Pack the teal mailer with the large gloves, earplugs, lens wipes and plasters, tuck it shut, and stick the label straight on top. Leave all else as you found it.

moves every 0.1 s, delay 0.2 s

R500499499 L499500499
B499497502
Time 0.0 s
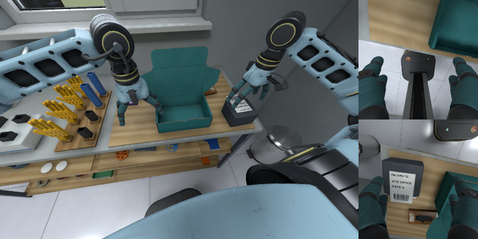C554 R565587338501600500406501465112t519434631i519566631m481566631r481434631e616558288 L469584317500600500594500535112t519566631i519434631m481434631r481566631e407540273 E480553

B497491509
L501499499 B494482517
B491472526
R502500498 B488462534
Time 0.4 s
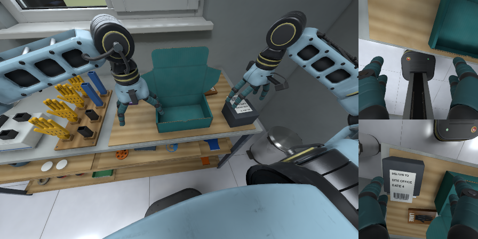C554 R565587338501600500406501465112t519434631i519566631m481566631r481434631e616558287 L469584317500600500594500535112t519566631i519434631m481434631r481566631e407540274 E480553

B486455541
B485449546
L500500499 B484443551
B482439555
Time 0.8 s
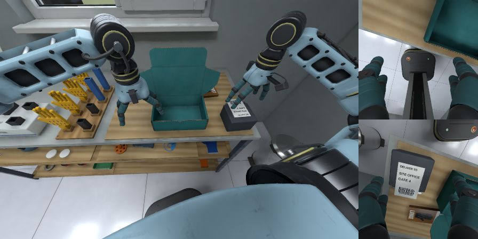C554 R565587338501600500406501465112t519434631i519566631m481566631r481434631e614559286 L469583317500600500594500535112t519566631i519434631m481434631r481566631e405540275 E480553

B481436558
B482435559
B482435558
B482438556
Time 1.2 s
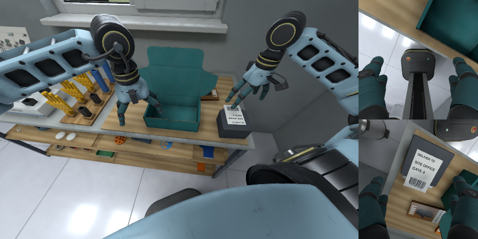C554 R565587338501600500406501465112t519434631i519566631m481566631r481434631e614558285 L469583317500600500594500535112t519566631i519434631m481434631r481566631e405540276 E480553

B483441553
B484446549
B486452544
B488460537
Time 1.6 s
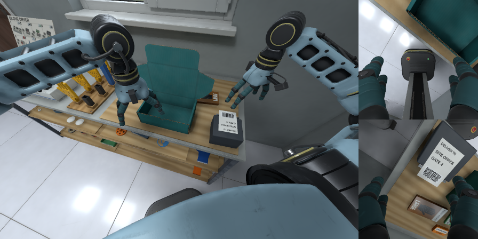C554 R565587338500600500406500465112t519434631i519566631m481566631r481434631e614558286 L468584317500600500594500535112t519566631i519434631m481434631r481566631e404540275 E480553

B490468530
B492477522
B495486513
hold
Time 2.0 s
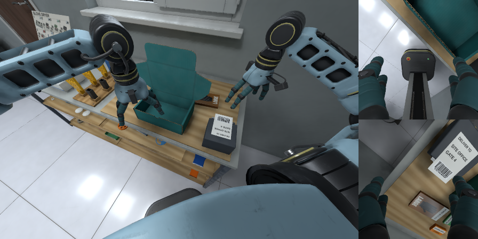C554 R565587338500600500406500465112t519434631i519566631m481566631r481434631e614558287 L468584317500600500594500535112t519566631i519434631m481434631r481566631e405540274 E480553

hold
hold
hold
hold
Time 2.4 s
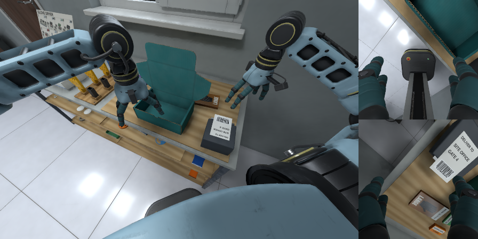C554 R565587338501600500406501465112t519434631i519566631m481566631r481434631e616558288 L468584317500600500594500535112t519566631i519434631m481434631r481566631e407540273 E480553

R491503495501497502500t500501500i500499500m500499500r500501500
R479508491502493504500
R466513489503488506500
R460517491505484509500
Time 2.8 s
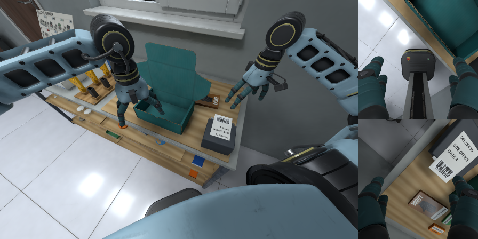C554 R563587338499600501407500464112t519435631i519565631m481565631r481435631e616558288 L468584317500600500594500535112t519566631i519434631m481434631r481566631e407540273 E480553

R463519499506482510500
R470519509507481511500
R482517523507480512500
R492515536508480512500
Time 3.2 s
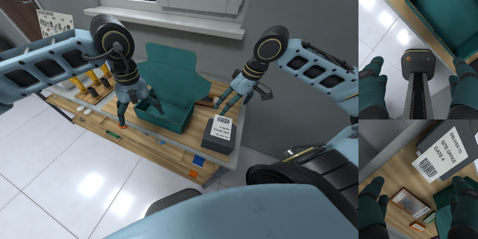C554 R552593336490599505415494448112t519435631i519565631m481565631r481435631e616556288 L469584317500600500594500535112t519566631i519434631m481434631r481566631e407540273 E480553

R503513547508481511500
R511511556509482510500
R511510560510482510500
R505511560512481510500
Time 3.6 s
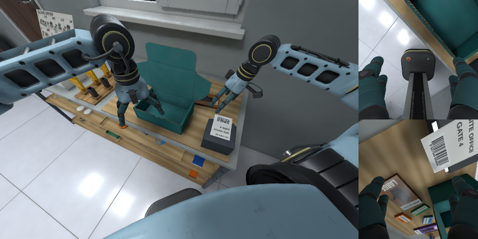C554 R549599348476597508430489429112t519435631i519565631m481565631r481435631e615551288 L469584317500600500594500535112t519566631i519434631m481434631r481566631e407540273 E480553

R494512556513481510500
R483514551513482510500
R469516544513483510500
R460517537513483509500
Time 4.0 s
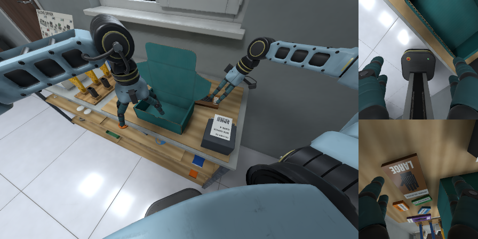C554 R550603367463592511449490415112t519435631i519565631m481565631r481435631e609540294 L469584317500600500594500535112t519566631i519434631m481434631r481566631e407540273 E480553

R459515527512486508500
R464511517510490506500
R477506509507494504500
R488503503
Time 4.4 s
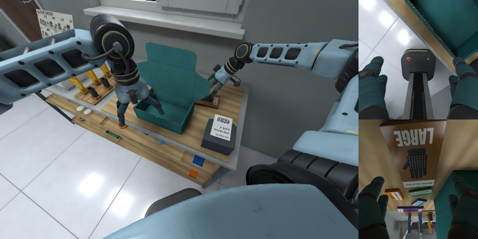C554 R537608379452587514467497406112t519435631i519565631m481565631r481435631e600538305 L469584317500600500594500535112t519566631i519434631m481434631r481566631e407540273 E480553

hold
hold
hold
hold
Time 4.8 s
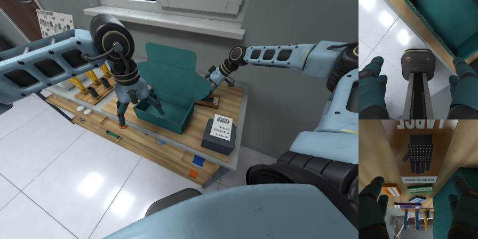C554 R533609381450585516470500404112t519435631i519565631m481565631r481435631e597539308 L469583317500600500594500535112t519566631i519434631m481434631r481566631e407540273 E480553

hold
R500498498
R500497498
hold
R499498498
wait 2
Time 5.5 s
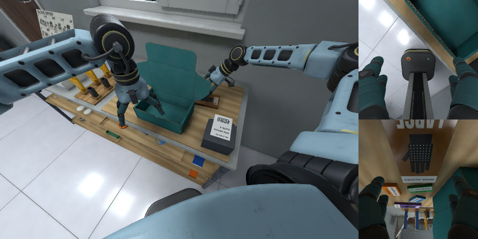C554 R533609381449585516470500405112t519435631i519565631m481565631r481435631e597539308 L469584317500600500594500535112t519566631i519434631m481434631r481566631e407540273 E480553

hold
R499510497
R499520496
R499528496
R499529496
R500527497
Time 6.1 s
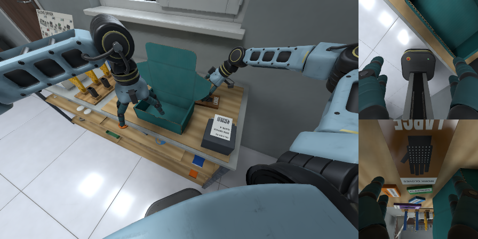C554 R533612380449585516470500405112t519435631i519565631m481565631r481435631e597540308 L469584317500600500594500535112t519566631i519434631m481434631r481566631e407540273 E480553

R500524498
R500516499
hold
hold
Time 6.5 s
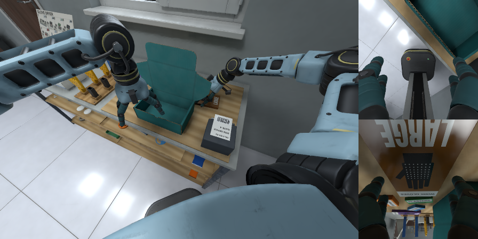C554 R533621379449585516470500404112t519435631i519565631m481565631r481435631e596543310 L469584317500600500594500535112t519566631i519434631m481434631r481566631e407540273 E480553

Rt500506500i500494500m500494500r500506500
Rt500512500i500488500m500488500r500512500
hold
Rt500510500i500490500m500490500r500510500
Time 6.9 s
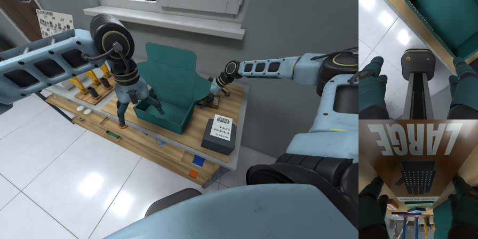C554 R533624380449585516470500405111t519436631i519564631m481564631r481436631e596544311 L469584317500600500594500535112t519566631i519434631m481434631r481566631e407540273 E480553

Rt500502501i500494502m500496501r500504501
Rt500508502i500485503m500490502r500510502
Rt500512503i500478504m500484503r500516503
Rm500485502r500515502
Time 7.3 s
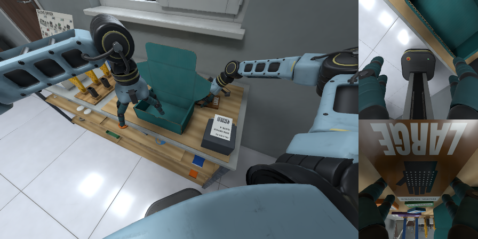C554 R533624380449585516470500405097t519444631i519557631m481552632r481448632e596544311 L469584317500600500594500535112t519566631i519434631m481434631r481566631e407540273 E480553

Rt500516501i500476501m500486499r500514499
hold
hold
Rt500513501i500480501m500502500r500498500
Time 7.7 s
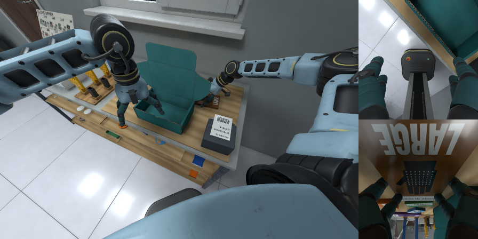C554 R533623380449585516470500405094t518445632i519556632m481537634r481463634e596544311 L469584317500600500594500535112t519566631i519434631m481434631r481566631e407540273 E480553

Rt500509501i500485501m500509500r500491500
R499493498t500505501i500491501m500514500r500486500
R499481498t500504500i500493501m500514499r500486499
R501466498t500505501i500491502m500508500r500492500
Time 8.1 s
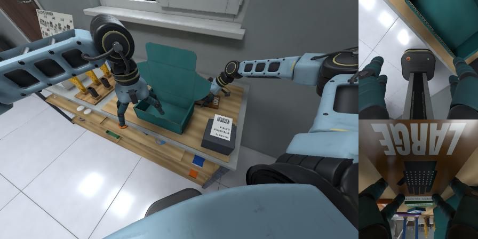C554 R533623380449585516470500405094t518446631i519556631m481535633r481465633e596544311 L469584317500600500594500535112t519566631i519434631m481434631r481566631e407540273 E480553

R504454496t500510501i500483502m500497500r500503500
R513450491t500515502i500476502m500486501r500514501
R525453484i500475501m500486500r500514500
R539463477499501500500t500518501i500473501m500487499r500513499
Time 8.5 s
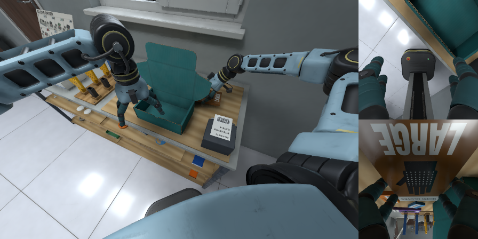C554 R533615379449585516470500405095t518445631i519556631m481546633r481454633e598541308 L469584317500600500594500535112t519566631i519434631m481434631r481566631e407540273 E480553

R550475470
R554485463499501500500t500513501i500480501m500502500r500498500
R551492456499501500500t500510501i500485501m500509500r500491500
R540495448499501500500t500507501i500488501m500513500r500487500
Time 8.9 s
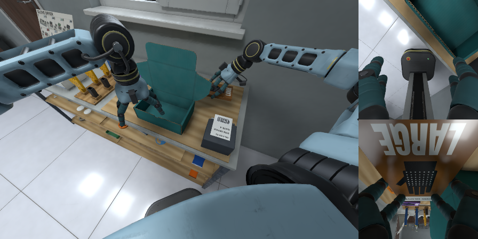C554 R544601373450585517469501405093t518446631i519555631m481531632r481469632e609544297 L469584317500600500594500535112t519566631i519434631m481434631r481566631e407540273 E480553

R527497440499501500500t500506501i500490502m500512500r500488500
R512498435499502499500t500505500i500491501m500510499r500490499
R497499433t500506501i500489502m500505500r500495500
R483499435498502499500t500511501i500482502m500496500r500505500
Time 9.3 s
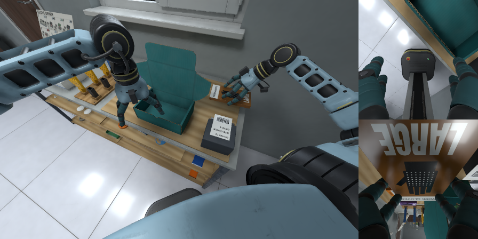C554 R559599358449584518467501405094t518446631i519557631m481541632r481459632e617572280 L468584317500600500594500535112t519566631i519434631m481434631r481566631e407540273 E480553

R470499439498502499500t500516501i500474501m500486500r500514500
R457499448t500517501i500472501m500484499r500516499e498510483
R445498462499501500500t500517501
R437498478499501500500t500513501i500480502m500500501r500499500
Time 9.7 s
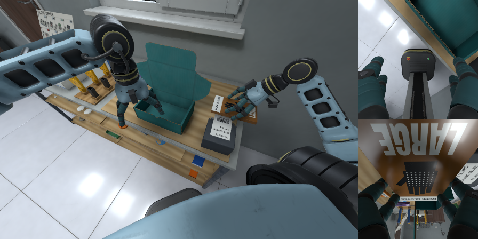C554 R555598337450584520464501407094t518446631i519556631m481541632r481459632e614588267 L468584317500600500594500535112t519566631i519434631m481434631r481566631e407540273 E480553

R432497494t500509502i500484502m500508501r500491501
R431497507499501501500t500507502i500487502m500512501r500488501
R433496517500501501500t500506501i500490502m500512500r500488500
R437496523500502501500t500506500i500491501m500510499r500491499e476367562
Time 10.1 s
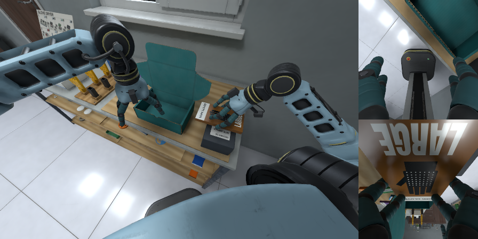C554 R536598329451585520463501407093t518446631i519556631m481534633r481466632e616582272 L468584317500600500594500535112t519566631i519434631m481434631r481566631e407540273 E480553

R439496527501503501500t500508501i500488502m500504500r500496500e453374555
R436497527t500512501i500480502m500494500r500506500e435405551
R433497527501502502500t500517501i500472501m500484499r500516499
R432497527t500517501r500516499
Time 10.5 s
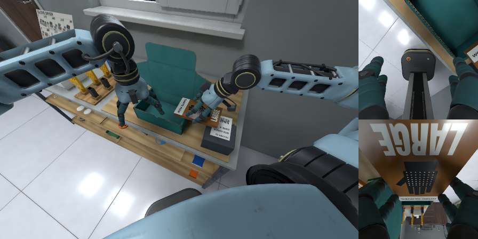C554 R515597335453586521461500408095t518445630i519557630m481546632r481455632e611542293 L469584317500600500594500535112t519566631i519434631m481434631r481566631e407540273 E480553

R433496526i500474501m500490499r500510499
R439496523500501502500t500512501i500480501m500502500r500498500
R449497519t500509502i500485502m500509501r500490501
R464498512t500507502i500488502m500512501r500487501
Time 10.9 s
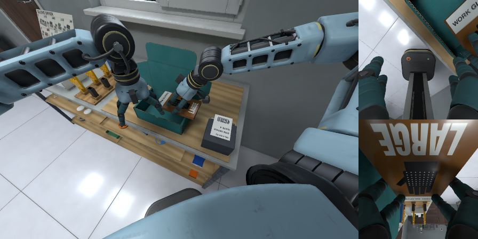C554 R494597345453586522459500409093t518447630i519556631m481531632r481469632e588523308 L469584317500600500594500535112t519566631i519434631m481434631r481566631e407540273 E480553

R479498506t500506501i500490502m500512500r500488500
Rt500506501i500491502m500510500r500491500
Rt500507501i500488502m500504500r500496500
R499499499501500501500t500511501i500481502m500494500r500506500
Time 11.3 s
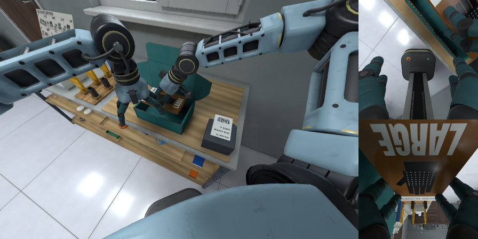C554 R481596350453585521458500409095t518445631i519556631m481541633r481458632e574522313 L469584317500600500594500535112t519566631i519434631m481434631r481566631e408540273 E480553

R500500499t500517501i500472501m500484499r500516499
Rm500484499r500516499
Ri499472501
R500501500t500511501i499482501m500504500r500496500
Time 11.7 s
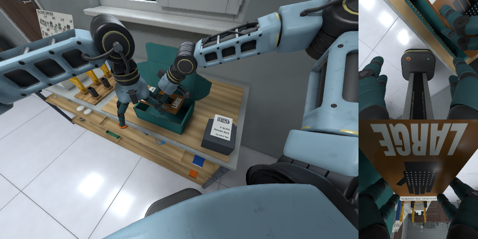C554 R480596350452585522458500409094t518446631i519556631m481540633r481460632e574521313 L469584317500600500594500535112t519566631i519434631m481434631r481566631e407540273 E480553

R502508502t500508501i499486502m500511501r500489501
R503518505t500506501i499489502m500514501r500486501
R503529506t500505501i499490502m500511500r500489500
R502537504t500504501i499491501m500509499r500491499e494519512
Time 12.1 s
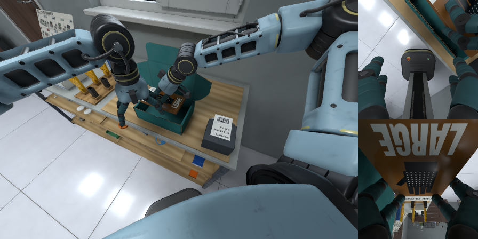C554 R480597351452585522458500409094t518446631i519556630m481535632r481465632e574522314 L469584317500600500594500535112t519566631i519434631m481434631r481566631e407540273 E480553

R501541501t500508501i499485502m500500499r500500499e492521513
R501542500t500514501i499478502m500490500r500510500e490520512
R500537499t500518501i499472501m500483500r500517500e488515510
R500531499i499472501e489512508
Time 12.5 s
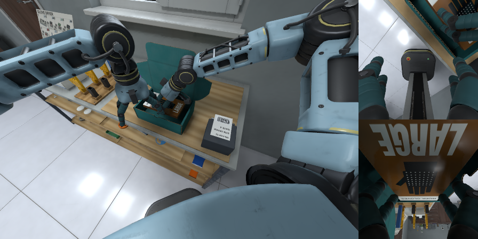C554 R481608353451585522458500409095t518445631i519556630m481546632r481454632e572527317 L469584317500600500594500535112t519566631i519434631m481434631r481566631e407540273 E480553

R500524498t500514501i499477502m500495500r500505500e490509506
R500518498t500509501i500485502m500503500r500497500e492507505
R500511498t500503500i500495501m500504500r500496500e495505503
R500507499500501500500t500499500i500501500m500504500r500496500
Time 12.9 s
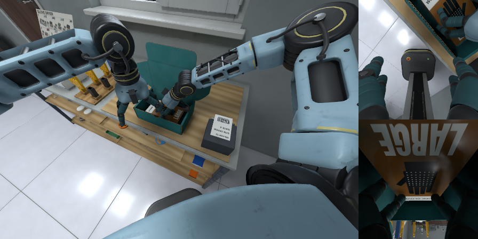C554 R481619353451585522459500409093t518447631i519556631m481531632r481469632e569531320 L469583317500600500594500535112t519566631i519434631m481434631r481566631e407540273 E480553

R500505500t500497500i500503500m500504500r500496500
Rt500496500i500504500m500506500r500494500
Rt500488500i500510500m500527499r500473499
Ri500508500m500529499r500471499
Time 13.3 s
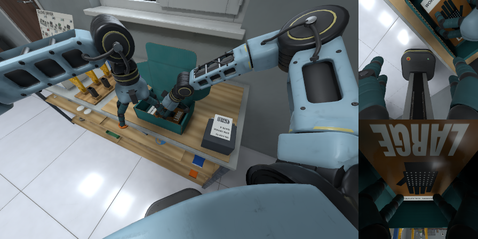C554 R481621352454587519460499409098t518444630i519559630m481536632r481464632e567532321 L469584317500600500594500535112t519566631i519434631m481434631r481566631e407540273 E480553

Rt500494500i500505500
hold
Rt500501501i500499501
hold
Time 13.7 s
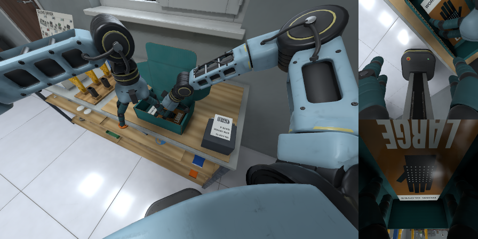C554 R481622352455587519460499409112t518433630i519567630m481562632r481438632e567532321 L469583317500600500594500535112t519566631i519434631m481434631r481566631e407540273 E480553

hold
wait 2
R500498502e501497500 L500496499e500496500
R500491502e501490500 L500489499e500490500
R500482502e502482500 L500480499e500482500
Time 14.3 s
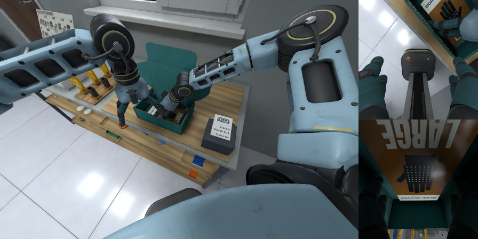C554 R481622352455587519460499408112t518434631i519566631m481566631r481434631e567532321 L469583317500600500594500535112t519566631i519434631m481434631r481566631e407540273 E480553

R500471502e503475499 L500472499e501475500
R500467500e503473499 L500468498e501473500
R500469500e502473500 L500470499e501473500
R500470499e500473500 L500471499e500473500
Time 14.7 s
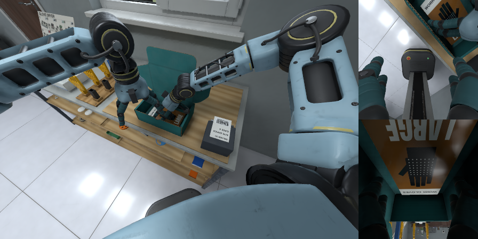C554 R481622352452585521458500409112t518434631i519566631m481566631r481434631e568532320 L469583317500600500594500535112t519566631i519434631m481434631r481566631e408540273 E480553

R500472499e500474501 L499472499e500473500
R500472499e499473500 L499472499e500473500
R500475499e499475501 L500474498e500475500
R500474499e499475501 L500474498e500475501
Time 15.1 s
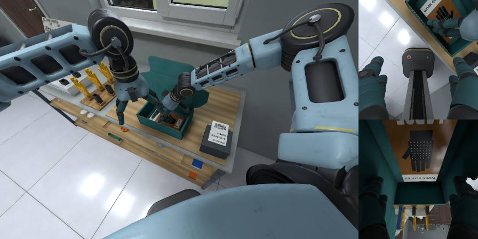C554 R481620353452585522458500409112t518434631i519566631m481566631r481434631e568531320 L469582317500600500594500535112t519566631i519434631m481434631r481566631e408539273 E480553

R500473499e499474501 L500473499e500474501
R500473499e499474501 L500473499e500473501
R500477498e497475502 L500478499e500475501
R500485498e497483502 L500486498e500483500
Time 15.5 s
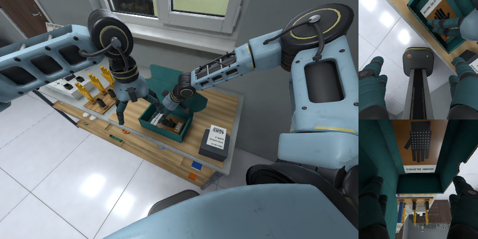C554 R481621353452585522458500409112t518434631i519566631m481566631r481434631e568531320 L469582317500600500594500535112t519566631i519434631m481434631r481566631e408540273 E480553

hold
hold
hold
L500498499
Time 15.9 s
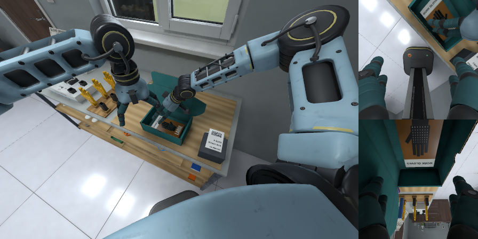C554 R481622353452585522458500409112t518434631i519566631m481566631r481434631e568532320 L469584317500600500594500535112t519566631i519434631m481434631r481566631e407540273 E480553

R500494499e499497501 L500494499e500496501
R500488499e499490501 L500488499e500489501
R500479499e499481501 L500479499e500480500
R500472498e500475500 L500472499e501474500
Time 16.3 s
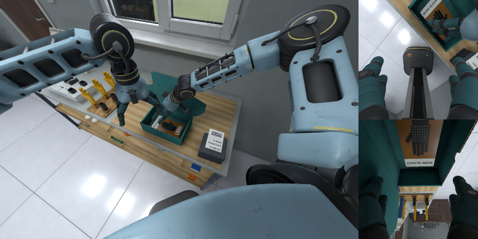C554 R481622353452585522458500409112t518434631i519566631m481566631r481434631e568532320 L469583317500600500594500535112t519566631i519434631m481434631r481566631e407541273 E480553

R500466498e501472499 L500466498e501471500
R500467498e501473500 L500468498e501472500
R500469499e500473500 L500469498e501472500
R500473499e499475501 L500473499e500474500
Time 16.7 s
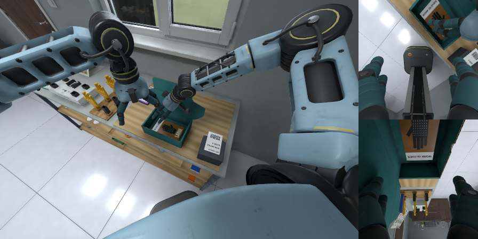C554 R481621352452585522458500409112t518434631i519566631m481566631r481434631e568533320 L469582317500600500594500535112t519566631i519434631m481434631r481566631e408541273 E480553

R500473499e499475501 L499473499e500474500
R500473499e499475501 L499473499e500474501
R500472498e499473501 L500472499e500473500
R500472498e498473501 L500471498e501472501
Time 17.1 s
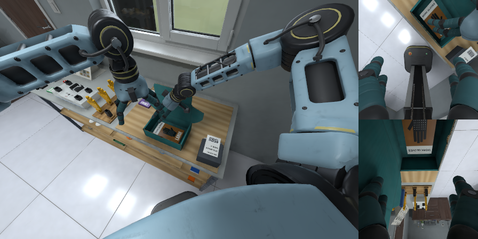C554 R481620353452585522458500409112t518434631i519566631m481566631r481434631e568532320 L469582317500600500594500535112t519566631i519434631m481434631r481566631e408541273 E480553

R500474498e497474501 L500474498e500473501
R500480499e496478502 L500480498e499477501
hold
hold
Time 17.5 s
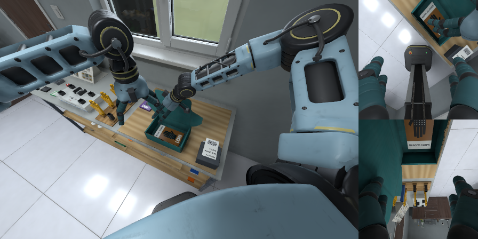C554 R481621353452585522458500409112t518434631i519566631m481566631r481434631e568532320 L469582317500600500594500535112t519566631i519434631m481434631r481566631e408541273 E480553

hold
hold
L500498499
hold
hold
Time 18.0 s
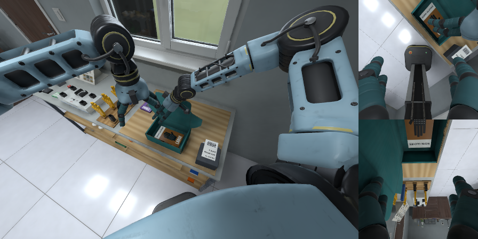C554 R481622353452585522458500409112t518434631i519566631m481566631r481434631e568532320 L469584317500600500594500535112t519566631i519434631m481434631r481566631e407540273 E480553

R499490498
R499480498
R500466498
R500458497
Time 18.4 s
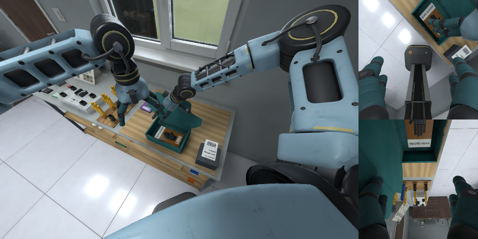C554 R481621353452585522458500409112t518434631i519566631m481566631r481434631e568532320 L469583317500600500594500535112t519566631i519434631m481434631r481566631e407540273 E480553

R500458497
R500466498
R500479498
hold
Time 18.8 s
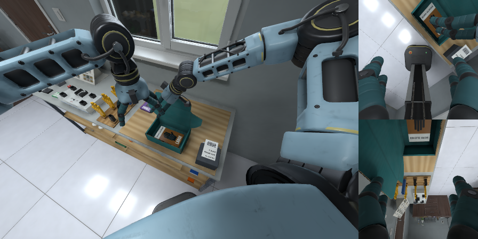C554 R481608352452585522458500409112t518434631i519566631m481566631r481434631e572528317 L469583317500600500594500535112t519566631i519434631m481434631r481566631e407540273 E480553

hold
hold
hold
R502499500
R511497505500503498500
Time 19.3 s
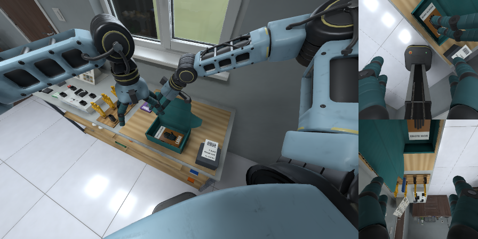C554 R481605352452585522458500409112t518434631i519566631m481566631r481434631e573526316 L469583317500600500594500535112t519566631i519434631m481434631r481566631e407540273 E480553

R530494513501509496500
R554489522501516492500
R579485527500524490500
R601482527498530488500
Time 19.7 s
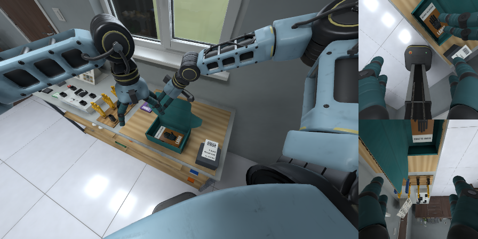C554 R487604355455586525453501412112t518434631i519566631m481566631r481434631e576526315 L469583317500600500594500535112t519566631i519434631m481434631r481566631e408540273 E480553

R616482519496536489500
R620485507493541492500e559510457
R612493493490543496500
R592503483489542504500
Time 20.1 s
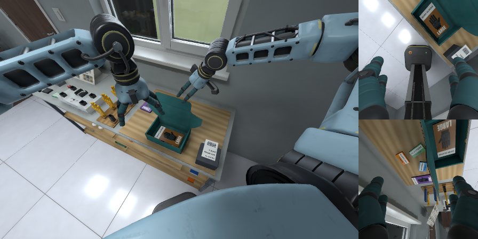C554 R520598364476591535427506432112t518434631i519566631m481566631r481434631e592525306 L469583317500600500594500535112t519566631i519434631m481434631r481566631e407540273 E480553

R563514480489539511500
R528522480490534518500e533571476
R495526480491527521500e517573489
R468523480492520521500e503573500 L498500499e501501501
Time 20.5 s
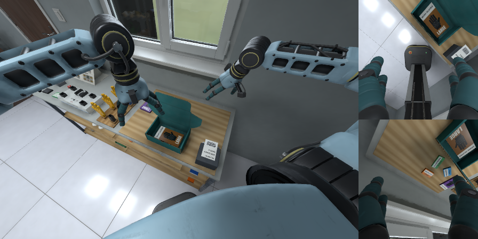C554 R549599361485593533404494472112t518434631i519566631m481566631r481434631e611539291 L469583317500600500594500535112t519566631i519434631m481434631r481566631e407540273 E480553

R451517480493513520500e492568508 Le501501501
R441507481495506518500e483561515
R441502483496502515500e478551519
R450497486497500511500e479538518
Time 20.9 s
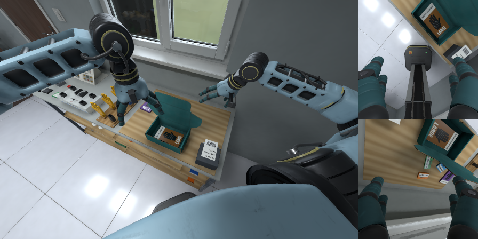C554 R540606355470591530405469497112t518434631i519566631m481566631r481434631e615562288 L468583317500600500594500535112t519566631i519434631m481434631r481566631e407540273 E480553

R464496490498499507500e483525514
R479496493
R491498496500500502500
hold
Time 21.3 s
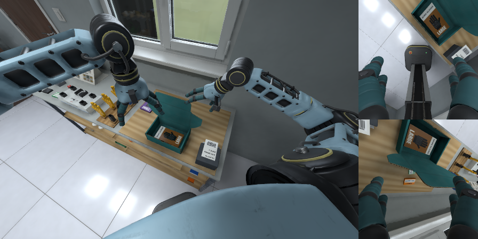C554 R524606351459587527409458499112t518434631i519566631m481566631r481434631e609577294 L469583317500600500594500535112t519566631i519434631m481434631r481566631e407540273 E480553

hold
hold
hold
R501490493
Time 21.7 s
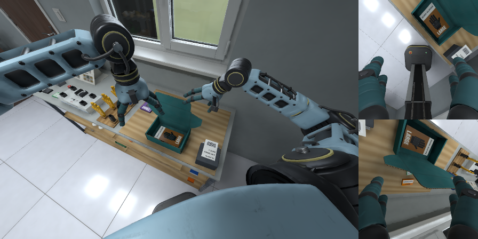C554 R523606350458587527410457499112t518434631i519566631m481566631r481434631e607578295 L469584317500600500594500535112t519566631i519434631m481434631r481566631e407540273 E480553

R504480487
R507466478
R509458473
R509459474500499500500
R507467478
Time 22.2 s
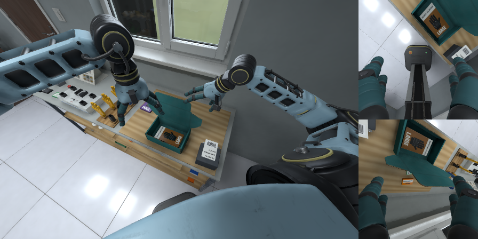C554 R524601347458587527410457499112t518434631i519566631m481566631r481434631e610574294 L469584317500600500594500535112t519566631i519434631m481434631r481566631e407540273 E480553

R504480486
R502490492
hold
hold
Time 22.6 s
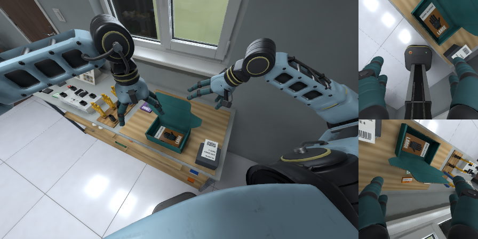C554 R526589340458587527410457498112t518434631i519566631m481566631r481434631e613566291 L468584317500600500594500535112t519566631i519434631m481434631r481566631e407540273 E480553

hold
hold
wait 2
R500502499 L499502499
R500506499e500506500 L499507499e501507500
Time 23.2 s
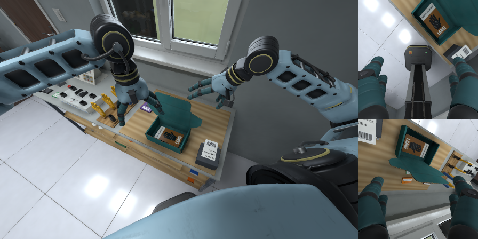C554 R527588340458587527410457498112t518434631i519566631m481566631r481434631e614565291 L469584317500600500594500535112t519566631i519434631m481434631r481566631e407540273 E480553

R500512499e500513501 L499513498e501513500
R500519498e500521501 L499519498e501520500
R500524498e500527501 L499524498e501526500
R500530498e500529500 L500529499e500530501
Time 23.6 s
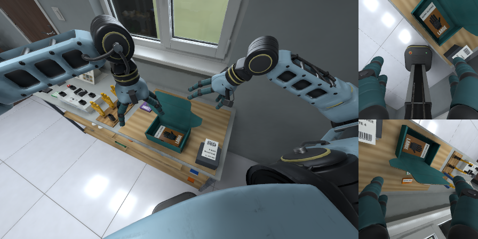C554 R527588340458587527410457498112t518434631i519566631m481566631r481434631e614563291 L468584317500600500594500535112t519566631i519434631m481434631r481566631e407539273 E480553

R500534498e501528498 L500534499e500532501
R500534498e501528498 L500534498e500532501
R500531498e501528499 L499532498e500531500
R500530498e500529500 L499530498e500530500
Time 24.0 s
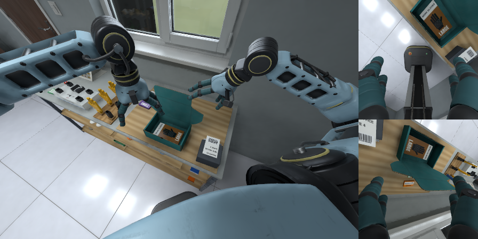C554 R527589340458587527410457498112t518434631i519566631m481566631r481434631e614563290 L469585317500600500594500535112t519566631i519434631m481434631r481566631e407539273 E480553

R500529498e500530500 L499529498e500530500
R500529498e500530500 L499529498e500530501
R500525498e499528501 L499525499e501527501
R500525498e500526500 L500525499e501526501
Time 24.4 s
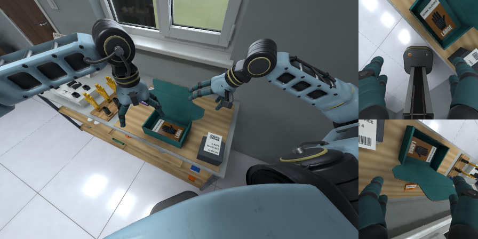C554 R527590340458587527410457498112t518434631i519566631m481566631r481434631e614562290 L469585317500600500594500535112t519566631i519434631m481434631r481566631e407540273 E480553

R500525498e500525500 L500525499e501525500
R500526498e500527500 L500527498e501527500
R500527499e499529501 L499527498e500528500
R500526499e499529501 L499526498e500528500
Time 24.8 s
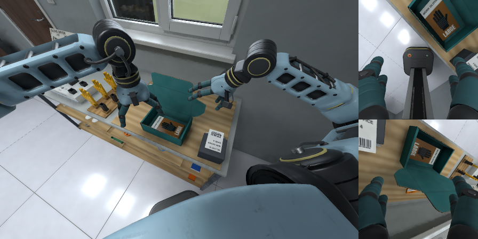C554 R527590340458587527410457498112t518434631i519566631m481566631r481434631e614563290 L469585317500600500594500535112t519566631i519434631m481434631r481566631e407540273 E480553

R500527499e500528500 L499527499e500528500
R500526498e500529500 L499527499e501528500
R500528498e500529500 L499528499e501529501
R500526498e500529500 L500526499e501528501
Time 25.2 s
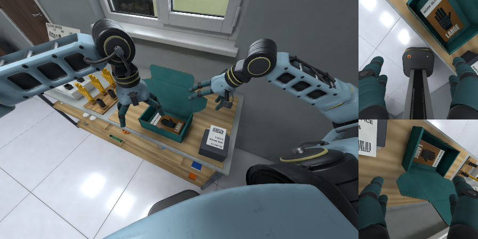C554 R527590340458587527410457498112t518434631i519566631m481566631r481434631e614563290 L468585317500600500594500535112t519566631i519434631m481434631r481566631e407540273 E480553

R500526498e500527500 L500525499e501527501
R500525498e500527500 L500525498e500526500
R500525499e500527501 L499526498e500526500
R500523499e499529502 L499523498e500525500
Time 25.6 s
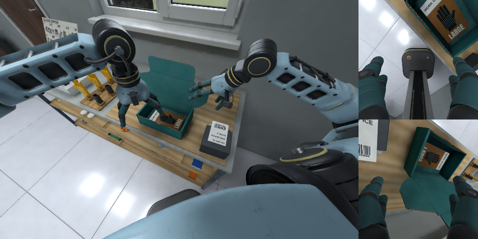C554 R527590340458587527410457498112t518434631i519566631m481566631r481434631e614563290 L469585317500600500594500535112t519566631i519434631m481434631r481566631e407540273 E480553

R500519499e498528503 L499519499e501523500
R500513498e498521502 L499512499e501517500
L500507499
hold
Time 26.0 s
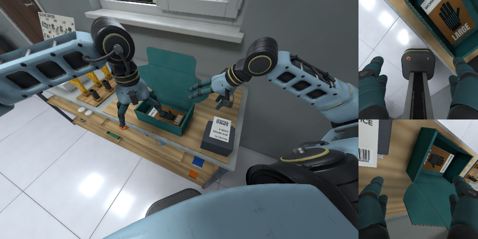C554 R527589340458587527410457498112t518434631i519566631m481566631r481434631e614563291 L468584317500600500594500535112t519566631i519434631m481434631r481566631e407540273 E480553

hold
hold
R502489499498503501500t500503500i500498500m500497500r500503500
R504476500496506502500t500505501i500493502m500493502r500507502
R507458501493511504500t500503500i500497500m500497500r500503500
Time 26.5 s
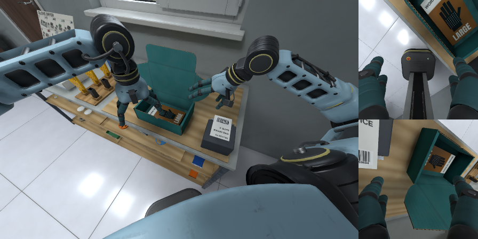C554 R527588340458587527410457498112t518434631i519566631m481566631r481434631e614564291 L469584317500600500594500535112t519566631i519434631m481434631r481566631e407540273 E480553

R509447502491514505500t500504501i500493502m500494502r500507502
R510440504489516506500t500499499i500501499m500502499r500498499
R510440507488517506500t500504501i500493502m500493502r500507502
R508446512488518506500t500498499i500503499m500503499r500497499e475493532
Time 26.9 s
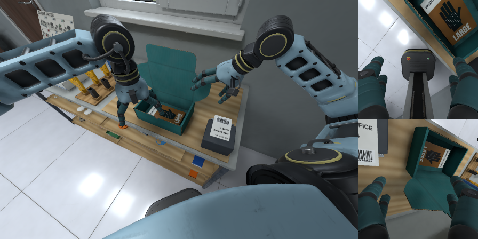C554 R529577340457587525412454511107t518438632i519561632m481561632r481439632e611565294 L469584317500600500594500535112t519566631i519434631m481434631r481566631e407540273 E480553

R506455517487518506500i500502499m500502499r500498499e479484526
R503465524488519506500t500498499e482480521
R501475530488519506500e486480516
R499488538488519506500
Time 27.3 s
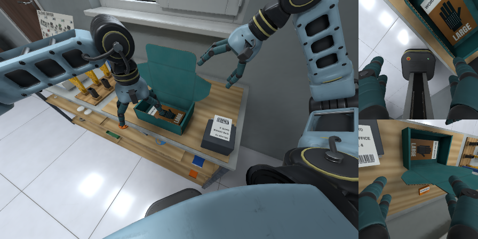C554 R532559344456587522420451535106t518438631i519560632m481561632r481440632e604564305 L469584317500600500594500535112t519566631i519434631m481434631r481566631e407540273 E480553

R497499545488519506500
R494511551488519506500
R491520555488519505500
R488528555488519505500
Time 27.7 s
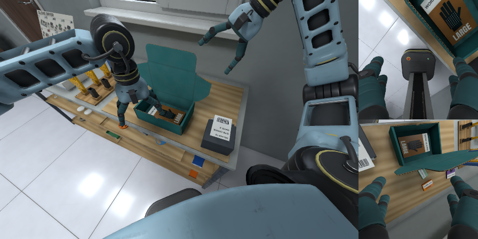C554 R532553356454587518433453558108t518438631i519562631m481563632r481438631e598559311 L469583317500600500594500535112t519566631i519434631m481434631r481566631e407540273 E480553

R484534552488520505500
R480539546488520504500
R477542540488520504500
R473545533487520504500
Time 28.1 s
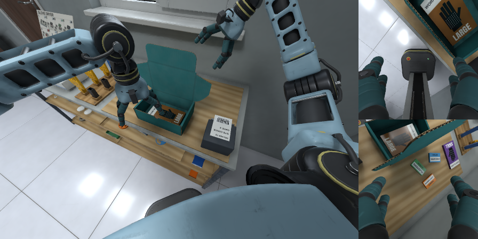C554 R529561374452587514451460577108t518438631i519562631m481563632r481438631e589560317 L469583317500600500594500535112t519566631i519434631m481434631r481566631e407540273 E480553

R469548526487520504500
R466551518487519504500
R463554512488519504500
R461555506488519504500
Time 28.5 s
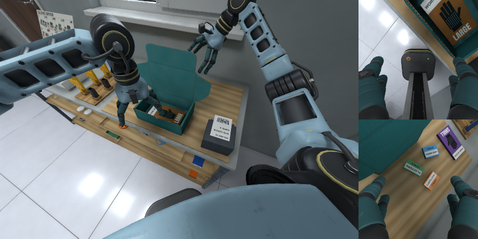C554 R521575387451586511471472591108t518438631i519562631m481563632r481438631e579564321 L469583317500600500594500535112t519566631i519434631m481434631r481566631e407540273 E480553

R460556502488519503500
R460555500488518503500
R461554499488517503500
R466546498490514503500
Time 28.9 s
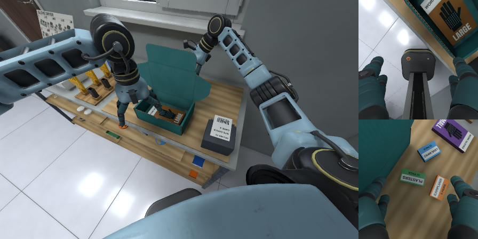C554 R509592390449586509492485599108t518438631i519562631m481563632r481438631e572571322 L469583317500600500594500535112t519566631i519434631m481434631r481566631e407540273 E480553

R473536498492511503500
R484522498496507502500
R492511498498504501500
hold
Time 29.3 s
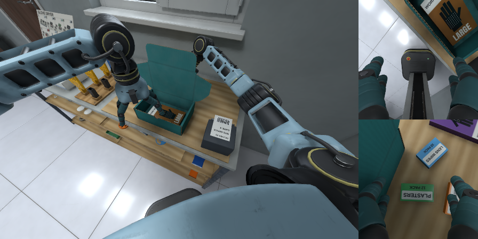C554 R497608390448585506509498600108t518438631i519562631m481563632r481438631e565576322 L469583317500600500594500535112t519566631i519434631m481434631r481566631e407540273 E480553

hold
hold
hold
Re501494502
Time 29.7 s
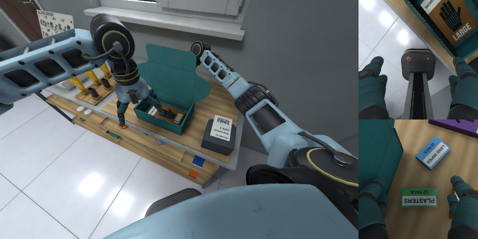C554 R495611390448585507513500599108t518438631i519562631m481563632r481438631e563578322 L469583317500600500594500535112t519566631i519434631m481434631r481566631e407540273 E480553

R499499499e506485503
R500498499e510477505
Re510474505
Re509473504
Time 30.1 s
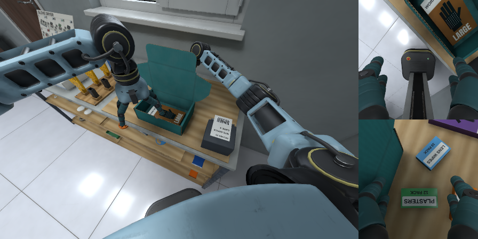C554 R495611390448585507513500599108t518438631i519562631m481563632r481438631e564576322 L469584317500600500594500535112t519566631i519434631m481434631r481566631e407540273 E480553

Re506472504
Re503472504
Re502470503
Re500470502
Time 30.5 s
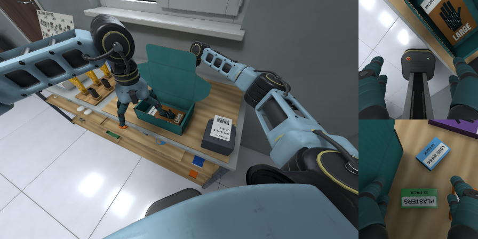C554 R495611390448585507513500599108t518438631i519562631m481563632r481438631e568568324 L469584317500600500594500535112t519566631i519434631m481434631r481566631e407540273 E480553

Re497472502 Le500501500
R501498500e496477501 Le500499500
Re495485500
hold
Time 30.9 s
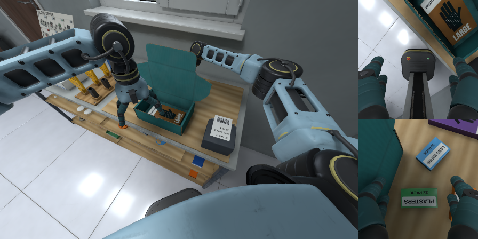C554 R495611390447585506513500599108t518438631i519562631m481563632r481438631e569557325 L469583317500600500594500535112t519566631i519434631m481434631r481566631e407540273 E480553

hold
hold
hold
R500506498
R500513499501500500500
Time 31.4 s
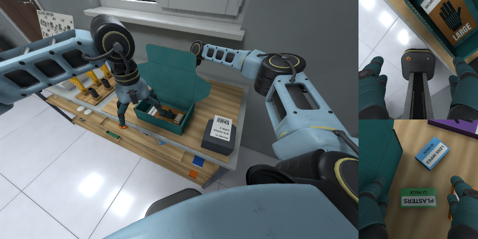C554 R495611390447585506513501599108t518438631i519562631m481563632r481438631e568554325 L469584317500600500594500535112t519566631i519434631m481434631r481566631e407540273 E480553

R500519499
R500522499
R500522499
R500522499
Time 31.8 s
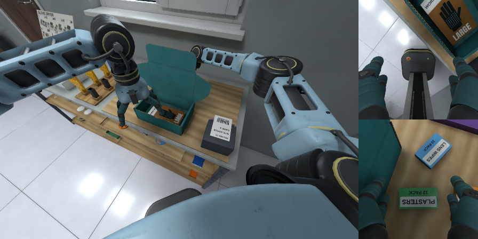C554 R495616390447585507513500599108t518438631i519562631m481563632r481438631e568555325 L469584317500600500594500535112t519566631i519434631m481434631r481566631e407540273 E480553

R500521499
R500519499
R500513499
hold
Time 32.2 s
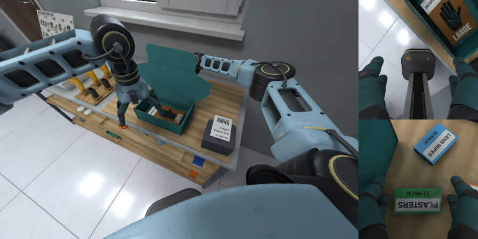C554 R495623391447585507513500599108t518438631i519562631m481563632r481438631e567559325 L469584317500600500594500535112t519566631i519434631m481434631r481566631e407540273 E480553

hold
Rt500506500i500495500m500495500r500506500
Rt500512500i500489500m500489500r500512500
Rt500512500i500489500m500488500
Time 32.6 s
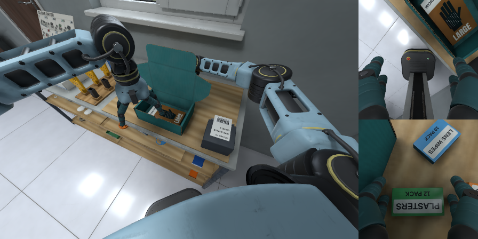C554 R495625391447585507513500599108t518438631i519562631m481563631r481437631e566561325 L469584317500600500594500535112t519566631i519434631m481434631r481566631e407540273 E480553

Rt500510500i500490500m500487501r500514501
Rt500505500i500497500m500489501r500507501
Ri500497500m500494501r500507501
Ri500497500m500494501r500507501
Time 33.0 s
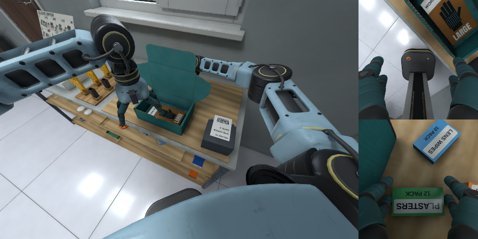C554 R495625391447585507513500599083t518451631i519550632m481555631r481445630e566561325 L469584317500600500594500535112t519566631i519434631m481434631r481566631e407540273 E480553

Rm500499501r500503501
Rt500504500i500496500m500492501r500508501
Rt500509500i500489501m500484502r500516502
Rt500514500i500482500m500476501r500524502
Ri500483499m500476501r500525501
Rt500492500i500507499m500493500r500508500
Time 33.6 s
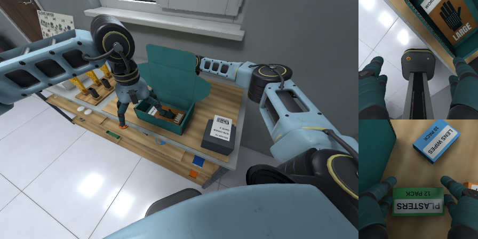C554 R495625391447585507513500599068t518458631i519543632m481553631r481446631e566561325 L469584317500600500594500535112t519566631i519434631m481434631r481566631e407540273 E480553

Rm500492500r500508500
Rm500491500r500510501
Rm500490501r500511501
Rm500489501r500512501
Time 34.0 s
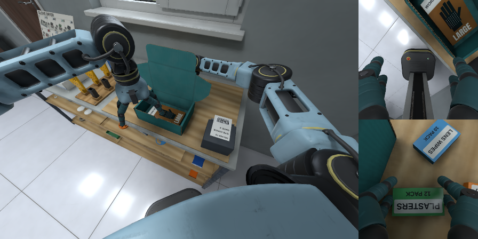C554 R495625391447585507513500599071t518455631i519543632m481553630r481447630e566561325 L469584317500600500594500535112t519566631i519434631m481434631r481566631e407540273 E480553

Rm500488501r500514501
Rm500487501r500515501
R500496498m500486501r500516501
R500485498m500484501r500517501
R501470498m500483501r500518501
R503454498m500482501r500519501e507478499 Le500500500
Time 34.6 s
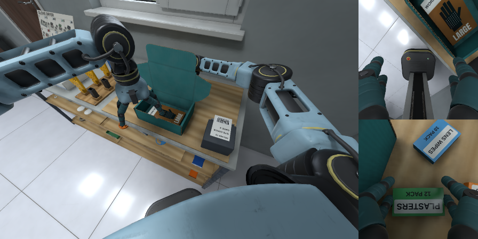C554 R495625391447585507513500599077t518453631i519547631m481553630r481447630e566561325 L469584317500600500594500535112t519566631i519434631m481434631r481566631e407540273 E480553

R509447495m500481501r500520501e512473497
R516444491m500480501r500521501e519475495
R527447487500501500500m500479501r500522501e530476490
R537451483499502500500m500478501r500523501
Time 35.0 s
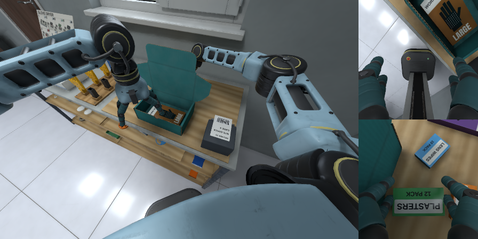C554 R497611390447585508513499599077t518453631i519547631m481553630r481448630e570554324 L469584317500600500594500535112t519566631i519434631m481434631r481566631e407540273 E480553

R546455480499503499500m500477500r500524501
R550458478499503499500m500476500
R552459477499503499500m500474500r500525500
R553460476499503500500m500473500r500526500
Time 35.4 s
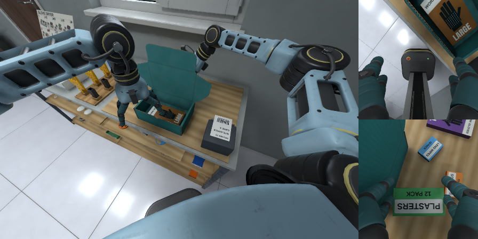C554 R509595385448585509516499599078t518453631i519547631m481553630r481448631e582547320 L469584317500600500594500535112t519566631i519434631m481434631r481566631e407540273 E480553

R553460475499503500500m500472500r500527500
R552461474499503500500
R548462469499503499500m500470499r500528499
R544463463499504499500r500529499
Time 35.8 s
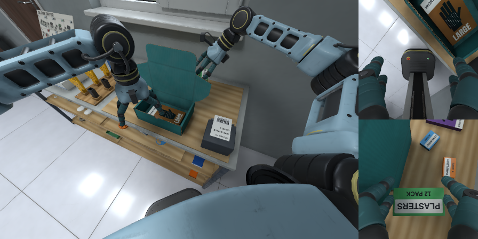C554 R526581377448585511520499598078t518453631i519547631m481552630r481448631e597545310 L469584317500600500594500535112t519566631i519434631m481434631r481566631e407540273 E480553

R534466454499504499500m500469499r500530499
R522471445499504499500m500468499r500531499
R506479438499504499500m500467498r500532498
R491487435499504499500m500466498r500533498
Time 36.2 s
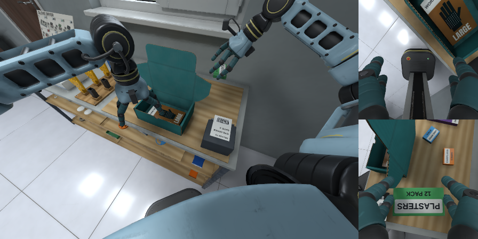C554 R540570365448585514525499597078t518453631i519547631m481552630r481448631e608547299 L469584317500600500594500535112t519566631i519434631m481434631r481566631e407540273 E480553

R477496437499503499500m500465498
R466504442499503500500m500464497r500534497
R456512453499503500500m500464497r500535497
R448520466498504500500m500463497r500536497
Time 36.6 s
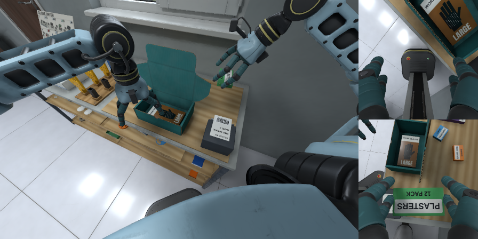C554 R537566345450585517529498596078t518453631i519547631m481552631r481448631e614551290 L468584317500600500594500535112t519566631i519434631m481434631r481566631e407540273 E480553

R442526482499504500500m500462496r500537496e483484525
R440530496499504501500m500461496e477481532
R441532507500503501500m500460496r500538496e471479536
R443533515500503501500m500459495r500539495e465480538
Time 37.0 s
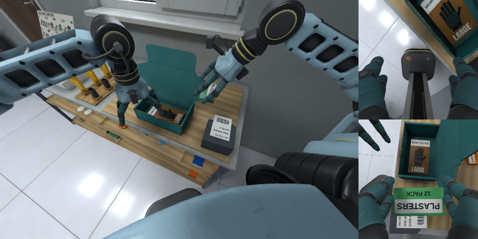C554 R520572335451585518534499594078t518453631i519547631m481552630r481449631e613550293 L469584317500600500594500535112t519566631i519434631m481434631r481566631e407540273 E480553

R444534519500503501500r500540495
R444535522501503501500m500458495
R444535522501503502500m500457495r500541495
R444535522501504502500m500456494
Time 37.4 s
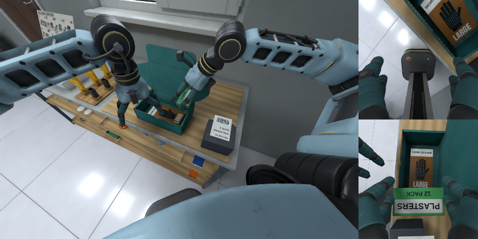C554 R501583341452586519537500593078t518453631i519547631m481552630r481449631e602543305 L469584317500600500594500535112t519566631i519434631m481434631r481566631e407540273 E480553

R449531520r500542494
R458526516501503501500m500456494
R471518511m500455494
Rr500543494
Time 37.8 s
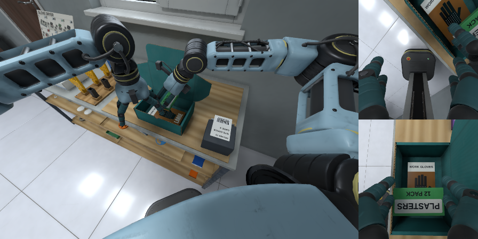C554 R484594348452585521541501591078t518453631i519547631m481551631r481449631e586541316 L469584317500600500594500535112t519566631i519434631m481434631r481566631e407540273 E480553

Rm500454494
Rm500454493r500544494
R499500499
Rm500454493r500545494
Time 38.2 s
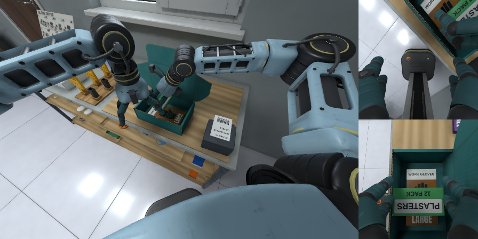C554 R479598350452585522542500591078t518453631i519547631m481551631r481449631e579542320 L469584317500600500594500535112t519566631i519434631m481434631r481566631e407540273 E480553

R499501500
R501507503r500546493
R503515505
R504525506e499508502
R504532505
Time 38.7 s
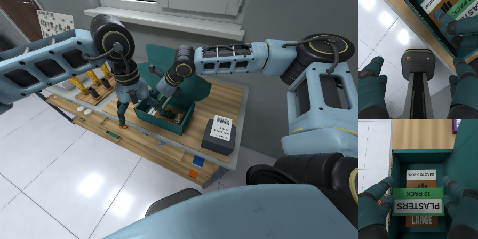C554 R479598351452585522542500591078t518453631i519547631m481551631r481449631e579542320 L469584317500600500594500535112t519566631i519434631m481434631r481566631e407540273 E480553

R502536502
R501536500
R500531499
R500525499
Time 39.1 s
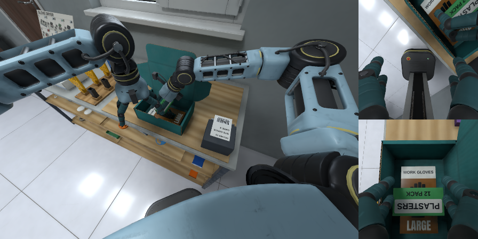C554 R480608353452585522542500591078t518453631i519547631m481551631r481449631e578545321 L469583317500600500594500535112t519566631i519434631m481434631r481566631e407540273 E480553

R500519499
R500515499t500493500i500508500m500460498r500540498
R500509499t500484500i500517500m500469504r500531504
Rt500485500m500472506r500528506
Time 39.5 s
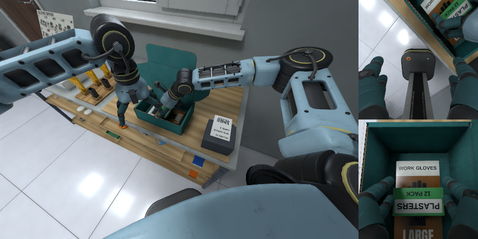C554 R480618353452585522542500591078t518453631i519547631m481551631r481449631e577549322 L469583317500600500594500535112t519566631i519434631m481434631r481566631e407540273 E480553

Rm500474505r500526505
Rm500476504r500524504
Rm500478503r500522503
R499503499m500480503r500520503
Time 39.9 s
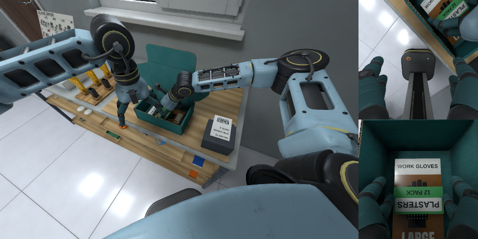C554 R480619353452585522542500591109t518437631i519562631m481552635r481448635e577550322 L469583317500600500594500535112t519566631i519434631m481434631r481566631e407540273 E480553

Rm500482502r500518502
Rm500484502r500515502
Rm500486501r500513501
Rm500488501r500511501
Rm500490500r500509500
Rm500492500r500507500
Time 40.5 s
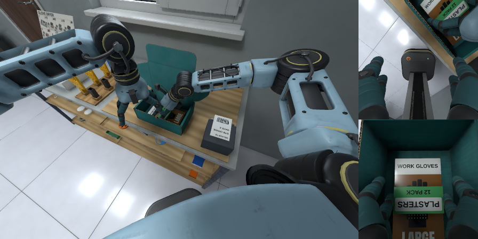C554 R480619353452585522542500591111t518437631i519564631m481553635r481447635e577550322 L469584317500600500594500535112t519566631i519434631m481434631r481566631e407540273 E480553

Rt500497500i500502500m500497501r500502501
Rm500500501r500500501
Ri500502500m500502501r500498501
R500500499m500503500r500496500
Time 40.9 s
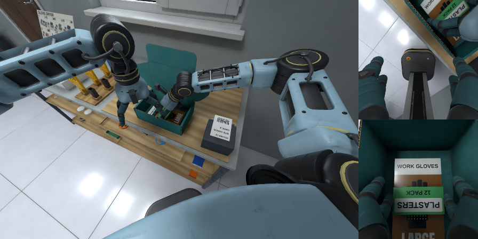C554 R480620353452585522542500591112t518435631i519565631m481554634r481445634e577550322 L469583317500600500594500535112t519566631i519434631m481434631r481566631e407540273 E480553

Rm500505499r500495499
Rm500507498r500494498
Rm500508497r500493497
Rr500494497
Rm500504498
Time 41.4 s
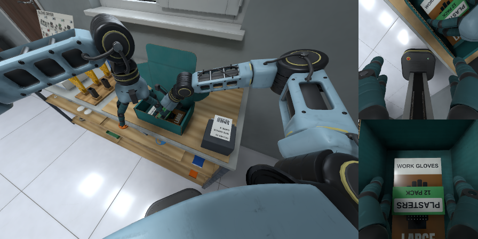C554 R480620353452585522542500591112t518434631i519566631m481559634r481440634e577550322 L469583317500600500594500535112t519566631i519434631m481434631r481566631e407540273 E480553

hold
R500497499
R500488498e501492499
R500476498
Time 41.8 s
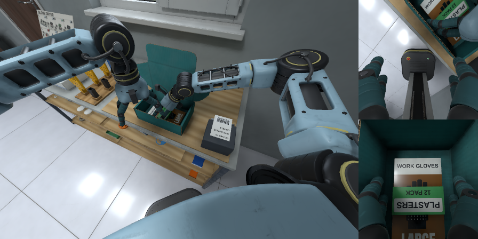C554 R480620353452585522542500591112t518434631i519566631m481565631r481435631e577550322 L469583317500600500594500535112t519566631i519434631m481434631r481566631e407540273 E480553

R500464497
R503457495500500499500
R514457487498500496500
R526461478497500493500
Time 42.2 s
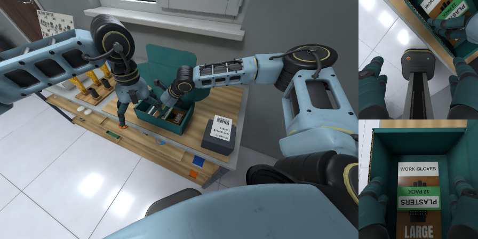C554 R480612352452585522542500591112t518434631i519566631m481566631r481434631e578547321 L469584317500600500594500535112t519566631i519434631m481434631r481566631e407540273 E480553

R539468469495500489500e526483484
R547473464494500487500e527486482
R551477461493500486500e529489480
R552478459493500485500
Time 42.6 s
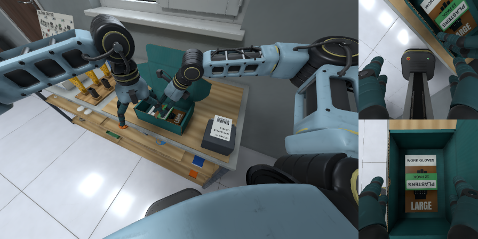C554 R489600345458589520542500591112t518434631i519566631m481566631r481434631e584542318 L469584317500600500594500535112t519566631i519434631m481434631r481566631e407540273 E480553

R553479459493500485500
R553479459493500484500
R554479459492500484500
R553478459492500484500
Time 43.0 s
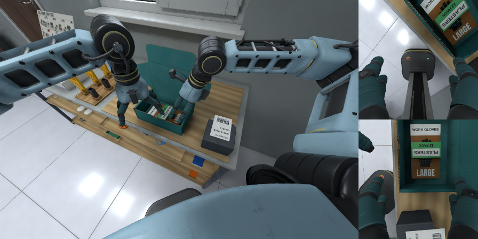C554 R507593332472595513542500591112t518434631i519566631m481566631r481434631e595540310 L469584317500600500594500535112t519566631i519434631m481434631r481566631e407540273 E480553

R553479459492500484500
R551479460493500485500
R544482466494500487500
R535486473495500489500
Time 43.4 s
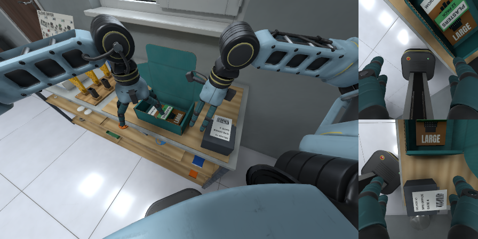C554 R525586319488599506542500591112t518434631i519566631m481566631r481434631e604541303 L469584317500600500594500535112t519566631i519434631m481434631r481566631e407540273 E480553

R521492483496500492500
R510496491
hold
hold
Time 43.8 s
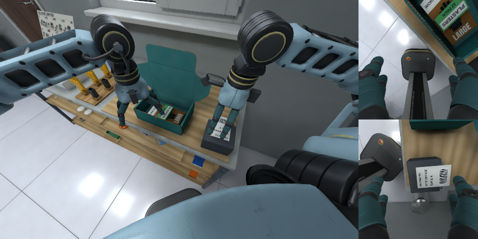C554 R535582311499600501542500591112t518434631i519566631m481566631r481434631e609544297 L469584317500600500594500535112t519566631i519434631m481434631r481566631e407540273 E480553

hold
hold
B500502497
B500506491
B500511483
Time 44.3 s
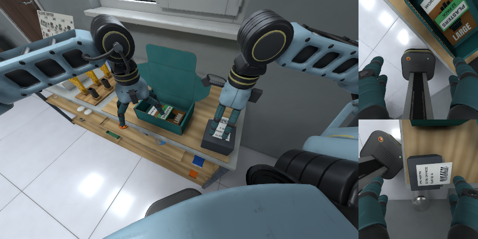C554 R536581310500600500542500591112t518434631i519566631m481566631r481434631e609543297 L469584317500600500594500535112t519566631i519434631m481434631r481566631e407540273 E480553

B500516476
B501521470
B501525464
B501529458
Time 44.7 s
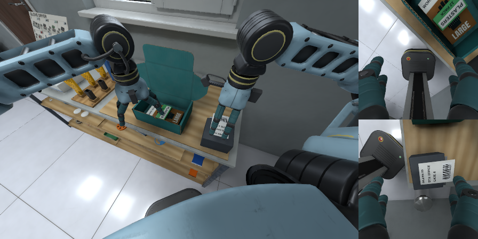C554 R536581310500600500542500591112t518434631i519566631m481566631r481434631e608543297 L468584317500600500594500535112t519566631i519434631m481434631r481566631e407540273 E480553

B501533451
B502536445
B503540440
B503543436
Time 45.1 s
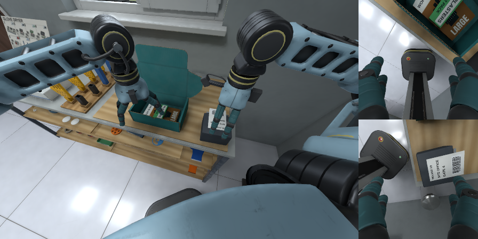C554 R536581310500600500542500591112t518434631i519566631m481566631r481434631e608543297 L468584317500600500594500535112t519566631i519434631m481434631r481566631e407540273 E480553

B503547432
B503549428
B504551424
B504553420
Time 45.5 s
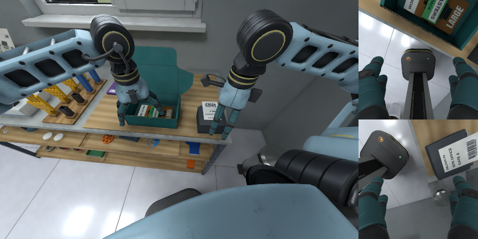C554 R536581310500600500542500591112t518434631i519566631m481566631r481434631e608543297 L468584317500600500594500535112t519566631i519434631m481434631r481566631e407540273 E480553

B504555418
B504557416
B505557415
B505558414
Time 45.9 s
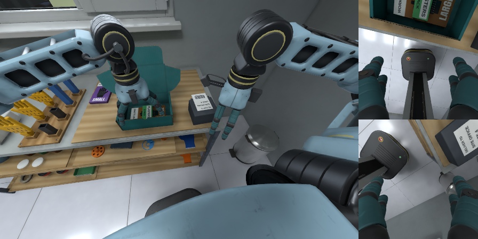C554 R536581311500600500542500591112t518434631i519566631m481566631r481434631e608543297 L468584317500600500594500535112t519566631i519434631m481434631r481566631e407540273 E480553

B505558414
B504558414
B504557415
B505556417
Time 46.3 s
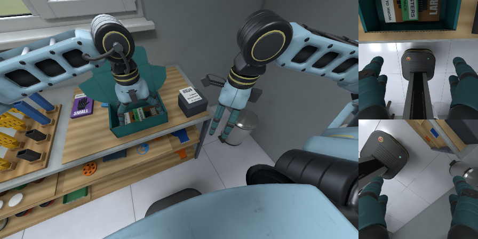C554 R536581311500600500542500591112t518434631i519566631m481566631r481434631e609543297 L469584317500600500594500535112t519566631i519434631m481434631r481566631e407540273 E480553

B505555419
B504553421
B503551424
B503548428
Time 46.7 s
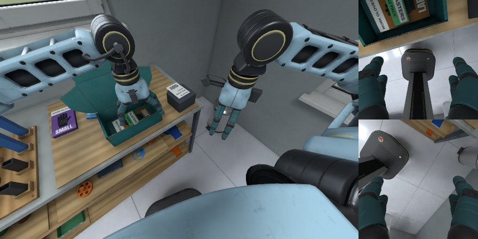C554 R536581311500600500542500591112t518434631i519566631m481566631r481434631e609543298 L469584318500600500594500535112t519566631i519434631m481434631r481566631e407540274 E480553

B503546432
B503543436
B503540441
B502536447
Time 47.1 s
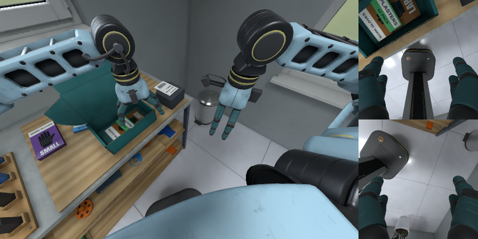C554 R536581311500600500542500591112t518434631i519566631m481566631r481434631e609543298 L469584317500600500594500535112t519566631i519434631m481434631r481566631e407540274 E480553

B501532452
B501528458
B501524465
B501519471
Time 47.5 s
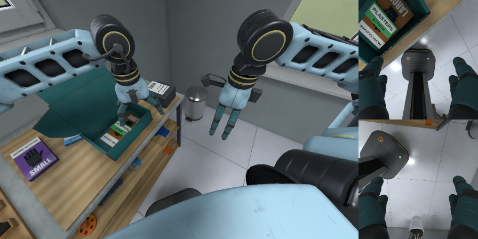C554 R536581311500600500542500591112t518434631i519566631m481566631r481434631e609543297 L469584317500600500594500535112t519566631i519434631m481434631r481566631e408540273 E480553

B500515478
B500511484
B500506491
hold
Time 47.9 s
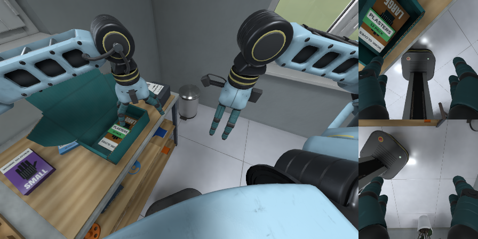C554 R536581310500600500542500591112t518434631i519566631m481566631r481434631e609543297 L469584317500600500594500535112t519566631i519434631m481434631r481566631e408540273 E480553

hold
E501500
E516499
E544496
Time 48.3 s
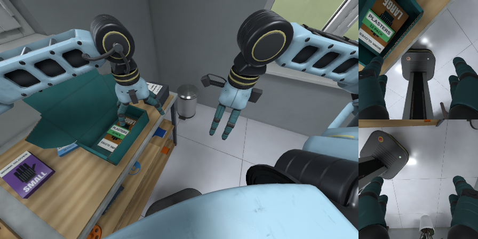C554 R536581310500600500542500591112t518434631i519566631m481566631r481434631e609543297 L469584317500600500594500535112t519566631i519434631m481434631r481566631e407540273 E480553

E577493
E601491
E607490
E592492
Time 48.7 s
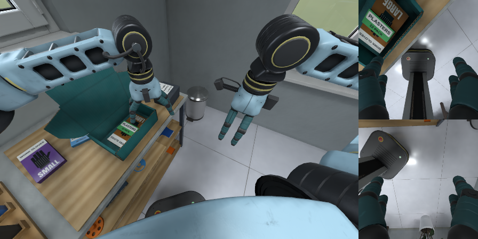C553 R547582304500600500555500584112t518434631i519566631m481566631r481434631e617543281 L481584321500600500598500521112t519566631i519434631m481434631r481566631e414540286 E488552

E561494
hold
hold
hold
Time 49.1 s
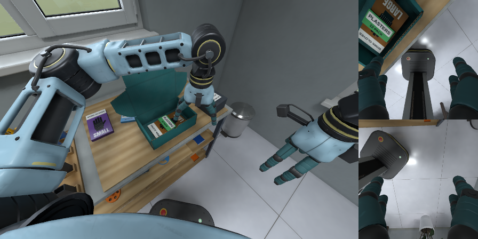C551 R571582280500600500583500555112t518434631i519566631m481566631r481434631e626544231 L517585321500600500598500481112t519566631i519434631m481434631r481566631e442541316 E511550

hold
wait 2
L490499496
L479498493
L464498489
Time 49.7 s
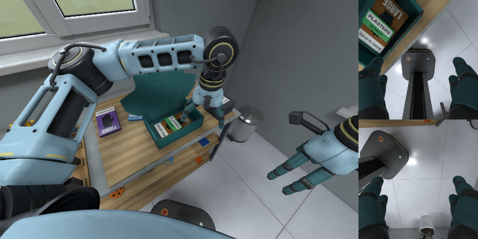C550 R573582277500600500586500552112t518434631i519566631m481566631r481434631e626544225 L521585320500600500597500477112t519566631i519434631m481434631r481566631e445541318 E514550

L453497486
L446497483
L443496482
L441496482
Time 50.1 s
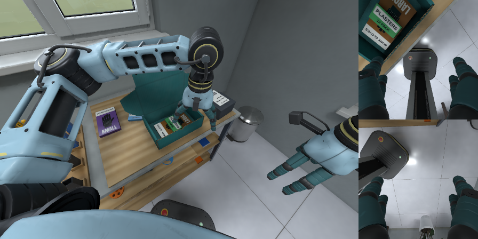C550 R573582277500600500586500552112t518434631i519566631m481566631r481434631e626544225 L512584318500600501597500477112t519566631i519434631m481434631r481566631e436542318 E514550

L441496482
L441497482
L444497482
L453497485
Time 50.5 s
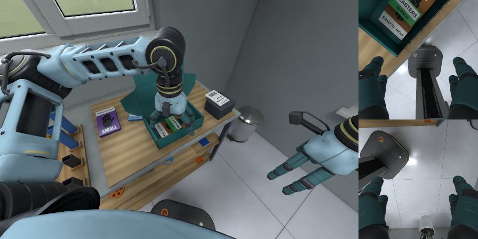C550 R573582277500600500586500552112t518434631i519566631m481566631r481434631e626544225 L493583312501600501597499477112t519566631i519434631m481434631r481566631e418543313 E514550

L464498488
L478499493
hold
hold
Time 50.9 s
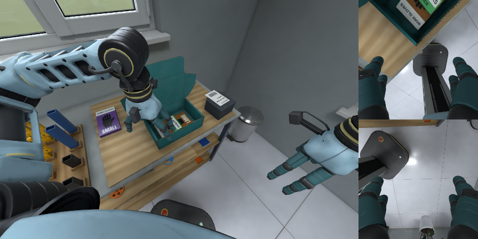C550 R573582277500600500586500552112t518434631i519566631m481566631r481434631e626544225 L477582307501600501597499477112t519566631i519434631m481434631r481566631e403546305 E514550

hold
hold
hold
hold
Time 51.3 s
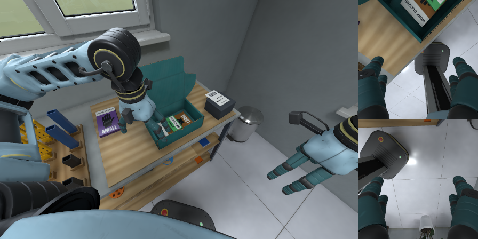C550 R573582277500600500586500552112t518434631i519566631m481566631r481434631e626544225 L474582306500600500597500476112t519566631i519434631m481434631r481566631e400546303 E514550

L499499498
hold
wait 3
L502499498499501499500e500496499
L509497493496502495500e501497500
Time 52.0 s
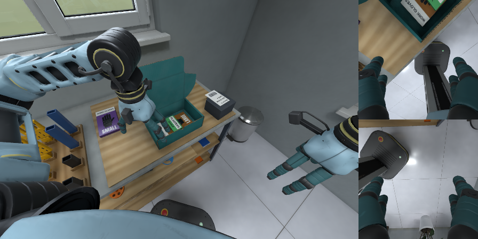C550 R573582277500600500586500552112t518434631i519566631m481566631r481434631e626544225 L474582306500600500597500477112t519566631i519434631m481434631r481566631e400546303 E514550

L519493486491503490500e503496501
L532487477486505483500e503496502
L544478469480506477500e507495504
L556465461475507470500e509495506
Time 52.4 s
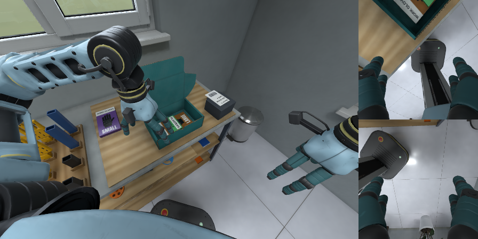C550 R573582277500600500586500552112t518434631i519566631m481566631r481434631e626544225 L478581304506600494596492474112t519566631i519434631m481434631r481566631e401545303 E514550

L565447456470506463500e510493506
L572426455465503457500e511493507
L574403460461498452500e512491506
L573380472456493448500e513490506
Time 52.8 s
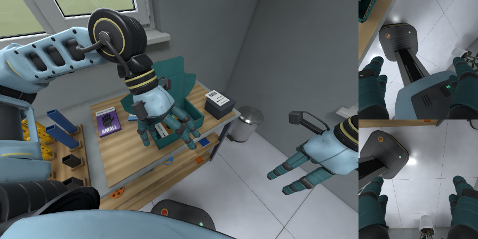C550 R573582277500600500586500552112t518434631i519566631m481566631r481434631e626544225 L497568290536587466585454475112t519566631i519434631m481434631r481566631e404543305 E514550

L567361491453486447500e515489506
L559349517449478448500e517490507
L547349546446470453500e516490506
L536361574442464460500e518490506
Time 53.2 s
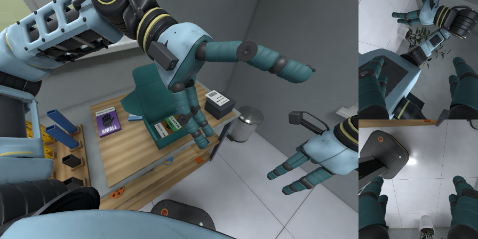C550 R573582277500600500586500552112t518434631i519566631m481566631r481434631e626544226 L522528281575531441547413513112t519566631i519434631m481434631r481566631e409538307 E514550

L525386597440459470500e519490506
L518420611438457482500e521490506
L512458613438458495500e522491506
L509495602439462507500e522491505
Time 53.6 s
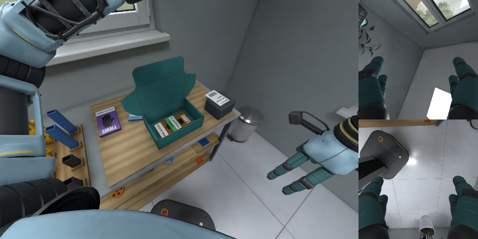C550 R573582277500600500586500552112t518434631i519566631m481566631r481434631e626544226 L535482305591466477493433574112t519566631i519434631m481434631r481566631e415533309 E514550

L507527581441469518500e524491505
L506551554444477527500e524489503
L504564526448485533500e522488501
L500567500454494536500e520486499
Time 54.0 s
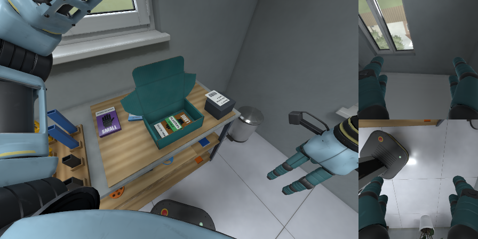C550 R573582277500600500586500552112t518434631i519566631m481566631r481434631e626544225 L539480340591479537460490591112t519566631i519434631m481434631r481566631e422529310 E514550

L496563478459501536500e519487498
L492554464465507534500e517488497
L489543457471511530500e516489497
L487532458477512526500e514491498
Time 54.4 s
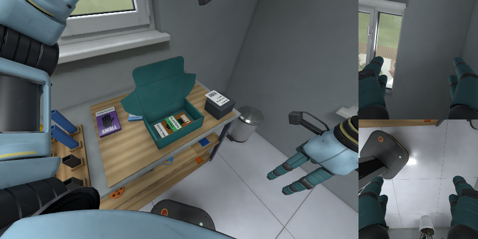C550 R573582277500600500586500552112t518434631i519566631m481566631r481434631e626544225 L539503341585535540452519585112t519566631i519434631m481434631r481566631e428525310 E514550

L487522462482512521500e512493498
L489515471487510516500e510495499
L492509481492507510500
L495504490
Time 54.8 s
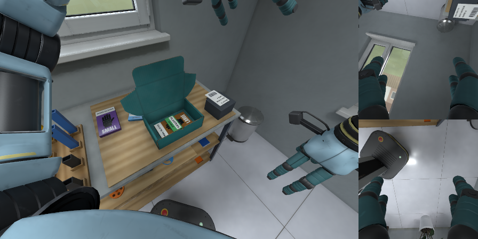C550 R573582277500600500586500552112t518434631i519566631m481566631r481434631e626544225 L535514327574565517456528585112t519566631i519434631m481434631r481566631e432522309 E514550

hold
hold
hold
L498500499499499500500t500499500i500501500m500501500r500499500
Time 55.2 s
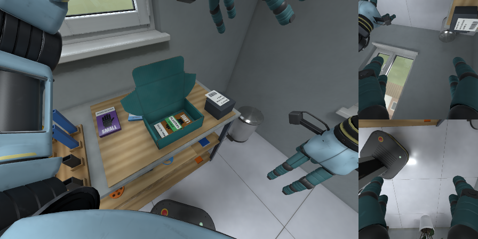C550 R573582277500600500586500552112t518434631i519566631m481566631r481434631e626544225 L534516324570571510458530586112t519566631i519434631m481434631r481566631e434521309 E514550

L489504499496496500500t500488500i500512500m500512500r500488500
L477509500493492500500
L464515501490487499500t500489500i500511500m500511500r500489500
L455519502487484499500t500489499i500511499m500511499r500490499e457515495
L450522502486482499500t500489500i500511500m500511500r500489500e454516491
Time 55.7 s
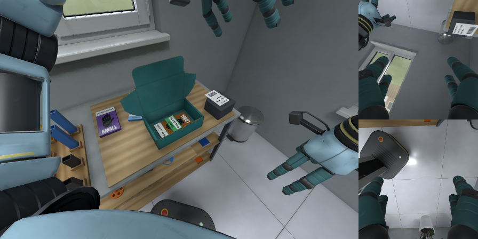C550 R573582277500600500586500552112t518434631i519566631m481566631r481434631e626544225 L530518324569571511453534582095t519555631i519444631m481444631r481556632e431522309 E514550

L449523502485481499500t500497500i500502500m500502500r500498500e454517488
L449523502484481500500t500491500i500515500m500515500r500485500e456518486
L449523502484481500500t500497500i500504500m500504500r500496500
L449523502484481500500
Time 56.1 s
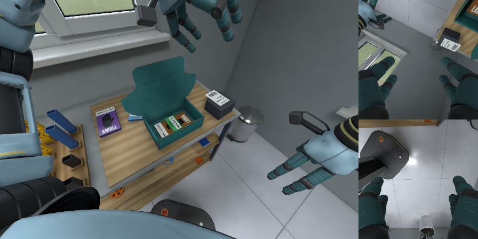C550 R573582277500600500586500552112t518434631i519566631m481566631r481434631e626544225 L514525325568572514439546564078t519546631i519452631m481452631r481548631e416528307 E514550

L449523502485480500500i500499500m500499500r500501500
L449522502485480499500
L449522502485480499500
L449523502485481499500
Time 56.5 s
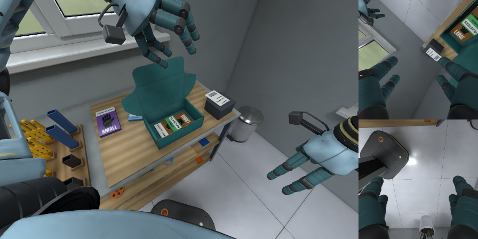C550 R573582277500600500586500552112t518434631i519566631m481566631r481434631e626544225 L497533326566573516427556539069t519542631i519458631m481458631r481543631e402535301 E514550

L449523502485481499500
L449523502485480499500
L450522502485480499500
L450522502486480499500
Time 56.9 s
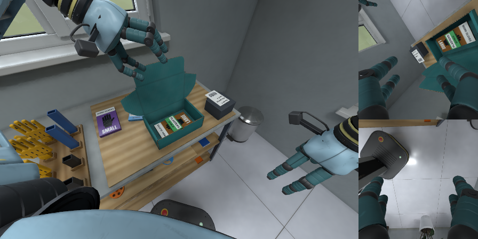C550 R573582277500600500586500552112t518434631i519566631m481566631r481434631e626544225 L480541327564575518423563512069t519542631i519458631m481458631r481543631e390542291 E514550

L450523502486480499500
L450523502486480498500
L450523502486480498500
L451522503487480498500
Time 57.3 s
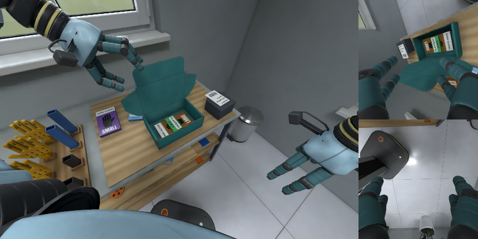C550 R573582277500600500586500552112t518434631i519566631m481566631r481434631e626544225 L464548329561577520425564484069t519542631i519458631m481458631r481543631e382549280 E514550

L453523504487480498500
L458523506487479498500e493513476
L462524509487479498500e495511482
L469524513487479498500
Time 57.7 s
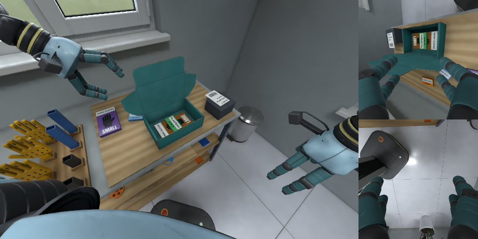C550 R573582277500600500586500552112t518434631i519566631m481566631r481434631e627544226 L448556330559578522434562458069t519542631i519458631m481458631r481543631e378555268 E514550

L474524517487479497500
L480525521488479497500
L486526524489479497500
L492527528489479497500
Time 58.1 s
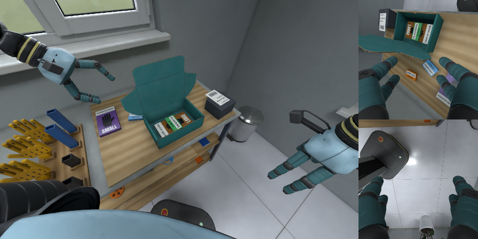C550 R573582277500600500586500552112t518434631i519566631m481566631r481434631e626544226 L437564335556579524449556434069t519542631i519458631m481458631r481543631e377557262 E514550

L498527532489479496500
L504527536489478496500
L509528539490478496500
L514528541490478496500
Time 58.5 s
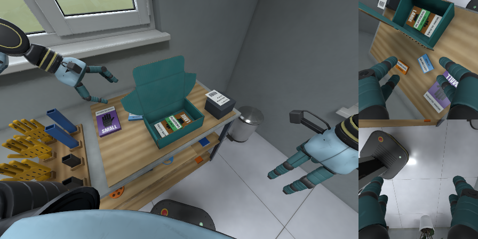C550 R573582277500600500586500552112t518434631i519566631m481566631r481434631e626544226 L434573345554580526469547417069t519542631i519458631m481458631r481543631e377557264 E514550

L516528542491478496500
L516528543491478496500e513496534
L516528543491478495500e516496534
L517528544491478495500e518496536
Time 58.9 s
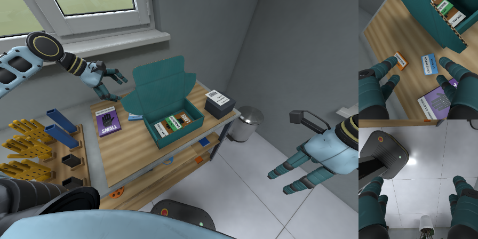C550 R573582277500600500586500552112t518434631i519566631m481566631r481434631e626544226 L438583359551581529493537407069t519542631i519458631m481458631r481543631e379556274 E514550

L517528544491478495500e520497536
L517528544491478496500
L516528543491478496500
L516528543491478496500
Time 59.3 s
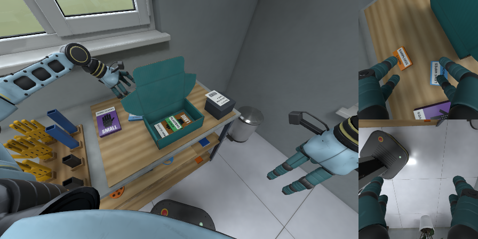C550 R573582277500600500586500551112t518434631i519566631m481566631r481434631e626544225 L443593374548582531519524405069t519542631i519458631m481458631r481543631e385555286 E514550

L517528544491478495500
L517528544491478495500
L517527543491478495500
L515524538492480496500
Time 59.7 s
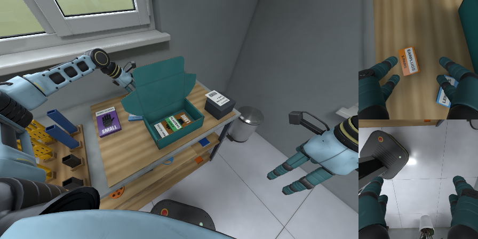C550 R573582277500600500586500552112t518434631i519566631m481566631r481434631e626544225 L448603388545584532543511410069t519542631i519458631m481458631r481543631e394556298 E514550

L513519531494484497500
L509512519496490498500
hold
L503501503500498500500
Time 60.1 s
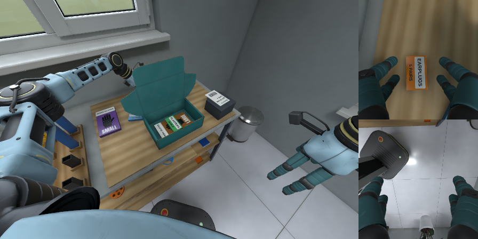C551 R573582277500600500586500552112t518434631i519566631m481566631r481434631e626544225 L452611401542585532561500421069t519542631i519458631m481458631r481543631e406558308 E514550

hold
hold
L500499499
hold
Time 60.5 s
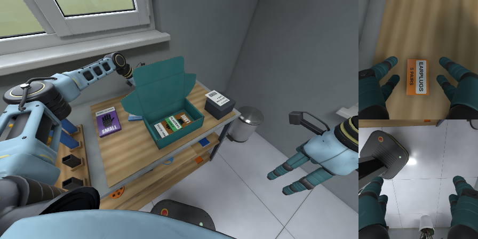C550 R573582277500600500586500552112t518434631i519566631m481566631r481434631e626544225 L453612402541585533563499422069t519542631i519458631m481458631r481543631e410559311 E514550

L499501499
L499509498
L498519497e501505501
L498526496e501508501
L498528497e502508500
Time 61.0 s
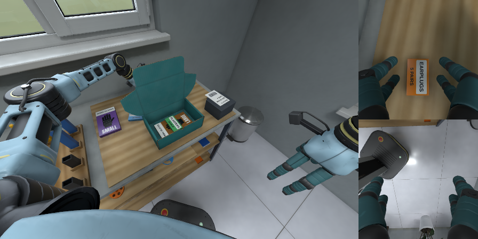C550 R573582277500600500586500552112t518434631i519566631m481566631r481434631e626544225 L453614402541585533563499422069t519542631i519458631m481458631r481543631e410559311 E514550

L499527497
L499524498
L500516499
hold
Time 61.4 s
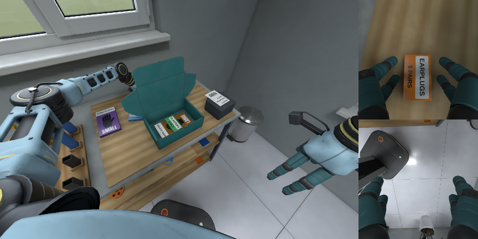C550 R573582277500600500586500552112t518434631i519566631m481566631r481434631e626544225 L453623402541585533563499422069t519542631i519458631m481458631r481543631e410562311 E514550

Lt500494500i500505500m500505500r500495500
Lt500488500i500511500m500512500r500489500
Lt500488500i500511500m500512500r500489500
Lt500490500i500512500r500489500
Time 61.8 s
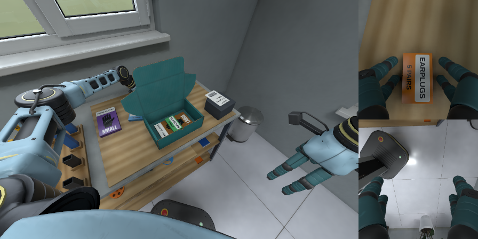C550 R573583277500600500586500552112t518434631i519566631m481566631r481434631e626544226 L453625402541585533563500423064t519540631i519459632m481457631r481542631e411564311 E514550

Li500505500m500512500r500488500
Lt500499500m500507500r500494500
Lt500496499i500507498m500507499r500493499
Lt500491497i500514496m500514497r500486497
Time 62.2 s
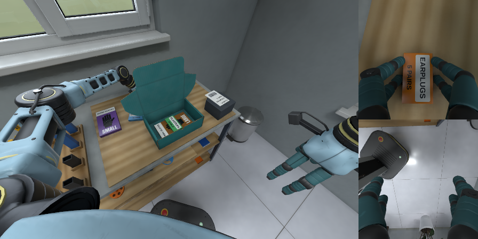C550 R573583277500600500586500552112t518434631i519566631m481566631r481434631e626544226 L453625402541585533563500423042t519528631i519470632m481465631r481535632e411564311 E514550

Lt500486496i500520494m500521495r500479495
Li500517495m500521495r500479495
Lt500507502i500492502m500507500r500494500
Li500486504m500508500r500493500
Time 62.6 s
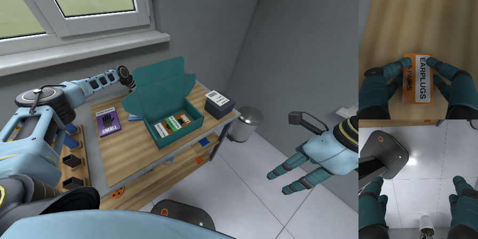C550 R573583277500600500586500552112t518434631i519566631m481566631r481434631e626544226 L453625402541585533563500422017t519518628i519485628m481467631r481533631e411564311 E514550

Lm500509501r500492500
Lm500510500r500490500
Lm500511500r500489500
Lm500512499r500488499
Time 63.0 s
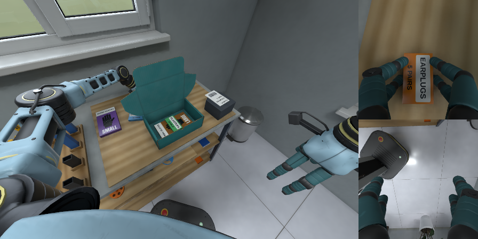C550 R573583277500600500586500552112t518434631i519566631m481566631r481434631e626544226 L453625402541585533563500423035t519527631i519475631m481467631r481533631e411564311 E514550

Lm500514499r500487499
L500498499m500515498r500486498
L500486499m500516498r500484498
L500471498m500517497r500483497
L499454496m500518497r500482497
L497446490500501500500m500519496r500481496
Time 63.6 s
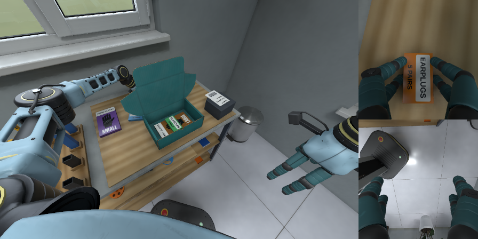C550 R573583277500600500586500552112t518434631i519566631m481566631r481434631e626544225 L453624402541585533563500422037t519527631i519473631m481467632r481533632e410563311 E514550

L495444483m500520496r500480496
L492445473m500521496r500479496
L488448463500501500500m500522495r500478495e467480472
L485452454r500477495
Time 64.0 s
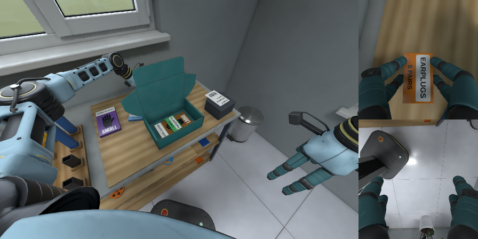C550 R573582277500600500586500552112t518434631i519566631m481566631r481434631e626544225 L452609399541585533563500422038t519527631i519473631m481468632r481533632e406557308 E514550

L484455448499502500500m500523494r500476494
L484457446m500524494
L484457446m500525493r500475493
L485458446499502499500m500526493r500474492
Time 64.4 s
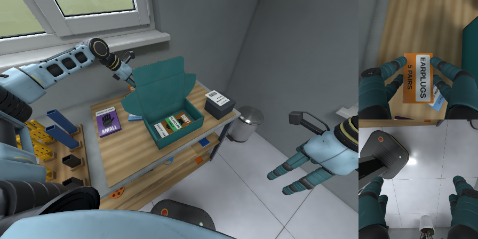C550 R573582277500600500586500552112t518434631i519566631m481566631r481434631e626544225 L448592386541585534562501422038t519527631i519473631m481468632r481533632e394552298 E514550

L486458444m500527492r500473492
L489460442499502500500m500528492r500472491
L492462441499502500500m500528491r500471491
L497466439m500529491
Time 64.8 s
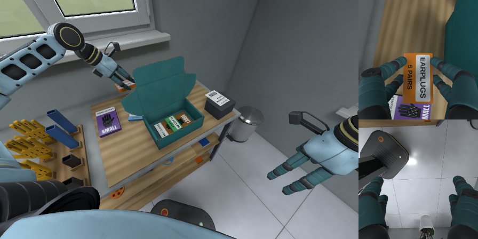C550 R573582277500600500586500552112t518434631i519566631m481566631r481434631e626544225 L443578369542584533561500421038t519527631i519473631m481468632r481532632e385552285 E514550

L502469437498502500500m500530490r500470490
L507473436498502500500m500531489r500469489
L513477435m500532489r500468489
L521485437499503500500
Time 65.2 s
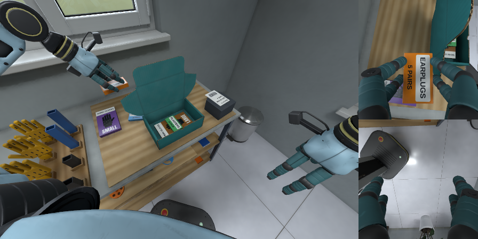C550 R573582277500600500586500552112t518434631i519566631m481566631r481434631e626544226 L441566349542584533560501420038t519527631i519473631m481468632r481532632e380554274 E514550

L532494442m500533488r500467488
L542506456499503500500m500534488r500466488
L550519475m500535487r500465487
L554530494498503500500
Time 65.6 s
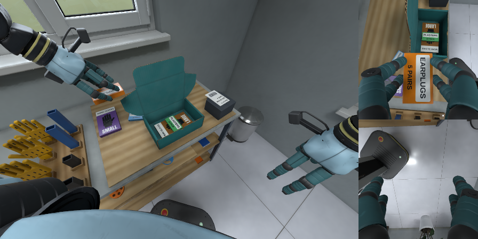C550 R573582277500600500586500552112t518434631i519566631m481566631r481434631e627544226 L447561329543584532559501419038t519527631i519473631m481468632r481532632e377556267 E514550

L554537509m500536486r500464486
L552540519m500537485
L550541524500502499500r500463485e519489541
L549540526m500538484r500462484e524489543
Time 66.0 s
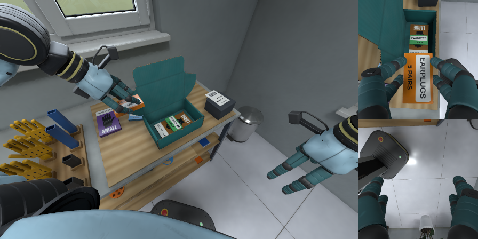C550 R573582277500600500586500552112t518434631i519566631m481566631r481434631e626544226 L464569324543585530557500418038t519527631i519473631m481468632r481532632e379553274 E514550

L548540527
L547541528501501499500m500539484r500461484
L547541528501501499500
L543537525m500540484r500460484
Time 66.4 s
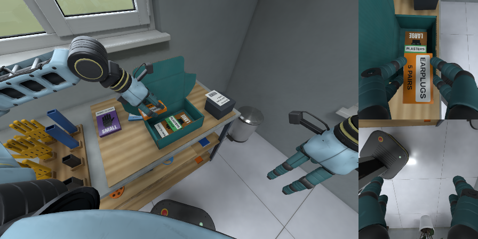C550 R573582277500600500586500552112t518434631i519566631m481566631r481434631e626544226 L480582333543585528556499417038t519527631i519473631m481468632r481532632e387549288 E514550

L536531520501501499500
L525522514m500541483r500459483
L514512507
Lm500542482r500458482
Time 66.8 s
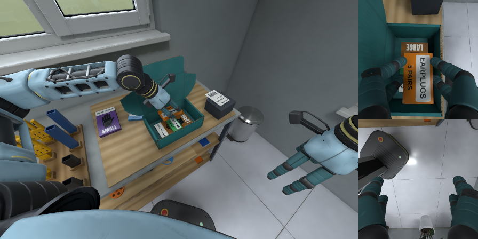C550 R573582277500600500586500552112t518434631i519566631m481566631r481434631e626544225 L494594342544585528555499416038t519527631i519473631m481468632r481532632e398549301 E514550

hold
hold
L497509504
L494519507
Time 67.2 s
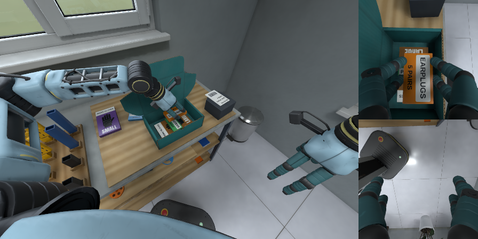C550 R573582277500600500586500552112t518434631i519566631m481566631r481434631e626544225 L498597344545585528554499416038t519527631i519473631m481468632r481532632e401550304 E514550

L493530508e499508500
L495536505
L497536502
L499532500
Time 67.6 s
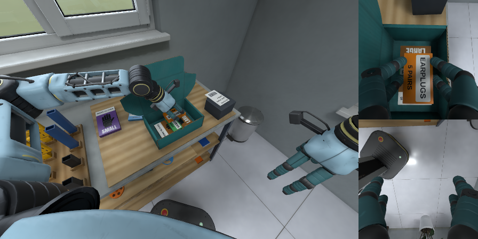C550 R573582277500600500586500552112t518434631i519566631m481566631r481434631e626544225 L497603346545585528554499416038t519527631i519473631m481468632r481532632e400552304 E514550

L499525499
L499519499t500507500i500492500m500536486r500464486
L499511499t500516500i500483500m500528491r500472491
Lm500526492r500474492
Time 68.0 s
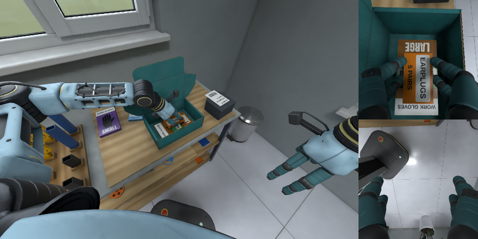C550 R573583277500600500586500552112t518434631i519566631m481566631r481434631e626544225 L496614346545585528554499416038t519527631i519473631m481468632r481532632e401556304 E514550

L500501499t500510500m500524493r500476493
Lm500522493r500478493
Lm500520494r500480494
Lm500518495r500482495
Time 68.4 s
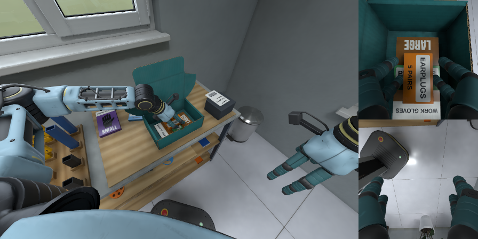C550 R573582277500600500586500552112t518434631i519566631m481566631r481434631e626544225 L496617346545585528554499416068t519542631i519458631m481468632r481532632e401557305 E514550

Lm500516496r500484496
Lm500514496r500486496
Lm500512497r500488497
Lm500510498r500490498
Lm500508499r500492499
Lm500506499r500494499
Lm500504499r500495499
Lm500502500r500497500
Lm500501500r500499500
Lm500499500r500501500
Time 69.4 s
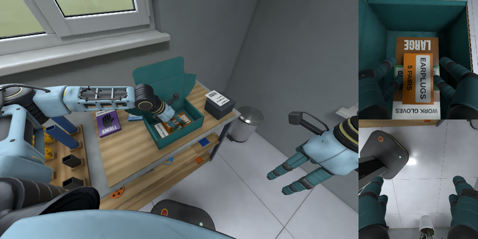C550 R573582277500600500586500552112t518434631i519566631m481566631r481434631e626544225 L496617346545585528554499416070t519543631i519457631m481466630r481533630e401557305 E514550

Lm500498500r500503500
Lm500496501r500504501
Lm500495501r500506501
Lm500493500r500507500
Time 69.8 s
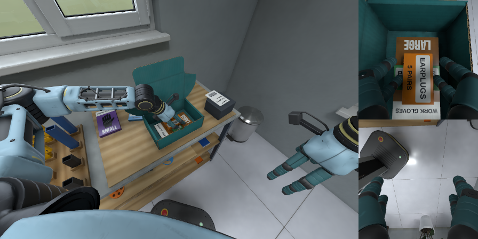C550 R573582277500600500586500552112t518434631i519566631m481566631r481434631e626544225 L496617346545585528554499416070t519543631i519457631m481465631r481535631e401557305 E514550

Lm500494500r500506500
hold
hold
hold
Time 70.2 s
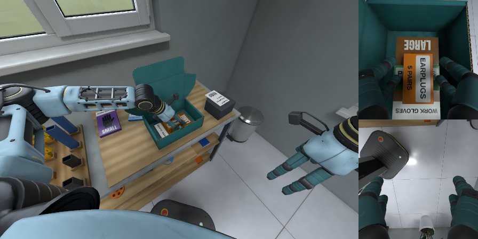C550 R573582277500600500586500552112t518434631i519566631m481566631r481434631e626544225 L496617346545585528554499416070t519543631i519457631m481459631r481541631e401557305 E514550

hold
R500497499 L499497499
R500492499e500493501 L499492499e501490501
R499485499e500485501 L500485499e501483501
R499478499e500477501 L500478499e502476501
R499472499e500473501 L500472499e501473501
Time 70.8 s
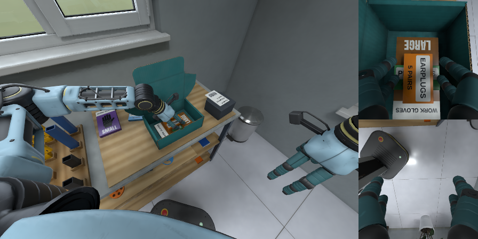C550 R573582277500600500586500552112t518434631i519566631m481566631r481434631e626544225 L496617346545585528554499416070t519543631i519457631m481457631r481543631e401557305 E514550

R500467499e499470501 L499466499e500471500
R500466499e499471501 L499466499e500471500
R500472499e500474501 L500472499e501475500
R500473499e500474501 L500473499e501474501
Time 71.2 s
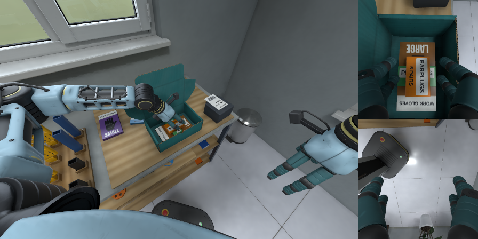C550 R573581277500600500586500552112t518434631i519566631m481566631r481434631e626544225 L496616346545585528554499416070t519543631i519457631m481457631r481543631e401556305 E514550

R500473499e500473501 L500473499e501473501
R499471499e500471501 L500471500e501472501
R499471499e500471501 L499471499e501472501
R499471499e500471501 L499471499e501472501
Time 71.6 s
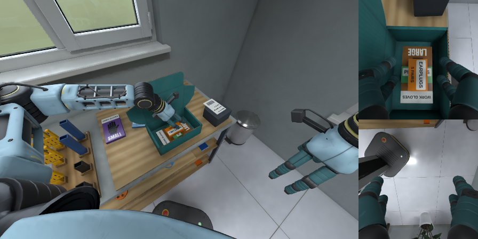C550 R573581277500600500586500552112t518434631i519566631m481566631r481434631e626544226 L496615346545585528554499416070t519543631i519457631m481457631r481543631e401556304 E514550

R500472499e500471500 L499471499e501472501
R500471499e500471500 L500470499e501471501
R500471499e500471500 L500471499e501471501
R499471499e500471501 L500471499e501471501
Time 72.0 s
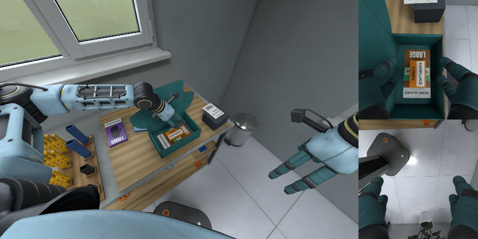C550 R573581277500600500586500552112t518434631i519566631m481566631r481434631e626544226 L496615346545585528554499416070t519543631i519457631m481457631r481543631e401556304 E514550

R499471499e500471501 L499472499e501472501
R499472499e500472501 L499471499e501472501
R500473499e500473500 L499473499e501473501
R500474499e500474500 L500473499e501474501
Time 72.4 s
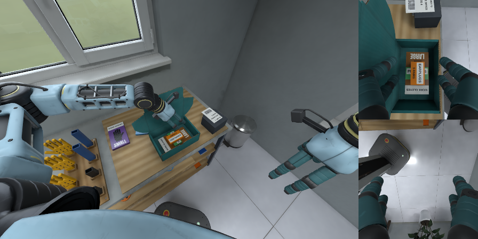C550 R573581277500600500586500552112t518434631i519566631m481566631r481434631e626544226 L496615346545585528554499416070t519543631i519457631m481457631r481543631e401556305 E514550

R500476499e500475500 L500476499e501475501
R499481499e500477500 L500481499e502477501
R499488499e500484500 L500488499e501484501
hold
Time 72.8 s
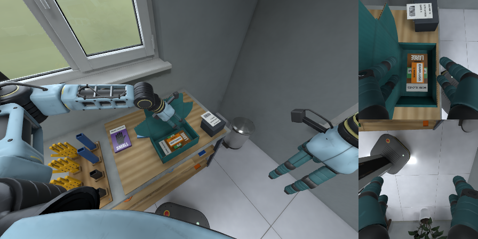C550 R573581277500600500586500552112t518434631i519566631m481566631r481434631e626544225 L496615346545585528554499416070t519543631i519457631m481457631r481543631e401556304 E514550

hold
R500498499
hold
hold
L499499499
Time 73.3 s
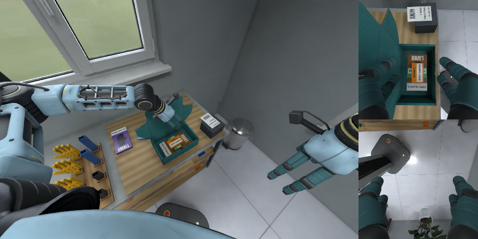C550 R573582277500600500586500552112t518434631i519566631m481566631r481434631e626544225 L496617346545585528554499416070t519543631i519457631m481457631r481543631e401556305 E514550

L497500498t500501500i500499500m500499500r500501500
L490504493500501502500
L480510487499502503500
L467518478499504505500
L457524471499505506500
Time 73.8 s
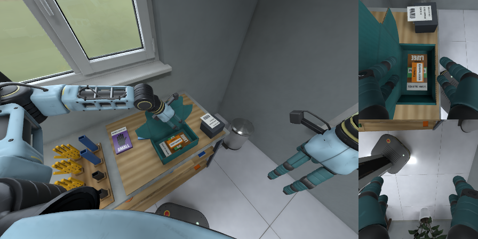C550 R573582277500600500586500552112t518434631i519566631m481566631r481434631e626544225 L495617346544585528554500416071t519544631i519456631m481456631r481544631e400556304 E514550

L451529467498505507500
L448530465498505507500
L448531465498505507500
L448531464498506507500
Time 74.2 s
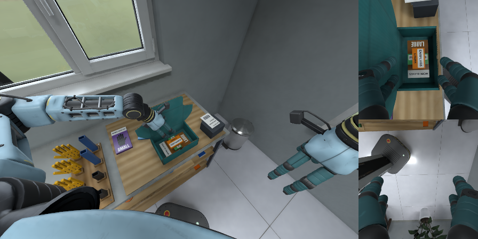C550 R573582277500600500586500552112t518434631i519566631m481566631r481434631e626544225 L483624338540588526550502413072t519544631i519456631m481456631r481544631e392558295 E514550

L447531464498506508500
L447530465497506508500
L445530468497506508500
L442529474497506509500
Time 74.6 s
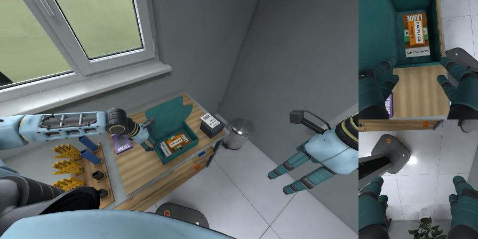C550 R573582277500600500586500552112t518434631i519566631m481566631r481434631e626544225 L466635327535591522544504410072t519544631i519456631m481456631r481544631e382561280 E514550

L439527484497506509500
L437523497497507510500
L438516514497507510500
L442510529497507509500
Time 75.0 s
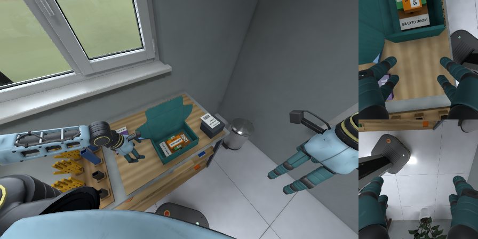C550 R573582277500600500586500552112t518434631i519566631m481566631r481434631e626544226 L447645318528595517538506407072t519544631i519456631m481456631r481544631e377560265 E514550

L450504543497507509500
L459502552497507508500
L476505559497507509500
L494509563496507509500e524505566
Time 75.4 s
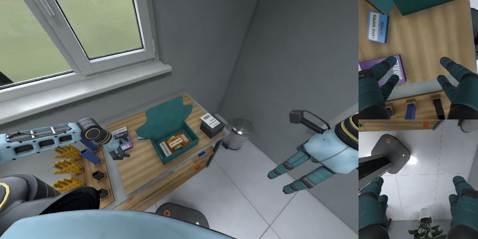C550 R573582277500600500586500552112t518434631i519566631m481566631r481434631e626544226 L427649325519597512529506404072t519544631i519456631m481456631r481544631e377559264 E514550

L515515561496508510500
L532518556497508510500
L545521548498507509500
L551522540498506508500
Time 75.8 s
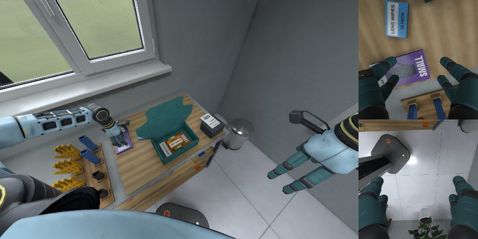C550 R573582277500600500586500552112t518434631i519566631m481566631r481434631e627544225 L422653345511599505520502402072t519544631i519456631m481456631r481544631e384562283 E514550

L548520530499505506500
L539516522499504504500
L525509513
L513504506
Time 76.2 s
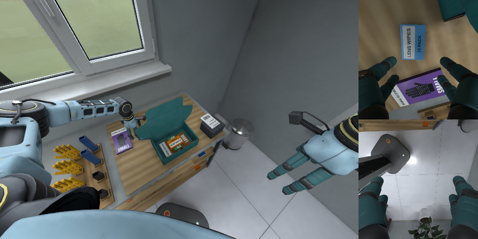C550 R573582277500600500586500552112t518434631i519566631m481566631r481434631e626544225 L436661359502600500512500401072t519544631i519456631m481456631r481544631e400566303 E514550

hold
hold
hold
hold
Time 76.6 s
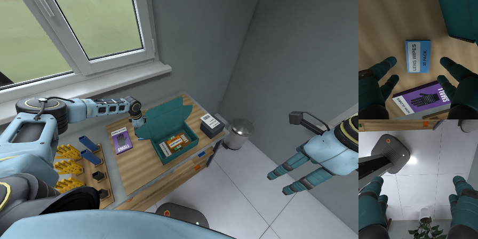C550 R573582277500600500586500552112t518434631i519566631m481566631r481434631e626544225 L442663362500600499511499401072t519544631i519456631m481456631r481544631e406569307 E514550

hold
L498507499e505500504
L496515498e506504503
L495522498
L496525498
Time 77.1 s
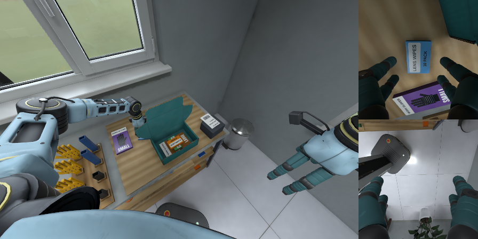C550 R573582277500600500586500552112t518434631i519566631m481566631r481434631e626544225 L442664362500600500511500401072t519544631i519456631m481456631r481544631e406569307 E514550

L497524499
L498523499
L499521499
L500518499501500501500
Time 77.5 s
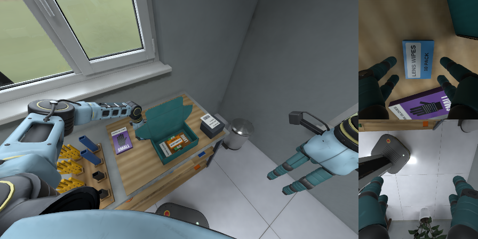C550 R573582277500600500586500552112t518434631i519566631m481566631r481434631e626544225 L441672362500600499510499401072t519544631i519456631m481456631r481544631e409572308 E514550

L499512499
hold
Lt500494500i500506500m500506500r500494500
R499500500 Lt500488500i500513500m500512500r500488500
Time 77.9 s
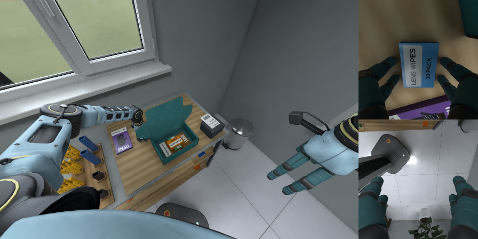C550 R573582277500600500586500552112t518434631i519566631m481566631r481434631e626544225 L440678363500600500511500401072t519544631i519456631m481456631r481544631e412576309 E514550

hold
L499504499t500488500i500512500m500512500r500488500
Lt500497500i500505500m500504500r500496500
Lt500493499i500512498m500511498r500489498
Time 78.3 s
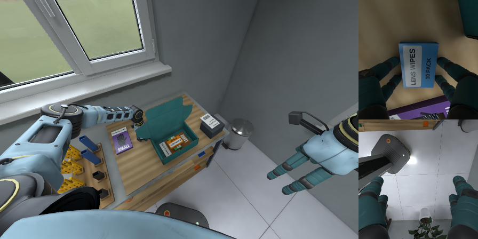C550 R573582277500600500586500552112t518434631i519566631m481566631r481434631e626544226 L440678363500600500511500401058t519537631i519463631m481462631r481538631e412576309 E514550

Lt500488498i500520497m500519497r500481497
Lt500486498i500521496m500520496r500479496
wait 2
L499492499
L499478499
L499460499500501500500
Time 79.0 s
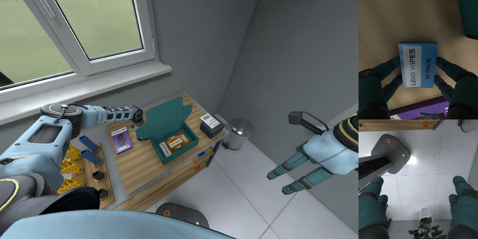C550 R573582277500600500586500552112t518434631i519566631m481566631r481434631e626544226 L440677363500600500511500401052t519534631i519466631m481466631r481534631e412576309 E514550

L498447497500503500500e479471494
L495440495500507500500
L491438494500512500500
L487441493499518500500
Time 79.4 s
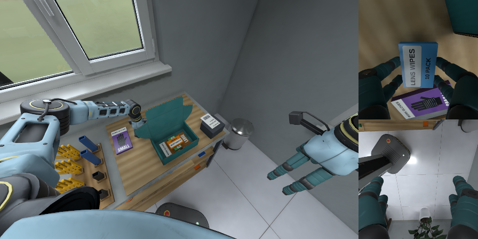C551 R573582277500600500586500552112t518434631i519566631m481566631r481434631e626544225 L440665362499600501509501400052t519534631i519466631m481466631r481534631e407570307 E514550

L485445491499522500500
L483449490499524500500
L483451490499525500500
L484454489499525500500
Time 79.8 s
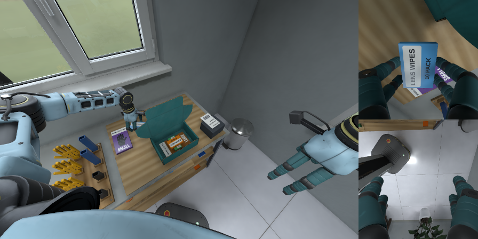C550 R573582277500600500586500552112t518434631i519566631m481566631r481434631e626544225 L436646360500600501489501401052t519534631i519466631m481466631r481534631e398561302 E514550

L485456488499525500500
L488459487499525500500e487489482
L491462485499526500500
L496466481499526501500
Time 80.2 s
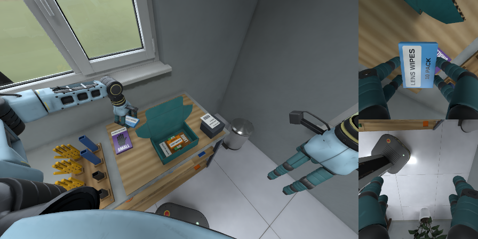C550 R573582277500600500586500552112t518434631i519566631m481566631r481434631e626544225 L431631357500600501461501408052t519534631i519466631m481466631r481534631e391557294 E514550

L500470478499526501500
L505474475499525500500
L509478472499525500500
L514482469499525500500
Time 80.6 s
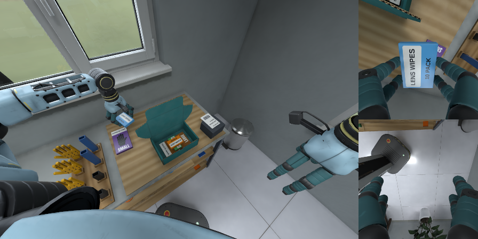C550 R573582277500600500586500552112t518434631i519566631m481566631r481434631e626544225 L430620351500600501436501423052t519534631i519466631m481466631r481534631e387555289 E514550

L518486467499526500500
L522491464499526500500
L526495463499526500500
L528499464499525500500
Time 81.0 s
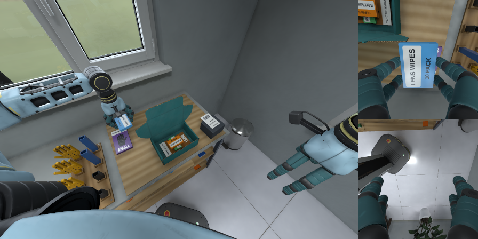C550 R573582277500600500586500552112t518434631i519566631m481566631r481434631e626544225 L434615341500600501417500445052t519534631i519466631m481466631r481534631e384555284 E514550

L530502468499525500500
L531506473499525500500
L532508478499526500500
L532511484499526500500e512495520
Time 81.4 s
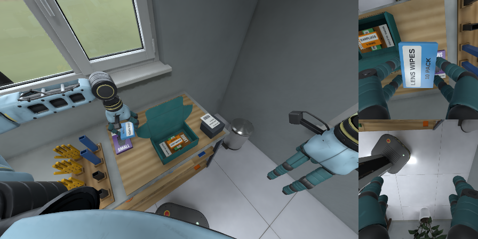C550 R573582277500600500586500552112t518434631i519566631m481566631r481434631e626544225 L443615330499600501404500471052t519534631i519466631m481466631r481534631e383556283 E514550

L533514490499526499500e515494524
L533517496500525499500
L534519501500525499500
L534522506500525499500
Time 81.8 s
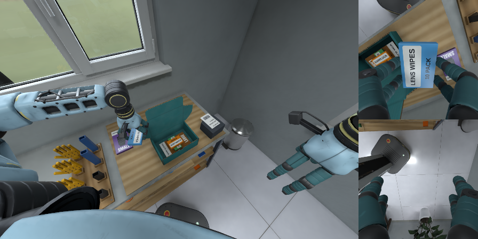C550 R573582277500600500586500552112t518434631i519566631m481566631r481434631e626544225 L454619326499600500400499500052t519534631i519466631m481466631r481534631e387555289 E514550

L535525511500525499500
L535526514500525499500
L536527516501525499500
L536527517501525499500
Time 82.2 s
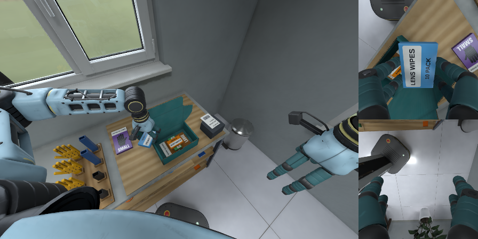C550 R573582277500600500586500552112t518434631i519566631m481566631r481434631e626544225 L466627328499600499404500529052t519534631i519466631m481466631r481534631e395555299 E514550

L536528517501525500500
L536528517501525500500e539508524
L536528517501525499500
L535528518501525499500
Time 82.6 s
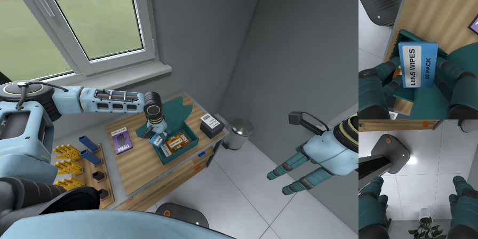C550 R573582277500600500586500552112t518434631i519566631m481566631r481434631e626544225 L477636334499600499416499555052t519534631i519466631m481466631r481534631e407557309 E514550

L535527518501525499500
L532525516501523499500
L527520513501519499500
L518513508501512499500
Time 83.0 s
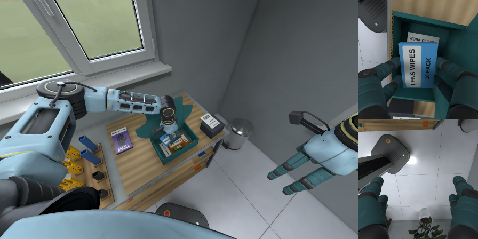C550 R573582277500600500586500552112t518434631i519566631m481566631r481434631e626544225 L489645340499600500436500577052t519534631i519466631m481466631r481534631e421561316 E514550

L509506504
hold
hold
hold
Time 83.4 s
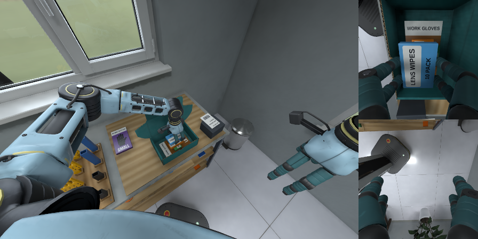C550 R573582277500600500586500552112t518434631i519566631m481566631r481434631e626544225 L495650342499600500447500585052t519534631i519466631m481466631r481534631e429565318 E514550

L499500499500500500500
L498504501
L496510505
L495519507
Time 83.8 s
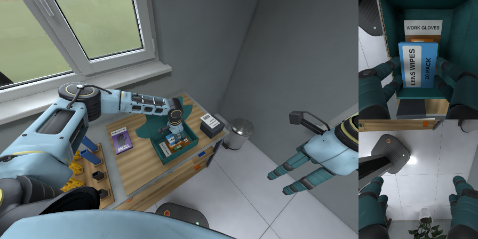C550 R573582277500600500586500552112t518434631i519566631m481566631r481434631e626544225 L495650342500600500447500585052t519534631i519466631m481466631r481534631e429565318 E514550

L495527507
L496529505
L498526502e508512499
L499521500e509508500
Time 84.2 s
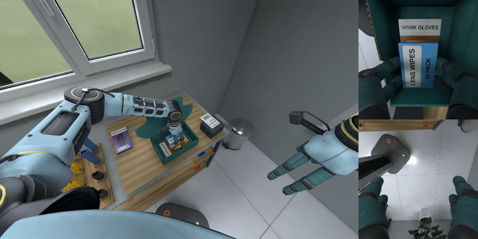C550 R573582277500600500586500552112t518434631i519566631m481566631r481434631e626544225 L494657345499600500447500585052t519534631i519466631m481466631r481534631e430568318 E514550

L499516499e507507500
L499512499t500494499i500510499m500510499r500491499
Lt500501500i500501500m500501500r500501500
Lt500502500i500498500m500498500r500502500
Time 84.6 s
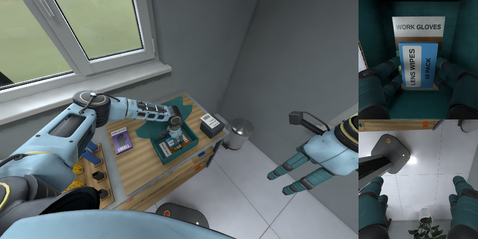C550 R573582277500600500586500552112t518434631i519566631m481566631r481434631e626544225 L494664345499600500447500585052t519534631i519466631m481466631r481534631e433571317 E514550

Lt500504500i500496500m500496500r500504500
Lt500505500i500494500m500494500r500505500
Lt500505500
Lt500503500i500497500m500497500r500503500
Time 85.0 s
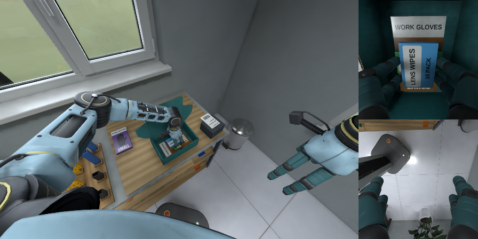C550 R573582277500600500586500552112t518434631i519566631m481566631r481434631e626544225 L494665345500600500447500585058t519537631i519463631m481463631r481537631e433572317 E514550

Li500499500r500501500
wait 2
L500489499
L500478498
L503467494
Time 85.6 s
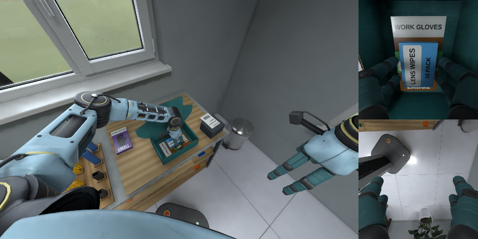C550 R573582277500600500586500552112t518434631i519566631m481566631r481434631e626544225 L494665345500600500447500585065t519541631i519459631m481460631r481540631e433572317 E514550

L507463486
L516467473
L524474460e507486503
L530481450
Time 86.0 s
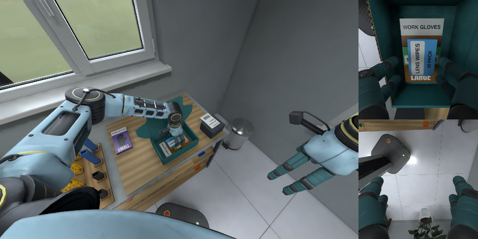C550 R573582277500600500586500552112t518434631i519566631m481566631r481434631e626544225 L495655343500600501447499585065t519541631i519459631m481460631r481540631e431568318 E514550

L532485448
L527489454
L521492464
L512495478
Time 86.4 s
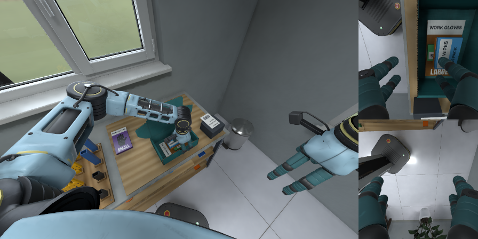C550 R573582277500600500586500552112t518434631i519566631m481566631r481434631e626544225 L505648327500600501447499585065t519541631i519459631m481460631r481540631e434564319 E514550

hold
L501499496
hold
hold
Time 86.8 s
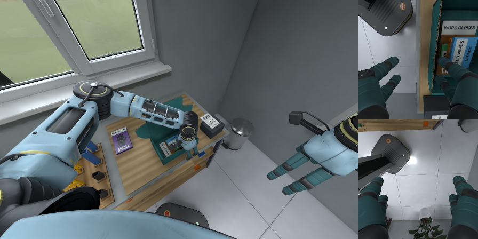C550 R573582277500600500586500552112t518434631i519566631m481566631r481434631e626544225 L509647320499600500447499585065t519541631i519459631m481460631r481540631e438564319 E514550

hold
B500499502
B502495510
B505488521
B507481533
B509476544
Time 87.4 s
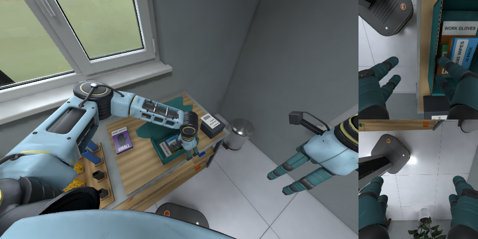C550 R573582277500600500586500552112t518434631i519566631m481566631r481434631e626544225 L510647320500600500447500585065t519541631i519459631m481460631r481540631e439564320 E514550

B511471554
B514467562
B516463569
B517460574
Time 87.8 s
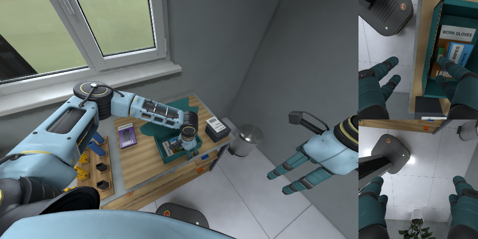C550 R573582277500600500586500552112t518434631i519566631m481566631r481434631e626544225 L510647320500600500447500585065t519541631i519459631m481460631r481540631e438564320 E514550

B517458578
B518457580
B518457580
B518459578
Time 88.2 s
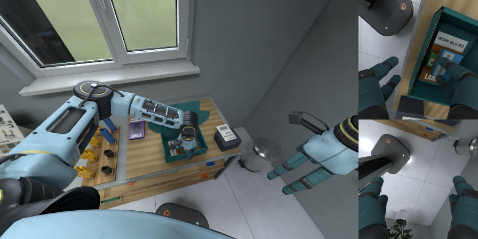C550 R573582277500600500586500552112t518434631i519566631m481566631r481434631e626544225 L510647320500600500447500585065t519541631i519459631m481460631r481540631e438564319 E514550

B517461574
B515463569
B513466562
B512471554
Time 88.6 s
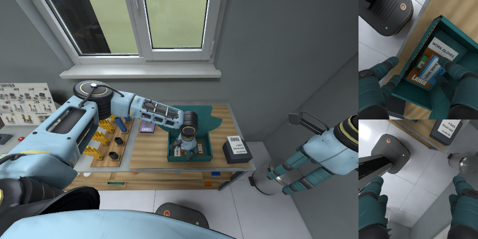C550 R573582277500600500586500552112t518434631i519566631m481566631r481434631e625544226 L509647320500600500447500585065t519541631i519459631m481460631r481540631e438564320 E514550

B510476545
B507481535
B504487523
B502494511
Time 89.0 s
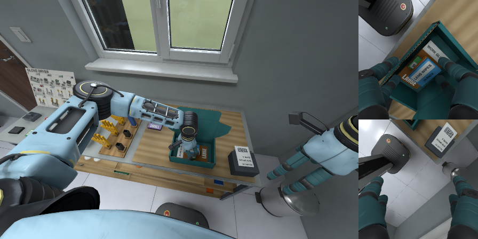C550 R573582277500600500586500552112t518434631i519566631m481566631r481434631e625544225 L509647320500600500447500585065t519541631i519459631m481460631r481540631e437564319 E514550

hold
hold
hold
hold
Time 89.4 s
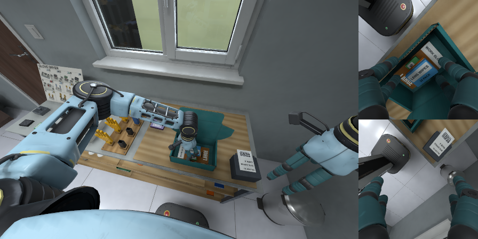C550 R573582277500600500586500552112t518434631i519566631m481566631r481434631e625544225 L509647320500600500447500585065t519541631i519459631m481460631r481540631e437564319 E514550

hold
hold
hold
hold
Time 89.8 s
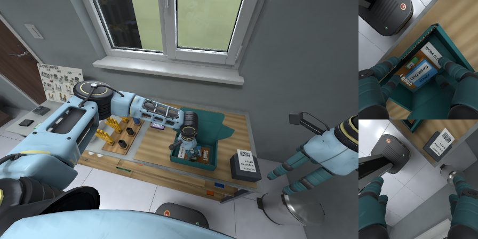C550 R573582277500600500586500552112t518434631i519566631m481566631r481434631e626544225 L510647320500600500447500585065t519541631i519459631m481460631r481540631e438564319 E514550

R499494504500493500500t500509500i500492500m500492500r500509500 L497502498500505497500t500491500i500509500m500509500r500491500
R499488509500487500500t500512500i500488500m500488500r500512500 L495504496501511495500t500487500i500512500m500512500r500488500
R500482513500481500500t500511500i500488500m500488500r500512500 L493506495501516493500t500488500i500512500m500512500r500488500
R499480515500478500500t500510500i500489500m500489500r500511500 L491507495502519491500t500488500i500512500m500512500r500488500
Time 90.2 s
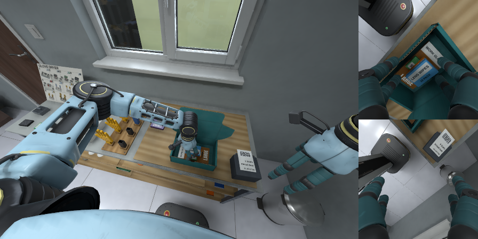C550 R573581278500600500584500555108t518438632i519563631m481562631r481438631e626544225 L509647320501600500449501586058t519537631i519462631m481463631r481537631e438564319 E514550

R500479516500476500500t500511500i500489500m500489500r500511500 L491508495502520491500t500498500i500503500m500503500r500497500
R500479516500475500500t500510500i500489500m500489500r500511500 L491508494502521490500t500494499i500510498m500510498r500490498
R500479516500475500500t500510500i500489500m500489500r500511500 L491508493501521491500t500499500i500501500m500502500r500498500
R500479516500475499500t500510500i500489500m500489500r500511500 L491508494501520490500t500494499i500509498m500509498r500491498
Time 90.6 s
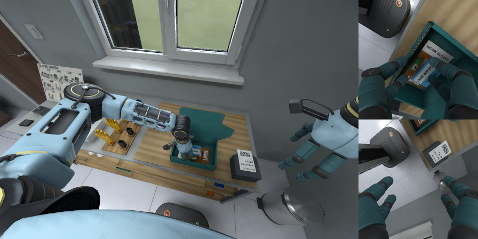C550 R574575283500600500567500574080t518452632i519549632m481549632r481452631e625540230 L507650319511599501469502595036t519526631i519473631m481474631r481526631e432565318 E514550

R500478516500476499500t500511500i500489500m500489500r500511500 L491507494501520490500t500498501i500501501m500501501r500499501
R500478517501476500500t500511500i500489500m500489500r500511500e493487514 L491508494501520490500t500497500i500506499m500506499r500494499
R500478517501476500500t500512500i500489500m500489500r500512500 L491508494502521491500t500501501i500498501m500499501r500501501
R500479516501475500500t500512500i500488500m500488500r500512500 L491508495502520491500i500499501m500498501r500502501
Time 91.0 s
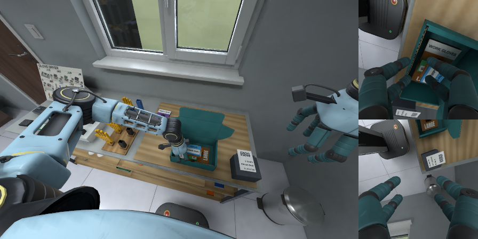C550 R574568289500600499544501590056t518465632i519537632m481536632r481464631e623537235 L505652317522598498493503600026t519521631i519479630m481480630r481520630e424567316 E514550

R500479516500475500500t500503499i500496499m500496499r500504499 L492507495502519491500m500497501r500503501
R500479516500475500500t500508498i500488497m500488497r500511497 L493506495501516492500
R500479516500476500500t500504499i500496499m500496499r500504499 L495504497501511495500
R500479516500476500500t500509498i500489497m500489497r500511497 L497502498500506497500
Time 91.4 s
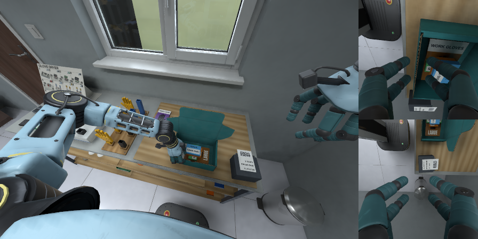C550 R575561295500600500516500599035t518475631i519526631m481526631r481475631e621533239 L503655315531595494516501599028t519522631i519478631m481479631r481521631e418568314 E514550

R500480516500476500500t500499501i500501501m500502501r500498501e490488513
R499482516501475499500i500501501m500502501r500498501e488484510
R498485515501475499500e488485510 Le502497502
R496488515501476500500e489486509
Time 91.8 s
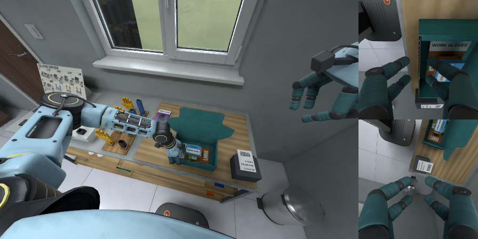C550 R575554300500600499488501599023t518481630i519519630m481519630r481481630e618530245 L502656315533594492523500597028t519522631i519478631m481478631r481522631e416569313 E514550

R495492515500476500500e489488510
R494496514500477500500e490490510
R495498510500483500500 L500500499
R497499504501491500500
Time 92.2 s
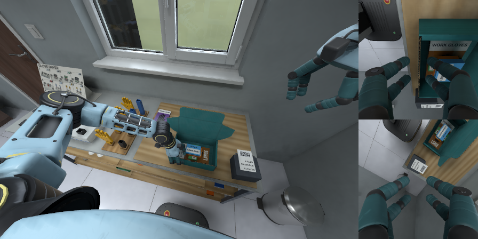C550 R574551306500600499461501592027t518478631i519522631m481522631r481478631e614525248 L502656315534594492523500597028t519522631i519478631m481478631r481522631e416568313 E514550

hold
hold
hold
R499499499
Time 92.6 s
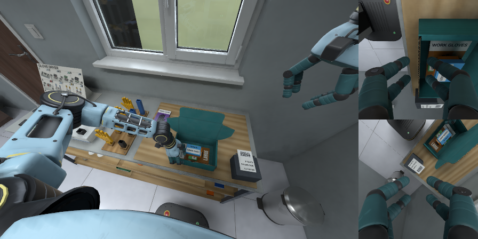C550 R573550308500600500451500587027t518478631i519522631m481522631r481478631e613524249 L502656314534594492523500597028t519522631i519478631m481478631r481522631e416568313 E514550

R497500502500496500500
R494502507500488500500
R491505511500481500500
R488509513500477500500
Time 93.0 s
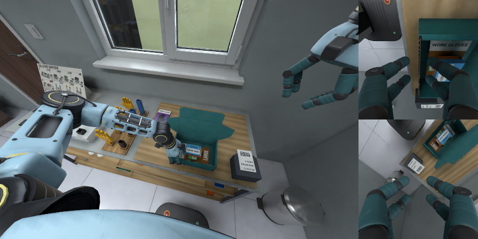C550 R573550308500600500449500586027t518478631i519522631m481522631r481478631e612524249 L502656315533594492523500597028t519522631i519478631m481478631r481522631e416568313 E514550

R486512513500476500500
R485515513500476500500
R485516513500476500500
R485517513501476500500e492504515
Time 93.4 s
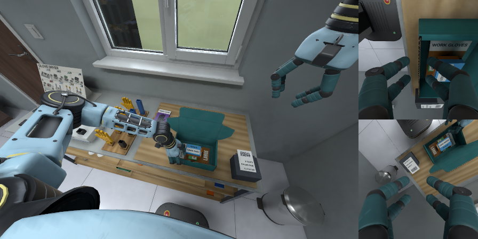C550 R569554313500600499429500570027t518478631i519522631m481522631r481478631e611525254 L502656314533594492523500597028t519522631i519478631m481478631r481522631e416568313 E514550

R484517512501475500500e492504514
R484517512501475500500e492504514
R484517512500475500500
R484517513500476500500
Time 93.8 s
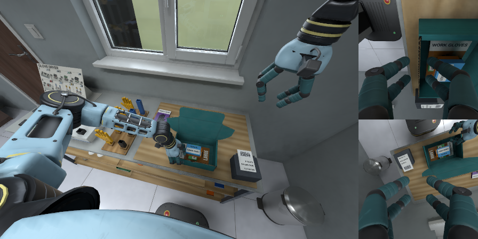C550 R564559318500600500412500547027t518478631i519522631m481522631r481478631e608526259 L502656314533594492523500597028t519522631i519478631m481478631r481522631e416568313 E514550

R484518513500476500500
R485517513500476500500
R485517512500475501500
R485517512501475501500
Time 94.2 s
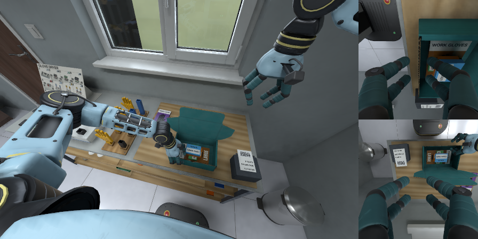C551 R559565322501600499402501520027t518478631i519522631m481522631r481478631e605528264 L502656314533594492523500597028t519522631i519478631m481478631r481522631e416568313 E514550

R484517512501475501500e489506514
R484518513501476500500
R484517513500476500500
R484518513500476500500
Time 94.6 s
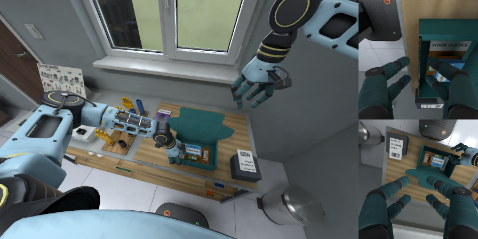C551 R554571327500600500400500492027t518478631i519522631m481522631r481478631e602531269 L502656314533594492523500597028t519522631i519478631m481478631r481522631e416568313 E514550

R484517513501476500500
R485518512501476500500
R485517512501475500500
R485517512500475500500
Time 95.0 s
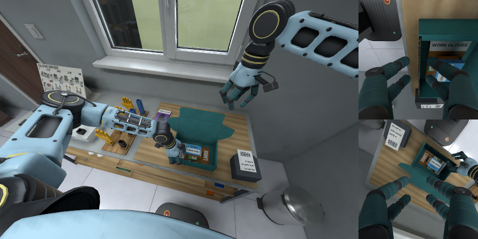C551 R549577332500600499407500464027t518478631i519522631m481522631r481478631e598533274 L502656314534594492523500597028t519522631i519478631m481478631r481522631e416568313 E514550

R485517513500475500500e485508512
R484517513501476500500e484507512
R484517512501476501500
R485517512501476501500
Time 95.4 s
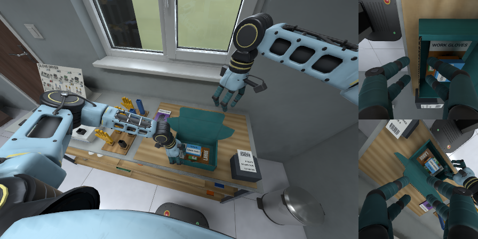C551 R544583336501600499421500439027t518478631i519522631m481522631r481478631e593537278 L502656314533594492523500597028t519522631i519478631m481478631r481522631e416568313 E514550

R485518512500476500500
R485518513500475500500
R485517513501475500500
R485517513501476500500
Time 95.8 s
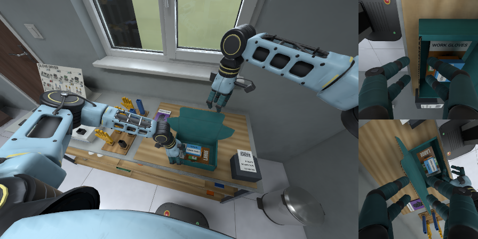C551 R539589341500600499441500420027t518478631i519522631m481522631r481478631e588540282 L502656314534594492523500597028t519522631i519478631m481478631r481522631e416568313 E514550

R485516512501477500500
R486516511501478500500
R489512508501483500500e485505506
hold
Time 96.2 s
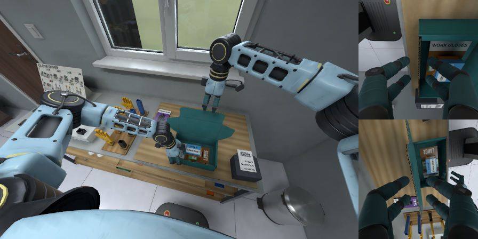C551 R534595346501600499465500406028t518478631i519522631m481522631r481478631e582544286 L502656314534594492523500597028t519522631i519478631m481478631r481522631e416568313 E514550

hold
hold
R500500498500499501500
hold
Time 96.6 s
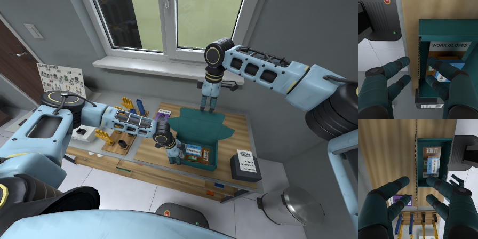C551 R532597347501600500476500403027t518478631i519522631m481522631r481478631e579545287 L502656314534594492523500597028t519522631i519478631m481478631r481522631e417568313 E514550

hold
R501499499
hold
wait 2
R501500498
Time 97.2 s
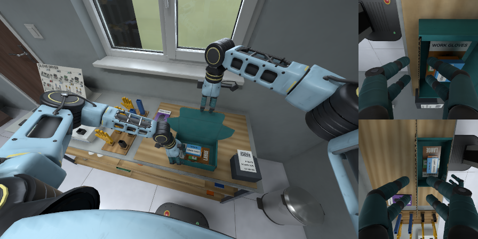C551 R531597348500600500477500403027t518478631i519522631m481522631r481478631e579545287 L502656314534594492523500597028t519522631i519478631m481478631r481522631e416568313 E514550

R502500498 L501499498
hold
hold
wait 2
R501508498 L503506499
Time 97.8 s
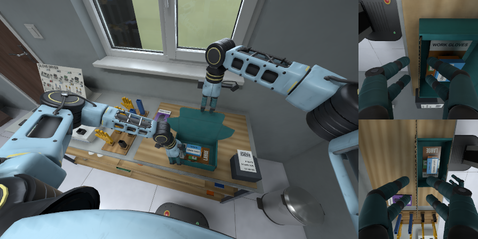C551 R532598347500600500477500403027t518478631i519522631m481522631r481478631e579545287 L502656314534594492523500597028t519522631i519478631m481478631r481522631e417568313 E514550

R501517498501500500500 L505512499
R501524499 L508518498
R501524499 L509520498
R501518499501500500500 L509520498
L507518498
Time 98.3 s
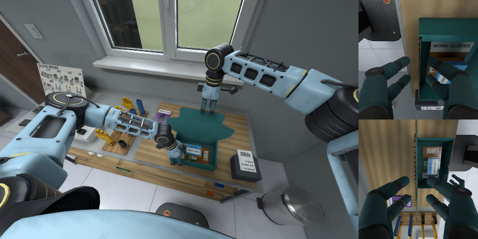C551 R532602347500600500477500403027t518478631i519522631m481522631r481478631e580547287 L503659314533594492523500597028t519522631i519478631m481478631r481522631e419570313 E514550

L505512499501499500500
hold
hold
Rt500506499i500496500m500496500r500504500 Lt500495500i500506500m500505500r500495500
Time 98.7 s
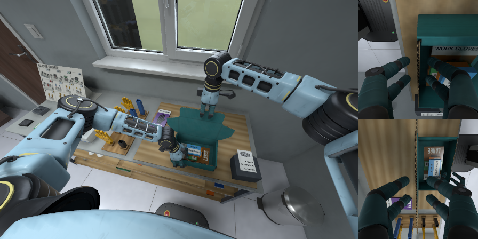C551 R532607347500600501477501403027t518478631i519522631m481522631r481478631e580549287 L506665314533594492523500597028t519522631i519478631m481478631r481522631e422574314 E514550

Rt500506499
Rt500505500i500496500m500496500r500504500 Lt500495500m500505500r500495500
Rt500504500i500496500m500496500r500504500 Lt500495500i500506500m500505500r500495500
Rt500504500i500496500m500496500r500504500 Lt500495500i500506500m500505500r500495500
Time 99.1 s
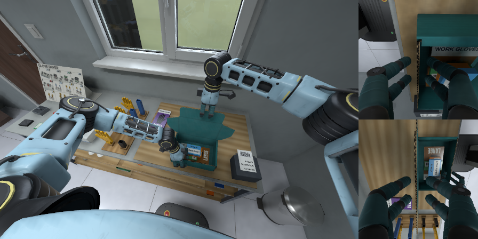C551 R532607347500600501477501403021t518482631i519519631m481520631r481480631e580549287 L506666314534594492523500597021t519519631i519482631m481481631r481519631e423574314 E514550

Rt500505500i500496500m500496500r500504500 Lt500495500m500505500r500495500
Rt500504500i500496500m500496500r500504500 Lt500494500i500506500m500505500r500495500
Rt500504500i500496500m500496500r500504500 Lt500495500i500506500m500505500r500495500
Rt500504500i500496500m500496500r500504500 Lt500494500i500506500m500505500r500495500
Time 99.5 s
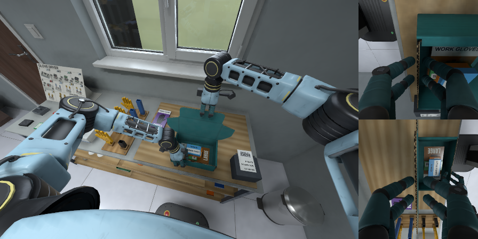C551 R532607347500600501477501403012t518487631i519515631m481516631r481485631e580549287 L506666314534594493523500597009t519513631i519488631m481486631r481514631e423574314 E514550

Rt500504500i500496500m500496500r500504500 Lt500494500i500501500m500505500r500495500
Rt500505500i500496500m500496500r500504500 Lt500499500m500505500r500495500
Rt500505500i500496500m500496500r500504500 Lt500491495i500516492m500514493r500487493
Rt500499500i500498500m500501500r500504500 Lt500482489i500530482m500527483r500474484
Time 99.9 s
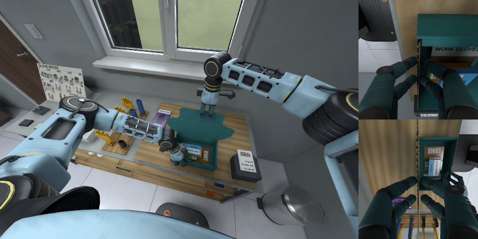C551 R532607348500600501477501403003t518491631i519511631m481511631r481489631e580549288 L506666314534594493523500597000t519508632i519491632m481491631r481508631e423574314 E514550

Rt500499500i500501500m500501500r500504500 Lt500475483i500538471m500536472r500466473
Rt500506498i500493497m500494498r500505498 Li500536473m500534474r500467475
Rt500516493i500479489m500479490r500519490 Lt500477485
Rt500523486i500467478m500467479r500530479
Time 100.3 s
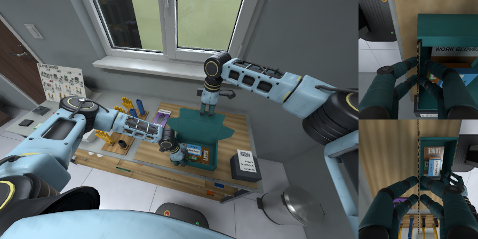C551 R532607347500600501477501403002t518492631i519510631m481510631r481493631e580549287 L506666314534594492523500597000t519506630i519493631m481493631r481506630e423574314 E514550

Rt500525484i500464474m500465475r500533475
hold
hold
R500500494507500498500
R499501490513500496500
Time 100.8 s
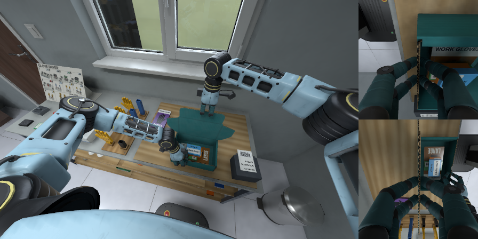C551 R532607347500600501477501403000t518495630i519508631m481508630r481495630e580549287 L506666314534594492523500597000t519506630i519494631m481493631r481506630e423574314 E514550

R498502486519500495500e521488490
R498503484522500495500
R498505484524500495500
R497507484524500495500
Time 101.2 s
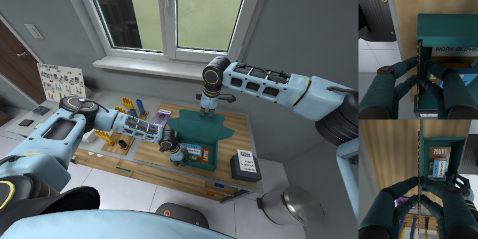C551 R532607345504599516478516404000t518495630i519508630m481507630r481495630e585547286 L506666314534594492523500597000t519506630i519494631m481494631r481506630e423574314 E514550

R498509485524500494500
R498511487524500494500
R499514488524500494500
R499516490524500495500i500467476m500468477r500532476
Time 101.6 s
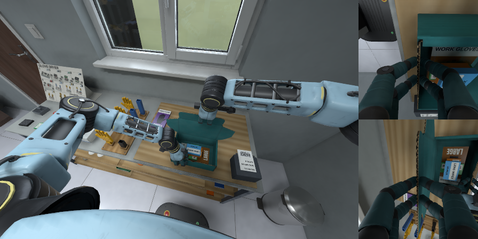C550 R531608341510590542480544412000t518495631i519507630m481507630r481494630e591544283 L506666314534594493523500597000t519506630i519494631m481494631r481506630e423574314 E514550

R500518491524500495500
R500519493524500495500
R500519495524500495500
R501518497524500495500
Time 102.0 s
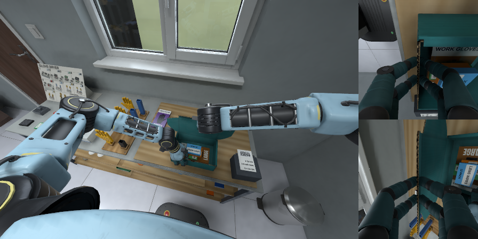C550 R530611338515574566484567428000t518495631i519507630m481506629r481494630e591543283 L507666315534594493523499597000t519506630i519494631m481494631r481506630e423574315 E514550

R501518498524500495500i500466475m500467476
R501519500524501495500
R502520503524501495500
R503520506524500494500
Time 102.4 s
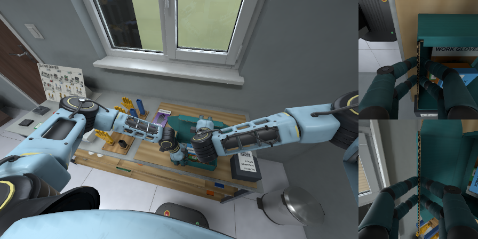C550 R530615338519552583488585449000t518495630i519507630m481507630r481494630e586548286 L506666314534594493523500597000t519506630i519494631m481493631r481506630e423574314 E514550

R503520508524500494500
R503520509524500495500
R503521509524500495500e483544501
R503520509524500495500t500524485i500465474m500466474e489551496
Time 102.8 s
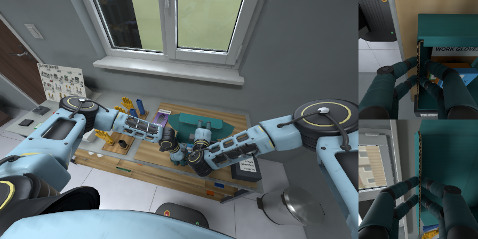C550 R530621340522526594495597474000t518495630i519507630m481507630r481495630e578557289 L506666314534594493523500597000t519506630i519494631m481493631r481506630e423574314 E514550

R503519507523500495500e493552492
R502516505519500496500e495545490
R501508499508500498500e506528491
R500498494496500501500e517510493
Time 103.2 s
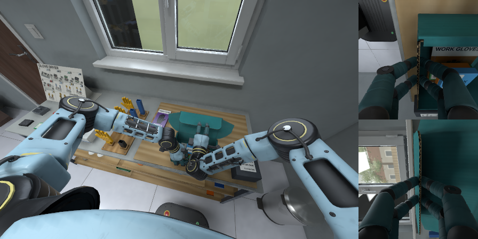C550 R531626343523499597500600501000t518495630i519507630m481507630r481495630e573572289 L506666314534594493523500597000t519506630i519494631m481493631r481506630e423574314 E514550

R499489489486500503500e528497494
R498483486481500505500m500465474r500531478e531490494
R498481484479500505500e529488494
R497480482479500505500
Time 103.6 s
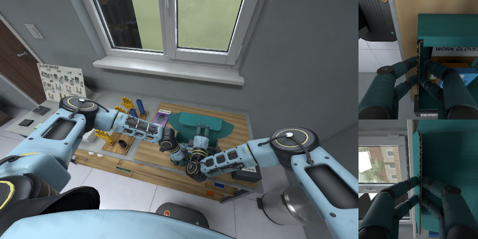C550 R531626341523503597500600497000t518495630i519508630m481507630r481495629e576577286 L506666314534594492523500597000t519506630i519494631m481493631r481506630e423574314 E514550

R497480482479500505500
R497480482480500505500
R497481484481500505500e514480498
R498484487483500504500t500518490i500471482m500472482r500524485e510480499 Lt500483491i500528482m500527482r500474483
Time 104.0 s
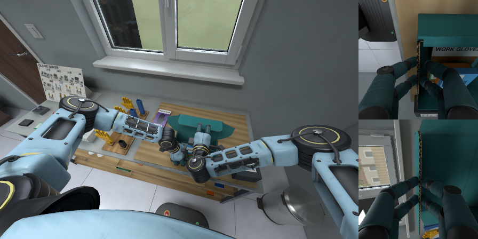C550 R529620335522528594494596473000t518495630i519508630m481507630r481495629e585573285 L506666314534594492523500597000t519506630i519494631m481493631r481506630e423574314 E514550

R498489491488500503500t500506497i500489495m500490495r500509496 Lt500494497i500510495m500510495r500490495
Rt500499500i500501500m500501500r500499500 Lt500501500i500499500m500499500r500501500
R500497497t500497500i500503500m500503500r500497500 Lt500503500i500497500m500497500r500503500
Rt500496500i500505500m500505500r500496500 Lt500505500i500495500m500495500r500505500
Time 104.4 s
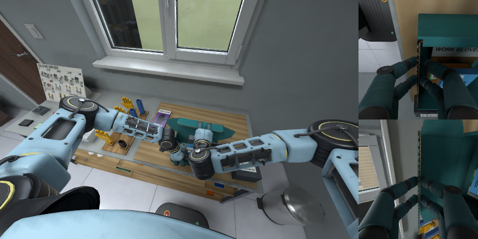C551 R528616331521545587490589456000t518494630i519508631m481508630r481494630e589567284 L506666314533594492523500597000t519507630i519493631m481493631r481507631e423574314 E514550

Rt500485500i500514500m500514500r500486500 Lt500514500i500486500m500487500r500514500
Ri500512500m500512500 Lt500512500
Rt500490500i500508500m500508500 Li500491500m500491500r500509500
Rt500497500i500502500r500496500 Lt500502500m500497500
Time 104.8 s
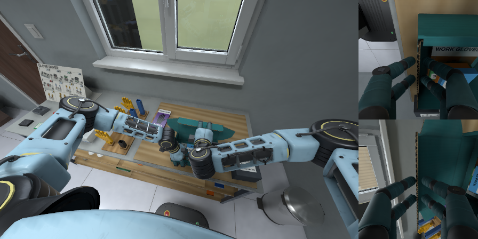C551 R528615331520546587490589456015t518485631i519516631m481516631r481486630e589567284 L506666314534594493523500597015t519516631i519485631m481485631r481515631e423574314 E514550

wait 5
R500500500
hold
hold
hold
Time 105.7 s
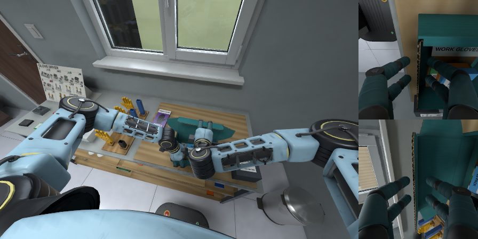C551 R528615331520546587490589456026t518479631i519521631m481521631r481479630e589567284 L506666314534594493523500597026t519521631i519479631m481479631r481521631e423574314 E514550

R498495489 L496490499
R497489481 L493479501
R505480480496498504500 L488469503
R517472487492496508500 L484465506500500499500
R530467498488494512500 L477462516499500498500
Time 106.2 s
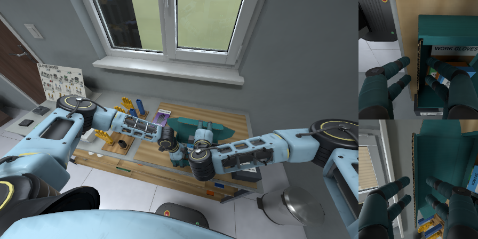C551 R528614329520546587489589455026t518479631i519521631m481521631r481479630e589566284 L505663314534594493523499597026t519521631i519479631m481479631r481521631e421573314 E514550

R539465506486493515500 L472460525499501496500
R542467510485492517500 L466459532499501495500
R541471511484492517500 L463458535499501494500
R539480511484491517500 L462458536499500494500
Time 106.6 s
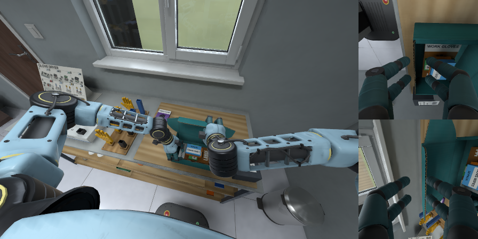C550 R535605327510557581483581444026t518479631i519521631m481521631r481479630e604560275 L498651319535593492523499597026t519521631i519479631m481479631r481521631e411566311 E514550

R538489511484492517500 L461457537499500494500e473486479
R537499511483492517500 L461458538500500494500
R536509510483493517500 L463458539500501493500
R534518509482493516500 L466460543500501492500
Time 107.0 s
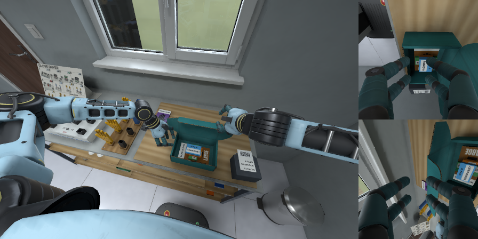C550 R548598330490572569475565428026t518479631i519521631m481521631r481479630e620555255 L486637331542591492523499597026t519521631i519479631m481479631r481521631e399561303 E514550

R532526508482493516500 L473466546499500491500
R530533508482493516500 L491481548499500490500
R529540507482493515500 L511499546499500490500
R529544507481493515500 L523512535500500492500e530509527
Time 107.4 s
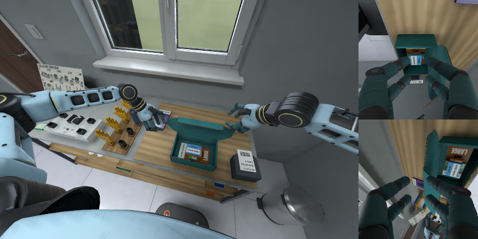C550 R559604333471581551471544415026t518479631i519521631m481521631r481479630e624556247 L475624345549587491523497597026t519521631i519479631m481479631r481521631e394559298 E514550

R528545506481493514500e492519517 L526516522500500495500
R524541505484494513500e490518520 L518512510
R519533503487495511500e489515521
R511521501492497507500
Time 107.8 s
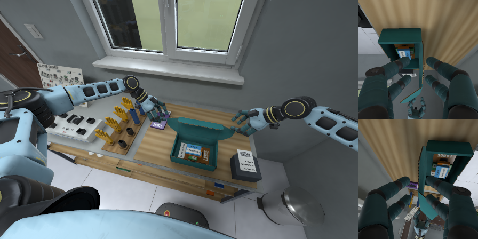C551 R568618335453583530473519406026t518479631i519521631m481521631r481479630e622562248 L480625358557581489524496597026t519521631i519479631m481479631r481521631e402561305 E514550

R505510499
R501503499
L500500499
hold
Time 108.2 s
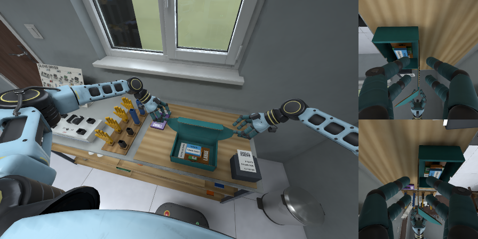C551 R573626336444581518476505403026t518479631i519521631m481521631r481479630e620566253 L482627359558581490523496597026t519521631i519479631m481479631r481521631e404561306 E514550

hold
R496505500 L504505498
R492511501499501500500 L508510497
R488516502 L511516496500499500500
R486518502 L513518495
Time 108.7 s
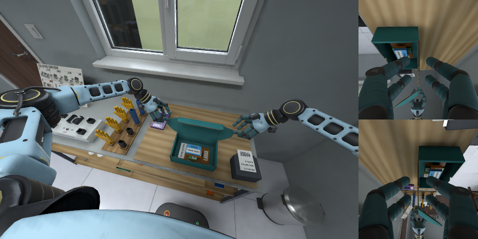C551 R573627336444581518476505403026t518479631i519521631m481521631r481479630e620566253 L482627359558581490523496597026t519521631i519479631m481479631r481521631e404561307 E514550

R486518502 L513518495499499500500
R487516501500501500500 L512516495
R491511501 L508511497
hold
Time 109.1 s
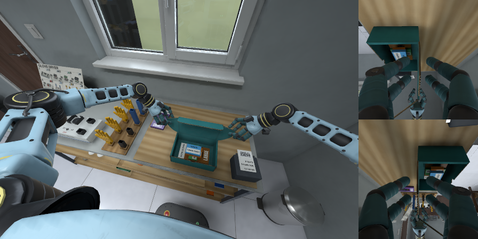C551 R569633337444581517475503403026t518479631i519521631m481521631r481479630e618569256 L486633358558581490522496597026t519521631i519479631m481479631r481521631e407564308 E514550

hold
Rt500504500i500495500m500496500r500504500 Lt500496500i500506500m500505500r500496500
hold
Rt500504500i500495500 Lt500496500m500505500r500496500
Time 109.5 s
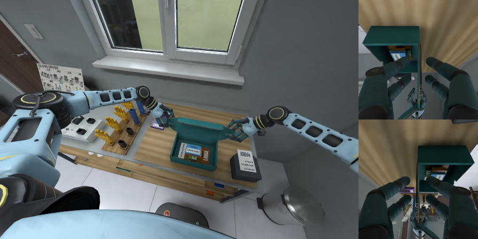C551 R567636338444581518474503403026t518479631i519521631m481521631r481479630e617570257 L488636357558581489522497597026t519521631i519479631m481479631r481521631e408565309 E514550

Rt500504500i500495500m500496500r500503500 L500499499t500496500i500506500m500505500r500496500
Rt500504500i500495500m500496500r500503500 Lt500496500i500506500m500505500r500496500
Rt500504500i500495500r500503500 Lt500496500i500506500m500505500r500496500
Rt500504500i500495500m500496500r500503500 Lt500496500i500506500m500505500r500496500
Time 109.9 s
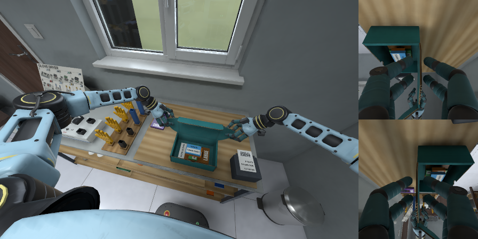C551 R567636338444581518474504403016t518483631i519516631m481517631r481483630e617570257 L488636357558581489522497597015t519516631i519485631m481485631r481517631e408565309 E514550

Rt500504500i500495500m500496500r500503500 Lt500496500i500506500m500505500r500496500
Rt500504500i500495500r500503500 Lt500496500i500506500m500505500r500496500
Rt500505500i500495500m500496500r500498500 Lt500496500m500505500r500496500
Rt500505500i500495500m500496500 Lt500501500i500501500m500504500r500496500
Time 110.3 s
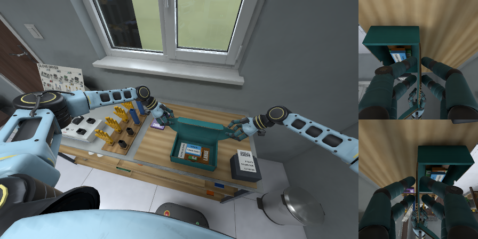C551 R567636338444581518474504403005t518488631i519510631m481513631r481486630e617570257 L488636357558581490522497597004t519511631i519491631m481490631r481512631e408565309 E514550

Rt500499500i500499500r500497501 Lt500496498i500508496m500506497r500494498
Rm500496501 Lt500486493i500522487m500520488r500480489
Ri500500499m500496500 Lt500477487i500533476m500531478r500469479
Rt500501500i500498499m500498500 Lt500476485i500535472m500534474r500465474
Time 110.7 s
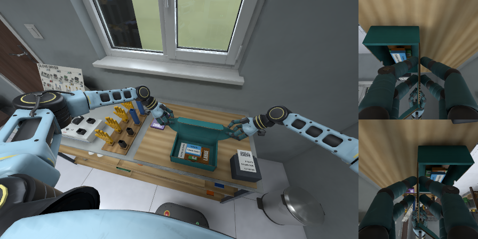C551 R567636338444581518474504403000t518491632i519507632m481509631r481485631e617570257 L488636357558581490522497597001t519510631i519494632m481494632r481510631e408565309 E514550

Rt500511495i500484492m500487493r500515494 Lt500477486i500535473m500533475r500466476
Rt500520490i500471483m500475484r500528485
Rt500526484i500465473m500467474r500535476
Ri500466474m500469476r500530480
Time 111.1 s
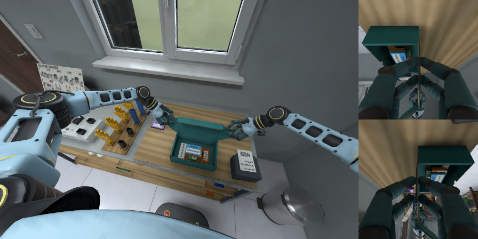C551 R567636338444581518474504403000t518490631i519506631m481506631r481486631e617570257 L488636357558581489522497597000t519508630i519495631m481496630r481508630e408565309 E514550

Rm500470477
Rr500529481
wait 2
R499499496500506500500 L499499496500493500500
R498499493500513501500 L499500493500487500500
R497499490500519501500 L499500490500481499500
R496499488500522501500e510491484 L499499487500478499500
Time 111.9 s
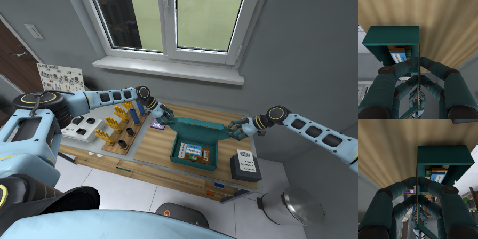C551 R567636338445581518473504404000t518492630i519504630m481504629r481491629e617570257 L488636357558581490521497598000t519508630i519495631m481496630r481508630e408565308 E514550

R495499488500524501500 L499500487500476499500
R495499489500524501500 L500500487500476499500
R494500490501524501500 L501500488500476499500e491487494
R493500491501524501500 L502500488500476499500
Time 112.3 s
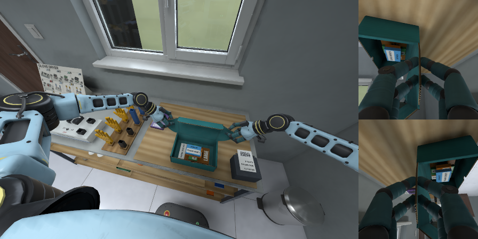C550 R566636335450581531452503413000t518492630i519504630m481504629r481491629e621567251 L488636354559581504497497600000t519508630i519496631m481495630r481508630e402563305 E514550

R492500491501524501500 L502500488500476499500
R492500491500525502500 L503500488499476499500
R491500492500525502500 L504500488499476499500
R491500492500525502500 L505500488499476499500
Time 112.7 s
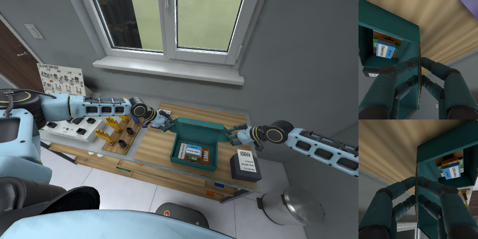C550 R564636333460580544430504429000t518492630i519504630m481504630r481492629e623565248 L489636351556580521470496595000t518508630i519496630m481495630r481508630e399559303 E514550

R490500493501525501500 L506500489500475499500
R490500495501525501500r500527482 L506500490500475498500
R490499496501525501500 L507500491500475498500
R489499497501525502500 L508500492500475499500
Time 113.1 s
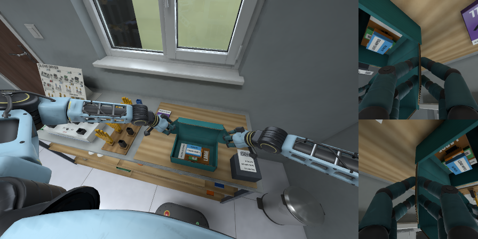C550 R561636330472580553413503450000t518492630i519504630m481505630r481492629e623567246 L490636348549580534446497584000t518508630i519496630m481495630r481508630e399560303 E514550

R489499497501525502500e490510517 L509500493500475499500
R489499497501525502500e488511519 L509500493500475499500
R489500497501525501500 L509500493501476498500
R488500497502524501500 L509500492501476498500
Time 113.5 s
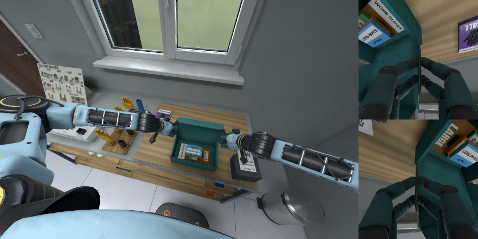C550 R558636330487580559403502476000t518492630i519504630m481505630r481492629e621571250 L492636345539579547425498566000t518508630i519496630m481495630r481508630e401565304 E514550

R488501497503524501500 L509501492502476498500t500477487i500534475r500467476
R488501497505524501500 L509502491503476498500
R488503495508523501500 L508504490506477497500e529517512
R489506492511520500500 L507506488510480496500
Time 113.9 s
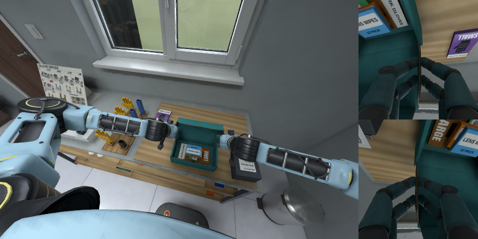C550 R554637329503579562400501503000t518492630i519504630m481505630r481492629e616575257 L495637343526578556410499543000t518508630i519496630m481495630r481508630e408569308 E514550

R491509488516514498500 L503510485515486495500
R493513484520508496500 L499514483519492494500
R495515482522503495500 L497516482522497493500
R495517482523501495500 L496518482523499494500
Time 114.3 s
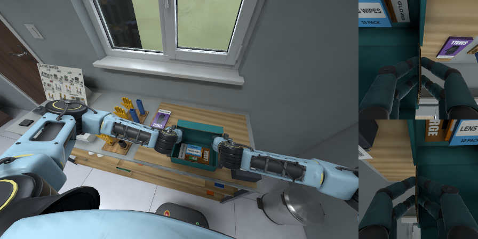C550 R551638327518572567404500526000t518492630i519504630m481505630r481492629e610583262 L497638340515571568402500522000t518508630i519496631m481495630r481508630e417575311 E514550

R496519483524500495500e488523495 L496520484523500494500
R496520485524500495500 L496521485523500494500
R496519486522500495500 L496520486522500494500
R497517488519500495500t500519490i500473482m500476485r500521488 L496518488519500495500
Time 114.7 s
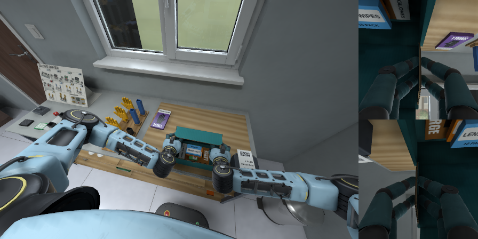C550 R550643322524551582404498529000t518492630i519504630m481505630r481492629e606591260 L496643335517551584402502519000t518509630i519496631m481495630r481508630e420585310 E514550

R497511491513500497500t500507497i500490495m500491496r500508497 L497513491513500497500
R498506494t500499500i500501500m500501500r500499500
R499502497503500500500t500497500i500503500m500503500r500497500
Rt500496500i500505500m500505500r500495500
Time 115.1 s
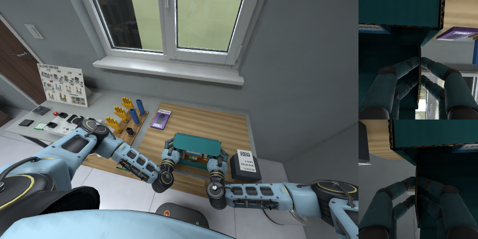C550 R549649318526530592404498528000t518491630i519504630m481505630r481491629e601598259 L495648331520530593402503520000t518509630i519496631m481495630r481508630e424594306 E514550

Rt500490500i500516500m500513500r500488501
Rt500490499i500514500r500488501
Rt500492499i500510500r500493501
Rt500498500i500504500r500499500
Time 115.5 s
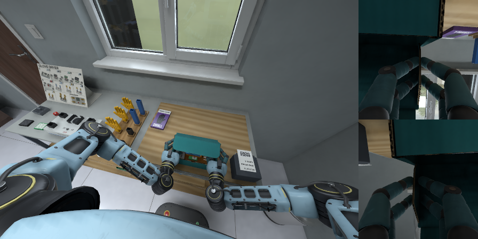C550 R549649318526528592404497528009t518485631i519510630m481510630r481486630e601599259 L495649331520528594402503520000t518508630i519496631m481495630r481508630e425594306 E514550

Rt500501501m500502501r500501501
Rt500502501
hold
hold
hold
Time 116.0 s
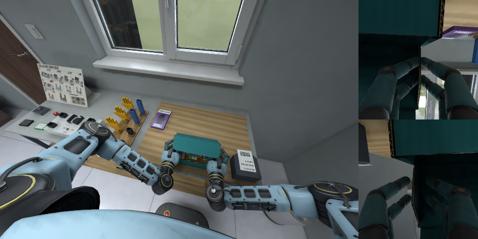C550 R549649318526528592404497528024t518479631i519520631m481520631r481480631e601599259 L495649331520528594402503520000t518508630i519496631m481495630r481508630e425594306 E514550

R497496489
R494493479500499499500
R494492471497497498500
R495493472493495496500
R499495478489492493500
R503497486486490490500e516482500 L500500499
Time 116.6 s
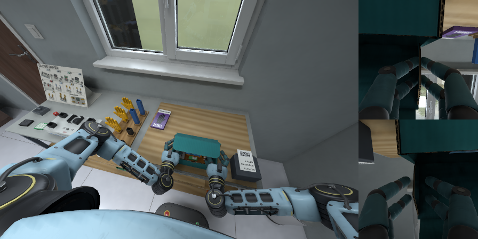C550 R547647313525529592404498527024t518480631i519520631m481520631r481480631e602599257 L495649331520528594402503520000t518508630i519496631m481495630r481508630e425594306 E514550

R505499491484488489500
R506500493483488488500
R506500493482488488500
R506500493482488488500
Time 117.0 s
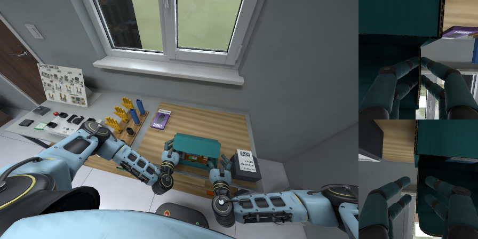C550 R547646307519540590402510516024t518480631i519520631m481520631r481480631e607594256 L495649331520528594402503520000t518508630i519496631m481495630r481508630e425594306 E514550

R506500493482487489500
R506500494482487489500
R506500494482487489500
R506500494482488488500
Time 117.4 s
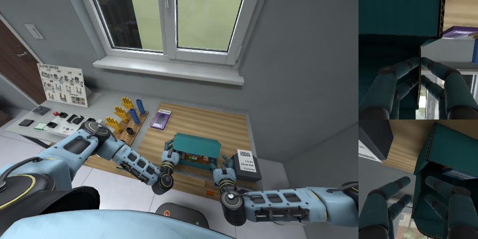C550 R549647305513556582403525498024t518480631i519520631m481520631r481480631e612587255 L495649331520528594402503520000t518508630i519496631m481495630r481508630e425594306 E514550

R505500494482488488500e507478505
R506500494482488488500e505477507
R505499494482487489500
R506498495482487489500
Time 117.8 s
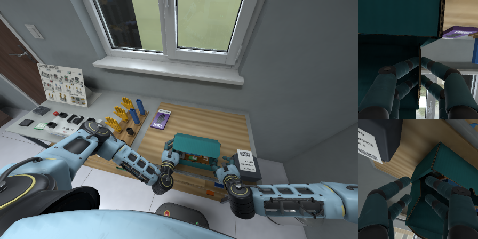C550 R551647303510570571409535478024t518480631i519520631m481520631r481480631e615579256 L495649331520528594402503520000t518508630i519496631m481495630r481508630e425594306 E514550

R506493498482487489500
R508487502482486489500t500494500i500506501m500506500r500494500
R510478507482486490500t500489500i500511501m500511500r500489500
R512468513482485492500
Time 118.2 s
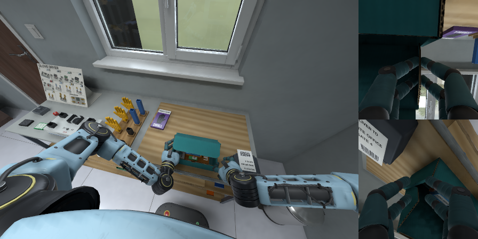C550 R553647301510582557419539457024t518480631i519520631m481520631r481480631e616572258 L495649331520528594402503520000t518508630i519496631m481495630r481508630e425594306 E514550

R514456520483484494500
R514448525483483496500
R510444528484483497500
R502445530484483498500
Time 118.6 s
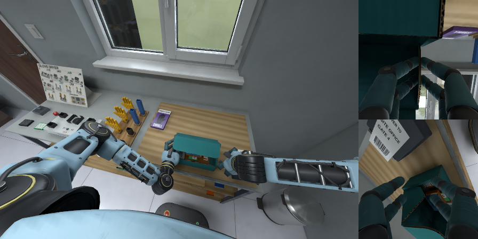C550 R557638304510591541432536436044t518469631i519529632m481530631r481470631e618561257 L495649331520528594402503520000t518508630i519496631m481495630r481508630e425594306 E514550

R485455528484482499500
R468468525484481499500e471479538
R451486520486482500500e461488547
R440499516487484501500e453495550 Li500533475r500467475
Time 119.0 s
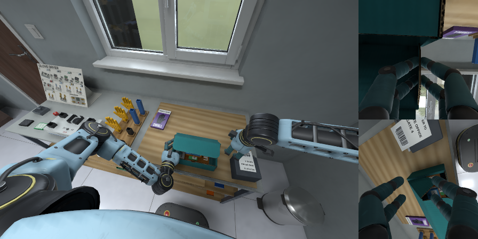C550 R559621313506597525447524419046t518469631i519530632m481531631r481469631e617550259 L495649331520528594402503520000t518508630i519496631m481495630r481508630e424594306 E514550

R434509512489485502500e449506548
R434512509490487502500e447511543
R442512507492489502500e452512534
R455510505494491501500
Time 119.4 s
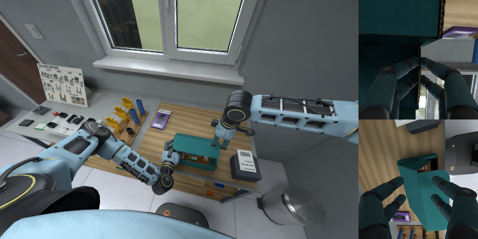C550 R541619319503600510465510407046t518469631i519530632m481531631r481469631e603547275 L495649331520528594402503520000t518508630i519496631m481495630r481508630e425594305 E514550

R472506502
R487503500
hold
R500500499500500501500
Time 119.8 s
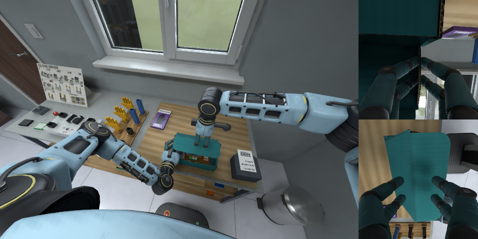C551 R525622322501600501476501403046t518469631i519530632m481531631r481469631e589550284 L495649331520528594402503520000t518508630i519496631m481495630r481507630e425594305 E514550

hold
hold
R500500499
R500503499
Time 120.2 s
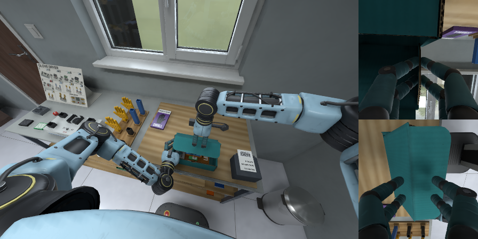C550 R524623322500600501476501403046t518469631i519530632m481531631r481469631e588551285 L495649331520528594402503520000t518508630i519496631m481495630r481508630e425594306 E514550

R501508499500499500500
R501512499
R502514499499498500500
R501512498 Lt500488494i500518489m500519489r500481489
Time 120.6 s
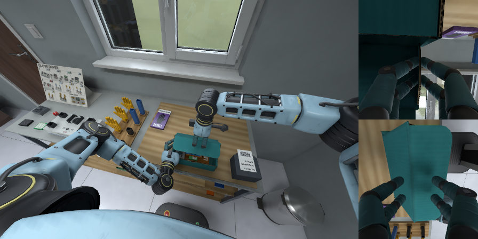C550 R524624322500600501477501403046t518469631i519530632m481531631r481469631e588551285 L495649331520528594402503520000t518508630i519496631m481495630r481508630e425594306 E514550

Lt500499500i500499500m500499500r500499500
Lt500502500i500498500m500498500r500502500
Lt500504500i500496500m500496500r500504500
Lt500511500i500486500m500488500r500511500
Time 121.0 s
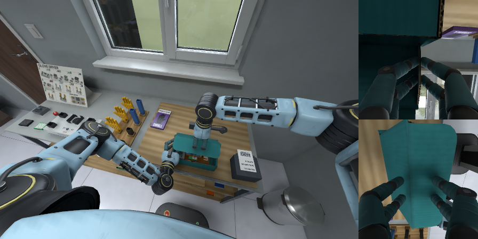C550 R524628321500600500478500402046t518469631i519530632m481531631r481469631e588554285 L495649331520528594402503520000t518510630i519494631m481493631r481509630e425594306 E514550

Lt500512500i500485500m500486500r500513500
Lt500510500i500489500m500490500r500508500
Ri500501500 Lt500502500r500503500
Ri500501499 L499498493e496503496
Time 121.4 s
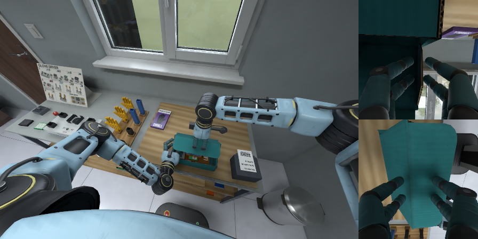C551 R524628321500600500478500402046t518469631i519530632m481531631r481469631e588554285 L495649331520528594402503520022t518521631i519483631m481483631r481519631e425594305 E514550

L497495484t500497500e492508491
R501500499 L491493474e484511485
L484493469500501501500e475512479
L471496468499502502500e463507474
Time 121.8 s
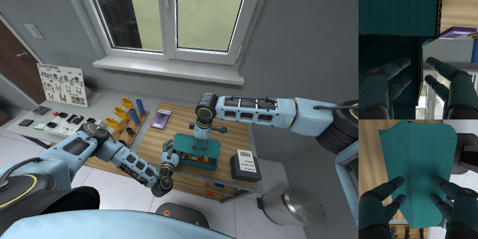C551 R524628321500600500478500402046t518469631i519531631m481531631r481469631e588554285 L495648328520528594402503520024t518521631i519480631m481480631r481520631e424595304 E514550

L457500471499503504500e453497473
L452501483497505507500e447483475
L459500501496509511500e449470481
L474498520494513514500t500513500i500487500m500487500r500513500e459462490
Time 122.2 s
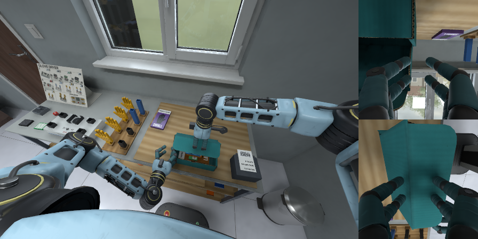C550 R524628322500600500478500402047t518469631i519531631m481531631r481469631e588554285 L485647318521530593402501522024t518520630i519480631m481480631r481520631e413598297 E514550

L490495535493515516500t500518500i500482500m500482500r500518500e471460500
L503492544493516516500e482463506
L510491548493516516500r500510500e491466510
L514490550492516516500t500503500
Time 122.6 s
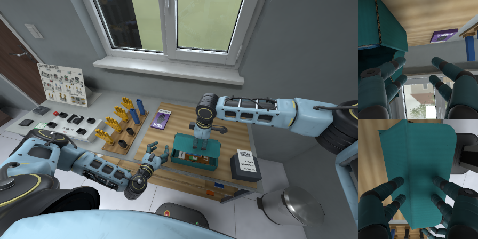C550 R525628322500600500478500402047t518469631i519531631m481531631r481469631e589554285 L477647325528541587408487536048t518533631i519469631m481469631r481531631e399587293 E514550

L515490551492516516500
L516489552492516516500
L517489551492517516500
L518489551492517516500
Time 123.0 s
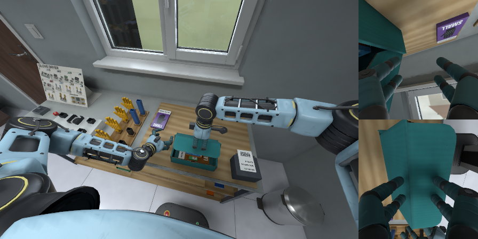C550 R524628322500600500478500402047t518469631i519531631m481531631r481469631e588554285 L481645342534554577419475554059t518538631i519462631m481463631r481538631e397577296 E514550

L518489549492517516500e525469528
L521491545493517515500e534467531
L524494540493517514500e540466531
Rm500500499 L529499533493518514500e546473529
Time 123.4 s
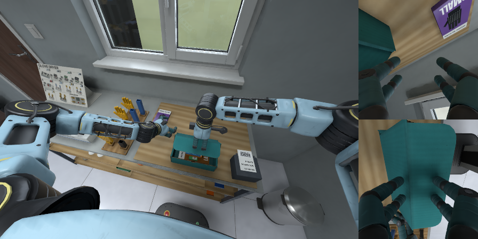C551 R524628321500600500478500402047t518469631i519531631m481531631r481469631e588554285 L487643359537567565437467570060t518538631i519462631m481462631r481538631e402568304 E514550

L533503526493519513500e547480525
L539506517493520512500e549491521
Rm500501500 L544511509493521510500e548502517
L548514502494521509500e550509514
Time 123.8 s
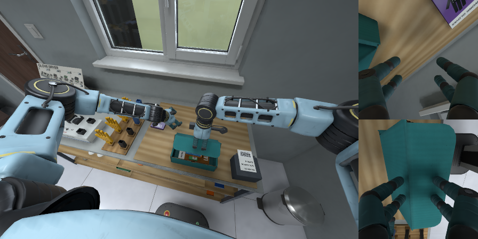C551 R524628321500600500478500402047t518469631i519531631m481531630r481469631e588554285 L496643369538577551459465584060t518538631i519462631m481462631r481538631e415559313 E514550

L550517498494521509500
R500501498 L551518496494522509500
R499505496501500500500m500501501 L552518495494522508500
R499508494502500500500 L548519493494520507500
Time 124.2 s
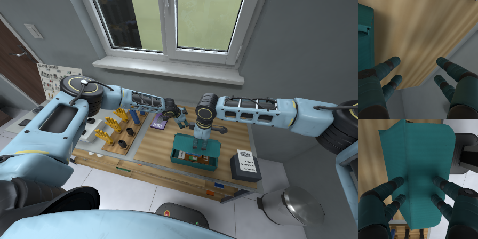C551 R524628321500600500478500402047t518469631i519531631m481531630r481469631e588554285 L512648371539585535485468594060t518538631i519462631m481462631r481538631e432560318 E514550

R499510493503500500500 L538520492495516505500
R499510492503500499500 L525521491497511504500
R499511492503500499500 L513522490498507502500
R498511492 L505522491
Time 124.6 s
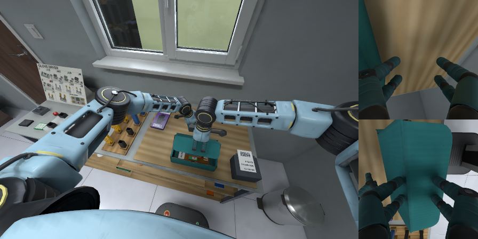C551 R524631320500600502478502402047t518468631i519531631m481532631r481468631e588554285 L527655369539590521508475596060t518538631i519462631m481462631r481538631e449569318 E514550

R498511493502500500500 L500521492
R498509494502500500500t501501500m500499500r500501499 L499517493
R499506496
hold
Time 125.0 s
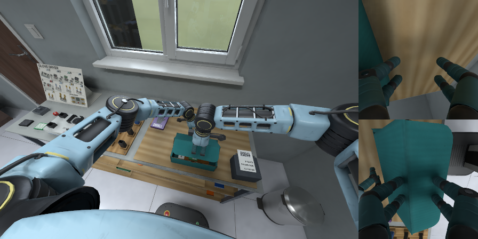C551 R523634318501600505478505403047t518468631i519531631m481532631r481468631e588556285 L529663367538591517513476596060t518538631i519462631m481462631r481538631e454576316 E514550

Rt500501500m500498500r500501500
Rr500501500
hold
R500501499501500499500
R500504498505500498500m500497500
R500508497511500497500
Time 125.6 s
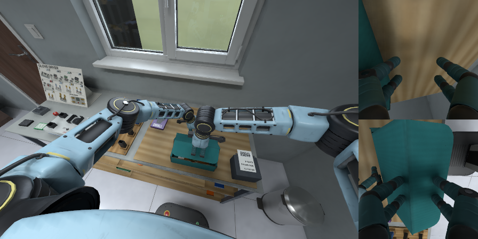C551 R523635317501600506478506403047t519469631i519531631m481532631r481469631e589556285 L529664366538591518513476596060t518538631i519462631m481462631r481538631e454577316 E514550

R500511496515500497500r500501501
R500513495517500496500 Li500499500
R499515496518500496500t499501500
R500518498518500496500m500497499
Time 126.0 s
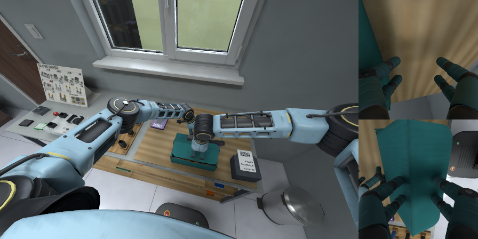C551 R523638317504598517479518404046t519469631i519532631m481532631r481469631e588556285 L529664366538591518513476596059t518538631i519463631m481462631r481538631e454577316 E514550

R500520501517500497500e489506506
R500522503516500497500i500499501e487509505
R500523501516500496500e486514505 Le502498500
R500523497517500496500r500501500e484519505
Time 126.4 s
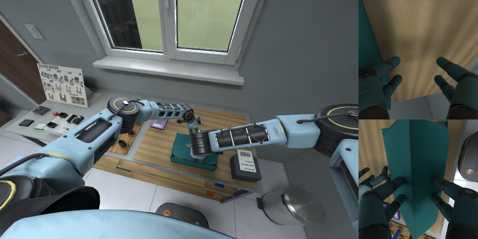C550 R523643317508593536480537409046t518469631i519532630m481531631r481469632e586557286 L529664366538591518513476596059t518538631i519462631m481462631r481538631e454577316 E514550

R499521494517500496500t501500500
R498518493515500497500
R498512494505500499500r500501499 Li500498499
R499506496494500502500
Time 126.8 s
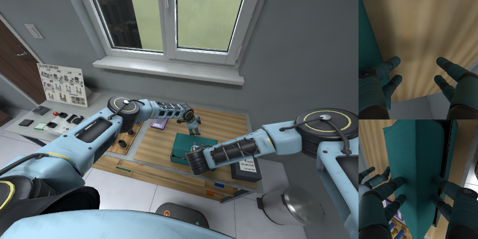C550 R523650316512584552482554418046t518469631i519532631m481531631r481469632e581562288 L529664366538591518513476596059t518538631i519463631m481462631r481538631e455576316 E514550

R500501498484500504500
R500499499479500505500 Li500498500
R500499499476500505500
R499500497476500506500m500500501r500503500
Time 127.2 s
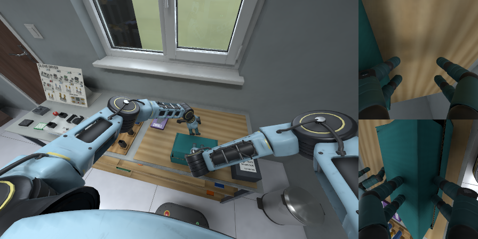C551 R523652315511588547481548414047t519468631i519532632m481530631r481468631e580564288 L529664366538591518513476596060t518538631i519462631m481462631r481538631e455576316 E514550

R499501496475500506500m500501500
R499503495476500506500m500502500 L500498499
R498506495478500505500t500501499 L500493502
R498510494481500505500m500501500 L501485505i500501500
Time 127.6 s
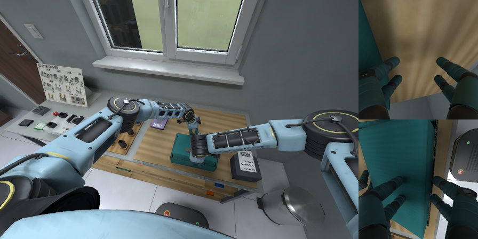C551 R523653313505598521479522405046t519469631i519531632m481530631r481469631e584562286 L529664366538591518513476596061t518538631i519461631m481462631r481538631e455576316 E514550

R498513494487500503500 L500475503
R499514495t500500501 L498466500
L489460495
R500504497 L478458491e468467508
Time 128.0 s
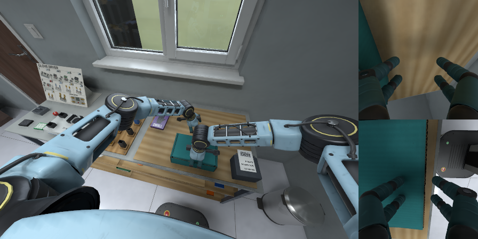C551 R522656312500600501478501402045t519470630i519531632m481531631r481468631e585565286 L529659367538591518512476596061t518538631i519461631m481462631r481538631e454574316 E514550

R500491498r500503500 L464462488e457465505
R500479499r500500501 L455468487
R500470500r500499500e505482500 L457476488
R500469500r500498500 L465482490
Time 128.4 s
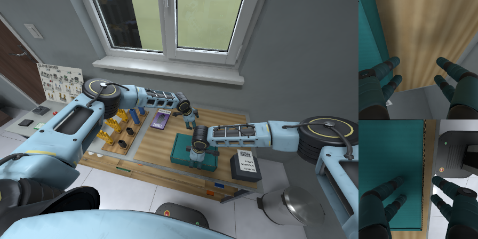C551 R522656311500600500478500402045t519469631i519531632m481531631r481471631e584567286 L522646365538590519512475596060t518538631i519462631m481462631r481538631e444563319 E514550

R500477499 L478490494
hold
L497498498
hold
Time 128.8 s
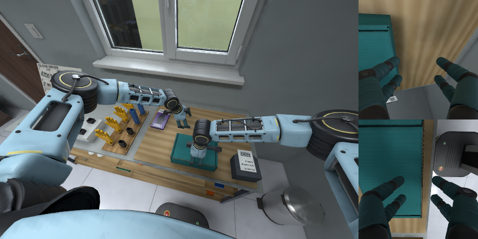C551 R522647311500600500478500402045t519469631i519531632m481531631r481469631e587561286 L511640363539590518512475596060t518538631i519462631m481462631r481538631e431557318 E514550

hold
hold
B500498503
B499491513
B497482527
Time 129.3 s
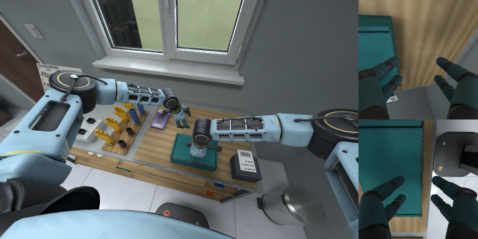C551 R522647311500600500478500402045t519469631i519531632m481531631r481469631e586560285 L510640363538591518513476596060t518538631i519462631m481462631r481538631e430557318 E514550

B496473542
B496465554
B496458563
L501500499 B495454569
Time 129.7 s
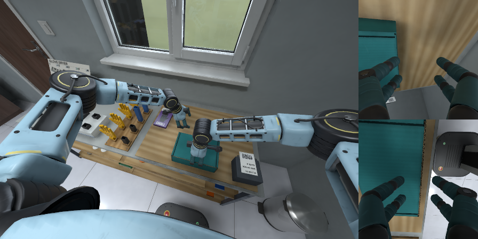C551 R523647311501600500478500402045t519469631i519531632m481531631r481469631e588560285 L511640362539591518512476596060t518538631i519462631m481462631r481538631e431556317 E514550

B495451574
B495451575
B495452572
B496456566
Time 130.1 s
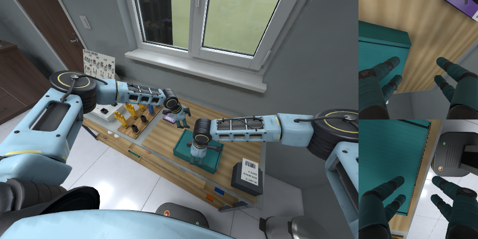C551 R522647311500600500478500402045t519469631i519531632m481531631r481469631e587561286 L511640363538591518513476596060t518538631i519462631m481462631r481538631e430557318 E514550

B496462558
B496469548
B497477535
B499487520
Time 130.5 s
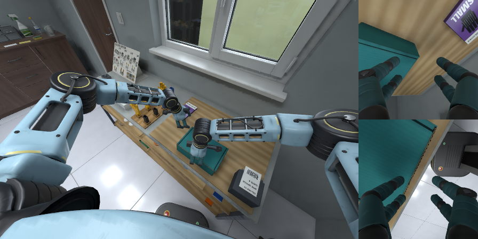C550 R522647312500600500478500402045t519469631i519531632m481531631r481469631e586561286 L510640363538591518513476596060t518538631i519462631m481462631r481538631e429557318 E514550

hold
hold
hold
hold
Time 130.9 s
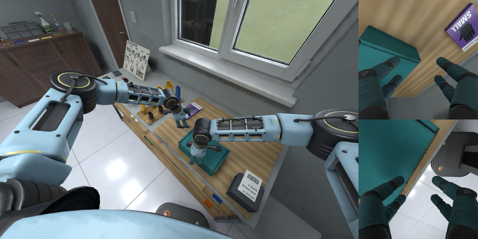C550 R522647312500600500478500402045t519469631i519531632m481531631r481469631e586561286 L510640363538591518513476596060t518538631i519462631m481462631r481538631e429557318 E514550

hold
hold
hold
hold
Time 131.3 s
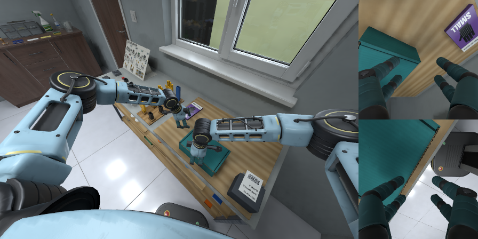C551 R522647311501600500478500402045t519469631i519531632m481531631r481469631e587560286 L510640363538591518513476596060t518538631i519462631m481462631r481538631e430557318 E514550

R511500497498502501500t500504499i500495499m500497500r500504500
R523501495495504503500t500505499m500495500r500505500
R541502492491507505500r500505500
R553503491488509506500i500495499m500496499r500505499
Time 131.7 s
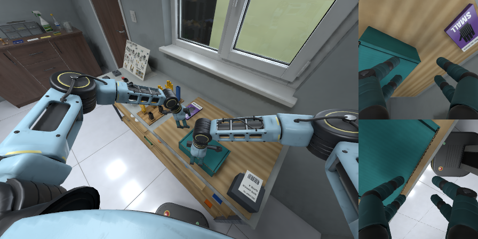C551 R523647311500600500478500402044t519470631i519530631m481531631r481469631e587560285 L510640363538591518513476596060t518538631i519462631m481462631r481538631e430557318 E514550

R562503490486511506500t500510498i500483496m500484496r500516496
R565503489486512507500t500504500i500493499m500493499r500507499e542504466
R565503488485512507500t500499501i500503501m500502501r500498501e538504465
R565504488485511507500m500507502e532502467
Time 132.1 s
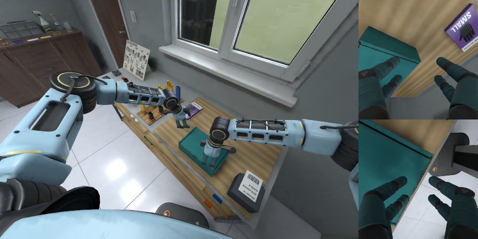C551 R538648309493599488469487406031t519476630i519523630m481524630r481477630e600562277 L510640363538591518513476596060t518538631i519462631m481462631r481538631e430557318 E514550

R565504488485511507500
R565504488485511507500
R565503488485512507500
R565504488485512507500
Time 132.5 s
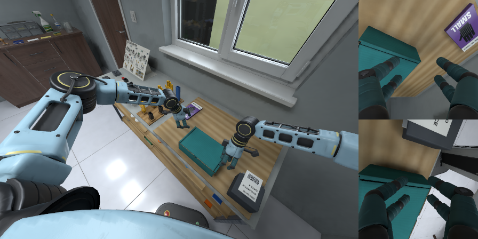C551 R559649305482595473459468414033t519475631i519524631m481524631r481476631e612563266 L510640363538591518513476596060t518538631i519462631m481462631r481538631e429557318 E514550

R564504488486512507500e508507486
R562504489486511506500e503507492
R552503490488509505500e499507500
R540502492491507504500
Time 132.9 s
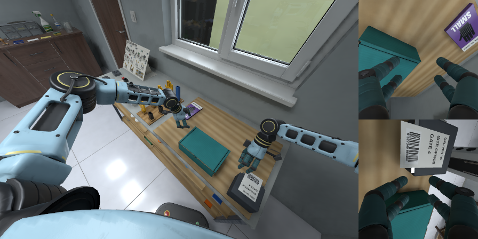C551 R581650301470587461452451428034t519475631i519525631m481525631r481475631e617566257 L510640363538591518513476596060t518538631i519462631m481462631r481538631e429557318 E514550

R524501495495504502500
R511500497
hold
hold
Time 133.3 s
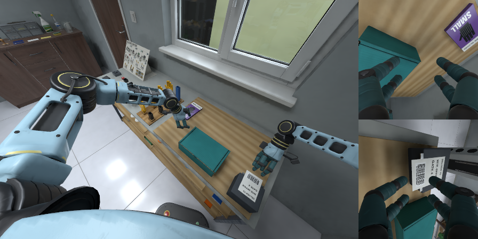C551 R596651298461580455449440439034t519475631i519525631m481525631r481475631e617568256 L510641363538591518513476596060t518538631i519462631m481462631r481538631e429557318 E514550

hold
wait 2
R498499500
hold
hold
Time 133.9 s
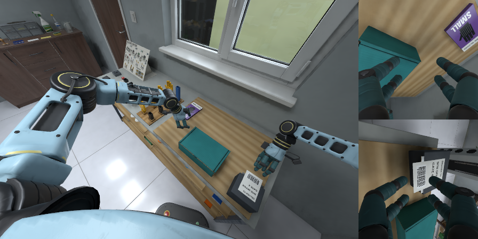C551 R597651297461580454448440439034t519475631i519525631m481525631r481475631e617568256 L510641363538591518513476596060t518538631i519462631m481462631r481538631e429557318 E514550

hold
hold
R497505495
R494511492
R492516489
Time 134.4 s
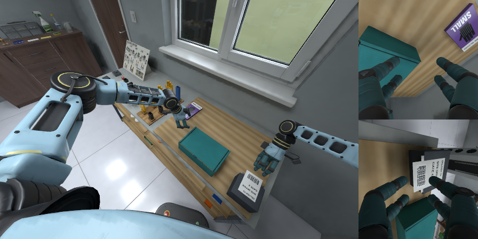C551 R596651298461580454448440439034t519475631i519525631m481525631r481475631e617568257 L510641363538591518513476596060t518538631i519462631m481462631r481538631e429557318 E514550

R491517487
R491517487
R492516488
R494511492
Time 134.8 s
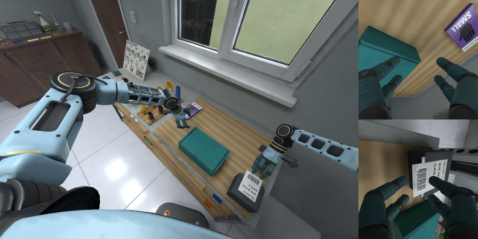C551 R594656295461580454448440439034t519475631i519525631m481525631r481475631e617570256 L510641363538591518513476596060t518538631i519462631m481462631r481538631e429557318 E514550

hold
hold
R499500499t500505500i500495500m500496500r500505500
hold
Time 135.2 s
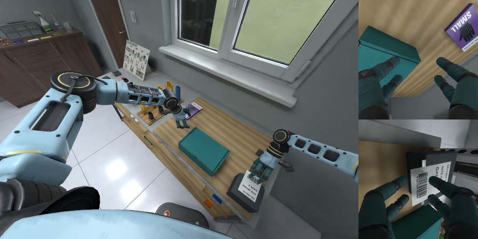C551 R592660292461580454448440439034t519475631i519525631m481525631r481475631e618572255 L510641363538591518513476596060t518538631i519462631m481462631r481538631e429557318 E514550

Rt500505500m500496500r500505500
Rt500505500i500495500m500496500r500505500
Rt500505500i500495500m500496500r500505500
Rt500505500i500495500m500496500r500505500
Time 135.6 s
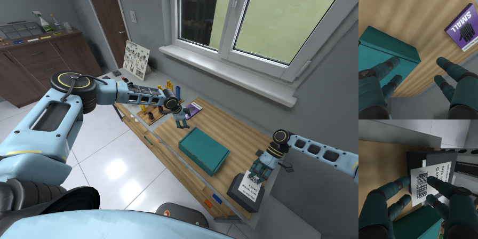C551 R592660292461580454448440439026t519479631i519521631m481522631r481479631e618572255 L510641363538591518513476596060t518538631i519462631m481462631r481538631e429557318 E514550

Rt500505500i500495500m500496500r500505500
Rt500505500i500495500m500496500r500505500
Rt500505500i500495500m500496500r500505500
Rt500505500i500495500m500496500r500505500
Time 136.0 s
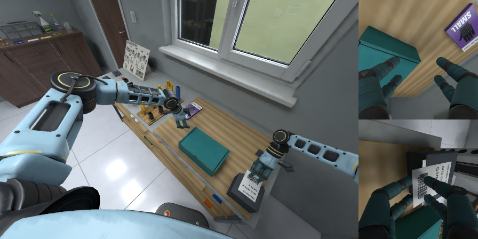C551 R592660292461580454448440439015t519485631i519516631m481518631r481484631e618572255 L510641363538591518513476596060t518538631i519462631m481462631r481538631e429557318 E514550

Rt500505500i500495500m500496500r500505500
Rt500505500i500495500m500496500r500505500
Rt500501500i500501500m500501501r500505500
Rt500502499i500497499m500498500r500502499
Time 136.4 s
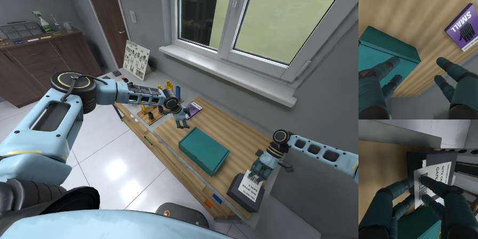C551 R592660292461580454448440439004t519491631i519511631m481513631r481490631e618572255 L510641363538591518513476596060t518538631i519462631m481462631r481538631e429557318 E514550

Rt500505497i500491496m500493497r500507496
Rt500508496i500486494m500488495r500510495
R499498499i500486494r500510495
R498491498
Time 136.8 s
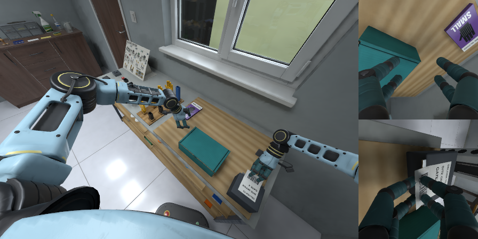C551 R592660292461580454448440439002t519493631i519511631m481512631r481493631e617572255 L510641363538591518513476596060t518538631i519462631m481462631r481538631e429557318 E514550

R497483496i500488495m500491496
R495475494t500505498i500487494
R494471492i500488495r500507497
R492470490m500493497r500506497e509484487
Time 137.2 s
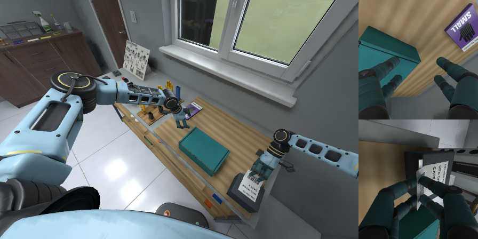C550 R592658292461580454448440439000t519495630i519509631m481509630r481495630e618571254 L510641363538591518513476596060t518538631i519462631m481462631r481538631e430557318 E514550

R490470488i500490495
R489471487499500500500
R490470487
R491467488
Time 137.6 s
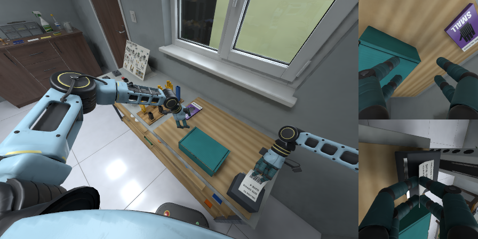C551 R590648289461580455448441439000t519495630i519508630m481508630r481496629e622565249 L510640363538591518513476596060t518538631i519462631m481462631r481538631e429557318 E514550

R492464490
R493464491
R494466493
R496476495
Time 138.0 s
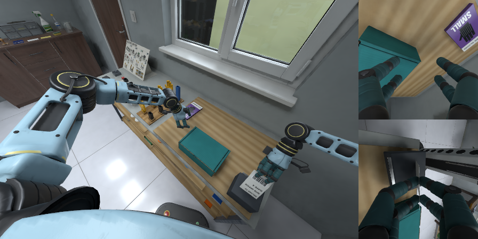C551 R587637285461580455448440439000t519495630i519508630m481508630r481496629e624561243 L510640363538591518513476596060t518538631i519462631m481462631r481538631e429556318 E514550

hold
hold
hold
hold
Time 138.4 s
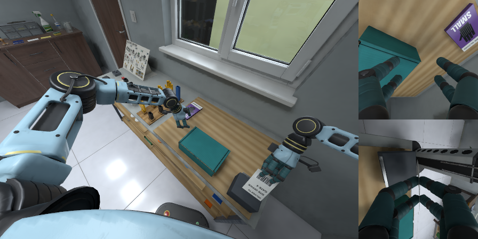C550 R585629284461580455448440439000t519495630i519508630m481508630r481496629e625559239 L510640363538591518513476596060t518538631i519462631m481462631r481538631e429557318 E514550

R492499505500506500500 L500500497496495501500t500495500i500505500m500505500r500495500
R485499512500513500500e498499508 L500501495493489502500
R479499519500519500500e498498508 L501503493489483503500t500495500i500505500m500505500r500495500
R476500522500522500500i500490495m500493497r500505498e498497508 L502503493487481504500t500495500i500505500m500505500r500495500
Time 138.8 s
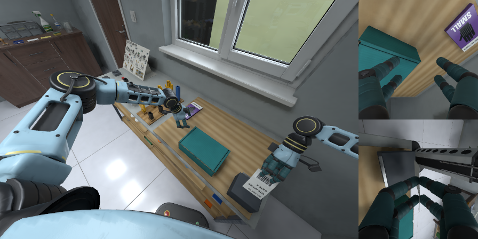C551 R585629284460580455447440440000t519495630i519508630m481508630r481496629e625559239 L510640363538591517512477597059t518537631i519462631m481463631r481537631e429556318 E514550

R475500523500524500500 L502504493486480504500t500495500i500505500m500505500r500495500
R474500523501525500500 L502503492486480504500t500495500i500505500m500505500r500495500
R473499523501525500500 L502503492486480504500t500496500i500505500m500505500r500495500
R473499523501525500500 L502503492486480505500t500496500i500505500m500505500r500495500
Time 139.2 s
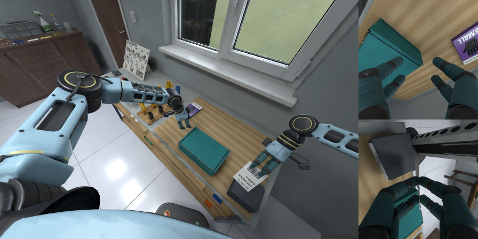C551 R577629291451580464435440454000t519495630i519508630m481508630r481496629e624559242 L511642361531594512492490599046t518531631i519468631m481469631r481532631e434557319 E514550

R473499523500525501500 L502503493486480505500t500496500i500505500m500505500r500495500
R473499523500525501500 L502504493487479505500t500496500i500505500m500505500r500495500
R473499523501525501500 L501504493487479504500t500496500i500505500m500505500r500495500e516504501
R473499523501525500500 L501504493487479504500t500496500i500505500m500505500r500495500
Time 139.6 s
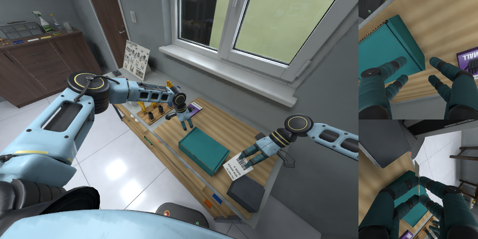C550 R569629300444580479424440474000t519495630i519508630m481508630r481496629e624559243 L512643358525597502469505595036t518526631i519473631m481474631r481526631e439558319 E514550

R472499523501525500500e497498509 L501503493486480504500t500496500i500505500m500505500r500495500
R473499523501525500500e496496511 L501503492486480504500t500496500i500505500m500505500r500495500
R472499523501525500500 L501503493487481504500t500496500i500505500m500505500r500495500
R473499523501525500500 L501503494489483503500t500496500i500505500m500505500r500495500
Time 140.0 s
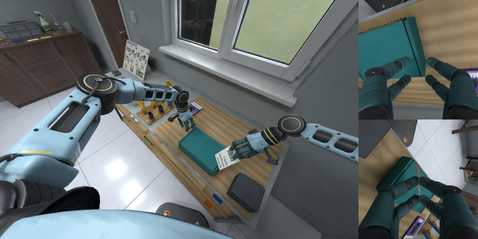C551 R560629308440580496420440496000t519495630i519508630m481508630r481496629e623559245 L512644356520598493447517583026t518521631i519479631m481480631r481521631e443559320 E514550

R472499523501525500500 L501502495492489502500t500496500i500505500m500505500r500495500
R472499523501525501500 L500501497496494501500t500496500i500505500m500505500r500495500
R472499524501525501500 Lt500496500i500505500m500505500r500495500
R472499523501524500500e487487525 Lt500496500i500505500m500505500r500495500
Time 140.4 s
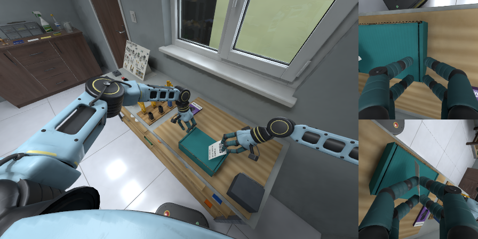C551 R551630316442580513422441518000t519495630i519508630m481508630r481496629e622558249 L513646354519597483431525568015t518516631i519485631m481485631r481515631e447562319 E514550

R472499523501525500500e483483529 L499499499t500496500i500505500m500505500r500495500
R472499523501524500500 Lt500496500i500505500m500505500r500495500
R473499521501523500500i500489495r500504499 Lt500496500i500505500m500505500r500495500
R477499519501520500500 Lt500496500i500505500r500496500
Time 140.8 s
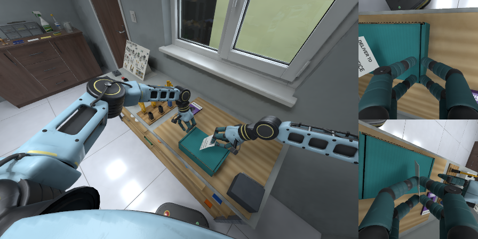C551 R543629325448580529430440539000t519495630i519508630m481508630r481496629e618554257 L513646354519597482430526566005t518511631i519490631m481491631r481510631e447562319 E514550

R484498513501514500500 Lt500496500i500503500
Lt500498499i500504498m500505498r500495498
Lt500496498i500508496m500509496r500491496
Li500506497m500507497r500493497
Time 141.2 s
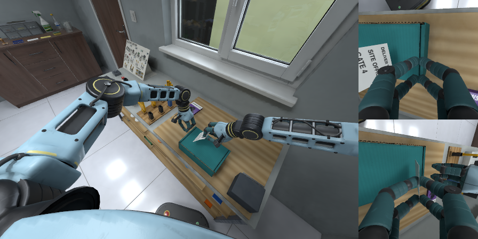C551 R536629332456580540440440554000t519495630i519508630m481508629r481495630e612550265 L513645353519597482430526567000t518508631i519494632m481493632r481507632e447562319 E514550

Lt500497499
hold
hold
Li500505498
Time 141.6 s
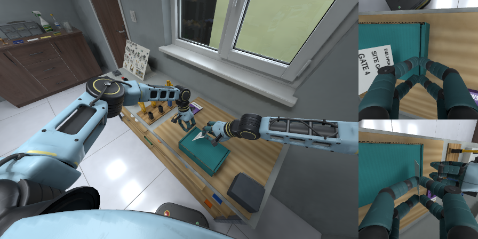C551 R535629333456580541442440555000t519495630i519508630m481508629r481495630e611551266 L513645354519597482430526567000t518507631i519495631m481494631r481506631e447562319 E514550

L498499499r500494497
hold
Lm500506498
Lr500495498
Lt500498499
Li500504498m500505497
hold
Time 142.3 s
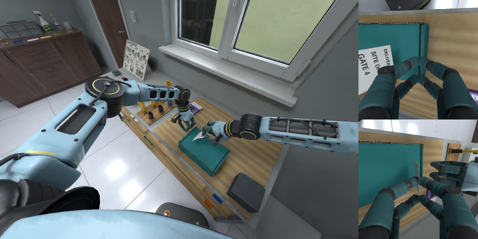C551 R535629333456580541442440555000t519495630i519508630m481508629r481495630e611551266 L513645354519597482430526567000t518507631i519495631m481494632r481507631e447562319 E514550

R499504498500501500500
R498513498500502500500t500503499r500505498
R500520496
R503523495 Lr500495497
R506523492501501500500
R508521490 Lm500504498r500496498
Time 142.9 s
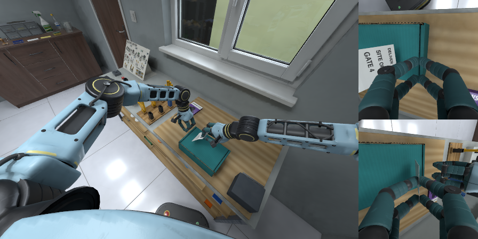C551 R535632332457580542443440556000t519495630i519507630m481508629r481495630e611553267 L513645354519597482430526567000t518507631i519495631m481494631r481506631e447562319 E514550

R509520489 L504501495r500496498
R510520489 L512504487
R510520489t500505498i500490495e503507496 L521507479
R511520489r500505497e503509495 L527508473
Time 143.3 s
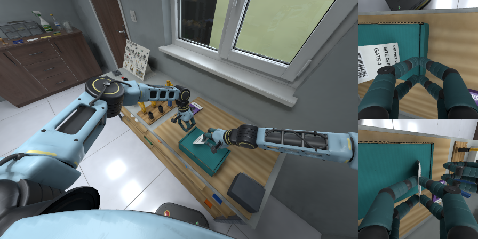C551 R537639330457580543443440556000t519494630i519507630m481508629r481495630e613558265 L513645353519597482430526566000t518507631i519495631m481494631r481506631e447562319 E514550

R510519490 L530509470t500498499
R508519491 L532510469
R505519493 L528512472e521505496
R504518494 L520513479
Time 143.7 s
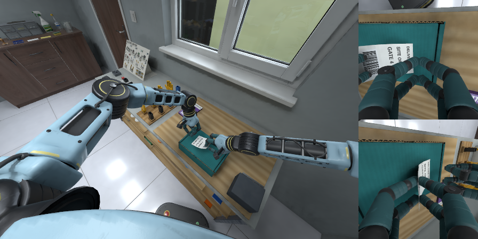C551 R541647327457580543443440556000t519494630i519507630m481508629r481495630e614561263 L521648346519597482430526566000t518507631i519495631m481494631r481506631e451563319 E514550

R502514496 L511514487
R501508497 L506515492
L502515495r500497498
L501514497
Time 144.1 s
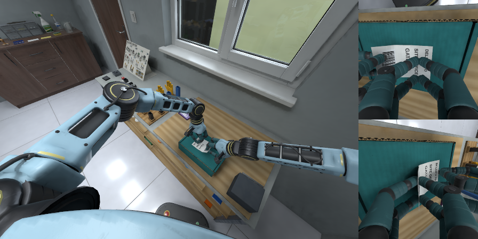C551 R542653325457580543443440556000t519494630i519507630m481508629r481495630e614565262 L529653339518597482430526567000t518508631i519495631m481494631r481506631e457565318 E514550

L500512498i500503498
R499500499 L499510499t500499499m500503498
Rt500503499i500495498m500497499r500503499 L500510499t500495498i500510495m500510495r500491497
Rt500499500i500499500m500501500r500501500 Lt500486493i500524486m500525485r500479488
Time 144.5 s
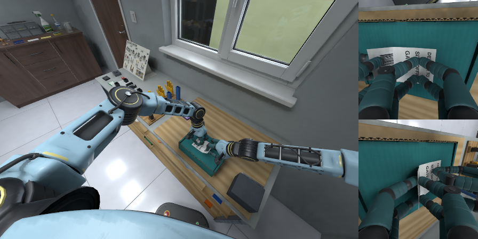C550 R543654325457580543443440556000t519494630i519507630m481508629r481495630e615566262 L530657338519597482430526566000t518507630i519494631m481493631r481506629e459568317 E514550

Rt500498500i500502500m500502500r500498500 L500508498t500479487i500535474m500536473r500469477
Rt500495500i500504500m500504500r500496500 Lt500479487i500535473m500537472r500469477
Rt500487500i500512500m500511500r500488500
Rt500483500i500513500m500512501r500482500 Lm500537473
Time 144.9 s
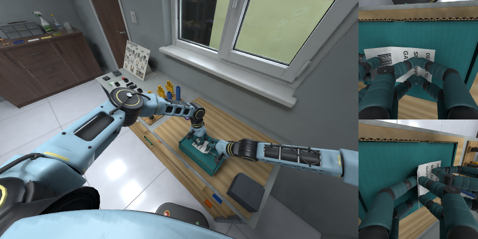C550 R543654325457580543443440556000t519493631i519507630m481509630r481494630e615566263 L530658339519597483430526567000t518504628i519495630m481493631r481502628e460569318 E514550

Rt500483500i500511501r500482501 Lt500502503i500501501m500502501r500503503
Rt500487499m500505501r500485500
Rr500489501 Lt500501503m500503500r500502503
Rt500496500i500499500r500495500 Lt501500500i500510495m500510496r500498499
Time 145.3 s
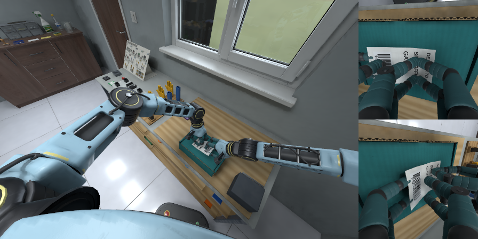C550 R543654326457580543443440556024t519478631i519519630m481519630r481480630e615566263 L530658339520596483430526567000t518504628i519494631m481493631r481502628e459569317 E514550

Rt500504500i500493498m500495499r500507499 Lt500490495i500526486m500525487r500484491
Rt500509499i500488496m500490497r500514497 Lt500482488i500538473m500537474r500472480
Rt500510499m500489497r500513497 Lt500480487i500539471m500539471r500470477
Rt500507499i500494498 Lm500538472r500470477
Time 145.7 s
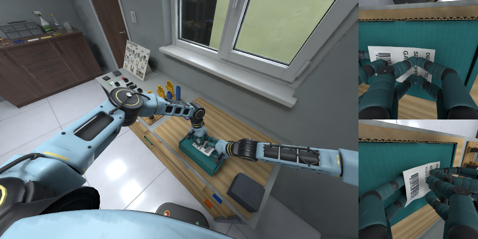C550 R543654325457580543443439556031t519473630i519520631m481521631r481475630e615566263 L530658338520596482430526567000t518503629i519493632m481491632r481502628e459569317 E514550

Rt500498502i500510503m500508503r500494503 L499507499
Rt500496502r500492503
Rm500510503
hold
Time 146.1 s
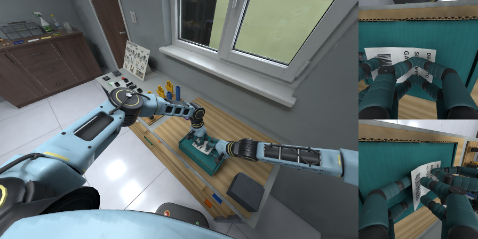C550 R543654325457580543443440556014t519482630i519512628m481512628r481486628e615566263 L530658339520596482430527567000t518503629i519494632m481492631r481501628e459569318 E514550

hold
hold
R500500501
hold
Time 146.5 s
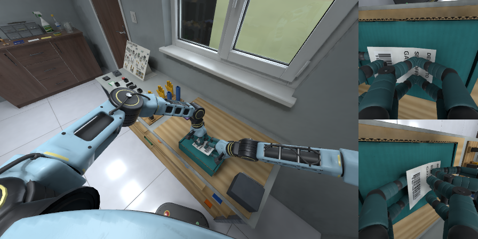C550 R543654325457580543443440556027t519478631i519522631m481521631r481478631e615566263 L530658339520596482430527567000t518503629i519494632m481492631r481501628e459569318 E514550

Lt500485491i500531479m500531480r500477484
Lt500492495i500522487m500522487r500486491
Lt500491495r500485491
Lt500483489i500534475m500534476r500474480
Lt500480487i500537471m500537472r500471477
R500500500
R503500497 Lt500480488i500537472m500537473r500470478
R507499493
R510499490
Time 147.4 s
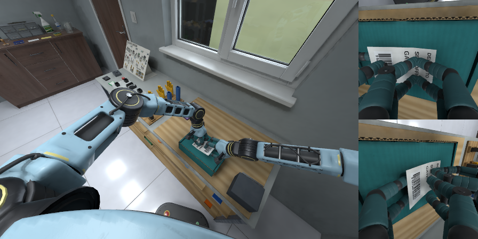C550 R543654326457580543443440556028t519478631i519522631m481522631r481478631e614566263 L530658339520596482430527566000t518503628i519494631m481492631r481501628e459569318 E514550

R511498489
R511499489
R511498490
R511498490 Lt500485492i500530479m500531480r500477484
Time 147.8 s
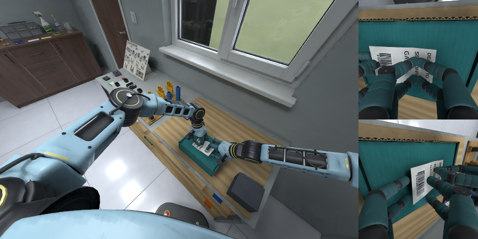C550 R546653323457580543443440556028t519478631i519522631m481522631r481478631e617565260 L530658339520596482430527566000t518503628i519494631m481492631r481501628e459569318 E514550

R510498490 Lt500492496i500522487m500522488r500486491
R507500493 Lt500498499i500512494m500512494r500495497
Lt500503501i500504498m500504498r500503501
R501500499 Lt500494497i500517490m500518491r500489494
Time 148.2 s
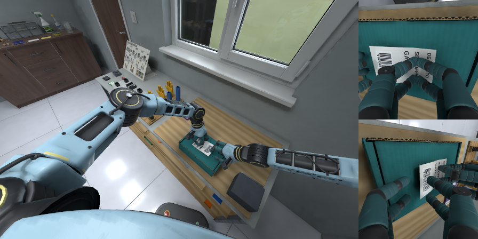C550 R549653319457580543443439556028t519478631i519522631m481522631r481478631e619564256 L530658339520596482430527566000t518504628i519494631m481492631r481501628e459569318 E514550

Lt500485491i500530479m500531480r500477484
Lt501480488i500536472m500537473r500471478
hold
R502496498e502501495 L498502500i500536473
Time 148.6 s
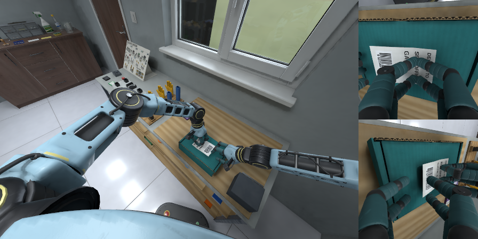C550 R551653318457580543443439556028t519478631i519522631m481522631r481478631e620564254 L530658338520596482430526566000t518504628i519494631m481492631r481502628e459569318 E514550

R507490493e508498484 L498496500t500481489r500472479
R515480485e514496468 L500490498502500503500
R523469477e518494451 L504487494505500506500t500480489i500537472m500537473r500471479
R528462470e518493438 L509488488509500510500m500537473
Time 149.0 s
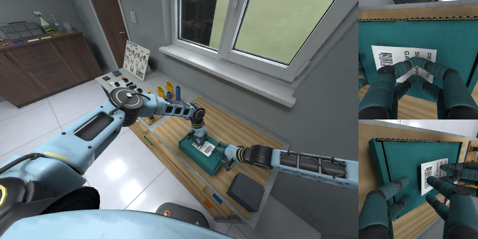C550 R551651317457580543443440556028t519478631i519522631m481522631r481478631e621563252 L530658338519596482430526567000t519503627i519494631m481492631r481501627e459569317 E514550

R531458466 L513494483512501514500
R528461469 L513499484513501514500t500486492i500530479m500530480r500478485
R522469475 L511504489511500511500t500492496i500522487m500522488r500486492
R514479484499499500500 L506508493507500506500t500499499i500512493m500512494r500496497
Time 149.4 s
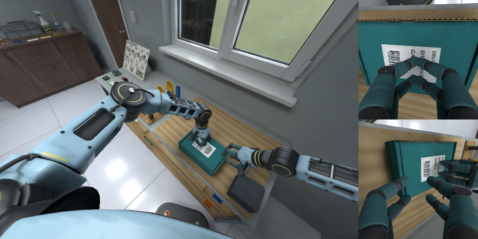C550 R560640309458580543443440556028t519478631i519522631m481522631r481478631e626561233 L532655335510599490428514568000t519503628i519494631m481492631r481501628e464564316 E514550

R506489492 L502508497t500504501i500504498m500504498r500503501
R501495497 Lr500503501
Li500503498
hold
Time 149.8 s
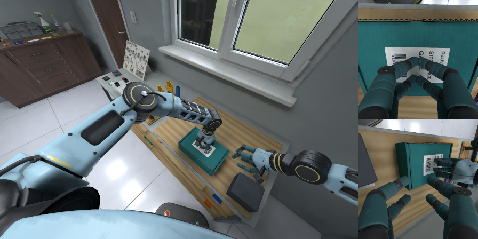C550 R566632303457580543443440556028t519478631i519522631m481522631r481478631e627560219 L535657333500600500428500569000t518506629i519494631m481492631r481503628e471563314 E514550

Lr500499499
L500502499m500503499
R499499498 L500505498m500502499
Lt500506501i500496500m500495501r500505501
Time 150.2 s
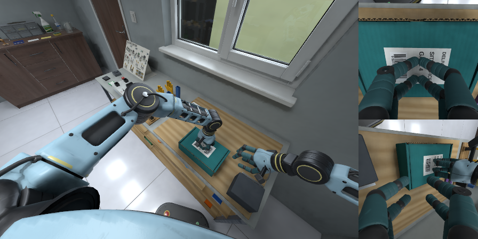C550 R566631302457580543443440556028t519478631i519522631m481522631r481478631e627560218 L535657333500600500428500569000t518508629i519494631m481493630r481507629e471563314 E514550

Lt500517501i500483501m500483502r500516501
Lt500523501i500475501m500474502r500524501
Lt500520500i500475501m500473502r500524501
L499504499t500514500i500478500m500476501r500520501
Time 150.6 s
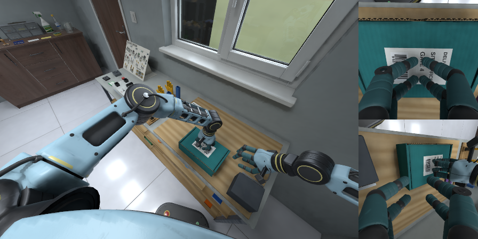C550 R566631302457580543443440556028t519478631i519522631m481522631r481478631e627560218 L536658333501600500428500569011t518517630i519489630m481491629r481512629e472564314 E514550

Lt500505500i500484500m500481501r500515501
L499504499500500501500t500499501m500484501
Li500498500r500509502
Lt500493499i500513498m500509499r500491499
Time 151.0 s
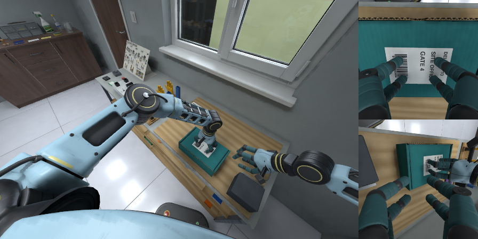C550 R566631302457580543443440556028t519478631i519522631m481522631r481478631e627560218 L536658333501600500428500569052t518533630i519465631m481470630r481530630e472564314 E514550

Lt500483495i500531492m500529492r500471492
Lt500474491i500542484m500543483r500457483
Lt500479492i500534485m500539483
Lt500497500i500509497m500511496r500490496
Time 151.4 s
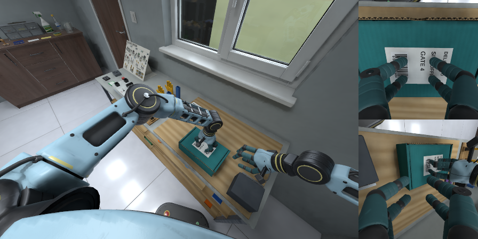C550 R566631302457580543443440556028t519478631i519522631m481522631r481478631e627560218 L536658333500600501428500569025t519522628i519481628m481480628r481519628e472564314 E514550

Lt500524507i500473510m500478508r500522508
Lt500536506i500457510m500459508r500541508
Lt500536504i500455508m500457507r500542507
Lt500533500m500462502r500537502
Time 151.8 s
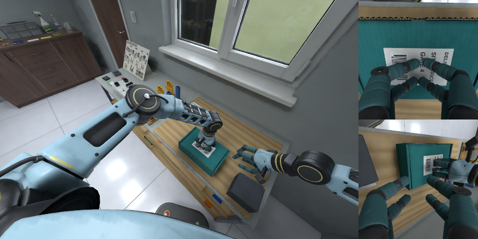C550 R566631302457580543443440556028t519478631i519522631m481522631r481478631e627560218 L536658332500600500428500569014t518519628i519489626m481488627r481512627e472564313 E514550

Lt500513499m500468498r500529498
Lt500502501m500473497r500521497
Lt500500501i500493500m500474495r500516497
L500499497t500500501m500488498r500506499
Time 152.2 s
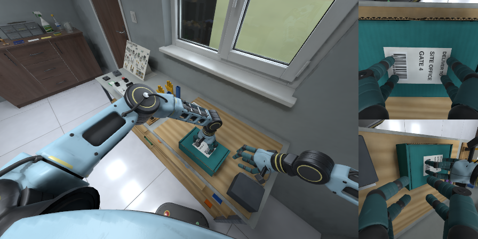C550 R567631302457580542443440556028t519478631i519522631m481522631r481478631e627560218 L536658333501600500428500569087t518555630i519452631m481452631r481553631e472564314 E514550

L499493497i500492500m500504501r500496501
L499485498m500511503r500492502
L498479500t500496500i500505500m500513504r500489503
L498482499t500490501i500516501m500518504r500483503
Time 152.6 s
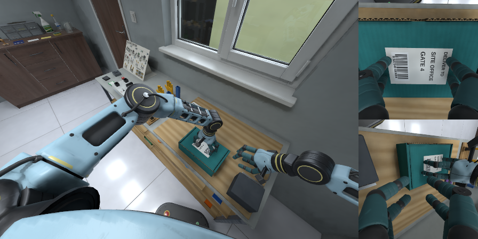C550 R566631302457580543443440556028t519478631i519522631m481522631r481478631e627560218 L536657332500600500428500569092t518554631i519446631m481437629r481561629e472564314 E514550

Lt500501500i500501500m500503501r500498501
L499496499
Lt500506499i500492499
Lr500503499
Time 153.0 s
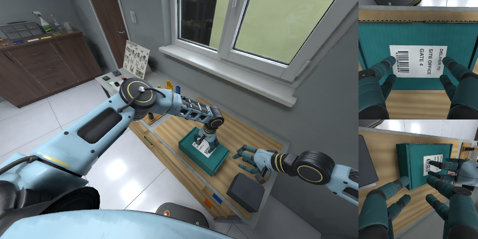C550 R566631302457580543443440556028t519478631i519522631m481522631r481478631e627560218 L535652332500600500428500569081t518550632i519453632m481450632r481549632e470560314 E514550

hold
hold
Li500499500
R498499498
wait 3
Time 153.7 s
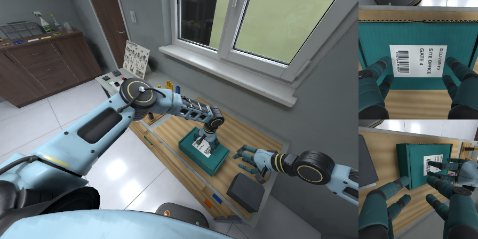C550 R566631302457580543443440556028t519478631i519522631m481522631r481478631e627560218 L536652332500600500428500569092t518554631i519446631m481447632r481554631e470560314 E514550

L493494503
L485488508
L475480515e479484508
L467475519e471480509
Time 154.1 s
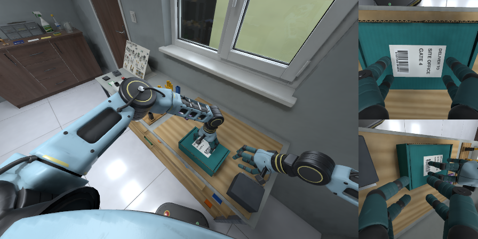C550 R566631302457580543443440556028t519478631i519522631m481522631r481478631e627560218 L535651333500600500428500569092t518554631i519446631m481447632r481554631e470560315 E514550

L461470522e466478509
L459469523e465478507
L459468524
L460469523
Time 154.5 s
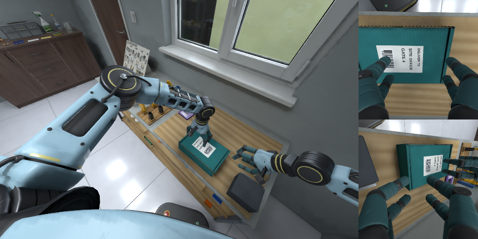C550 R566631302457580542443440556028t519478631i519522631m481522631r481478631e627560218 L524643339500600501428500569092t518554631i519446631m481447631r481554631e461553317 E514550

L466474519
L474480514
L484488508
hold
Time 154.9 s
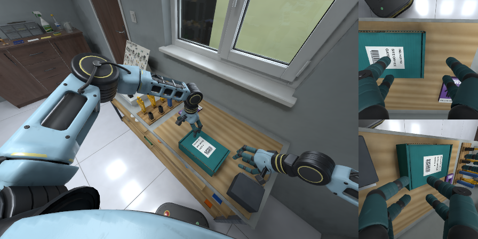C550 R566631302457580543443440556028t519478631i519522631m481522631r481478631e627560217 L512633347500600501428500569092t518554631i519446631m481447631r481554631e449547319 E514550

L497498501
hold
hold
hold
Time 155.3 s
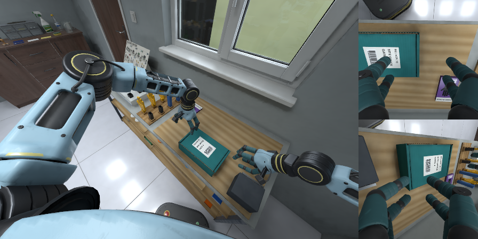C550 R566631302457580543443440556028t519478631i519522631m481522631r481478631e627560217 L510631349500600500428500569092t518554631i519446631m481447631r481554631e446545319 E514550

hold
hold
hold
hold
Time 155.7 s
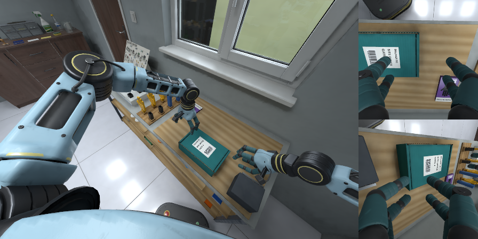C550 R566631302457580543443440556028t519478631i519522631m481522631r481478631e627560217 L510631349500600500428500569092t518554631i519446631m481447631r481554631e446545319 E514550

hold
hold
hold
hold
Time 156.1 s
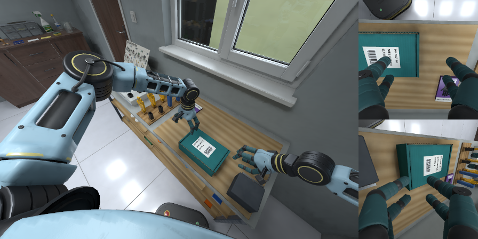C550 R566631302457580543443440556028t519478631i519522631m481522631r481478631e627560217 L510631349500600500428500569092t518554631i519446631m481447631r481554631e446545319 E514550

done
